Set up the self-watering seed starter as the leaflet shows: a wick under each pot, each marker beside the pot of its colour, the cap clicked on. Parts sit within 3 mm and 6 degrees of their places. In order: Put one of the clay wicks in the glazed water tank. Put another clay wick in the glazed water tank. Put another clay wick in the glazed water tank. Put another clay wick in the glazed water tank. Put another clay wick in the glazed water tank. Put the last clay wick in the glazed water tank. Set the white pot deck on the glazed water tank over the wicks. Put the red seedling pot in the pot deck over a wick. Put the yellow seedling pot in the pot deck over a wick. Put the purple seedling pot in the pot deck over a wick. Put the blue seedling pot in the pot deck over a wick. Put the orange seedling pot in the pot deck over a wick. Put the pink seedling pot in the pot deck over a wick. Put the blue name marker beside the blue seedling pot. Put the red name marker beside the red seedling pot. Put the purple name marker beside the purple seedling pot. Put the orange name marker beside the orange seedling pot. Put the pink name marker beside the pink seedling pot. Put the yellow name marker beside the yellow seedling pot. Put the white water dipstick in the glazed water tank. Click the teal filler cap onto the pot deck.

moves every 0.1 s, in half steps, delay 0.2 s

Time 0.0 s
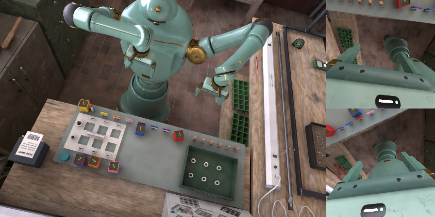C563 R504706399501600500405500532110e437661425 L589721377500600501405500532110e632655433

hold
B502499496
B506498486
R498500500 B511496472
L496500499 B516494459
B521492448
B524491440
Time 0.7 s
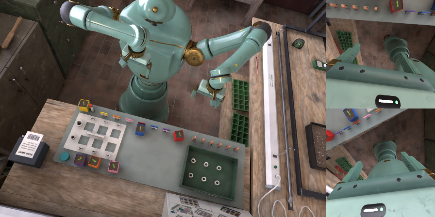C563 R495706397500600500408500539110e430661429 L578721369500600501408500539110e626655422

B525490436
B525489436
B525490439
L500498502 B522491446
B517493456
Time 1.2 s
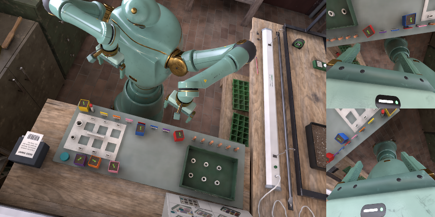C563 R467706397501600500419501559110e411661442 L542721351501600501419500559110e600655392

B513495468
B507498484
hold
hold
R502498502
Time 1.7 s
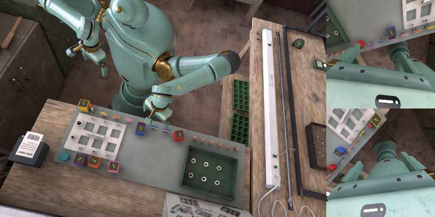C563 R455707398501600500425501566110e403661449 L525721346501600501425500566110e587655381

hold
hold
hold
hold
hold
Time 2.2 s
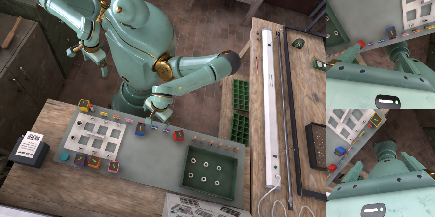C563 R456706398501600500425500566110e404661449 L526721346501600501425500566110e587655381

hold
L516504500500500500460e520520497
L538514499500500500460e542542498
L566532497500500500460e558556511
L588548496500500500460
L598560497500500498460
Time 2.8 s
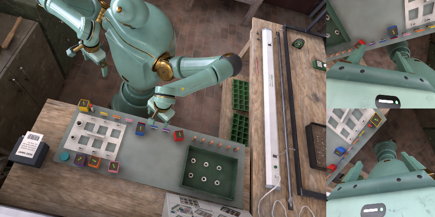C563 R456706398501600500425500566110e404661449 L531723346500600501425500566070e595662382

L605564498500500498489
L607566498
L608564496
L610566496499500496500
L611566498e527546555
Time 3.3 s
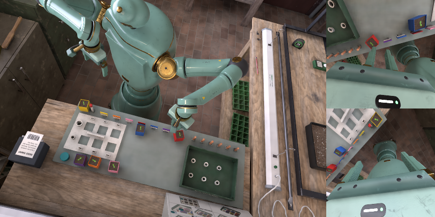C563 R456706398501600500425501566110e404661449 L557739345499600501425499566026e609677396

L607564498e523548549
L596562497e517544540
L566554499e511532523
L532542500e507522507
L512524500
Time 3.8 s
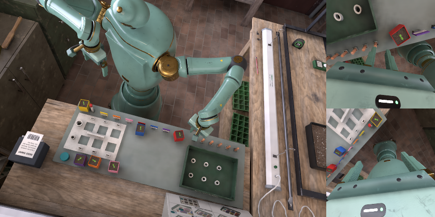C563 R456706398501600500425500566110e404661449 L582756344499600501425499567026e615689407

hold
hold
hold
hold
L498512500
L496528501
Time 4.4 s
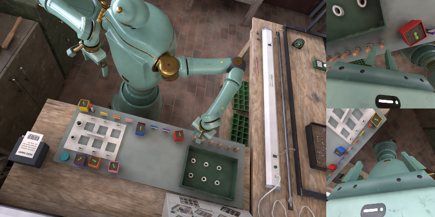C563 R456706398501600500425500566110e404661449 L585761344500600501425500566026e615690407

L496540501
L498544502
L500532502e506520497
L500516502
hold
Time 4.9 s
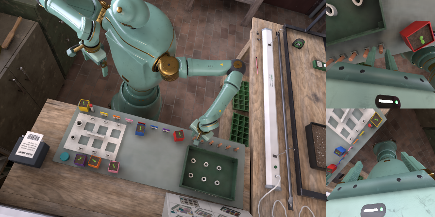C563 R456706398501600500425500566110e404661449 L584769344500600501425500566026e616694405

hold
L500500500
L500500500500500500474
hold
hold
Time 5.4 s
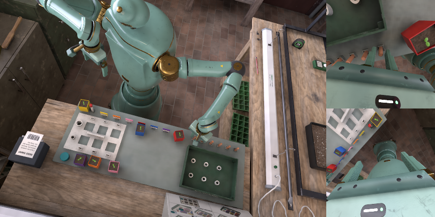C563 R456706398501600500425500566110e404661449 L584771344500600501425500566024e616695404

hold
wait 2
L500476502
L499450496
L496424472e492472487
L492418442e490476457
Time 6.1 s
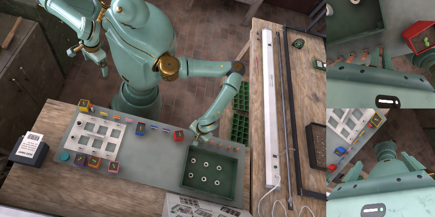C563 R456706398501600500425500566110e404661449 L584767344501600501425500566010e616692405

L485450403500502502500
L482496375
L480520361500504500500
L478524362e466550377
L479522374e459558390
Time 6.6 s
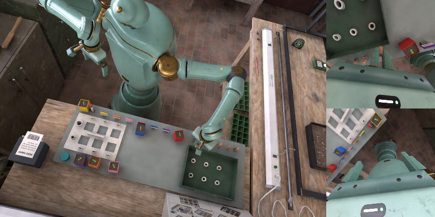C563 R456706398501600500425500566110e404661449 L581756322500600502426499567010e611692382

L483522389496502501500
L489524431
L496524470
L501514492
hold
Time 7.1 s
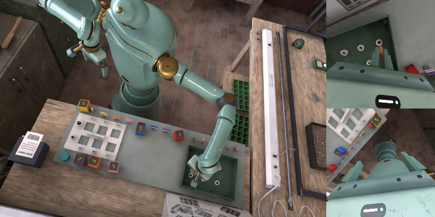C563 R456707398501600500425500566110e404661449 L577762295500600501427499569010e602703362

hold
hold
hold
hold
hold
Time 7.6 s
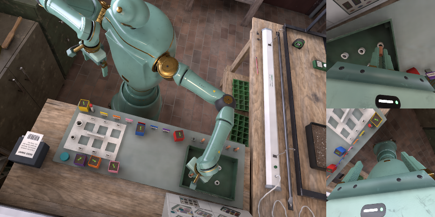C563 R456706398501600500425500566110e404661449 L577764295500600500427500569010e602703362

L500510502500500498500
L500520502
L500526502
L500524500
hold
L500504502
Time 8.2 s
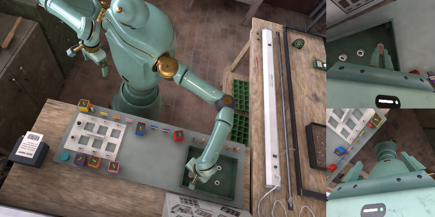C563 R456706398501600500425500566110e404661449 L578768295501600500427500569010e602703362

L500500502
hold
L500500502500500500514
L500498502500500500512
hold
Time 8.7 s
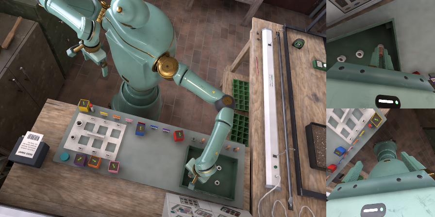C563 R456706398501600500425500566110e404661449 L578769295501600500427500569015e602703362

L500498500
L500496500500500500504
L500478500
L501454504
L507422519
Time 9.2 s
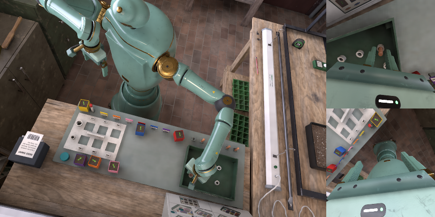C563 R456706398501600500425500566110e404661449 L577768295501600500427500569026e602703362

L515408540500498500500
L532438576e538462572
L544482607e546462601
L551508624e546468621
L549516629502498502500e537478624
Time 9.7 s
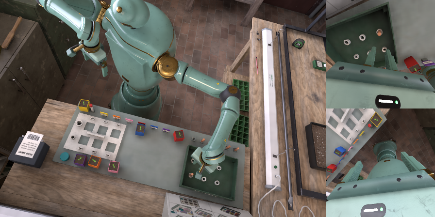C563 R456706398501600500425500566110e404661449 L583753309501600500427501568026e609695377

L547518625e527486626
L546520617502498500500e516496619
L534526586502498500500
L519528550
L507520521
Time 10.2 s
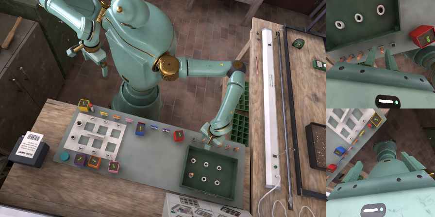C563 R456706399501600500425500566110e404661449 L595758339501600499426501567026e616693407

L503508506
hold
L500500502
hold
hold
hold
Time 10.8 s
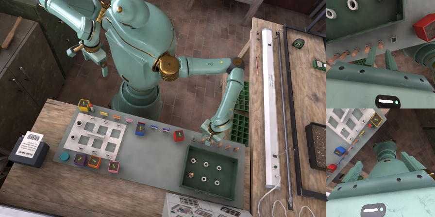C563 R456706398501600500425500566110e404661449 L596761341500600500426500567026e616693409

L500514500
L500528500500500502500
L502542500e505526495
L502544500e505528495
L500532500
L500516502
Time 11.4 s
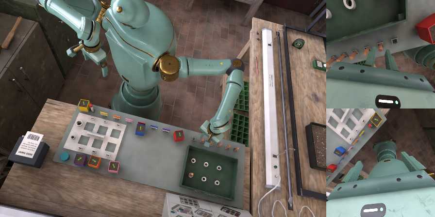C563 R456706398501600500425500566110e404661449 L596767341499600501426499567026e617698408

hold
hold
hold
L500500500502500500474
hold
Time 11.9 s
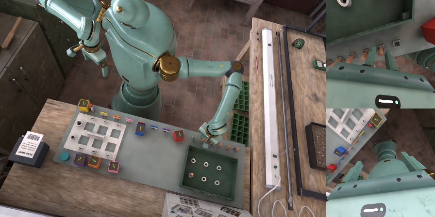C563 R456706398501600500425500566110e404661449 L596771341499600501426499567026e617699408

hold
hold
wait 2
L500482500
L498460498
L493434491e494472497
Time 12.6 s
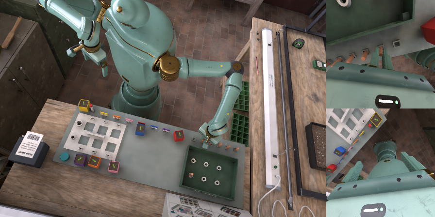C563 R456706398501600500425500566110e404661449 L596769341499600502426499567010e617698407

L484418474e493468481
L470442441500502500500
L454480411
L448508398500502500500
L448518400498504500500e478526394
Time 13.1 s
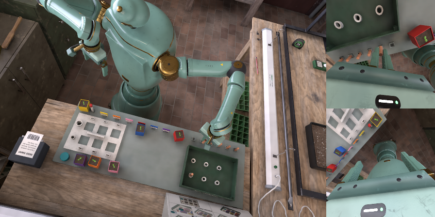C563 R456706399501600500425500566110e404661449 L590755330500600502426499567010e615691396

L462528428e482530424
L478534458e488524455
L491530481e495514478
L497520494e499508492
L500508500
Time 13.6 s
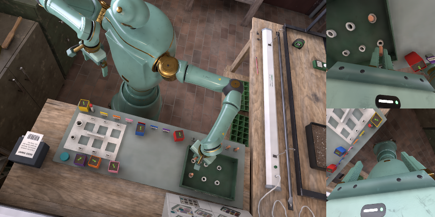C563 R456706398501600500425500566110e404661449 L582762314500600501427499569010e610697378

hold
hold
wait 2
L500508502
L502516502500500498500
L502518502
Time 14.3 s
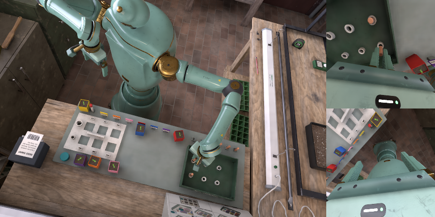C563 R456706398501600500425500566110e404661449 L582764314500600501427499569010e610697378

L500516500
L500516500
L500516500
L500510502
hold
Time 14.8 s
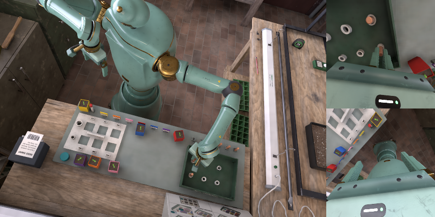C563 R456706398501600500425500566110e404661449 L582769314501600501427500569010e610698377

hold
hold
L500500500500500500514
L500500500500500500512
hold
hold
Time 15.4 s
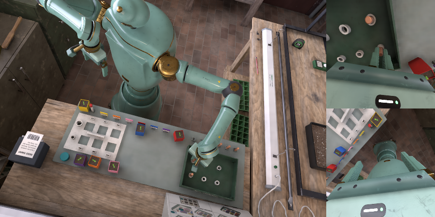C563 R456706398501600500425500566110e404661449 L582770314501600501427500569024e610698377

L500494502
L500478502
L505458505
L521438519e510484533
L540430541e516478556
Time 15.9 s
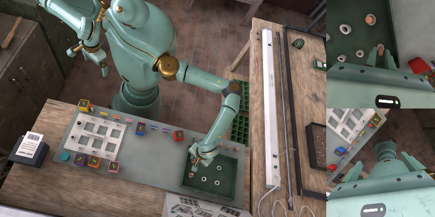C563 R456706398501600500425500566110e404661449 L582767314501600501427500569022e610697378

L565454566500498502500e521480582
L583484582500496502504e521488600
L588504587e518498603
L582510584502498500500e510506593
L558518561502498500500
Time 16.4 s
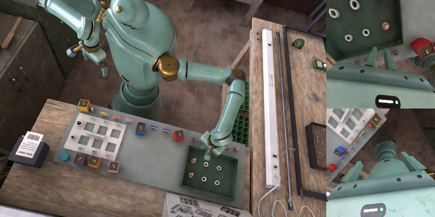C563 R456706398501600500425500566110e404661449 L597756328500600500426500567026e615693400

L532524532
L514518512
hold
hold
hold
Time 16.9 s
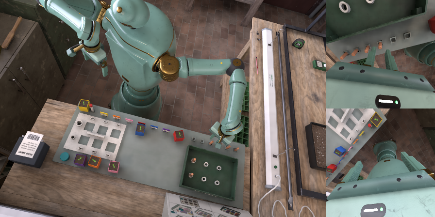C563 R456706398501600500425500566110e404661449 L607761339499600501426499567026e616695409

L500500500
hold
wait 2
L500514500
L502528498
L502540498
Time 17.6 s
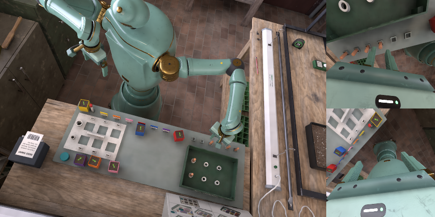C563 R456706398501600500425500566110e404661449 L607761339500600501425499567026e616696409

L502544500e506528497
L500532502
L500516502
hold
hold
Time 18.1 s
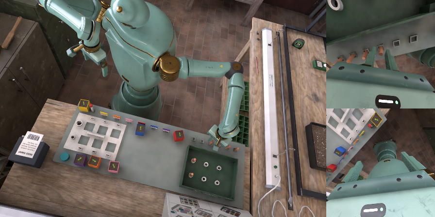C563 R456706398501600500425500566110e404661449 L608770339499600501426499567026e617701408

L500500500500500500474
hold
hold
hold
hold
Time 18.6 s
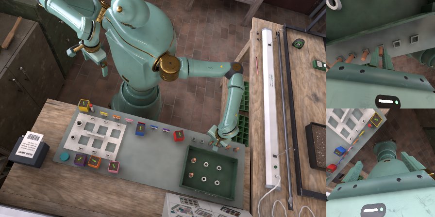C563 R456706398501600500425500566110e404661449 L608771339500600501426499567010e617701408

hold
L500476500
L497450496
L490426473
L482418444e491466447
L473452405500502500500e488488409
L466494377e482514379
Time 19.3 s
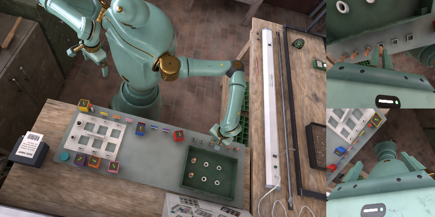C563 R456706399501600500425500566110e404661449 L607759335500600501426499567010e616694403

L462518364500502500500e470528367
L462524364498504500500e461540370
L464524378
L468522393
L481524434
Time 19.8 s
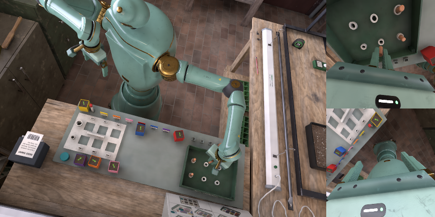C563 R456706398501600500425500566110e404661449 L598759303499600502427498568010e607701370

L492524471
L501514494
hold
L500500500
hold
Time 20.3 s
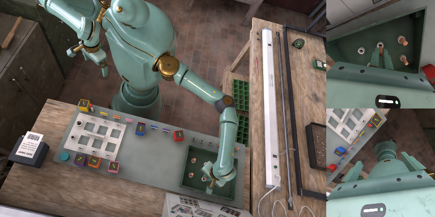C563 R456706398501600500425500566110e404661449 L594764291500600501427499569010e602704362

hold
hold
L500510500
L500520500500500498500
L502526500
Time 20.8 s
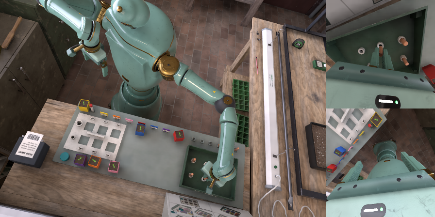C563 R456706398501600500425500566110e404661449 L594765291500600500427500569010e602705362

L500524500
L500516500
hold
hold
L500498500500500500514
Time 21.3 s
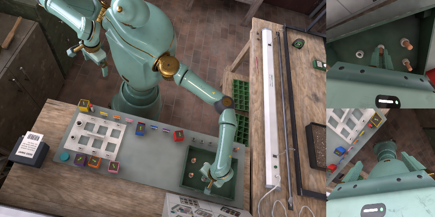C563 R456706398501600500425500566110e404661449 L595770291501600501427500569010e602705361

L500498500500500500512
hold
L500500502
L500496502
L500478502
L503456506
L514432530
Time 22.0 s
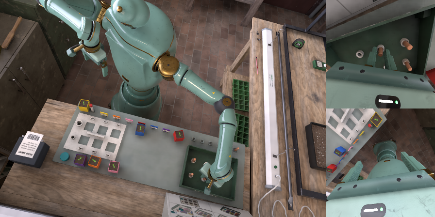C563 R456706398501600500425500566110e404661449 L594768291501600501427500569022e602705362

L530424559
L550446588e546468587
L561480609500498502504e548476607
L566498618e542478618
L566502620502498502500e532482617
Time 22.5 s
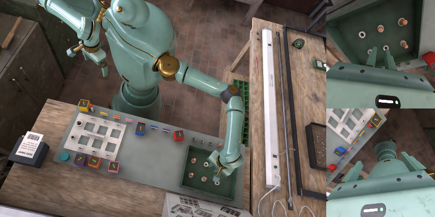C563 R456706398501600500425500566110e404661449 L604755307501600500427501568024e611698379

L564504621e523492614
L559508609502498502500e514500603
L540522575e507510568
L521534540e504518534
L506528513
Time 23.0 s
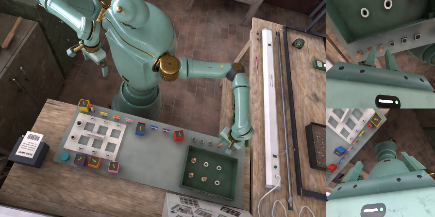C563 R456706399501600500425500566110e404661449 L618757335499600500426500567026e617697406

hold
hold
hold
hold
L502514500
L502528502
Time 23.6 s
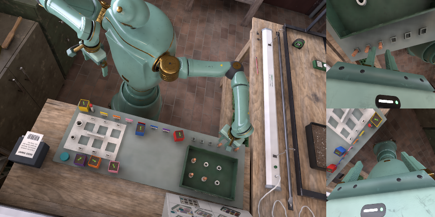C563 R456706398501600500425500566110e404661449 L619761336499600501426499567026e617699407

L500538502
L500542502
L500532500
L500516500
hold
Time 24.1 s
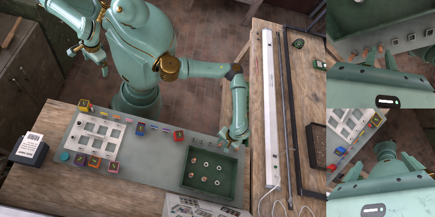C563 R456706398501600500425500566110e404661449 L619769336499600501426499567026e617703407

hold
L500498500500500500474
hold
hold
hold
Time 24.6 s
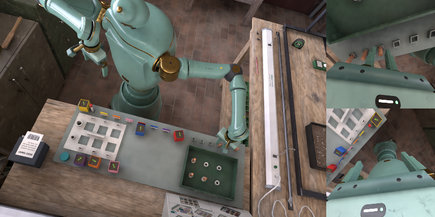C563 R456706398501600500425500566110e404661449 L619771336499600501426499567011e617703407

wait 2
L500480502e501498504
L500458500
L490432489
L476418471
L454446442e490472443
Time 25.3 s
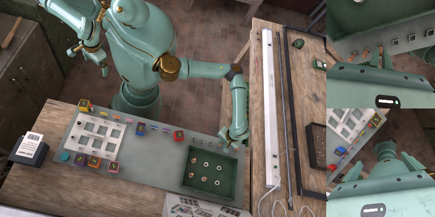C563 R456706398501600500425500566110e404661449 L619765336499600501426499567010e617699407

L434482416500502500500e488494413
L427510403500504500500e483508401
L427520407e479514404
L445528433498502500500e483520430
L466534458
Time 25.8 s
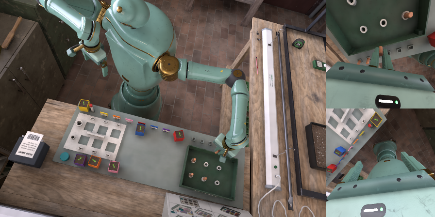C563 R456707398501600500425500566110e404661449 L605757317500600502427499568010e613697386

L485530480
L495520493
L500508500
L500502502
hold
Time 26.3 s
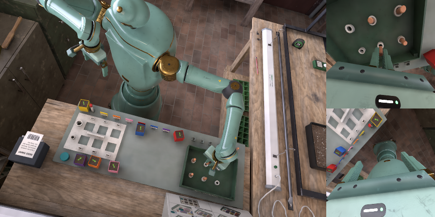C563 R456706398501600500425500566110e404661449 L599764309500600501427499569010e611700379

hold
hold
L502510502
L502520502
L500526502
L500524500
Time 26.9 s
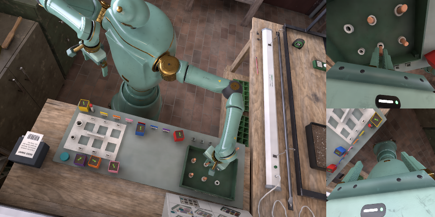C563 R456706398501600500425500566110e404661449 L599766309500600501427499569010e611700379

L500514500
hold
hold
L500500502500500500514
L500500502500500500512
hold
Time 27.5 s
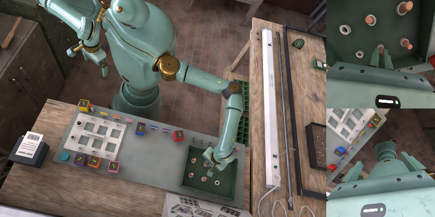C563 R456706398501600500425500566110e404661449 L599769309500600501427499569010e611701379

hold
L500494500500500500504
L500476500
L502454502
L515426510e504486516
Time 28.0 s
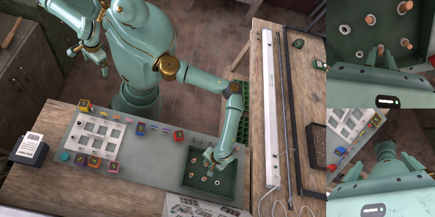C563 R456706398501600500425500566110e404661449 L599769309500600501427499569026e611700379

L537412521e508482527
L573440537e512486543
L604482553502498500500e515496554
L619508561e517512554
L621516561500498500500
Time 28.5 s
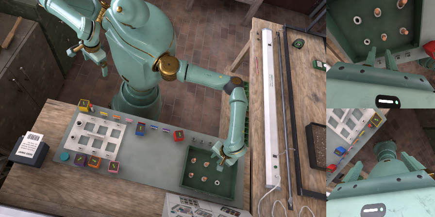C563 R456707398501600500425500566110e404661449 L610753315500600501427499569026e614697388

L619518559500496500500
L608518556
L578524540
L545528522
L519518510
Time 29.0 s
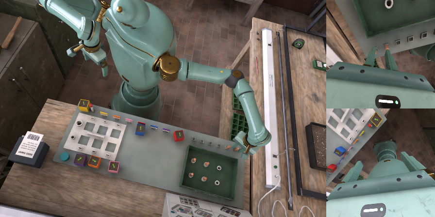C563 R456706398501600500425500566110e404661449 L639757330499600501426498567026e617702397

hold
hold
hold
hold
L500514500
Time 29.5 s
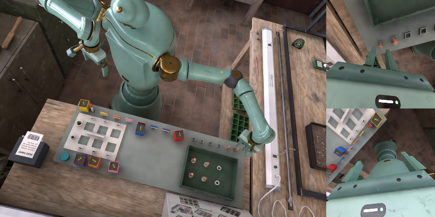C563 R456706398501600500425500566110e404661449 L643761331499600501426499567026e617703398

L500528498e500522502
L500540498
L500542500
L500532502
L500516500
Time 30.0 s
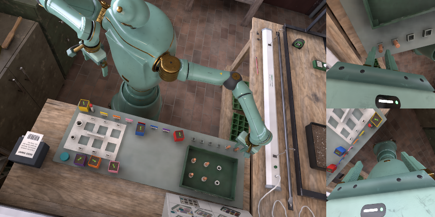C563 R456706398501600500425500566110e404661449 L643768331499600501426498567026e617707397

L500506500
hold
hold
L500498502500500500474
hold
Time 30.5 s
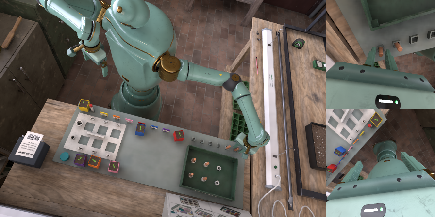C563 R456706398501600500425500566110e404661449 L643771331499600501426499567026e617708397

hold
hold
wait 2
L500476500
L496450497
L473428477
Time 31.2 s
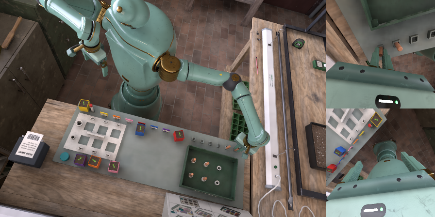C563 R456706398501600500425500566110e404661449 L643769331499600501426499567010e617707397

L447422452500502500500
L419446424e485472446
L405482410500502500500e481492432
L405508410500504500500e478506426
L419520422e477512432
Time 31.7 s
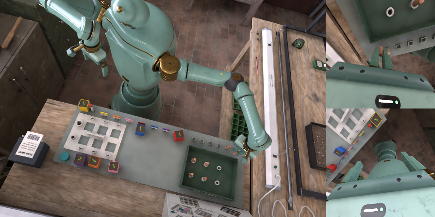C563 R456706398501600500425500566110e404661449 L628755317500600501426499568010e614700387

L447530449
L475536477
L493530493
L498522500
L500510502
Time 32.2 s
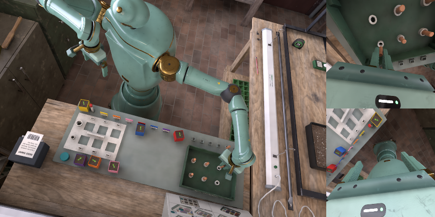C563 R456706398501600500425500566110e404661449 L616762305500600501427499569010e610702376

hold
hold
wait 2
L502510500
L502520502498500500500
L500526502
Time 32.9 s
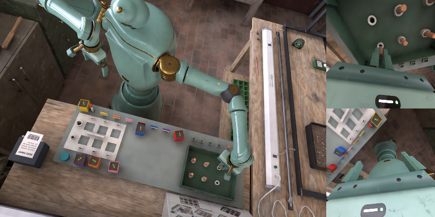C563 R456706398501600500425500566110e404661449 L616764305500600501427499569010e610703376

L500524502
L500514500
hold
L500500500500500498500
hold
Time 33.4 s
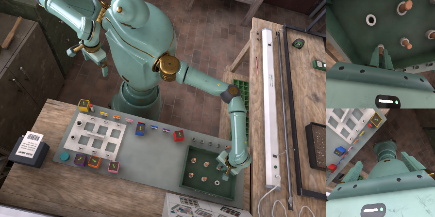C563 R456706398501600500425500566110e404661449 L616769305500600500427500569010e610704376

L500498502
L500498502500500500515
L500498502500500500512
hold
hold
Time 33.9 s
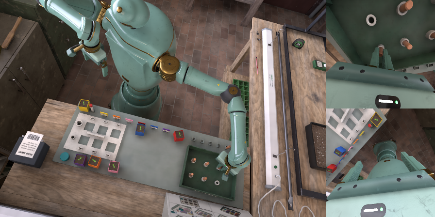C563 R456706398501600500425500566110e404661449 L616769305501600500427500569023e610704376

L500496500500500500504
L500482500
L503464504
L511442521
L522430544500500502500e516482542
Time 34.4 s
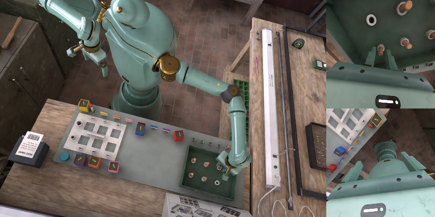C563 R456706398501600500425500566110e404661449 L616767305501600500427500569026e611703377

L538450574500498502500e523486570
L551482594e524490590
L556504602502496502500e520496592
L551510594e515504581
L535518566
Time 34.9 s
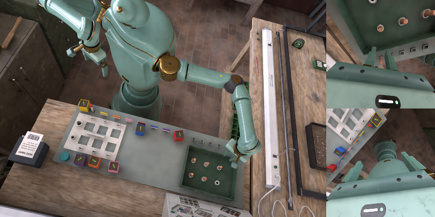C563 R456707398501600500425500566110e404661449 L625756322500600500427500568026e616699395

L517524536
L506518513
hold
hold
hold
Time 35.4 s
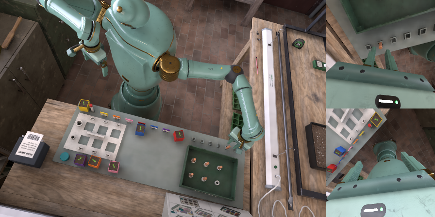C563 R456706398501600500425500566110e404661449 L631761333499600501426499567026e617701404

hold
L500514500
L500530500
L500542500
L500544500
L500532500
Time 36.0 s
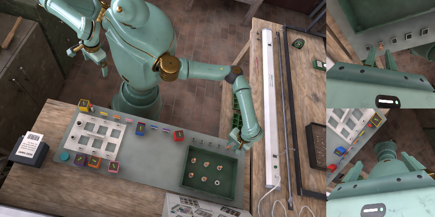C563 R456706398501600500425500566110e404661449 L631765333499600501426499567026e617704403

L500518502
hold
hold
hold
L500500500500500500474
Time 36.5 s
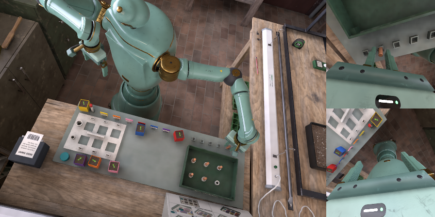C563 R456706398501600500425500566110e404661449 L631771333499600501426499567026e618706403

hold
hold
hold
hold
hold
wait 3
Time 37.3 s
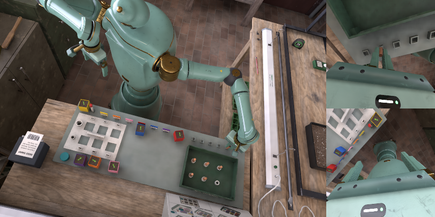C563 R456706398501600500425500566110e404661449 L631771333499600501426499567010e618706403

hold
L500476500e499496506
L497450494
L486430470
L474426437
L459450403500502500500
L448478380e473502387
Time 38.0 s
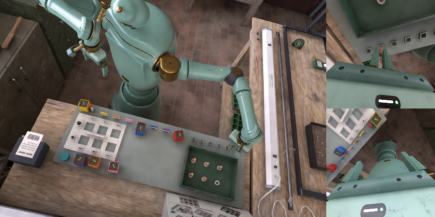C563 R456706399501600500425500566110e404661449 L628758327499600501426499567010e616700397

L445496370500502498500e461520374
L447500372498502498500e449526374
L451510385498502498500
L457522403
L472532437
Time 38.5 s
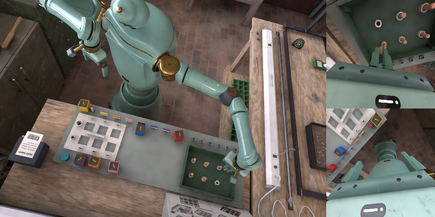C563 R456707398501600500425500566110e404661449 L615756296499600501427499568010e605704366

L488536469
L499530490
L500520498
L500512502
hold
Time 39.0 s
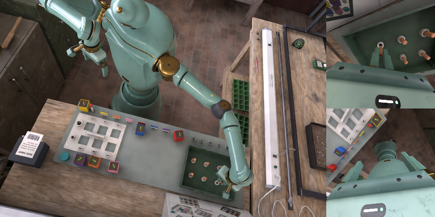C563 R456706398501600500425500566110e404661449 L611763287500600500427500569010e598708357

hold
hold
L500498500
hold
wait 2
L500508500
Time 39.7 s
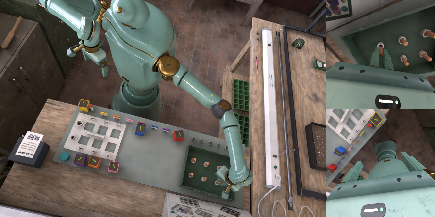C563 R456706398501600500425500566110e404661449 L611764287500600500427500569010e599708358

L500520500
L500526500
L500522500
L500514500
hold
hold
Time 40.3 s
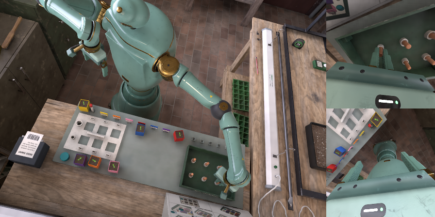C563 R456706398501600500425500566110e404661449 L611769286500600500427500569010e598708357

hold
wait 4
R482500515500506500500 L498496502500502500514
R460504530500512500500 L498494502500502500518
R430516550500520500500 L500474502
R408530565500526500500 L498452502
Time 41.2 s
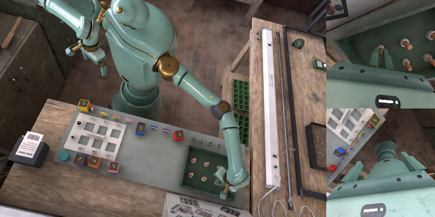C563 R452707401501600500428500569110e400662452 L611769286500600501428500569028e598708357

R393538575502532500500 L483422508500502500500
R391538579502532500500 L462406515500506500500
R389538579502532500500 L425430526498514500500
R389540579502534500500 L392470536500520500500e525490535
R389540577502534500500 L371498545502524500500
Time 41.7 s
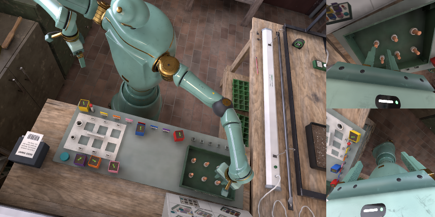C563 R425716419501600500449501586110e382671478 L603752289500600499431500573028e601705361

R391540577502532502500 L369506544502524500500
R391540577502532502500 L369512546502524500500
R391538577502532502500 L369512546502524502500
R391538577502532502500 L367512548502526502500
R399538572502530502500 L367510548502526502500
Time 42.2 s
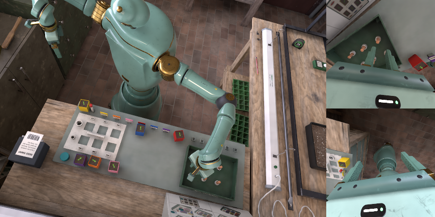C563 R396726439502600500476501597110e377686508 L570753301502600500448501586028e603703364

R426538552502522502500 L365512546500526502500
R458536530502514502500 L367512546502524502500
R481522513 L367512546502524502500
L369510546502524502500
L367510548502524502500
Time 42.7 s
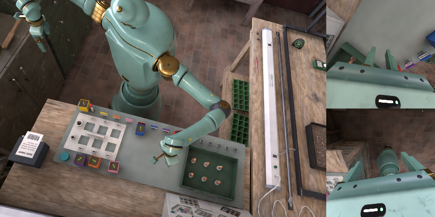C563 R380735451501600501493500600110e379696522 L536755312502600500468501595028e594708353

L369510548502524502500e415532439
R500500500 L369510546500526502500
L369508546500526502500
L371510545500524502500
L371510545500524500500
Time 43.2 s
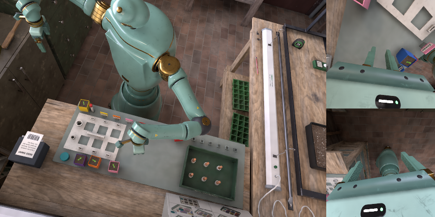C563 R380736450501600501493499600110e379696521 L501758324501600500491500600028e570717337

L373510545500524500500
L371508547502524502500
L375508545500522502500
L382510542500522502500e382518508
L415518531500516502500e415524513
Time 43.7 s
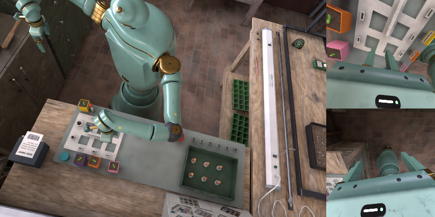C563 R380736450501600501493499600110e379696521 L468761336502600500512500599028e537720331

L452524518500508502500e453526512
L483520506500504502500
hold
hold
hold
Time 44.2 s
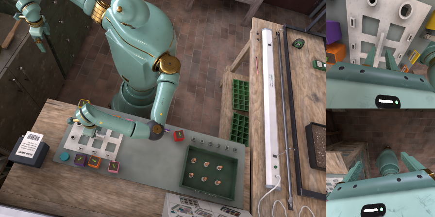C563 R380736450501600501493499600110e379695521 L455765340502600500520499598028e524725334

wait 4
L502498500
hold
hold
hold
L502510498
L503524496
L503536496
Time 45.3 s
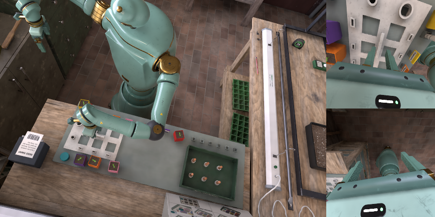C563 R380736451501600501493499600110e379695521 L455765340501600500521500598028e525725334

L502538498498502502500
L500528500
L500516500
hold
hold
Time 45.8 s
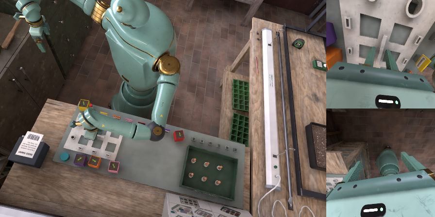C563 R380736451501600501493499600110e379695521 L456773339500600500522500598028e526731335

hold
L502498500500500500472
hold
hold
hold
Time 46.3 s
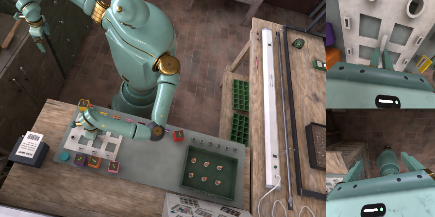C563 R380736451501600501493499600110e379695521 L456773339500600500522500598009e526731335

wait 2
L500478502
L502452502500498500500
L504422499500496500500
L514406498500492500500
L543416490500474500500
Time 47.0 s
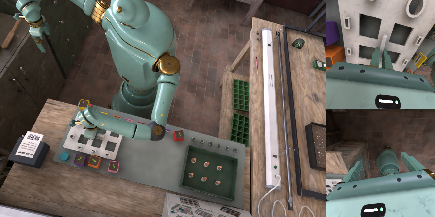C563 R380736450501600501493499600110e379695521 L456765339501600500520500598009e526725333

L574440480500456500500e569452487
L595470473500444500500
L601490473502440500500
L603498472502438500500
L605498472502438498500
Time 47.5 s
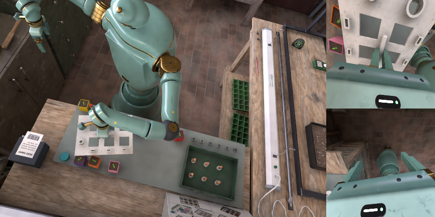C563 R380736450501600501493499600110e379696521 L474752334500600499481501598009e545713331

L605498472500438498500
L607500472500436500500
L607500472500436500500
L607498472500436500500
L607498472500436500500
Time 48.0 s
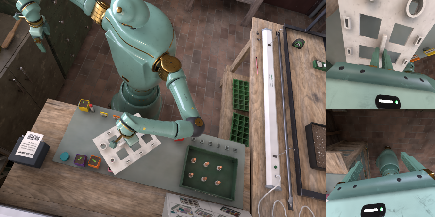C563 R380736450501600501493499600110e379696521 L502753326500600500431500572009e572710337

L607500472500436500500
L607500472502436498500
L606500474502436498500
L605500472500436500500
L605500472498438500500
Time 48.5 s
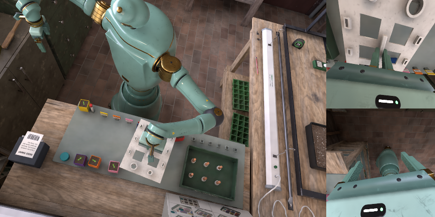C563 R380736450501600501493499600110e379696521 L529753319500600501402500522009e592709351

L605498472500438500500
L605498472500438498500
L603498472500438498500
L604498474500436500500
L604500474500438500500
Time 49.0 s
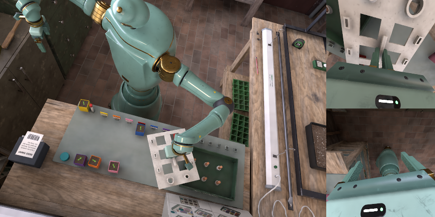C563 R380736450501600501493499600110e379696521 L557753311500600501407500464009e604708364

L603500472498438498500e518500530
L603498472498438498500e513502522
L603498472500438500500e508500515
L604498474500438500500e503494504
L599500473500440498500e500498502
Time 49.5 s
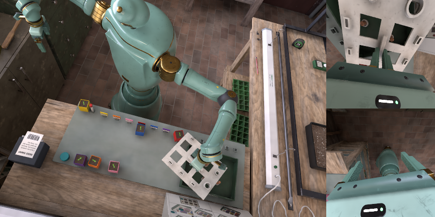C563 R380736451501600501493499600110e379696521 L584753304500600501441500419009e608707371

L578512480498452498500
L552522485498468498500
L529524492500484498500
L508518497
L500508498
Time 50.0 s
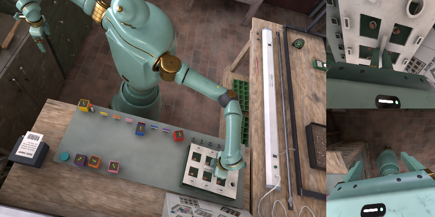C563 R380736450501600501493499600110e379695522 L602757299500600501476500403009e608707371

L498500500500500500500
hold
hold
hold
hold
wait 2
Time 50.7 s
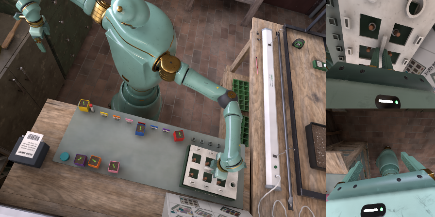C563 R380736450501600501493499600110e379695521 L602759299500600501476501403009e608707370

hold
L500498502
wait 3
L498506502
L497514504
L499514504
L498508502
L500506500
L500508500
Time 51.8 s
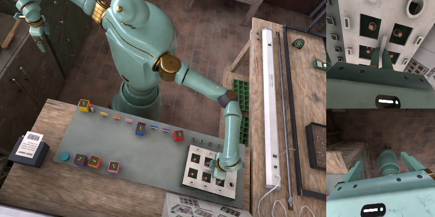C563 R380736450501600501493499600110e379695521 L601762300500600501476501403009e608707371

hold
hold
hold
L500492498496498501500
L499486496
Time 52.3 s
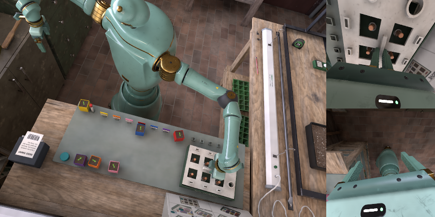C563 R380736451501600501493499600110e379695522 L601763300501600502476502403009e608707370

hold
L500498498
L500506500
L500510500
hold
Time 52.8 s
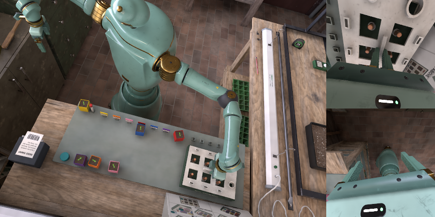C563 R380736450501600501493499600110e379695522 L601762299500600500477500403009e608707370

hold
hold
hold
L500500502
L500504502
L500506500
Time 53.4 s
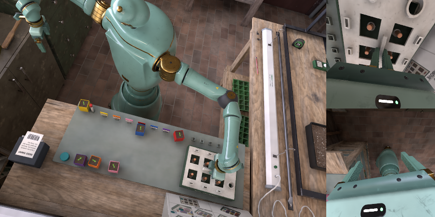C563 R380736451501600501493499600110e379695522 L601763299500600500477500403009e608707370

L500504500
hold
hold
hold
L500498502500500500515
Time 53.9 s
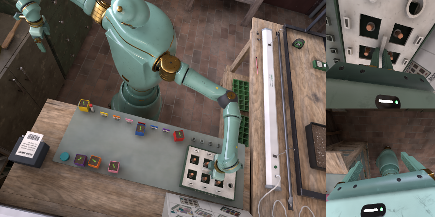C563 R380736450501600501493499600110e379695521 L601765299500600500477500403009e608707370

hold
hold
hold
L500488500500500500532
L498464502500502500500e500502502
L483446522500516500500e508500517
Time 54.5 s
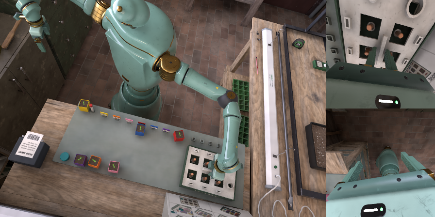C563 R380736451501600501493499600110e379695522 L601764299501600500477501403039e608707370

L456438552500538500500e519492540
L432450582500558500500e525490555
L417476602502570500500e526498563
L407498609502578500500e522504560
L405504609502582502500e517508552
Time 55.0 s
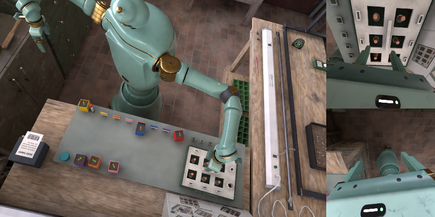C563 R380736451501600501493499600110e379696521 L591752311501600499449500414056e613706381

L407504609504580501500e514510543
L406504611504578499500e508510527
L423510593504566499500e504510516
L448520561504544501500e503512508
L472522532502524502500
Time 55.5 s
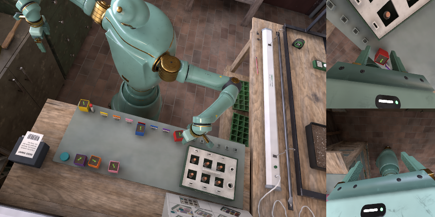C563 R380735451501600501493499600110e379696521 L567753339501600499405501468056e616708391

L490512513502510502500
hold
hold
hold
hold
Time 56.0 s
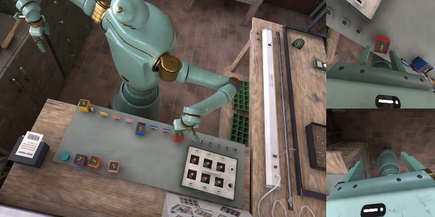C563 R380736451501600501493499600110e379696521 L562756345500600500401500483056e616710391

L498514498
L497528496500500502500
L499542496
L502548498e498524500
L500536500e500520502
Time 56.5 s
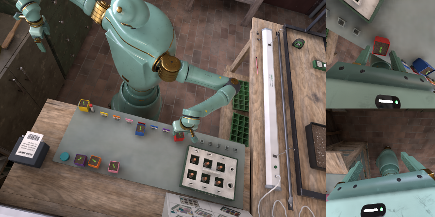C563 R380736451501600501493499600110e379696521 L561761344500600501401500483056e616711391

L500520500e500510502
L500508500e500504502
Le500502500
hold
L502498500500500500460
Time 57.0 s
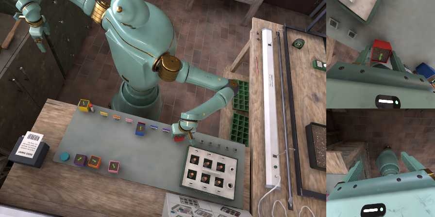C563 R380736451501600501493499600110e379696521 L561767344499600501401500483056e616714391

L500500500500500500460
L500500500500500500460
L500500500500500500490
L500500500500500500490
L500500500500500500490
hold
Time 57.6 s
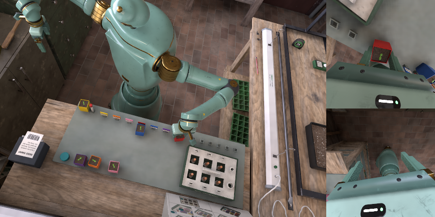C563 R380736451501600501493499600110e379695521 L561767344500600501401500483044e616714391

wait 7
L500478500
L503452496e499486496
L518428471500510500500e496482484
L539420442500522500500e495480476
L559442414500534500500e489494461
L571470394500542500500e486510451
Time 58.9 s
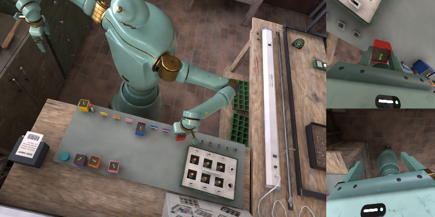C563 R380736451501600501493499600110e379696521 L564756340500600501401500488044e615711389

L572490392500542498500e481516444
L564498405498536498500e479512446
L541506440498522498500e488512471
L519516475498510498500
L507514493498504498500
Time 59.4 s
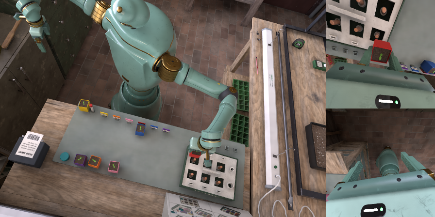C563 R380736450501600501493499600110e379695522 L580750315499600502402498521044e611713377

hold
hold
hold
hold
L500510500500500498500
L500520500499498496500
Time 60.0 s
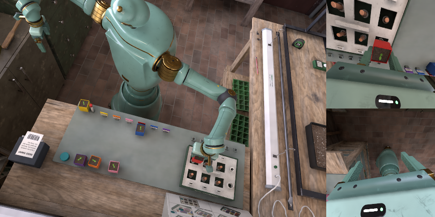C563 R380736451501600501493499600110e379695521 L582753313500600501403499523044e611714377

L500528500
L500532500
L500534500e501518504
L500532500
L500520500
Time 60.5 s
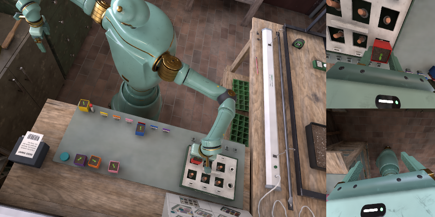C563 R380736451501600501493499600110e379695521 L582759313501600501403501522044e611716377

hold
L500500502
hold
L500500500500500500515
L500500500500500500508
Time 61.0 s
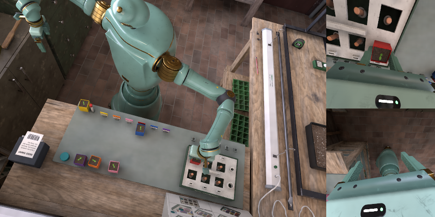C563 R380736451501600501493499600110e379696521 L581763313501600501403501523044e611717378

hold
hold
L500494502500500500504
L500478502
L498456502
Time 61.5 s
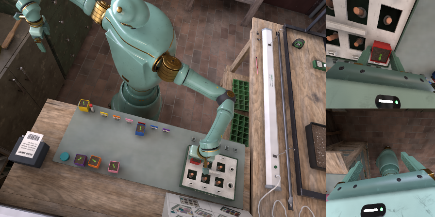C563 R380736451501600501493499600110e379696521 L581763313501600501403501523052e611717377

L487424506500504500500
L470406514500510500500e494468483
L433430529502520500500e491476479
L399466544502528500500e489486475
L382494552502532500500e486492472
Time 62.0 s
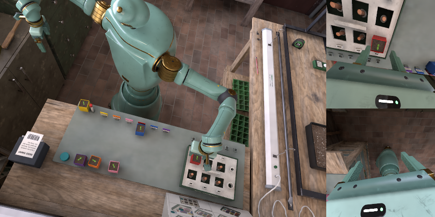C563 R380735451501600501493499600110e379695521 L577746315501600500404501527056e610711375

L376504555500534502500e479494462
L376508555502536502500e471492451
L376510555502536502500e460492439
L376510555502536502500e448494430
L376508557500536502500
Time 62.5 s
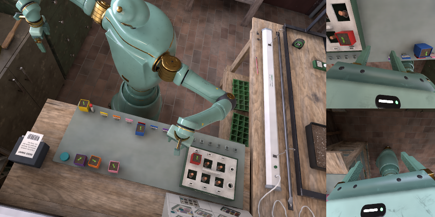C563 R380736451501600501493499600110e379696521 L546745329502600500416502555056e603709363

L376508557500534502500
L374508557502534502500
L374508555502536502500e393492419
L374508555501536504500
L374508557501536504500
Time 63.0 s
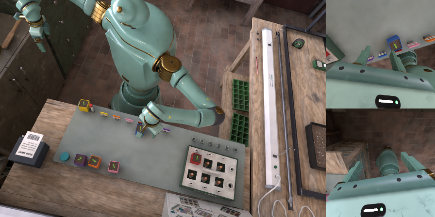C563 R380736451501600501493499600110e379696521 L515748343502600500437501578056e581708342

L374508557502536502500
L374508557502536502500
L378508556500534502500
L377508559501534504500
L376508557501534504500e360516506
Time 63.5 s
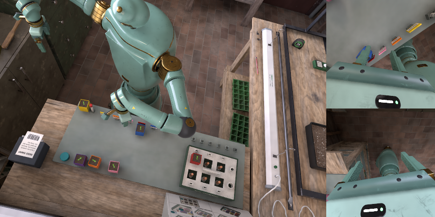C563 R380736450501600501493499600110e379696521 L482750357502600500465500594056e544706331

L376508557500536502500e359520521
L378508554500536502500e367520532
L382506554501534504500e378520542
L390510551499532504500e393522546
L420516537498522502500e423524540
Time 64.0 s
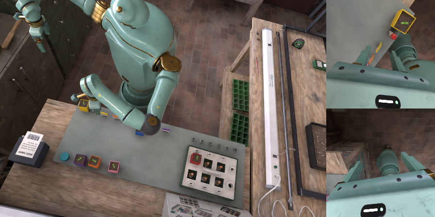C563 R380736451501600501493499600110e379696521 L451752371502600500496500600056e508710337

L453524522498514502500e457526526
L479518509
hold
L500500500500500502500
hold
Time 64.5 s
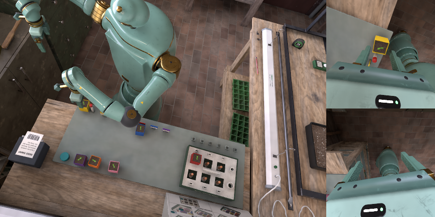C563 R380736450501600501493499600110e379695521 L436756378501600499511500599056e497714343

hold
L502514500
L502530498
L500542498
L500544500
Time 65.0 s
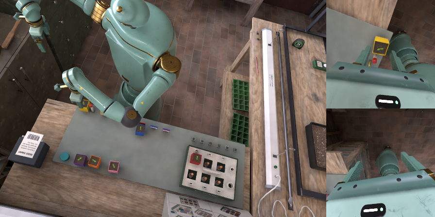C563 R380736451501600501493499600110e379695522 L436758378500600500511500599056e498717343

L500534502498500500500
L500516502
hold
L502500500
L502500500500500500460
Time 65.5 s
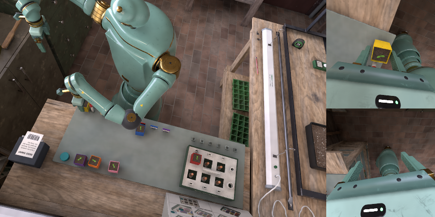C563 R380736451501600501493499600110e379695521 L436767378500600499511501599056e498722344

L502500500500500500460
L500500500500500500490
L500500500500500500490
L500500500500500500490
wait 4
L500478500
L500450500e496466497
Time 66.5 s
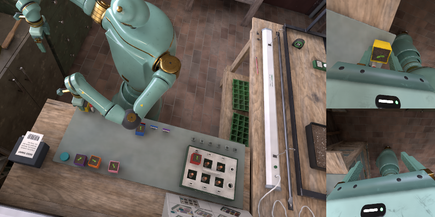C563 R380736451501600501493499600110e379695521 L436767377500600499511501599044e498722344

L502410502e494436497
L506386501e499412496
L527386490500494500500e521406489
L556404479500486500500e551418477
L590444462502476500500e586448462
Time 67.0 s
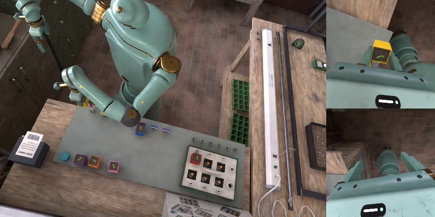C563 R380736451501600501493499600110e379696521 L436747377500600499510501599044e499705342

L617482452502470498500e615480455
L628502447502468498500
L630504447500468498500
L630504447500468498500
L632504446500468498500
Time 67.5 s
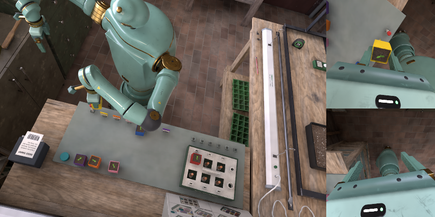C563 R380736450501600501493499600110e379696521 L462738366499600500487500599044e528698332

L630504447502468498500
L632504446502466498500e649522527
L632504446500466498500e645522543
L632504446499466496500e641522556
L632504446499468496500
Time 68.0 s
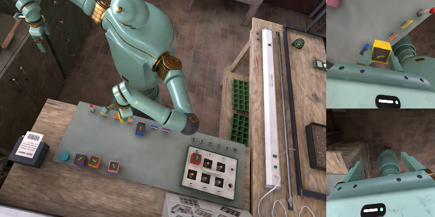C563 R380736451501600501493499600110e379696522 L496739352499600500459499591044e568702337

L630504447500468498500
L632504444500466498500
L632504446500466498500
L630504449500468498500
L632506446500468498500
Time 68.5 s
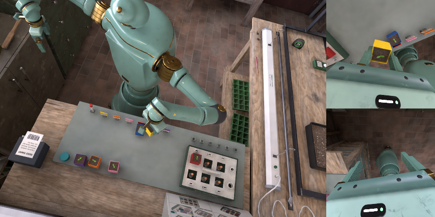C563 R380736451501600501493499600110e379696522 L529740338499600501434499575044e598709357

L632506446500468498500e548494576
L634504446499466496500e539476569
L634502448499466496500
L630502449498466498500
L632504446498466498500e511506525
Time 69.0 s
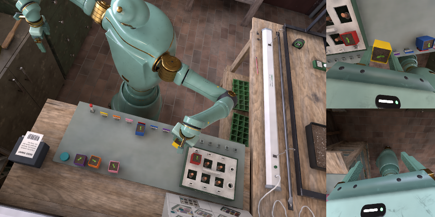C563 R380736451501600501493499600110e379696521 L563742324499600501415499552044e610708375

L628506449500468498500e503510506
L611518457499474496500e500514500
L588532466499478496500e497520494
L552536479e500516500
L525536491498494498500e500516500
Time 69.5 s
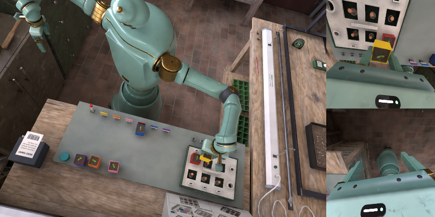C563 R380736451501600501493499600110e379696521 L594745311499600501404499528044e611711377

Re500498502 L510528499
L504520499
L500508500
hold
hold
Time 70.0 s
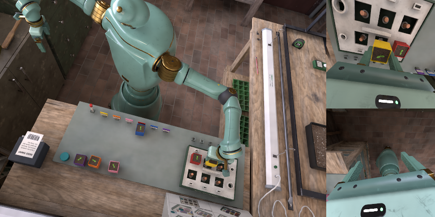C563 R380735451501600501493499600110e379695522 L599752309500600500403500524044e612713378

hold
hold
L500508500502498498500
L500520498
L500528498500500498500e497516496
Re500500502 L500532498
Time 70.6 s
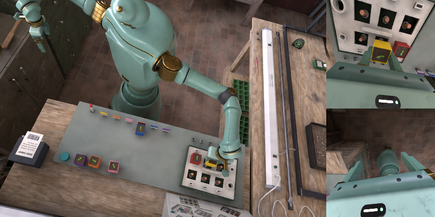C563 R380736451501600501493499600110e379695522 L598754309501600501403501523044e611713378

L502534500
L502530502
L502522502e501512504
Le500508502
hold
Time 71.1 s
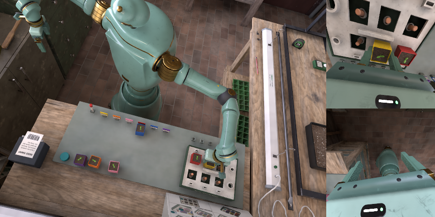C563 R380736451501600501493499600110e379695521 L599762309501600501403501523044e612716379

hold
L500498502
hold
L500498500500500500514
L500500502500500500508
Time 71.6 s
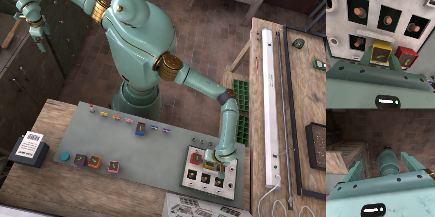C563 R380736450501600501493499600110e379695522 L598763309501600501403501523044e612716379

hold
hold
L500486500500500500504
L500464500
L490434499500502500500e497480490
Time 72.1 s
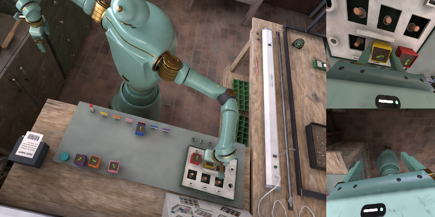C563 R380736451501600501493499600110e379695522 L598763309501600501403501523055e612716379

L472406502500506500500e491474479
Re500502502 L437414500502516500500
L397454497502530500500
L368488495500538500500
L358504497500538500500
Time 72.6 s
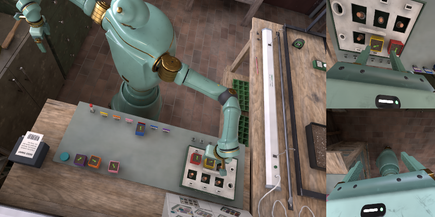C563 R380735451501600501493499600110e379695522 L590744309502600501405501531056e609709373

L356508497502538502500e459500435
L356510497502540502500e450504430
L358508497500540502500
L359508498500538502500
L357508499500538502500
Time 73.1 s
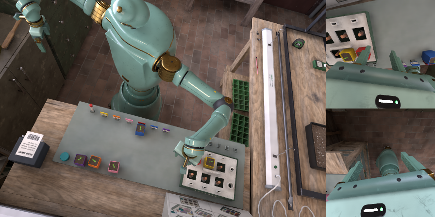C563 R380736450501600501493499600110e379695521 L553746308502600501421501562056e598709357

L359508498500538502500
L356508497500540502500
L358508497500540502500e399496441
L361508498498538502500
L361508498498538502500
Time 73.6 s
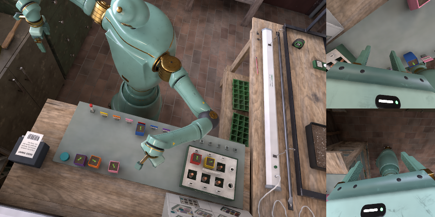C563 R380736450501600501493499600110e379695521 L516748307502600501448500585056e574708339

L361510498500538502500
L356508497500538502500
L358508497498538502500
L359508498498540502500
L361510498498540500500
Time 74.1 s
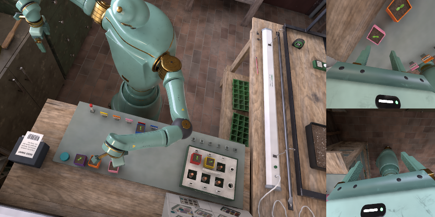C563 R380736450501600501493499600110e379695521 L480750306502600501480499598056e541709331

L365510498498536500500
L389514499498530502500
L427522500498520502500
L466522498496512503500
L488512498
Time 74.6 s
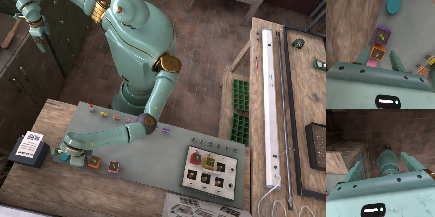C563 R379736451501600501493499600110e379695521 L447753306502600501511499599056e508711337

hold
hold
hold
hold
hold
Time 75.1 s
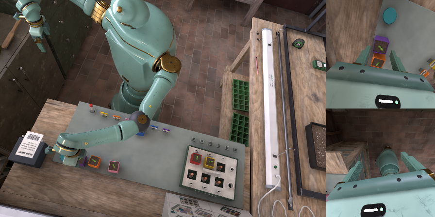C563 R380736451501600501493499600110e379695522 L444756306501600499515501599056e507712338

hold
L502496500
hold
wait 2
L498514500
L498530500
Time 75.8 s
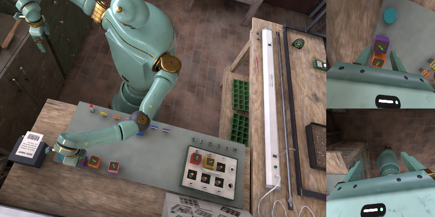C563 R380736451501600501493499600110e379695521 L444755305501600499514501599056e507712338

L498542502
L500542500
L500532500
L500518500
hold
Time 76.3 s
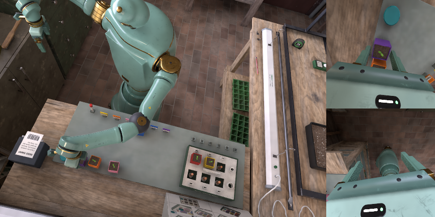C563 R380736450501600501493499600110e379695521 L443765305501600499514500599056e507717338

hold
hold
L502498502500498500460
L502498502500498500460
L500500500500500500460
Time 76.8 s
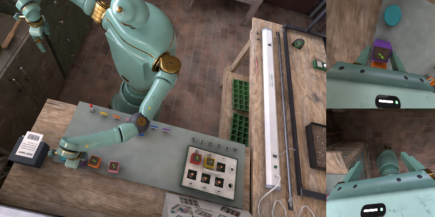C563 R380736451501600501493499600110e379695521 L443766305501600499514500599044e507718338

L500500500500500500490
L500500500500500500490
L500500500500500500490
hold
hold
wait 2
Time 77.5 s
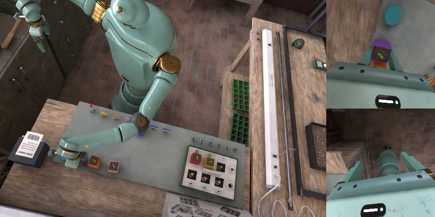C563 R380736451501600501493499600110e379695521 L443766305501600499514500599044e507718338

L500476502
L502448502
L508410501
L522390499500496500500
L563404500500484500500
L605440500500474500500
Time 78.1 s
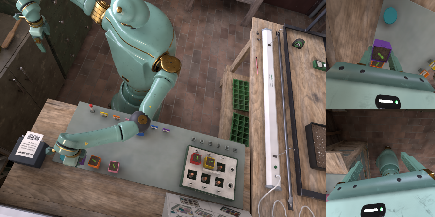C563 R380736451501600501493499600110e379695521 L445749305501600499513501599044e508709337

L633472499502468500500
L643490499504466499500
L643498501502466500500
L641498502502466500500
L645500501502464498500
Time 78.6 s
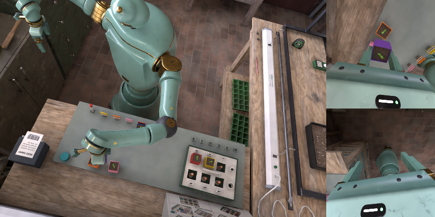C563 R380736450501600501493499600110e379695522 L477742305500600499486501599044e542705331

L641500502504466497500
L641498500502466500500
L643498499502464500500
L645500501502464498500
L643500501502466498500
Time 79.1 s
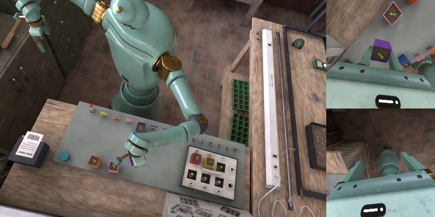C563 R380736451501600501493499600110e379695522 L514742305500600499455500590044e575706339

L641500502502466500500
L643500501500464500500
L643498501500464498500
L645498501502466498500
L641500502502466498500
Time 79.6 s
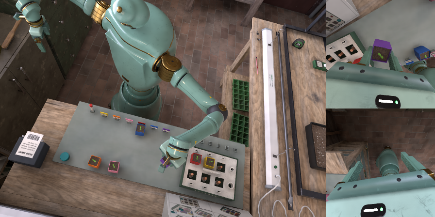C563 R380736451501600501493499600110e379695522 L551742305500600500430500571044e597709356

L645500501500464498500
L643500501500464500500
L641500502500466500500
L641500502500466498500
L639502502500466498500
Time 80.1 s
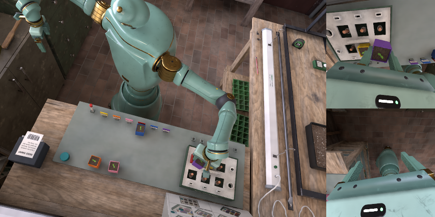C563 R380736451501600501493499600110e379695522 L587742305499600501411499546044e607710370

L619512500500470498500
L595526502500476498500
L559534500500486498500
L528536500500494498500
L510528499
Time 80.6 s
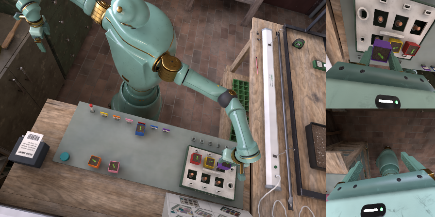C563 R380736450501600501493499600110e379695522 L615747305499600501403499524044e610711374

L504520499
hold
L500502502
hold
hold
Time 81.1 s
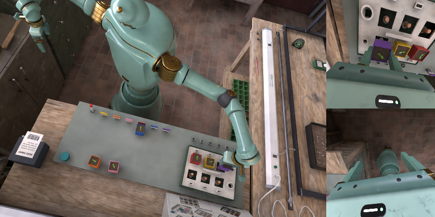C563 R380736451501600501493499600110e379695521 L616752305500600501403500524044e610712375

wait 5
L500510500500500498500
L500520500
L500528502500500498500
L500532502
L500534500
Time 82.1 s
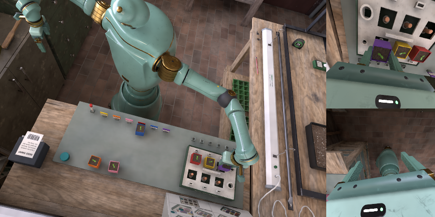C563 R380736451501600501493499600110e379695521 L616755305501600501403501524044e610713375

L500532500
L502520500
L500506502
hold
hold
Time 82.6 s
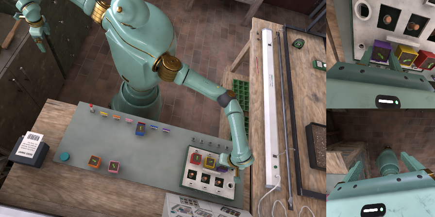C563 R380736450501600501493499600110e379695521 L616762305501600501403501524044e610714376

L502498500500500500514
L502500500500500500508
L500496500
L500476502500500500504e499498496
L494454503e499492494
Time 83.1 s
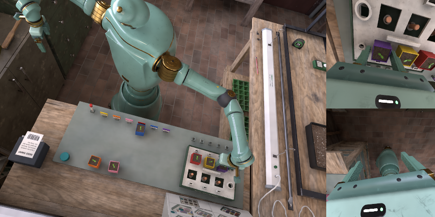C563 R380736451501600501493499600110e379695521 L616762305501600501403501524052e610714376

L470438514500498500500e503486506
L439436526
L406458539500498500500
L381486548500498502500e512482529
L372504555502496502500e509488523
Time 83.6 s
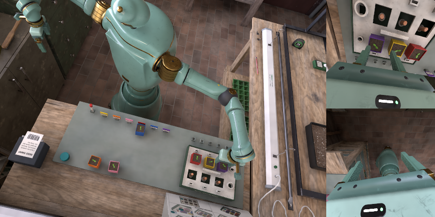C563 R380736450501600501493499600110e379695521 L607749309502600501403502523056e612710379

L370506555502496502500e503486510
L368506554e497486494
L368508554503496504500e494488483
L366506556501496504500e486488468
L370506555e478492453
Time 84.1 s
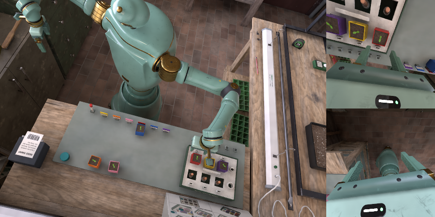C563 R380736451501600501493499600110e379695521 L574750322502600500402502520056e612707380

L368508556503498504500e470494439
L366508556503496504500e460500425
L368506556e446508412
L368504556501496504500
L372508555
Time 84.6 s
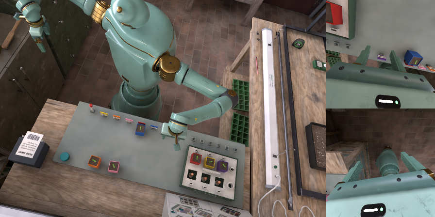C563 R380735451501600501493499600110e379695521 L540751336501600500401501517056e603706363

L380508552502496502500
L412514538
L447522525
L478518513
L493506505
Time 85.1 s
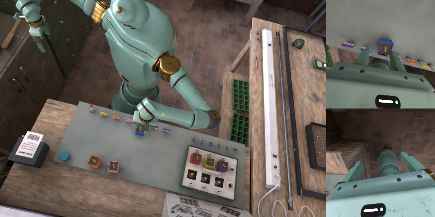C563 R379736450501600501493499600110e379695521 L512754348501600501401501514056e582712343

hold
L500498500500500502500
hold
L500500502
hold
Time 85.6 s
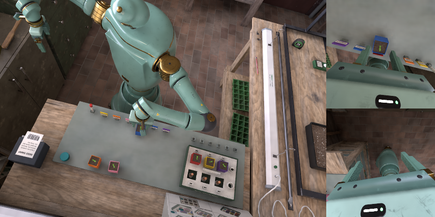C563 R380736451501600501493499600110e379695521 L511756349500600501401500514056e582712343

hold
L502514500498500500500
L504530499
L504544499498500498500
L502546502
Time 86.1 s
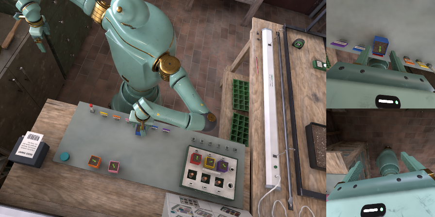C563 R380736451501600501493499600110e379695521 L511759349500600500401500514056e582713343

L500536502
L500518500
L500506500
hold
hold
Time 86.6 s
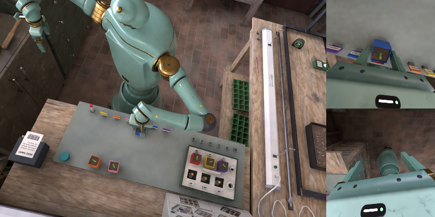C563 R380736451501600501493499600110e379695521 L511767349501600500401501514056e582715343

L500498500500500500460
L500498500500500500460
L500498500500500500460
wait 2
L500500502
L500500502500500500490
L500500502500500500490
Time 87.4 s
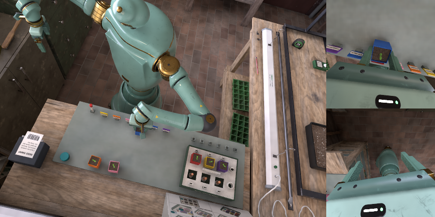C563 R380736451501600501493499600110e379695521 L511766349501600500401501514044e582715343

L500500502500500500490
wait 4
L502478502
L502448500
L505410495
L519388487
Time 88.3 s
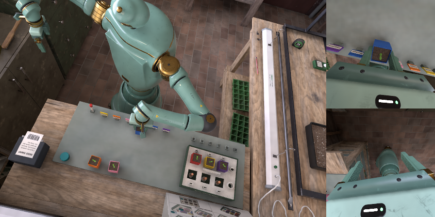C563 R380736450501600501493499600110e379695521 L511762349501600500401501514044e582714343

L554408465500502500500
L589444440
L611474425500504498500
L617490420500504498500
L616498418500504498500e559494567
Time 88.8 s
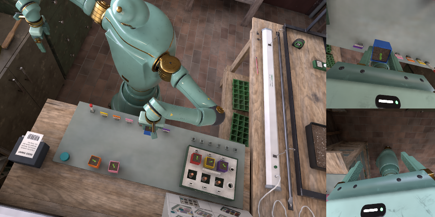C563 R380736451501600501493499600110e379695522 L527743338500600500401500516044e594707353

L620500418e544504555
L622500417498504498500
L622500417
L621500420500504498500
L621500420e503508504
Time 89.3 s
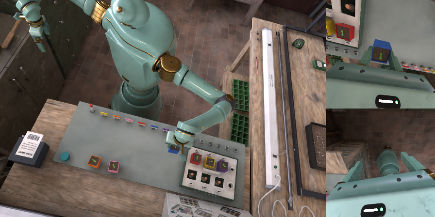C563 R380736451501600501493499600110e379695522 L557743317499600500402499519044e605707366

L622500417498504498500e495512491
L619500420e484510474
L607510427497502496500
L591522440499502496500
L560532462
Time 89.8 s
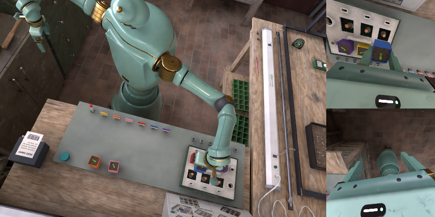C563 R380736451501600501493499600110e379695522 L586744296499600501403499522044e603709363

L532534482497502496500
L513530494
L504522499
hold
hold
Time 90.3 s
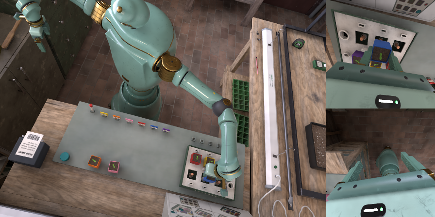C563 R380736451501600501493499600110e379695522 L594751290501600501403501524044e601709361

hold
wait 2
L502510502500498500500
L502522502
L502530502
L500532500
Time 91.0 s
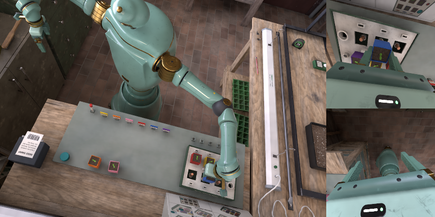C563 R380736451501600501493499600110e379695521 L594753291501600501403501523044e602710361

L500534500
L500532500
L500520502
hold
hold
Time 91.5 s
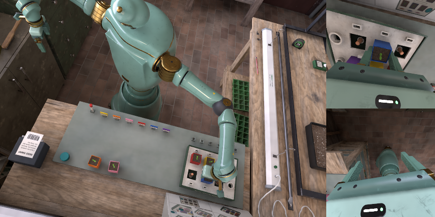C563 R380736451501600501493499600110e379695521 L594762290501600501403501523044e602710362

hold
L500500500500500500514
L500500500500500500508
hold
hold
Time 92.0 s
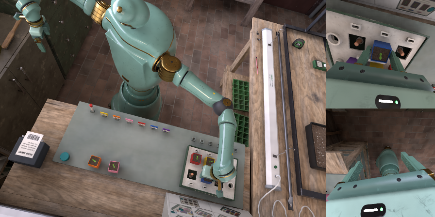C563 R380736451501600501493499600110e379695521 L594762291501600501403501523052e602710362

L502494500500500500504
L502476500
L496454503
L482424504
L462406505
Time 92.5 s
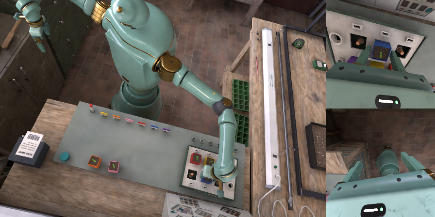C563 R380736450501600501493499600110e379695521 L594758291501600500403500523056e602710362

L422432508
L384472511
L367498514
L363506514500502500500
L363510514
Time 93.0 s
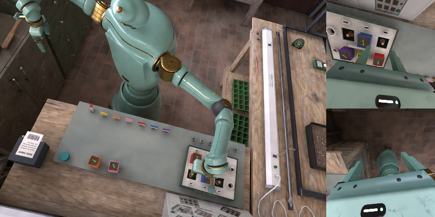C563 R380736451501600501493499600110e379695521 L572744293501600500403501523056e598708357

L363510514
L363510516
L363510516500502502500e441498451
L363510516e435492452
L363508514e421494450
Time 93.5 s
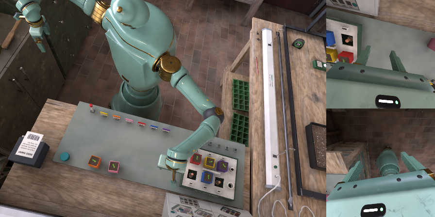C563 R380736450501600501493499600110e379695521 L537747297502600500403502524056e586709346

L363510514
L365510514500502502500
L365510516
L365510516
L363510516
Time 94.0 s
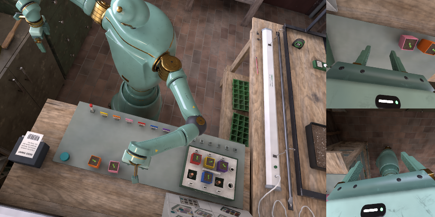C563 R380736450501600501493499600110e379695521 L501750300502600500403502525056e562708334

L363510514498502502500
L367508514
L379510514
L413518512
L450524505
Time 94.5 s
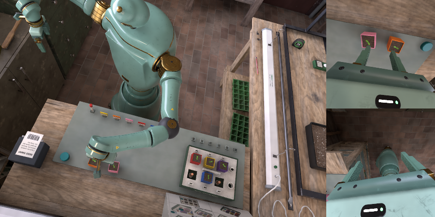C563 R380736451501600501493499600110e379695521 L466752304502600500403502526056e532708331

L480516501
hold
hold
L502500500500502500500
hold
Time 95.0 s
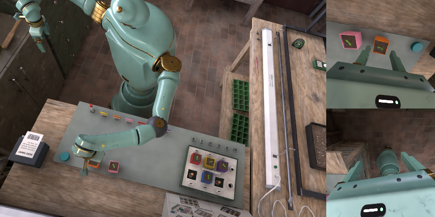C563 R380736451501600501493499600110e379695522 L459756305501600499403501526056e525709332

L500500500500500500500
hold
hold
L502514502
L502530502
L502542500
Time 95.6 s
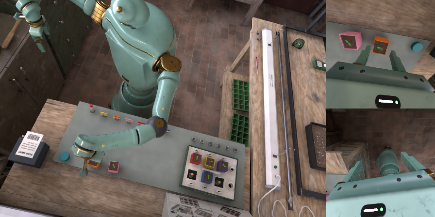C563 R380736451501600501493499600110e379695522 L459757305501600499404501526056e525710332

L502544500
L502534500
L500518500
L500506500
hold
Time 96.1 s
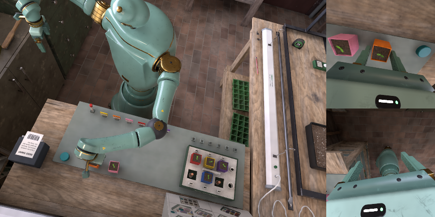C563 R380736450501600501493499600110e379695522 L460766305501600499404501526056e526715332

hold
L500498502500498500460
L500498502500498500460
L500498502500500502460
L502498500500500500490
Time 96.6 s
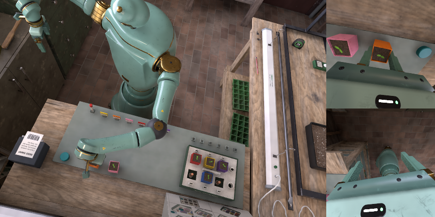C563 R380736451501600501493499600110e379695522 L460766305501600499403501525044e526715332

L502498500500500500490
L500498500500500500490
hold
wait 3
L500476502
L504450501
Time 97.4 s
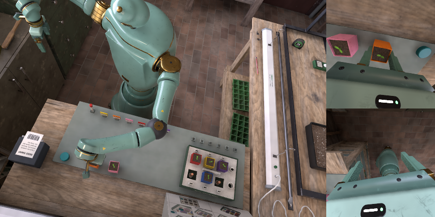C563 R380736451501600501493499600110e379695522 L460766305501600499403501526044e526715332

L518418500
L540402499
L582422493
L618462491
L638490488
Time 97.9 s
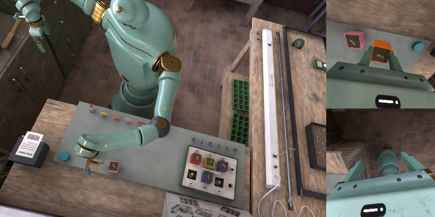C563 R380736451501600501493499600110e379695522 L465749304500600499403501526044e534705331

L640500488
L640502490502498500500
L640502490
L642502489
L642504489502500498500
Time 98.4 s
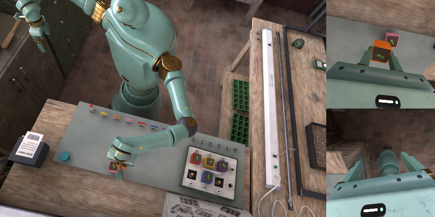C563 R380736451501600501493499600110e379695522 L500747301500600499403500525044e566707335

L642504489
L640502490
L642502489500498498500
L642502489
L640502490
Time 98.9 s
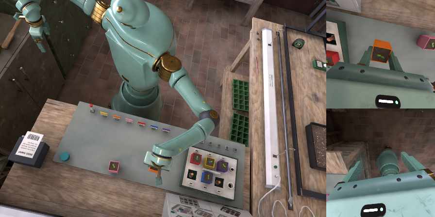C563 R380736451501600501493499600110e379695522 L537748298500600500403500525044e589708348

L636502490502498500500
L626504489
L606506492
L568512495
L528516498
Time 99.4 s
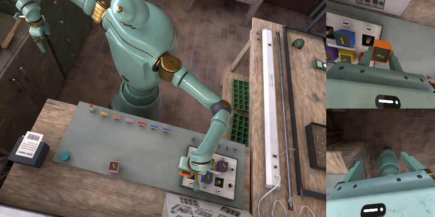C563 R380736451501600501493499600110e379695522 L571749295500600501403499523044e601708360

L506512499
L500504500
hold
hold
hold
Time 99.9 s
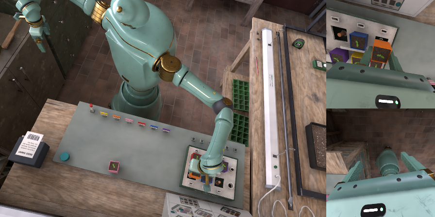C563 R380736451501600501493499600110e379695522 L578752295500600501403500523044e601708361

L500510500500500498500
L500522500
L500530502500500498500e504510503
L500532502
L500534500
L500532500
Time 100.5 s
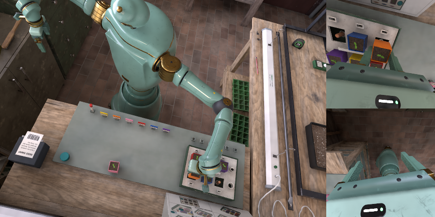C563 R380736450501600501493499600110e379695521 L577757295501600501403501523044e602710361

L500520500
hold
hold
L500500502498498500514
L500500502500498500508
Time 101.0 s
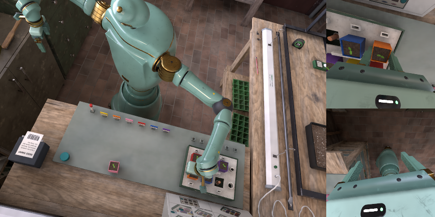C563 R380736451501600501493499600110e379695522 L577763294501600501403501523044e602710361

L500500502500500500500
hold
L500496500500500500504
L502476500
L498452500
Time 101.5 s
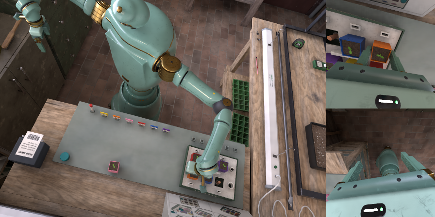C563 R380736451501600501493499600110e379695521 L577762295501600500403501523055e602710362

L480420503
L456406504500498500500
L416434505
L382478506500496500500
L362506506500494500500
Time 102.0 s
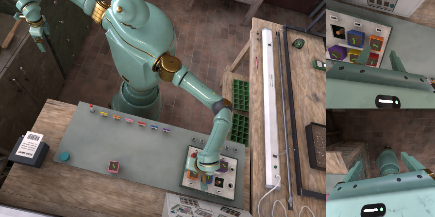C563 R380736451501600501493499600110e379695521 L568745295501600500402501522056e599708358

L358512509500494500500
L360514508500496502500
L362514508500496502500
L360514508500494502500e420498446
L362514508500494502500
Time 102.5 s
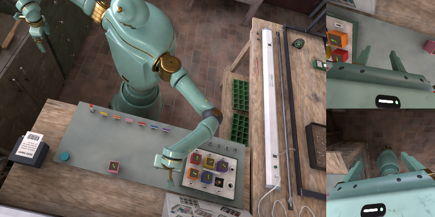C563 R380736451501600501493499600110e379695521 L532748297502600500401502517056e583709344

L360512508500494502500
L362512510500496502500
L366512508498496502500
L376514506498496502500
L410520506
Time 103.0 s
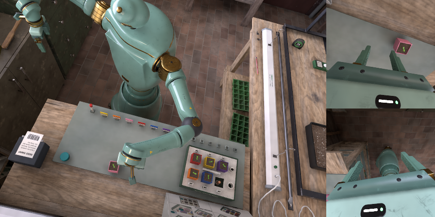C563 R380736450501600501493499600110e379695521 L496751299502600500401502512056e558709333

L446524503
L478518501
hold
L502500500500498500500
L502498500500498500500
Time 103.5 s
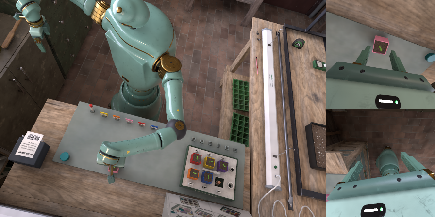C563 R380736450501600501493499600110e379695521 L482756300501600500401501511056e546710331

hold
hold
hold
L502514502
L502530502
L502544500
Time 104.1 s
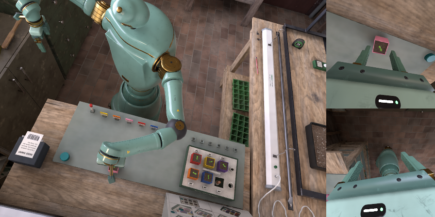C563 R380736451501600501493499600110e379695521 L482757300501600500401501510056e546711331

L500546500
L500534500
L500516502500502502500
L500506502
L502502500500500500500
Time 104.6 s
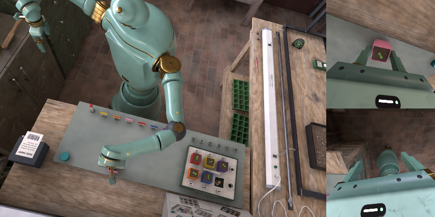C563 R380736450501600501493499600110e379696521 L482766300501600500401501511056e547715331

hold
L500498500500500500460
L500498502500500500460
L500498502500500500460
L500500502500500500490
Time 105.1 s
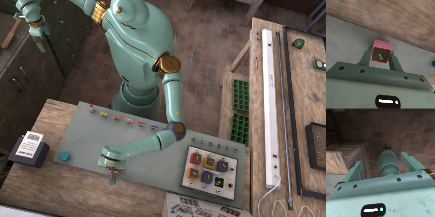C563 R380736451501600501493499600110e379696521 L483766300501600500401501511044e547716331

L500498500500500500490
L500498500500500500490
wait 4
L502476502
L508450501
L538426497
L574422494500502500500
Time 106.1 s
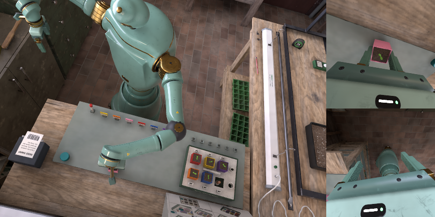C563 R380736450501600501493499600110e379696521 L483762300501600500401501511044e547713331

L610440490
L629468487502504500500
L639482486502504500500
L641484485500504498500
L644484487500504498500
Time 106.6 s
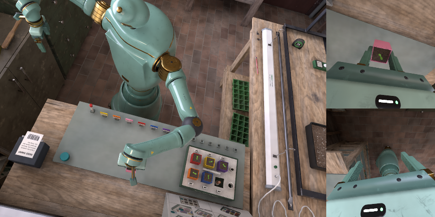C563 R380736450501600501493499600110e379696521 L510749297500600500401500513044e569708336

L642484487500504500500
L642486487502504500500
L644486487502504498500
L643484485500504498500
L639484486500504498500
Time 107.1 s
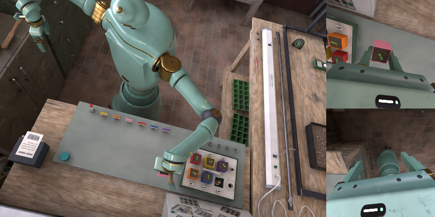C563 R380736451501600501493499600110e379696521 L547745293500600501401500517044e589708348

L642484487500504498500
L640486488500504498500
L644484487
L642486487500504498500
L636492488498504498500
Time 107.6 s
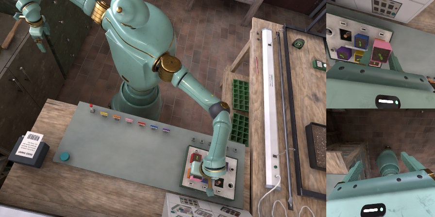C563 R380736451501600501493499600110e379696521 L583741289500600501402499520044e597708356

L623502488498504498500
L592520492
L552536495
L526538497
L512532498500500498500
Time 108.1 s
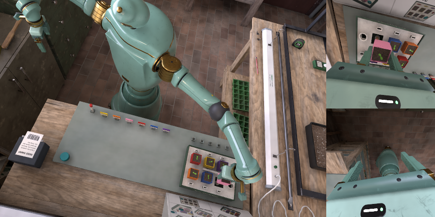C563 R380736450501600501493499600110e379696521 L610744287500600501403499523044e596708355

L504524499
L502520502
L500516500
L500514500
hold
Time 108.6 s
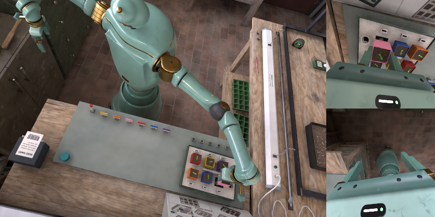C563 R380736451501600501493499600110e379696521 L612751286501600501403500523044e597708356

hold
hold
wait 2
L500508502
L500518502502502502500
L500528500
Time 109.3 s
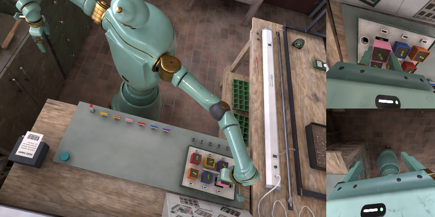C563 R380736450501600501493499600110e379695521 L612753286500600500403500523044e597709356

L500534500500500500500
L500534500
L500530502
L500518500
hold
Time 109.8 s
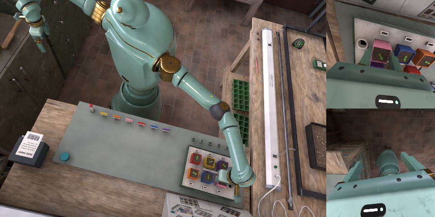C563 R380736451501600501493499600110e379695521 L612761286500600501403500524044e598709356

hold
L500498502500500500514
L500498502500500500508
hold
hold
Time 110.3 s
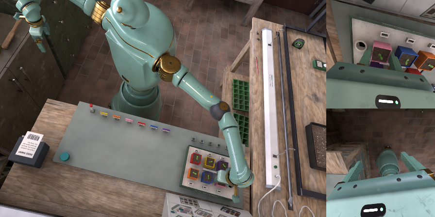C563 R380736451501600501493499600110e379696521 L611762286500600501403500524057e598709356

L500498500
L500484500
L500464502
L500440502
L502426502
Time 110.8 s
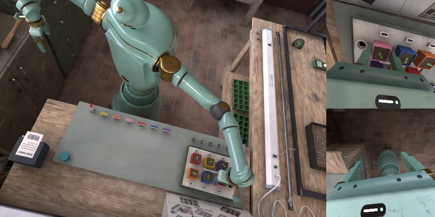C563 R380736450501600501493499600110e379696521 L611759286500600501403500524052e598709356

L500436502
L500454500
L500476500
hold
hold
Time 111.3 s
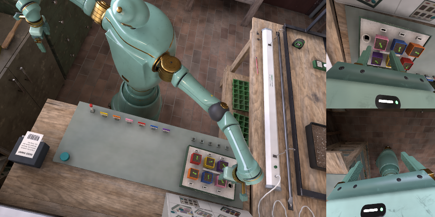C563 R380736451501600501493499600110e379695521 L612745286500600501403500524052e595707354

hold
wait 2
B497505505
B491513513
B485522522
B481528528
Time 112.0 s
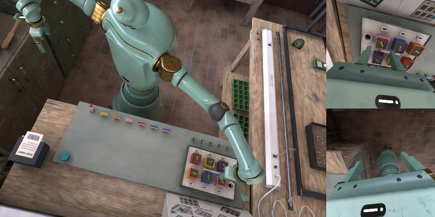C563 R382736448501600501492499600110e381696519 L616744288501600501402500522052e600708355

B478531531
B478531531
B480528529
B484523524
B490515515
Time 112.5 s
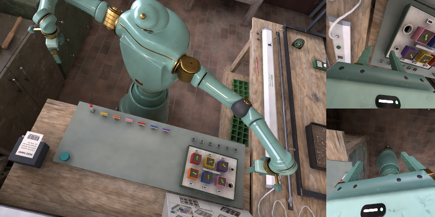C563 R404735433501600501481499598110e395695503 L654745299500600501401500511052e630707363

L496496501
hold
hold
hold
hold
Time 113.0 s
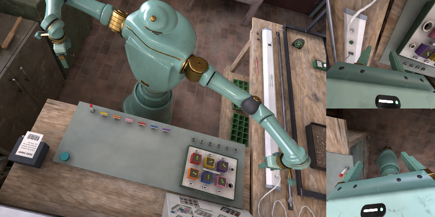C563 R409736430501600501479499598110e398696500 L663745302500600501400500509052e637707366

hold
hold
L483494506
L462492515
L429496530500502500500
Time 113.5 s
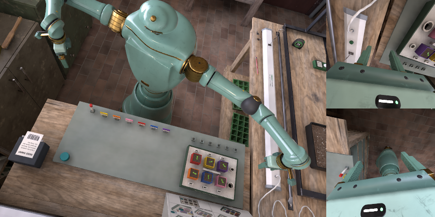C563 R409736429501600501479499598110e398696500 L662744302500600501400500509052e637708367

L401502541500504500500
L383508548
L376512551500502502500e523496549
L375512549501504504500e515500534
L375510549e506496517
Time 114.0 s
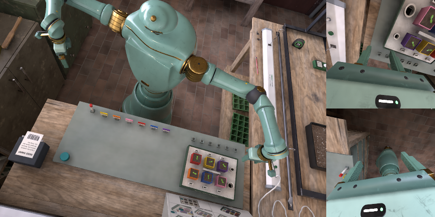C563 R409736430501600501479499598110e398695500 L637746312502600500401501511052e645706382

L376512551502502502500e501494504
L375512549502504502500e497496494
L373512549e494498483
L376512551e488502469
L374510551500504502500
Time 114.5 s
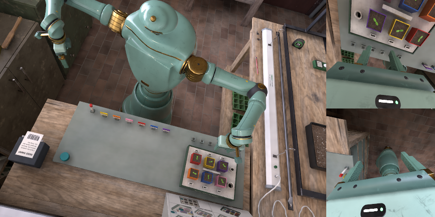C563 R409736430501600501479499598110e398696500 L605749325501600500401501514052e646705382

L373510549
L373512549502504502500
L375512549
L374512551501504504500
L376510551
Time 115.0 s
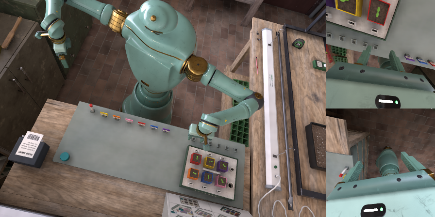C563 R409736430501600501479499598110e398695500 L572752337502600501401501517052e637708366

L374510551500504502500e403526406
L374510551
L379510548502502502500
L387512545502502502500
L420518533500502502500
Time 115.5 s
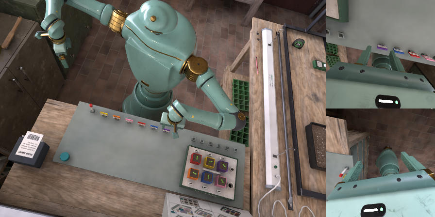C563 R409736429501600501479499598110e398695500 L540755350501600501402501519052e610714343

L452524520
L481518509
hold
hold
hold
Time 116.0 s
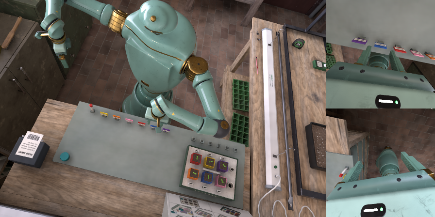C563 R409736429501600501479499598110e398696500 L529759355501600501402501520052e597717338

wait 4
L502500502
hold
hold
hold
L502514500
L502530498
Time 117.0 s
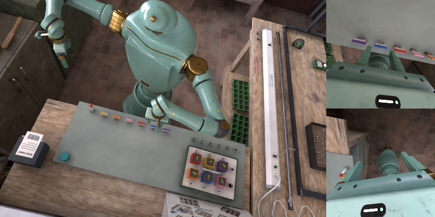C563 R409736430501600501479499598110e398696500 L529759355500600501402500520052e598717338

L502544498498502498500
L502548500
L500536502500500500500
L500518502
L502506500
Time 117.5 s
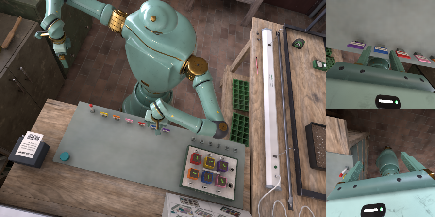C563 R409736429501600501479499598110e398696500 L529769355501600500402501521052e598723339

hold
L500500500
L500500500500500500460
L500500502500500500460
L500498502500500500460e498508500
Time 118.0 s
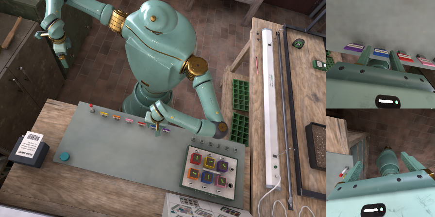C563 R409736430501600501479499598110e398696500 L529770355501600500402501521052e599723339

L500498500500500500490
L500500500500500500490
L500500500500500500490
hold
hold
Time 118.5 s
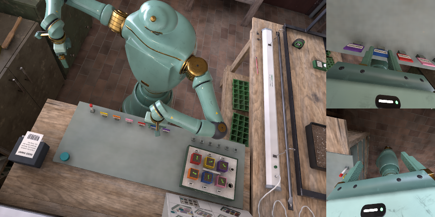C563 R409736429501600501479499598110e398696500 L529770354501600500402501521039e598725339

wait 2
L502476502
L502450502
L504416497
L513398488
L537410459
L565438427500502500500
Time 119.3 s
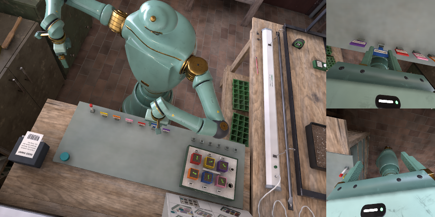C563 R409736430501600501479499598110e398696500 L530758354501600500402501521039e599714338

L582470406
L589488397
L589498395
L589500395
L589500395498502498500
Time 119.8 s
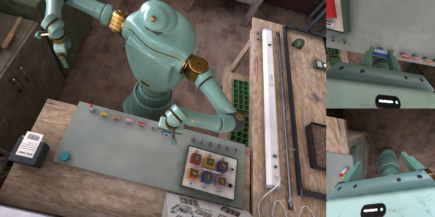C563 R409736429501600501479499598110e398696500 L547746333500600501402500522039e617711347

L591502395
L589500397
L589500397
L591500395
L591504395498502498500e475514481
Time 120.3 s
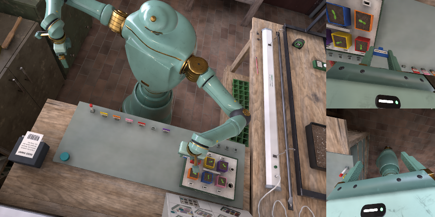C563 R409736430501600501479499598110e398696500 L570746306500600501403500523039e622711351

L582508404
L572518418
L551528445
L527536472
L511532490
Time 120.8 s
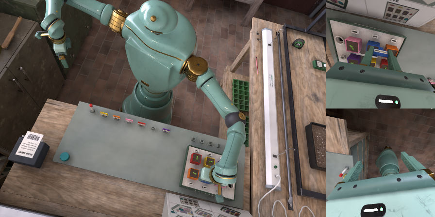C563 R409736429501600501479499598110e398696500 L590749282499600501403499523039e615714346

L504524497
hold
L500502500
hold
hold
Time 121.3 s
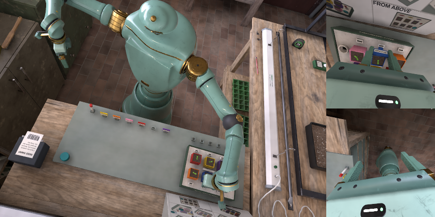C563 R409736429501600501479499598110e398696500 L592755279501600500403501524039e615716346

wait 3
L498508500502500498500
L496516501501498496500
L498514500
L500506500
L500506502
L500508502
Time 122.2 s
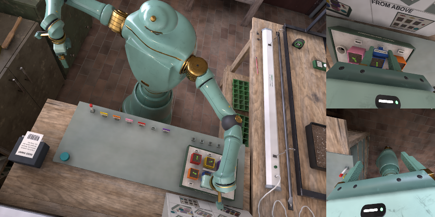C563 R409736429501600501479499598110e398696500 L592757279503600501403502523039e614717345

L500506500
hold
hold
hold
L500506502
L500514502
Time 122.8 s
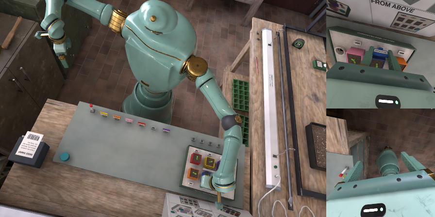C563 R409736429501600501479499598110e398696500 L592759279502600501403502523039e614718346

L500516500
L500510500
L500504502
hold
hold
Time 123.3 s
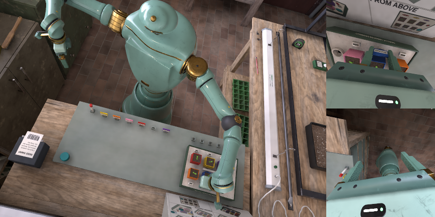C563 R409736429501600501479499598110e398696500 L592761279502600501403502523039e614719346

hold
L500500500500500500515
L500500500500500500509
hold
hold
L500486502500500500503
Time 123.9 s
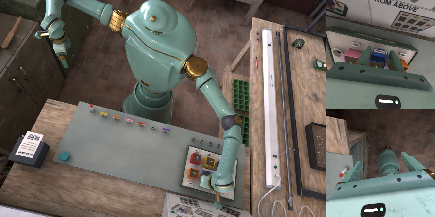C563 R409736429501600501479499598110e398696500 L592762279502600501403502523048e614719346

L500464502
L493440509
L479422521
L453434544
L425470574
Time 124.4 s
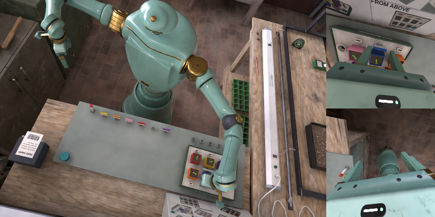C563 R409736429501600501479499598110e398695500 L590751281502600501403502523051e614715346

L408502595500500500500
L400514602
L398514602
L398514600
L400514600503498504500
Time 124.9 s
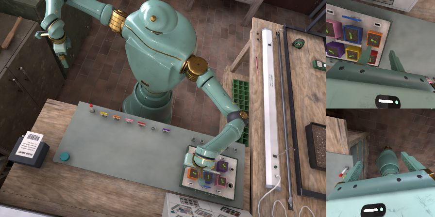C563 R409736430501600501479499598110e398695500 L567749304503600499403503523051e619713348

L398514602
L397514602
L397512602
L398512600e425508464
L398514602
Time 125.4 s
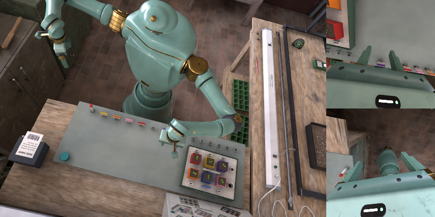C563 R409736429501600501479499598110e398695500 L541752330502600499402502522051e609713342

L400514602
L400512598502498502500
L416516584e403508481
L447526555
L474524530
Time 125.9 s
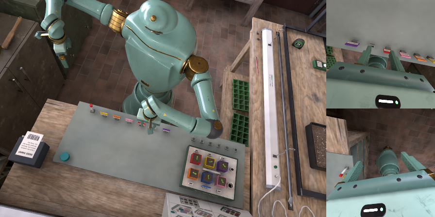C563 R409736430501600501479499598110e398695500 L516756354502600499402503521051e583714335

L490512513
hold
hold
L500500500500500502500
hold
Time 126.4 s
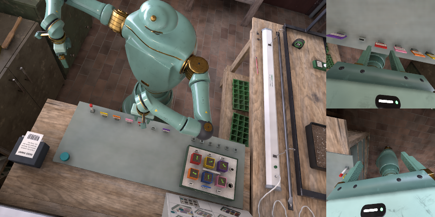C563 R409736430501600501479499598110e398695500 L512759358502600500402502521051e578716334

hold
hold
L500514500
L502532498
L502544498
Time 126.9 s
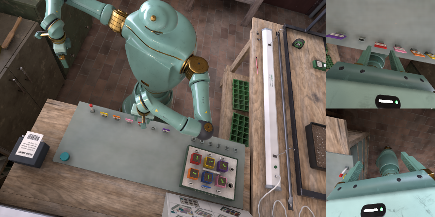C563 R409736430501600501479499598110e398695500 L512761358501600500402501521051e579717334

L502548498
L500534500
L500518500
L500506500
hold
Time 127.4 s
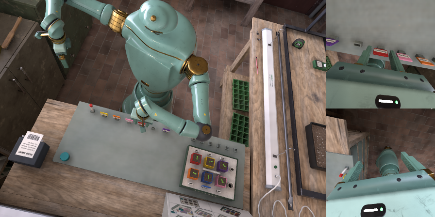C563 R409736429501600501479499598110e398695500 L512770358501600500402501521051e580724335

hold
L500500502498500500460
L500500502500500500460
L502498502500500500460
L502498500500500502490
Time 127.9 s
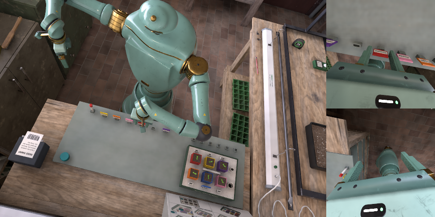C563 R409736430501600501479499598110e398695500 L512770358501600500402501521039e580724335

L500498500500500500490
L500500500500500500490
hold
hold
hold
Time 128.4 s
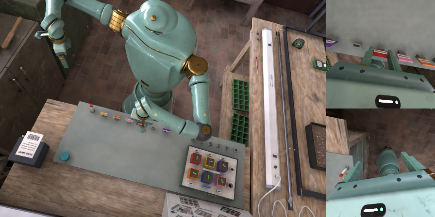C563 R409736429501600501479499598110e398695500 L512770358500600500402500521039e580724335

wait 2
L500476502e497488496
L506450499e501468494
L527430488e524452497
L553428477e557448503
L590450460e597466517
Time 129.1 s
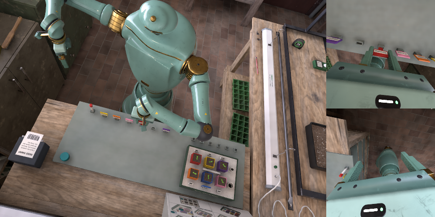C563 R409736429501600501479499598110e398696500 L514762357500600500402500521039e582719335

L616476446500502498500e627488534
L629490441
L631494440
L632494442
L631494440500502498500
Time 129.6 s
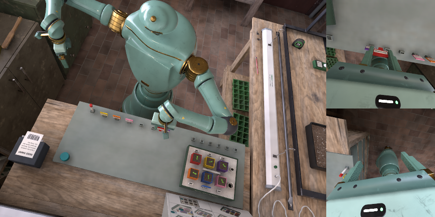C563 R409736429501600501479499598110e398696500 L543754343500600500402500522039e613714345

L633492440
L633492440499502496500
L622494446
L609496451
L569506469
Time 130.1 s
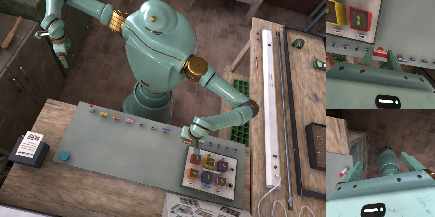C563 R409736430501600501479499598110e398696500 L576752328500600501403500523039e636709365

L534516483
L509516495
hold
hold
hold
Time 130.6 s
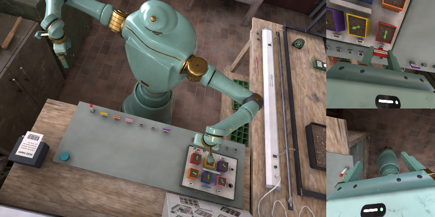C563 R409736429501600501479499598110e398696500 L585755324501600500403501523039e639707370

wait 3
L498508500
L496516501498500500500
L498514500
L500508500
L500506500
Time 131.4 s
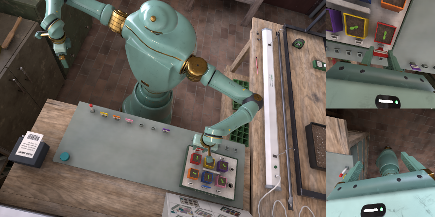C563 R409736429501600501479499598110e398696500 L584757324501600500403501523039e639707370

L500508502
L500506502
hold
hold
L500504502
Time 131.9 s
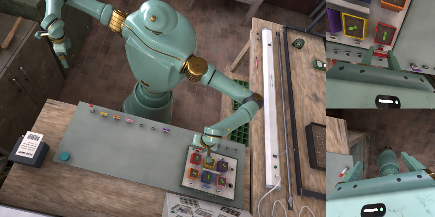C563 R409736430501600501479499598110e398696500 L584758324501600499403501523039e639707370

L500502502
hold
L500500502
L501500504
hold
L502502502
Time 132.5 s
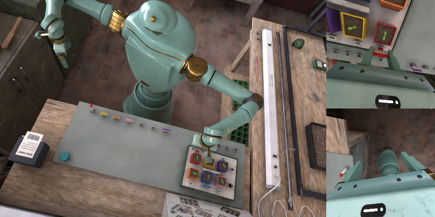C563 R409736430501600501479499598110e398696500 L584758324501600499403501523039e639707370

L502504500
hold
hold
hold
L500506500
L500512500
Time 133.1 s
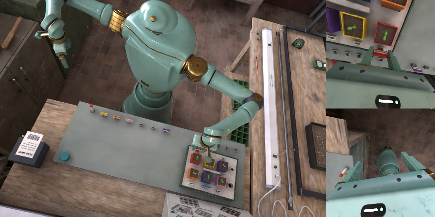C563 R409736430501600501479499598110e398696500 L585759324501600500403501523039e640707370

L500514500
L500510500
hold
L500502502
hold
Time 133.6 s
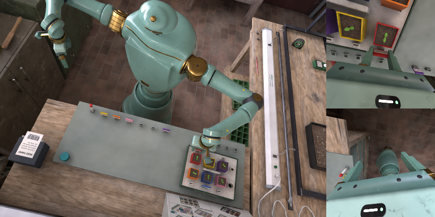C563 R409736430501600501479499598110e398696500 L584762324501600499403501523039e639708370

hold
L500500500500500500514
L500500500500500500509
hold
hold
L500488502500500500503
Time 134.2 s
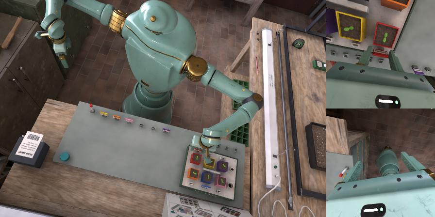C563 R409736429501600501479499598110e398696500 L584762324501600499403501523048e640707370

L500466502
L493436505
L482408515
L454424532500498500500
L420472555
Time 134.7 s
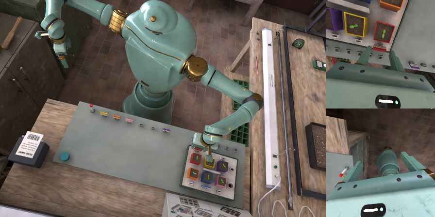C563 R409736429501600501479499598110e398696500 L583750325501600499403501523051e639707369

L396516570502498500500
L391534575
L393538575502498502500e435524434
L395540574502498502500e427520433
L412540564502498502500e428524443
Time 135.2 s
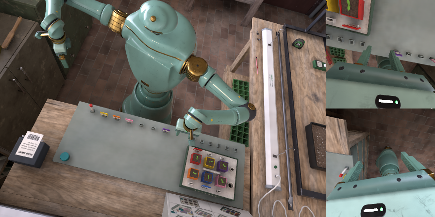C563 R409736429501600501479499598110e398696500 L558751342501600499402502521051e627712355

L443540542
L473530522
L491514509
hold
hold
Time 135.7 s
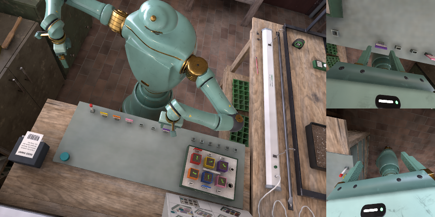C563 R409736429501600501479499598110e398695500 L546759351501600500402501520051e616717347

hold
hold
L500514500
L498532500
L498546500
L500546500
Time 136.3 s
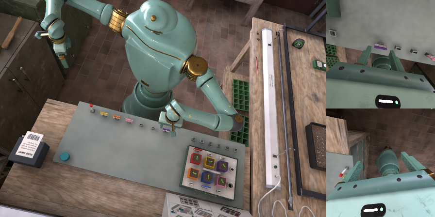C563 R409736430501600501479499598110e398695500 L545763351501600500402501520051e616718347

L502534502
L500518502
hold
L500500500
hold
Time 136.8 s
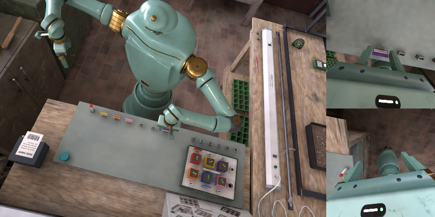C563 R409736429501600501479499598110e398695500 L545770351501600500402501521051e616722348

L502500500498500500460
L500500500498500500460
L500498502500500500461
hold
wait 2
L500500500
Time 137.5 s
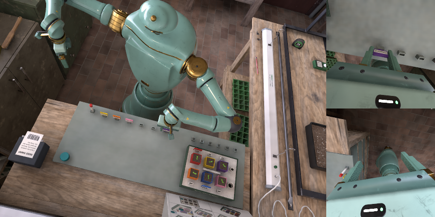C563 R409736430501600501479499598110e398695500 L545770351501600500402501521039e616722348

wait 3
L500474502
L506450499
L532434486
L565432469
L597454455
L620478444500502500500
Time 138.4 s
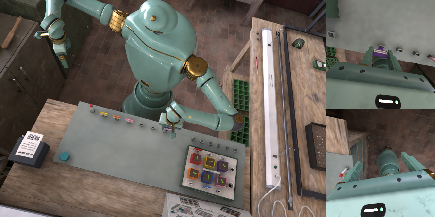C563 R409736429501600501479499598110e398695500 L549760349500600500402501521039e623715351

L629490441
L631492438500502498500
L629492439e544474575
L631492438500502498500
L629492441
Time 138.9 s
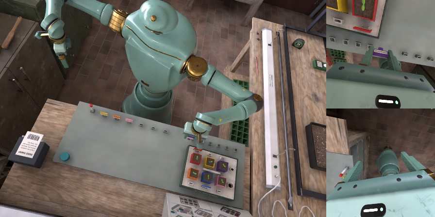C563 R409736430501600501479499598110e398695500 L580755334500600501402500522039e642705374

L629492441
L620494444e509504519
L605498452500502498500
L567510469
L532518486
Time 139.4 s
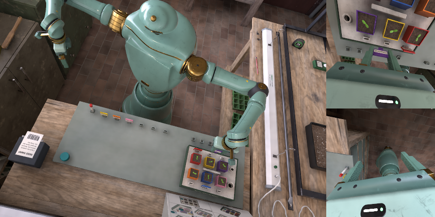C563 R409736430501600501479499598110e398696500 L612753319499600501403499523039e646703382

L507514495
L502506500500500498500
hold
hold
hold
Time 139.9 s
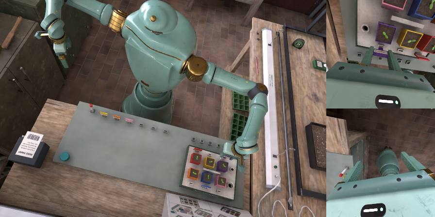C563 R409736430501600501479499598110e398696500 L619755316500600501403500524039e646704382

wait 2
L498506500498498498500
L496514501496498499500
L496512501
L498508500
L500508500
L500508500
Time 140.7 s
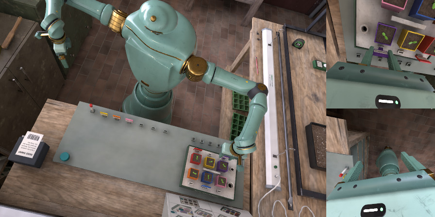C563 R409736430501600501479499598110e398696500 L618758316501600499403501523039e646704383

L500508502
hold
hold
hold
L500506502
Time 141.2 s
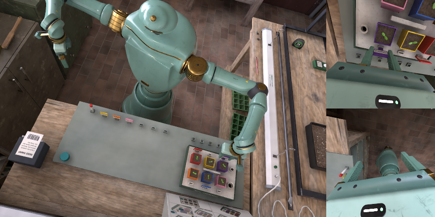C563 R409736430501600501479499598110e398696500 L618758316501600498403501523039e646704383

L502502502
hold
L503502504
L503504504
L503504504
L500502502
L500502500
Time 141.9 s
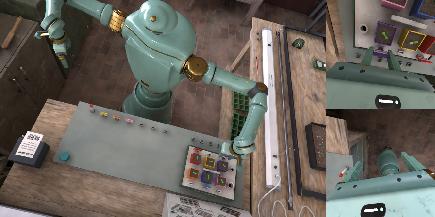C563 R409736429501600501479499598110e398696500 L618759316501600499403501523039e646704383

L500502500
hold
hold
hold
L500508500
L500516500
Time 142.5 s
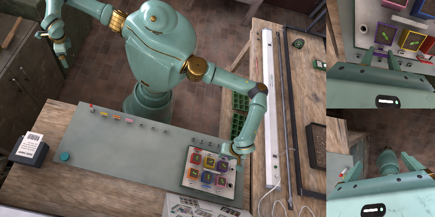C563 R409736430501600501479499598110e398696500 L618759316501600499403501523039e646704383

L500516500
L500510500
hold
hold
hold
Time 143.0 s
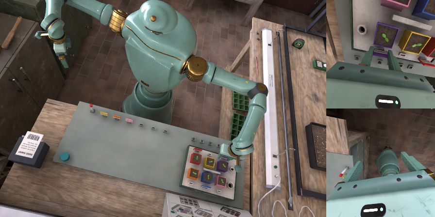C563 R409736430501600501479499598110e398696500 L618762316501600499403501523039e646704383

L500502502500500500514
L500502502500500500509
hold
hold
L500486500500500500503
L500466500
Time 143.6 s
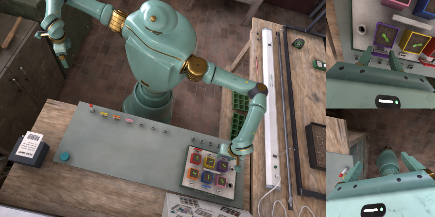C563 R409736430501600501479499598110e398696500 L618762316501600499403501523048e646704383

L494438503e500498500
L483406508e497494494
L452412518e492492483
L409450532e489496475
L382488540
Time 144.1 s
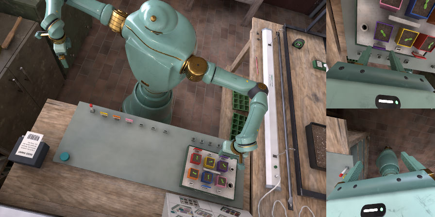C563 R409735430501600501479499598110e398695500 L616747317501600498403501523051e645702382

L371506543
L371512545502498502500
L371514545
L371514547
L369514548
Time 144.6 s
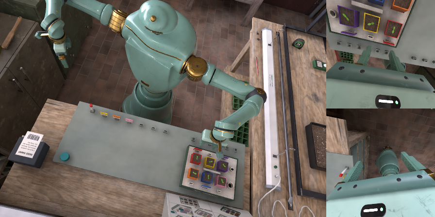C563 R409736430501600501479499598110e398696500 L585745328502600499402502522051e639705369

L369514546e417548408
L369514546503498504500
L371512545
L369512548
L369512548e377498438
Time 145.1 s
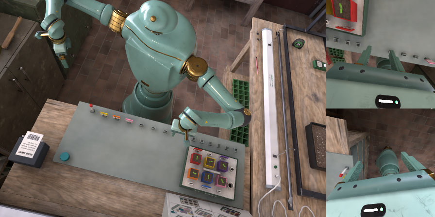C563 R409736429501600501479499598110e398696499 L552749339501600500402501521051e616716347

L371512547e374484450
L371512547e368488461
L371514545e363500474
L371512545500498502500e363506488
L371512547e363508502
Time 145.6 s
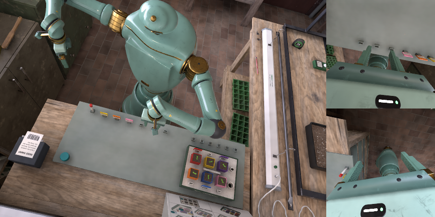C563 R409736430501600501479499598110e398696500 L518752351502600499402502521051e581714334

L375514547e371510513
L375514545e376512522
L396518536503500504500e401516527
L434524523e440524522
L469524512
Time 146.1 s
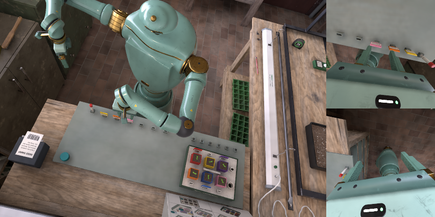C563 R409736430501600501479499598110e398695500 L485756362502600499402502520051e548716338

L490514503
hold
hold
L500498502
hold
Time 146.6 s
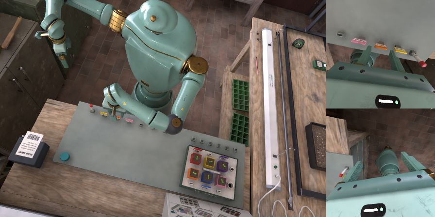C563 R409736430501600501479499598110e398695500 L479760365501600500402500520051e545719340

hold
L500500500
hold
L500508500
L500522500498500498500
L500536500
L500546502
L502540502
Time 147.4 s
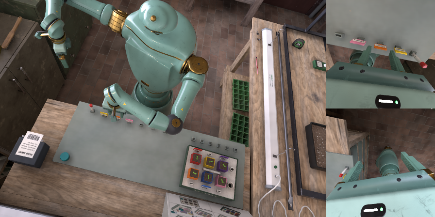C563 R409736430501600501479499598110e398695500 L479763365501600499402501520051e544722340

L502526500e503528504
L500512500
hold
hold
L502498502500500500460
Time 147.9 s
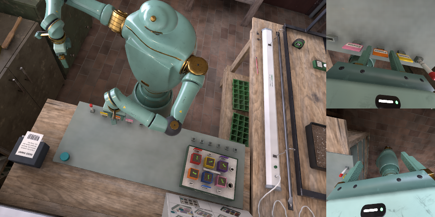C563 R409736429501600501479499598110e398696500 L479770365501600499402501520051e545728341

L502498500500500500460
L500498500500500500460
L500498500500500500490
L500500502500500500490
L500500502500500500490
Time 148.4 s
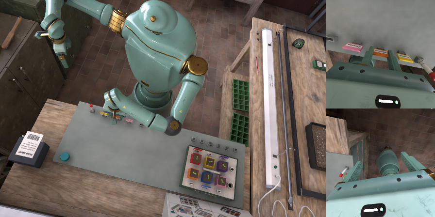C563 R409736429501600501479499598110e398696500 L479770365501600499402502520039e545727341

hold
L500498500
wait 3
L500476500
L504450497
L522422485
L544408466e544434478
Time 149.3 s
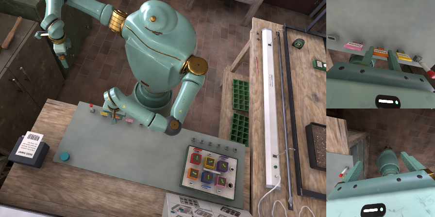C563 R409736429501600501479499598110e398696500 L479766364502600499402502520039e545723340

L573432440500500500500e577460474
L596468421500502500500e604486476
L609488409e620500480
L611492409e618504491
L611494409e613508501
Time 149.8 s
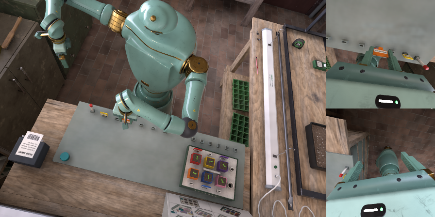C563 R409736429501600501479499598110e398696500 L498751348500600499402500521039e566715334

L609494409e606506510
L611494409500502498500e599504515
L611496409e591504520
L611494409e578504522
L611492409500500498500e568504523
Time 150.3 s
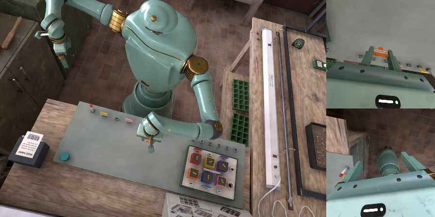C563 R409736430501600501479499598110e398696500 L526750324500600500402500522039e594717337

L611494411500502498500
L613494408
L611496409
L611494409
L608498413
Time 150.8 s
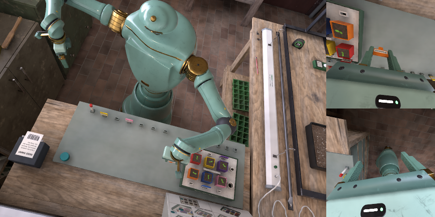C563 R409736429501600501479499598110e398696500 L554748301500600501403500523039e608717342

L596506421500502498500
L569522444
L538536471
L515534490
L506524497
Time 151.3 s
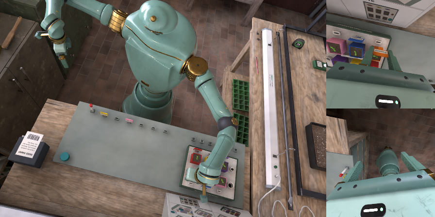C563 R409736429501600501479499598110e398696500 L574751284501600501403500524039e609718343

hold
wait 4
L500500500
hold
hold
hold
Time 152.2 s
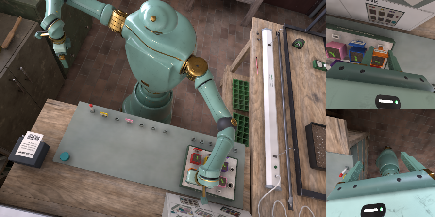C563 R409736429501600501479499598110e398696500 L575755283501600501403501524039e609720343

L498508502498498498500
L499514504496498499500
L499512504
L500508502
L500508500
L500508500
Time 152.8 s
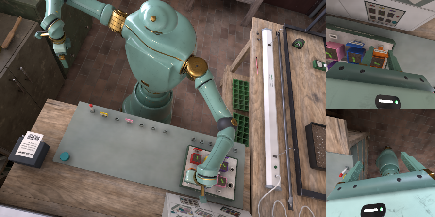C563 R409736430501600501479499598110e398696500 L575757284502600499403502523039e610721344

hold
L500502502
hold
hold
L500506500
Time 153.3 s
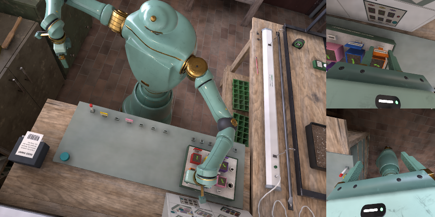C563 R409736429501600501479499598110e398696500 L575759284502600499403502523039e610722344

L500514500
L500516500
L500510502
L500504502
hold
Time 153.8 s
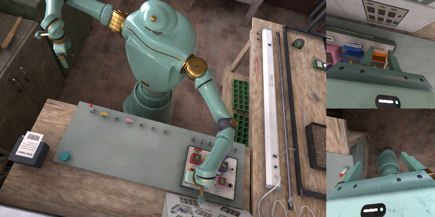C563 R409736429501600501479499598110e398696500 L575761283502600499403502523039e610723344

hold
L500502500500500500514
L500502500500500500509
hold
hold
L502486502500500500503
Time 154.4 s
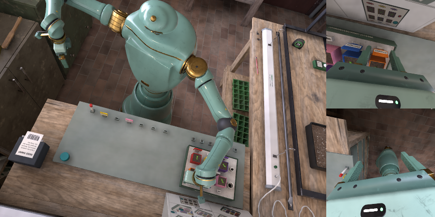C563 R409736429501600501479499598110e398696500 L575762283502600499403502523048e610723344

L502464502
L493432507
L481404521
L455412544
L427458572
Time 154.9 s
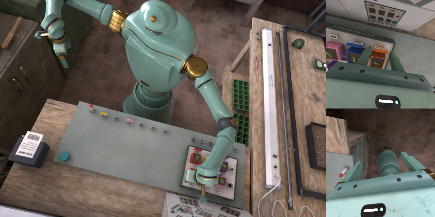C563 R409736429501600501479499598110e398696500 L574752284502600499403502523051e610717343

L405496591502498500500
L400514598
L398518600
L398520602e468508484
L398520600e455510480
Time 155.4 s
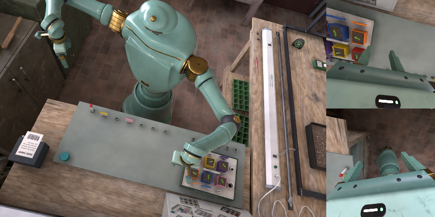C563 R409736429501600501479499598110e398696500 L553745305502600498402502522051e609713342

L396520600502498502500e445506477
L397518602e430504475
L398518602
L397520602502500502500
L396520600
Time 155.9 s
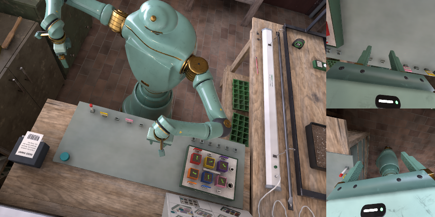C563 R409736430501600501479499598110e398696500 L527750331502600498402502521051e592714336

L398518600503500504500e390508490
L402518600e387512499
L418522583e402514505
L445528556e434520507
L472526530
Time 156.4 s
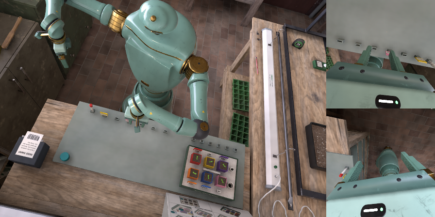C563 R409736429501600501479499598110e398695500 L501755356502600499402502521051e565715334

L490514513
hold
hold
hold
hold
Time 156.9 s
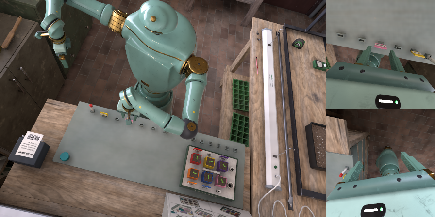C563 R409736430501600501479499598110e398696500 L496760361501600499402501521051e561718335

L500514500
L500530500
L502544500
L502546500
L500536500
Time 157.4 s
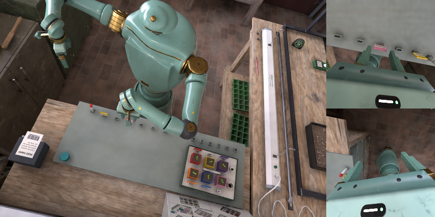C563 R409736430501600501479499598110e398696500 L496765361501600500402501521051e561722336

L500518500
L500506500e501512504
hold
L500500502
L500500502500500500460
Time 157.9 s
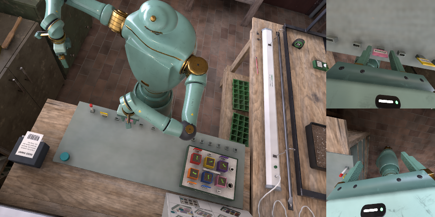C563 R409736430501600501479499598110e398695500 L496770361501600499402501521051e562727336

L500500502500500500460
L502498500500500500461
hold
hold
hold
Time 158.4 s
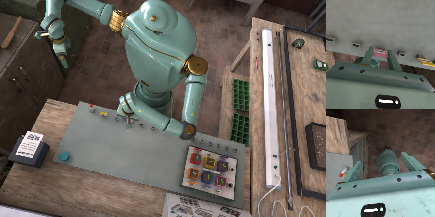C563 R409736430501600501479499598110e398695500 L496770361501600499402501521039e562727336

L500478502
L500452502
L506416497e499432490
L517394490e511418490
L546408466e547432492
L579440441e588462494
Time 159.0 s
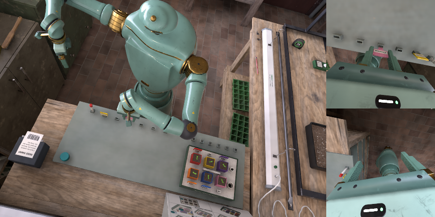C563 R409736430501600501479499598110e398696500 L496758361501600499402501521039e562714335

L603470424e615490499
L610490419e620506508
L610500417e617512519
L610500419500502498500e613510528
L612500419e601510533
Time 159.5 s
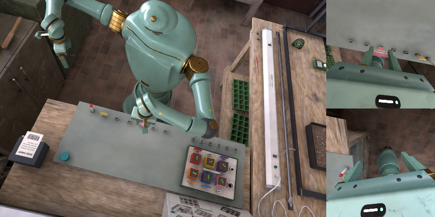C563 R409736429501600501479499598110e398696500 L518747344500600500402500521039e590711336

L612500417e592510536
L612500417
L610500419
L612500417
L612500417
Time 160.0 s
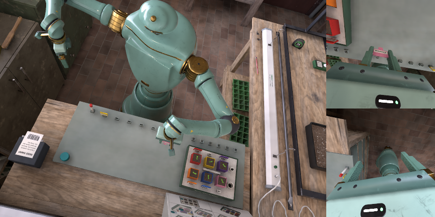C563 R409736429501600501479499598110e398696500 L547747322500600501402500522039e614713345

L612500417498502498500
L612500419
L612500419
L612500419500500498500
L614502418
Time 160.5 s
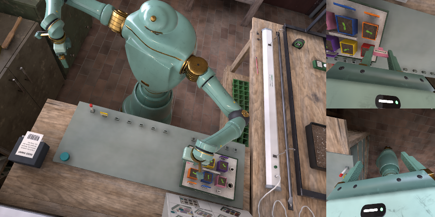C563 R409736430501600501479499598110e398696500 L575747301500600501403500523039e622713351

L610502419
L603508424
L594514433
L565528457
L534536479497502496500
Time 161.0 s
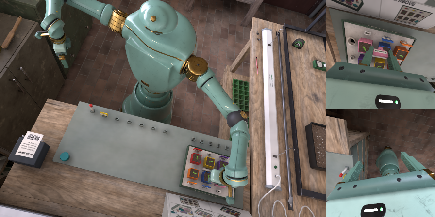C563 R409736430501600501479499598110e398696500 L602747280499600501403499523039e615713346

L513532492
L506522497
L502512500
hold
hold
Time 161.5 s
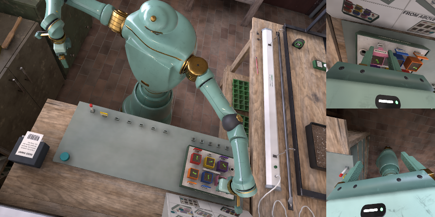C563 R409736429501600501479499598110e398696500 L609754275501600500403501524039e614716345

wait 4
L498506502498498500500
L498512502
L500512502498500500500
L500508502
L500506502
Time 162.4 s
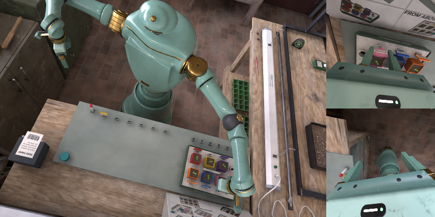C563 R409736430501600501479499598110e398696500 L609756275501600499403501523039e615717346

L502508500
L502506500
hold
hold
L502504500
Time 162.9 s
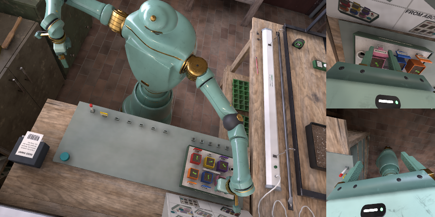C563 R409736430501600501479499598110e398696500 L609758275501600499403501523039e616717346

L502502500
hold
L502502498
hold
L502504498
hold
L500502502
hold
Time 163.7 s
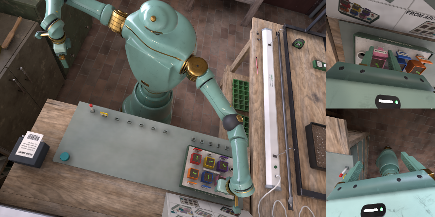C563 R409736429501600501479499598110e398696500 L609758275501600499403501523039e615717346

hold
hold
L500506502
L500512502
L500514500
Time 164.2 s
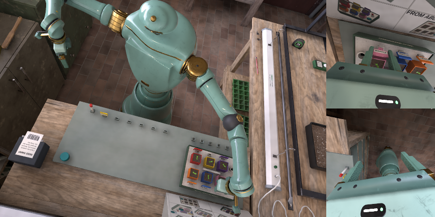C563 R409736430501600501479499598110e398696500 L609759275501600499403501523039e616718346

L500510500
hold
hold
hold
L500500502500500500515
L500500502500500500509
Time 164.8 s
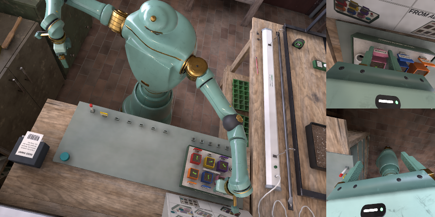C563 R409736429501600501479499598110e398696500 L609761275501600499403501523039e616718347

hold
hold
L502486500500500500503
L500466500
L493438505
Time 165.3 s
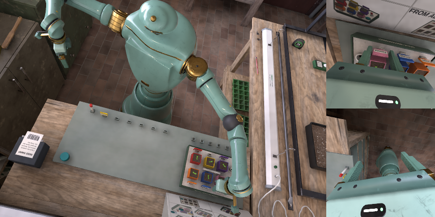C563 R409736429501600501479499598110e398696500 L609761275501600499403501523051e616718347

L483408512
L459410528
L424444548500498500500
L397484564
L386504571
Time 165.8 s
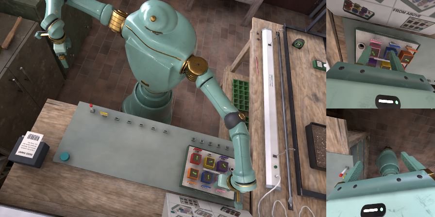C563 R409736430501600501479499598110e398696500 L600743281501600498403501523051e617712347

L383512574
L383512574
L385512574
L385512574
L383514574e465510476
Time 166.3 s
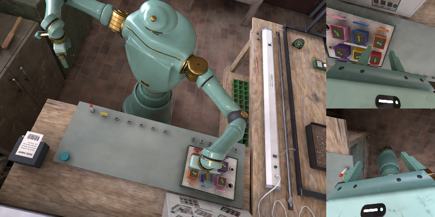C563 R409736430501600501479499598110e398696500 L571745299502600498403502522051e619712348

L383512574e454510472
L383512574e441508467
L385512574e433504466
L385512574502498502500e421502466
L387512573e415502469
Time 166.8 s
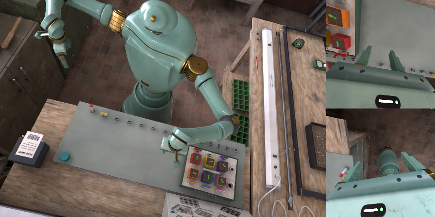C563 R409736430501600501479499598110e398696500 L540748318501600498403502522051e605714341

L385512574e406500472
L387512573e398500477
L385510574e391500484
L385512574e386502493
L385512574e381500502
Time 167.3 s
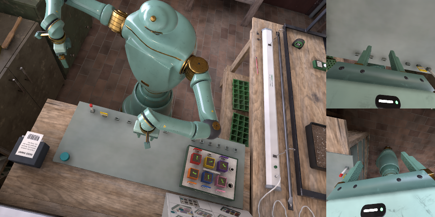C563 R409736429501600501479499598110e398696500 L511751337502600499402502521051e580714334

L385512576e380502510
L385512576e378504520
L387512573e381504530
L389510573502498502500e384504539
L390512571e389506549
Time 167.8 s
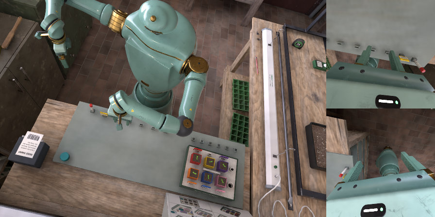C563 R409736429501600501479499598110e398695500 L481754356502600499402502521051e548713338

L411516558e412512548
L444524538
L472524518
L489514506
hold
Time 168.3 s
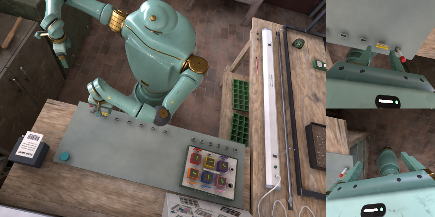C563 R409736430501600501479499598110e398695500 L462759368502600499402502520051e529716348

hold
hold
hold
L502514500
L504530499
L504544499
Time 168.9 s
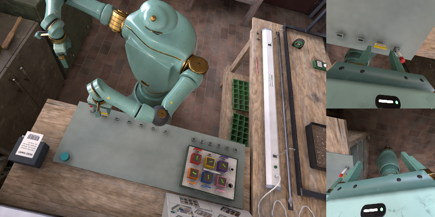C563 R409736430501600501479499598110e398695500 L462761368501600499402501520051e529717348

L502548500
L500536502
L500518502
L500506500
hold
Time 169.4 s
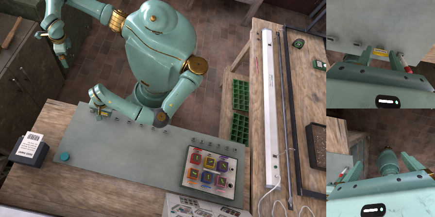C563 R409736429501600501479499598110e398695500 L462770368501600499402501520051e530724348

hold
L502498502498500502460
L502498502498500500460
L502500500500500500460
L500500500500500500490
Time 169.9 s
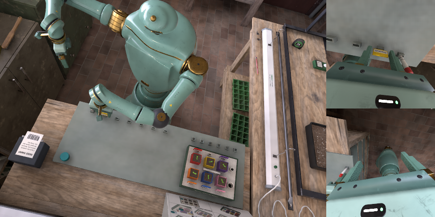C563 R409736430501600501479499598110e398695500 L462770368501600498402501521039e530724348

L500500500500500500490
L500500500500500500490
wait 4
L500476500e498490498
L504450499e497470494
L514418496e508442487
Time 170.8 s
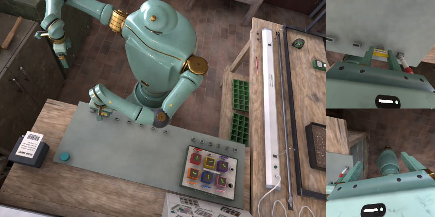C563 R409736430501600501479499598110e398696500 L462770368501600499402501521039e530724348

L533400490e525426478
L574426476e563444461
L612466463e602474448
L631490454502502498500e626494449
L633492454e632498460
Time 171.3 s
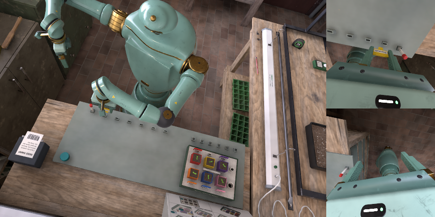C563 R409736430501600501479499598110e398696500 L473752364500600498402500521039e543711340

L633492456e634498474
L633494456e637500486
L637496454e643502499
L637496454500502498500e643502513
L635494456e643502528
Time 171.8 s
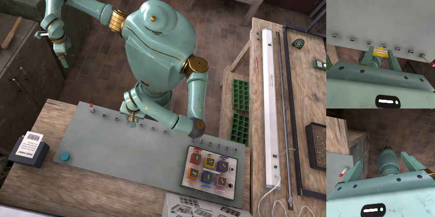C563 R409736430501600501479499598110e398696500 L507750352500600499402500521039e579712334

L635494456e641500542
L635494456e634500555
L635494456
L635494456
L637494454
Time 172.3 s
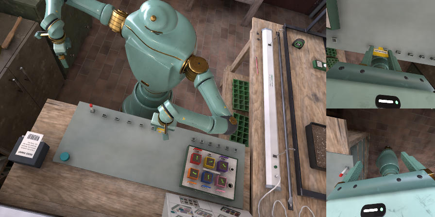C563 R409736430501600501479499598110e398695500 L542748341499600499403499522039e615712346

L637494454500502498500
L635494456
L637494456
L633496456
L622506460499500496500e534490556
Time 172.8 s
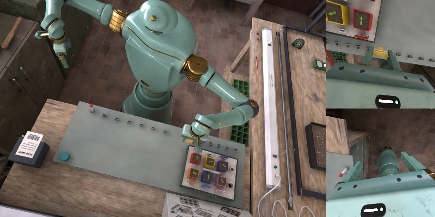C563 R409736430501600501479499598110e398695500 L576747329499600500403499523039e638707368

L602518466e521498540
L566530477500500498500e513504524
L531534490
L512530496
L504520499
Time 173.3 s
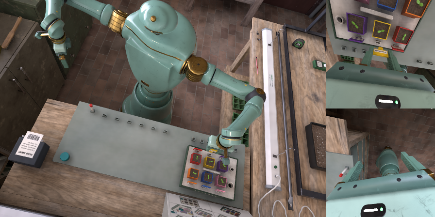C563 R409735429501600501479499598110e398695500 L600751320500600501403500523039e643706377

L502510500
hold
L500500502
hold
hold
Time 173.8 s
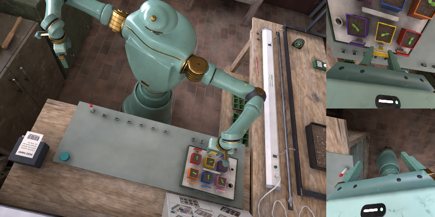C563 R409736430501600501479499598110e398695500 L601755320500600500403500523039e644706378

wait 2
L498508502
L498514502498500498500
L500512502
L500508502
L500508500
L500508500
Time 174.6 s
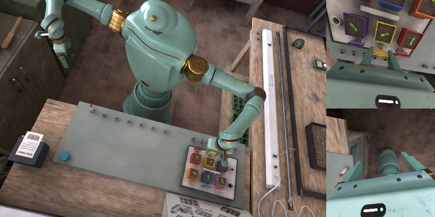C563 R409736429501600501479499598110e398695500 L601757320501600499403501523039e644706378

L500506500
hold
hold
hold
L500508502
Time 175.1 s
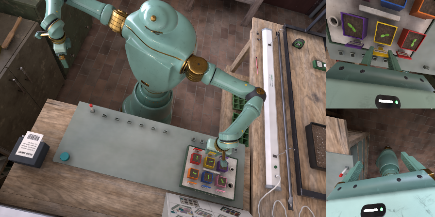C563 R409736430501600501479499598110e398695500 L601759320501600499403501523039e644707378

L500514502
L500514500
L500510500
hold
hold
hold
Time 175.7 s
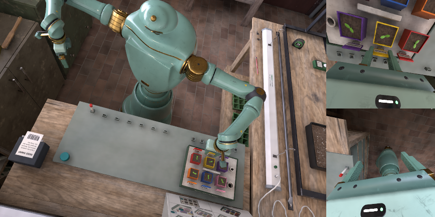C563 R409736429501600501479499598110e398695500 L601762320501600499403501523039e644707378

L500500500498498500514
L500500500500498500509
L500500502500500500500
hold
L502486502
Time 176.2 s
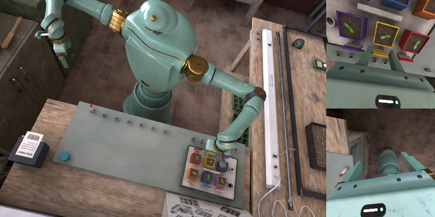C563 R409736430501600501479499598110e398695500 L601762320501600499403501523048e644707378

L502466500
L492436503
L477408509
L446410519500502500500
L409446532500504500500
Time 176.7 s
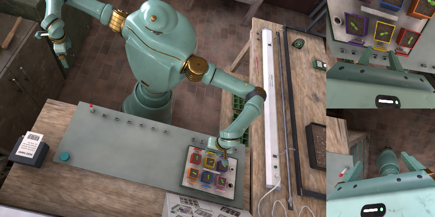C563 R409736429501600501479499598110e398695500 L599749321501600498403501523048e644705377

L380482540502506500481
L369500546502506500500
L367504546502506502500
L369504548502506502500e420524412
L369504546500506502500e410514415
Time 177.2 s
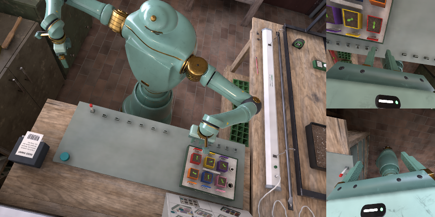C563 R409736429501600501479499598110e398695500 L570743331501600498404502527029e632709360

L367506546500506502500e396506419
L367506548502506502500
L367504548502506502500
L367504548500508502500
L369506548500506502500
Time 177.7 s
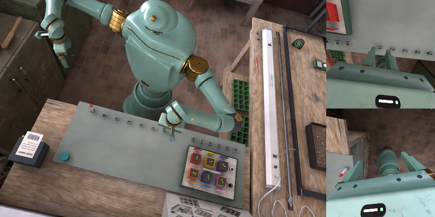C563 R409736429501600501479499598110e398695500 L536744343502600499405502532029e604711340

L369506548500506502500
L369504548500506502500
L369504548500506502500e361500498
L371506547500506502500e364508510
L367506548500506502500e366508522
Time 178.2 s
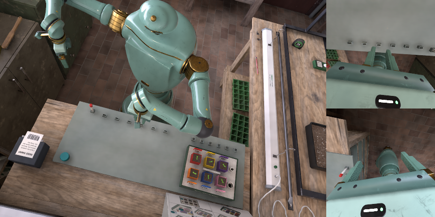C563 R409736429501600501479499598110e398695500 L502746354502600499407502537029e568708334

L369506546500506502500e370506535
L369506548500506502500e371508549
L369506548501506504500e379510558
L371506547501506504500e382510570
L373506545500506502500e388510583
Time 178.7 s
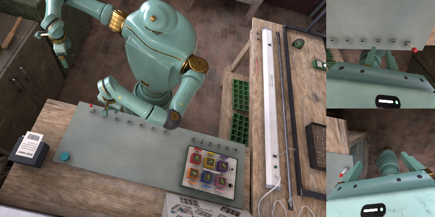C563 R409736430501600501479499598110e398695500 L468747366502600499409502542029e534709345

L398512536498506502500
L433522525
L465522513
L488512504
hold
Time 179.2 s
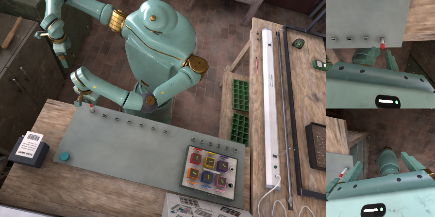C563 R409736430501600501479499598110e398695500 L446751374502600499411502545029e514712361

hold
hold
hold
L500512500
L500526498
L500538498500500502500
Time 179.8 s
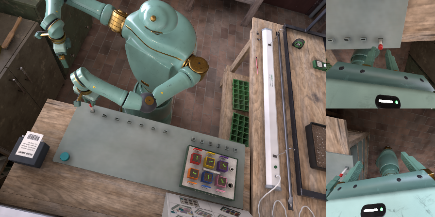C563 R409736430501600501479499598110e398695500 L446752374501600498411501545029e514713361

L502540498
L502530500
L500516502
L500506502
hold
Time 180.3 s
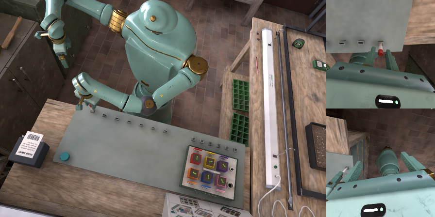C563 R409736429501600501479499598110e398695500 L445760373500600499411501545029e515719361

hold
L502498500500500500471
hold
hold
hold
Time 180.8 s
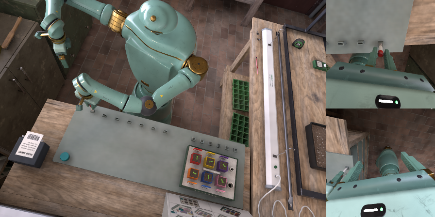C563 R409736430501600501479499598110e398695500 L446761374500600499411501545013e515719361

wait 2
L500478502
L500450502
L504414499e496444501
L516392496e505428493
L550404483e536434465
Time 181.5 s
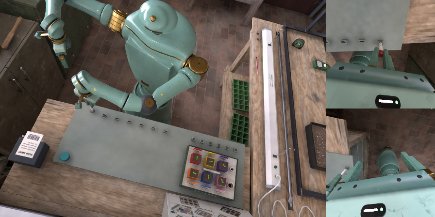C563 R409736429501600501479499598110e398695500 L446751373500600498411501545013e515712360

L586430466e574452436
L615464455e599474422
L625490451502502498500e611492425
L631498450e622500431
L629500451e624486447
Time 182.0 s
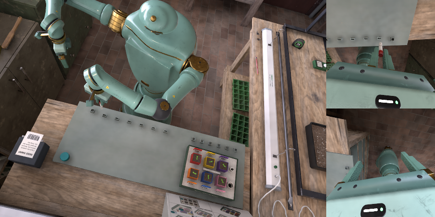C563 R409736429501600501479499598110e398696500 L468736365499600498411500546013e534702345

L629500451
L631502450
L631502450e631508481
L632500448e634510492
L631500450e638500506
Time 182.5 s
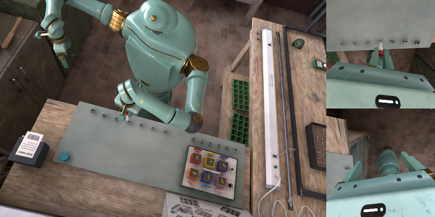C563 R409736430501600501479499598110e398695500 L501736352499600499411500546013e568701335

L629502453
L631502450500502498500
L631500450
L633500450
L633502450
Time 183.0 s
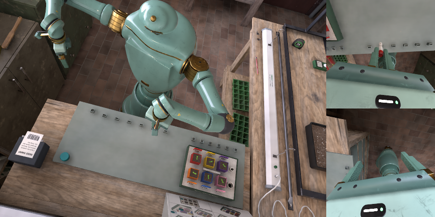C563 R409736429501600501479499598110e398696500 L534736339499600499412499547013e603703340

L631502450
L629500451
L631502450499500496500
L633502450
L633502450
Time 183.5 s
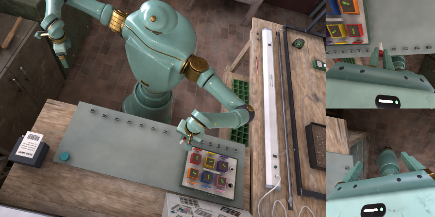C563 R409736430501600501479499598110e398696500 L567736326499600500412499547013e628707356

L633500450500500498500
L631500452
L631500452500502498500
L631502450
L629504453
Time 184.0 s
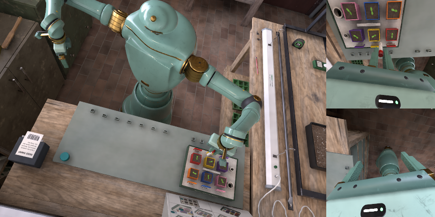C563 R409736430501600501479499598110e398696500 L601736313499600501412499548013e638708368

L619510456
L602518462
L567530475
L535536487499500496500
L514532496
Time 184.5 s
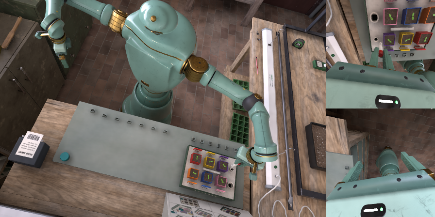C563 R409736429501600501479499598110e398696500 L628740303499600501412499548013e639708369

L506520499
L502510502
hold
hold
hold
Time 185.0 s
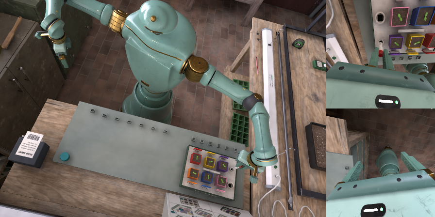C563 R409736430501600501479499598110e398696500 L629745302500600501412500548013e640708370

hold
L500510502498500500500
L498520502
L498524502498500500500
L498526500
L500538500
L502550500
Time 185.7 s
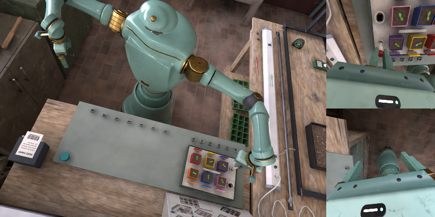C563 R409736429501600501479499598110e398696500 L629749302500600499412500548013e641709372

L502546500
L500534500
L500518502
hold
hold
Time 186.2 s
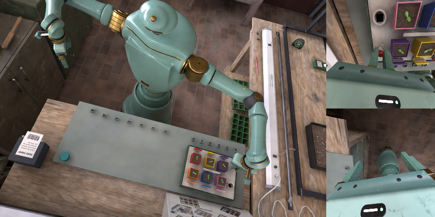C563 R409736429501600501479499598110e398696500 L629759302500600500412500548013e642709373

hold
L500498500500500500514
L500498500500500500512
hold
hold
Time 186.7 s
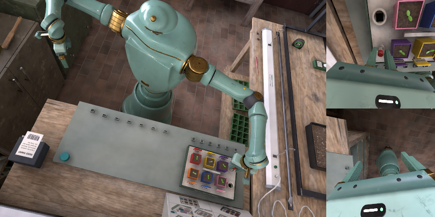C563 R409736430501600501479499598110e398696500 L629759302500600499412500548025e642709373

L500488502
L500466502
L482446502
L450432503
L414444505500500500530
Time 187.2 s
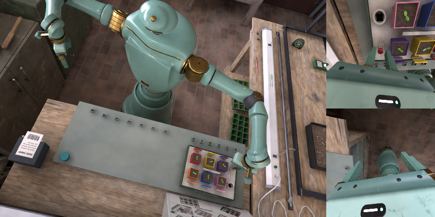C563 R409736430501600501479499598110e398696500 L628753302500600499412500548025e641709373

L384470507
L366494508
L358502507
L358502509
L358500509e450500440
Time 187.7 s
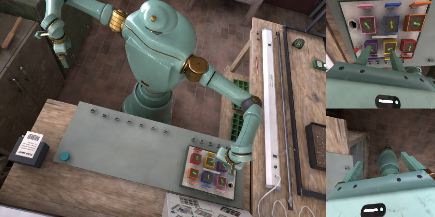C563 R409736430501600501479499598110e398696500 L599746304501600499412501548055e635709364

L360500508e439494437
L360500508e431492438
L360502510
L362500510
L362500510
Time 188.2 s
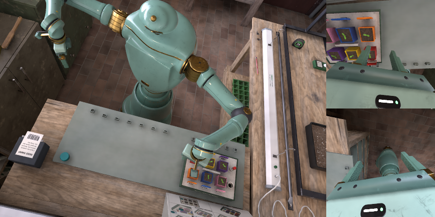C563 R409736429501600501479499598110e398695500 L562746306501600499412501548055e618708348

L360500508
L360500508
L360500508500498502500
L362500508
L364500508
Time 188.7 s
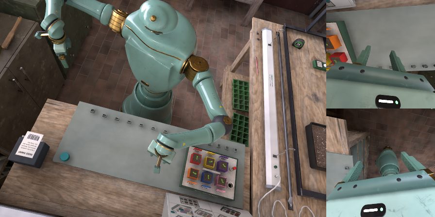C563 R409736429501600501479499598110e398695500 L525746308501600499412501547055e590706336

L364500508
L366500508
L390508506
L428518505
L462520503
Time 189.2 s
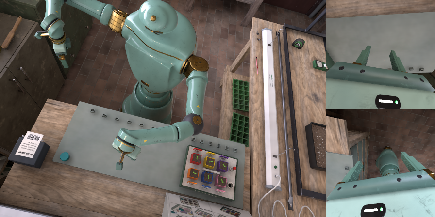C563 R409736430501600501479499598110e398695500 L491747310501600500412501547055e557704336

hold
L498502498500500500500
hold
hold
hold
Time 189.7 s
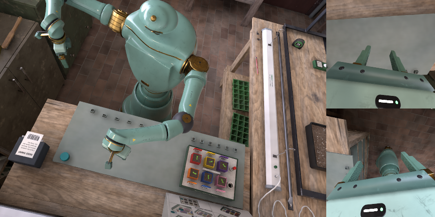C563 R409736430501600501479499598110e398695500 L486750310501600499412501547055e552705337

B501500499
B504499495
B508497489
B512494483
B515492478
B518491473
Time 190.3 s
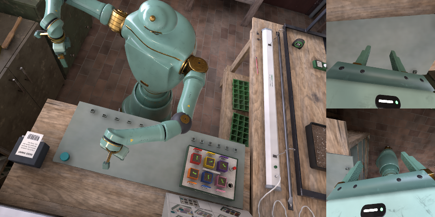C563 R407735431501600501481499598110e397695502 L481750310501600499413501549055e546705335

B521491470
B522490469
B523490468
B522490468
B521490470
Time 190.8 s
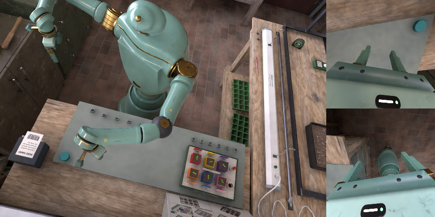C563 R394736438501600501491499600110e391695510 L456750310501600499418501558055e522705328

B518491474
B515493479
L504498501 B512495483
B508497489
hold
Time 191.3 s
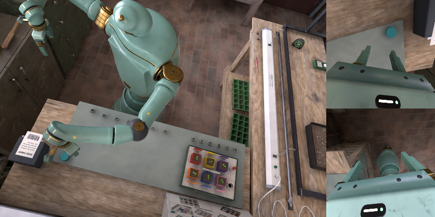C563 R383736447501600501501499600110e388695518 L432750314501600499424501565055e501705325

hold
hold
L492516497
L479536493
L468556488500502500500
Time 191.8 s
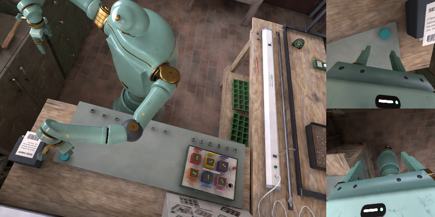C563 R382735448501600501502499600110e387695519 L429750314501600499425501566055e499706325

L466564486
L472560490
L483548494
L494528499
hold
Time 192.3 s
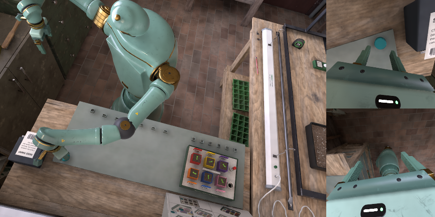C563 R382736448501600501502499600110e387695519 L422764311501600499426501567055e490714330

hold
hold
hold
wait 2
L498498500
hold
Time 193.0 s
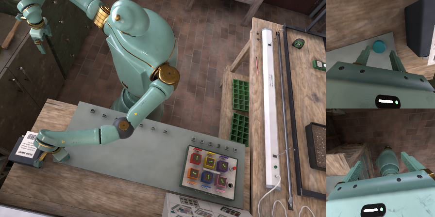C563 R382736448501600501502499600110e387695519 L421767311501600499426501567055e491715330

hold
hold
L504508501
L508520499
L510532499
L506536499
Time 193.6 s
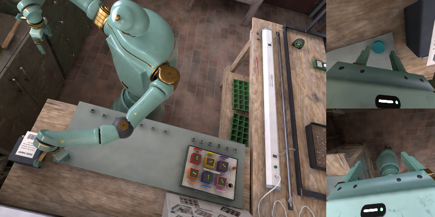C563 R382736448501600501502499600110e387695519 L421768311501600499426501567055e491716330

L504526499
L500514500
hold
hold
hold
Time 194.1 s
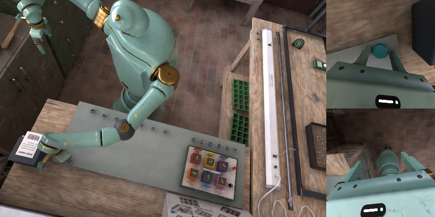C563 R382736448501600501502499600110e387695519 L422775311501600499426501567055e492719330

L502498500500500500460
L502498500500500500460
L502498500500500500460
L500500502500500502490
L500500502500500502490
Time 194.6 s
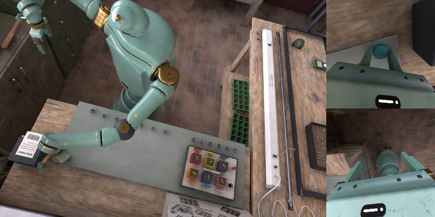C563 R382736448501600501502499600110e387695519 L422775311501600499426501567040e492719330

L500498500500500500490
hold
hold
L502500502
hold
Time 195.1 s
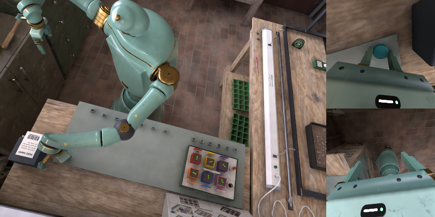C563 R382736448501600501502499600110e387695519 L422775311501600499426501567040e492719330

hold
hold
L502476500
L510454499500498500500
L546442494500488500500
L587448488500478500500
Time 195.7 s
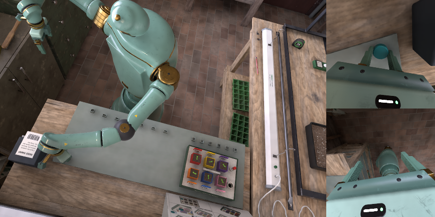C563 R382736448501600501502499600110e387695519 L423772311500600499426501567040e493717329

L621462482500470500500
L635478480502466500500
L639486482504466499500
L639486482502466498500
L639486482502464498500
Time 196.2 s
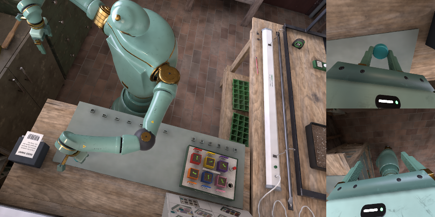C563 R382736448501600501502499600110e387695519 L449762307499600498412500548040e524712316

L639486482502464498500
L643486481502464500500
L641486481502464500500
L641486481502464498500
L639486480502464498500
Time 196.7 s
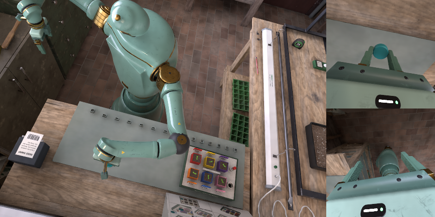C563 R382736448501600501502499600110e387695519 L485759302499600499402500518040e559709318

L641488479500464498500
L641488481500464500500
L643486481500464500500
L643486481502464498500
L641486481502464498500
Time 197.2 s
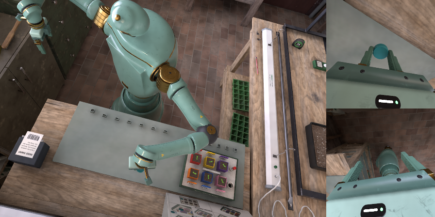C563 R382736448501600501502499600110e387695519 L521755297499600499401499486040e587709332

L641486481500464500500e561508567
L641486481500464498500e551510562
L641488481500464498500e542508557
L641488481500464498500e533506548
L643486481500464500500
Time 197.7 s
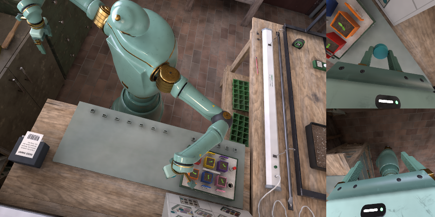C563 R382735448501600501502499600110e387695519 L557752292500600499411499455040e602711349

L641486481500464500500
L639486482500464498500e511500521
L641486481500464498500e503504506
L639488484500464498500
L637494484500466498500
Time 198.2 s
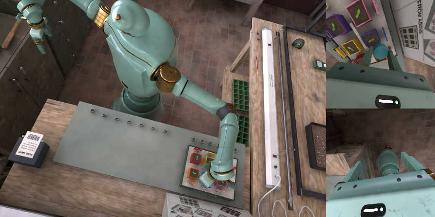C563 R382736448501600501502499600110e387695519 L593748287499600500429499429040e606711356

L623504484498470498500
L589522488498478498500
L556538495499484496500
L528540496e497514494
L512532498e500514498
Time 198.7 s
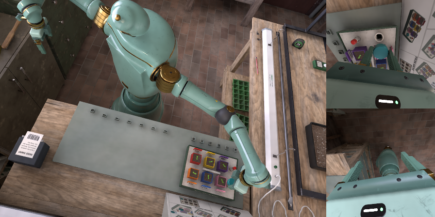C563 R382736448501600501502499600110e387695519 L622750283499600500450499414040e604711351

L504524499e501514504
L502518502
L502516500
L500514500
L500508500
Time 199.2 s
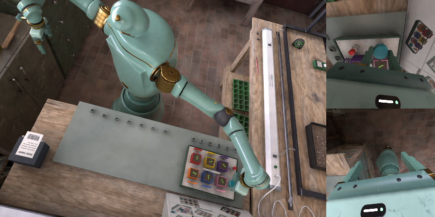C563 R382736448501600501502499600110e387696519 L624758283500600500451500413040e604714351

hold
hold
L500500500
hold
hold
hold
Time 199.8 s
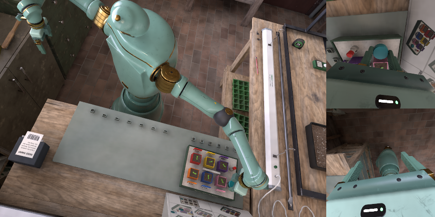C563 R382736448501600501502499600110e387696519 L624760283500600500451500413040e604714351

L500508502
L500514502
L500514502
L500508500
L500506500
L500506500
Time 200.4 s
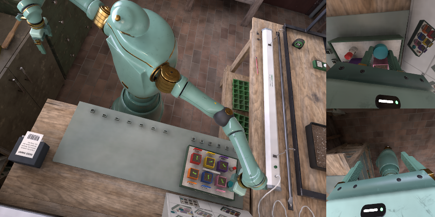C563 R382736448501600501502499600110e387696519 L624762283500600500451500413040e604715352

hold
L500502502
hold
hold
hold
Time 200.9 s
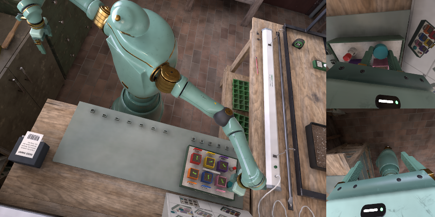C563 R382736448501600501502499600110e387696519 L624764283500600500451500413040e604715352

hold
hold
L500500498
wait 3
L500502500
L500506500
L500506500
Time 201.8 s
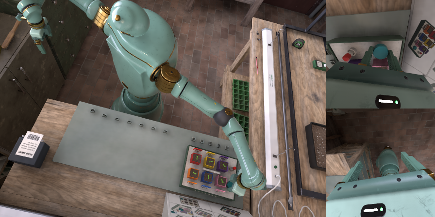C563 R382736448501600501502499600110e387696519 L624764283500600500451500413040e604715352

L502504500
L500502500
hold
hold
L502506500
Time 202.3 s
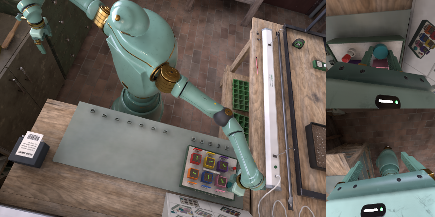C563 R382736448501600501502499600110e387696519 L624765283500600500451500413040e604715352

L502510498
L502512498
L500514498
L500514498
hold
hold
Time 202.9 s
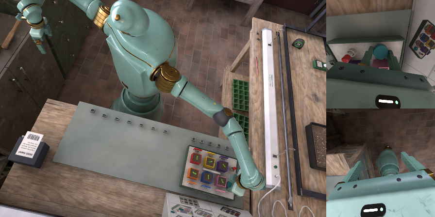C563 R382736448501600501502499600110e387696519 L624765283501600500451500413040e604715351

L502508498
L502502500
L500498498
L500496498
hold
L500496500
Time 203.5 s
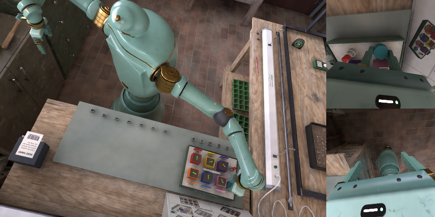C563 R382735448501600501502499600110e387696519 L624765283501600500451500413040e604715352

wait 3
L500500500
L500502500
L500502500
L500502500500500500515
L500502500500500500511
hold
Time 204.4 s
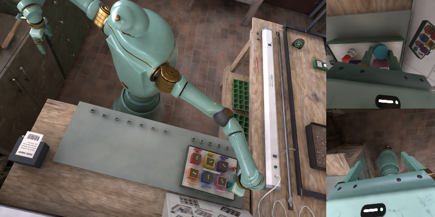C563 R382736448501600501502499600110e387696519 L624765283501600500451500413040e604715351

hold
L500496500
L500478500
L498454502
L485424512500502500500
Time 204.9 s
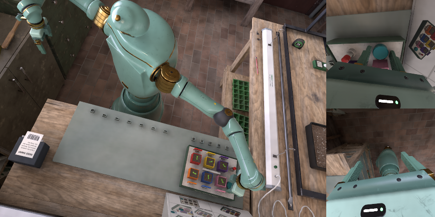C563 R382736448501600501502499600110e387696519 L624765282501600500451500413051e604715351

L467404523500506500500e511484519
L439418542500512500500
L413444560500518500500
L397460572502522500500e531476569
L393468575502522502500e524476561
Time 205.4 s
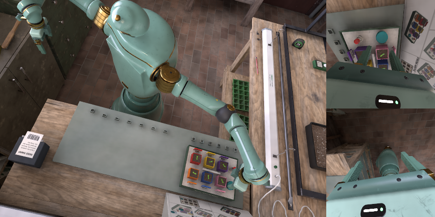C563 R382736448501600501502499600110e387696519 L615746289501600499446500416051e609710360

L391472575503522504500e517464554
L389472577503522504500
L387470577502522502500
L391472575502522502500e501464522
L393474573502522502500e497470508
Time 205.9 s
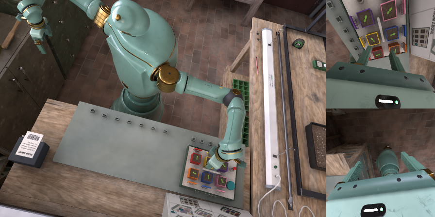C563 R382736448501600501502499600110e387695519 L587737308501600498431500428051e613701374

L400478568503520504500e494472499
L428494550504514503500e495484495
L456508532502510502500e499500494
L482512515
hold
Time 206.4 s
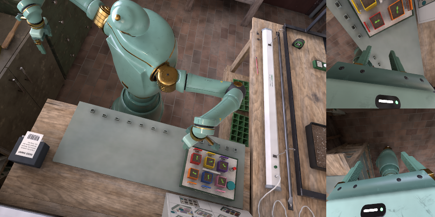C563 R382736448501600501502499600110e387695519 L564733324501600499420500440051e612696374

L498500502502500502500
hold
hold
hold
hold
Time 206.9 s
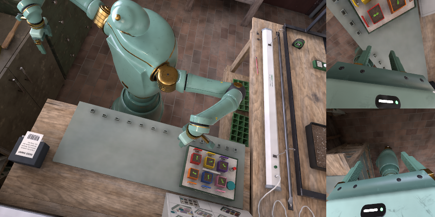C563 R382736448501600501502499600110e387695519 L562734325501600500419500441051e612696374

hold
hold
hold
hold
hold
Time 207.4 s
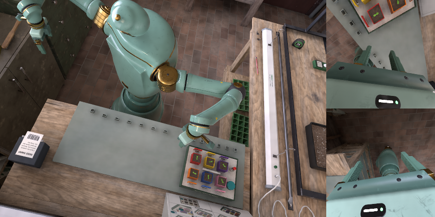C563 R382736448501600501502499600110e387695519 L562734325500600500419500441051e612696374

hold
hold
hold
hold
hold
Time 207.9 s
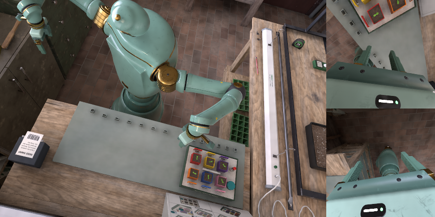C563 R382736448501600501502499600110e387695519 L562734325500600500419500441051e612696374

done
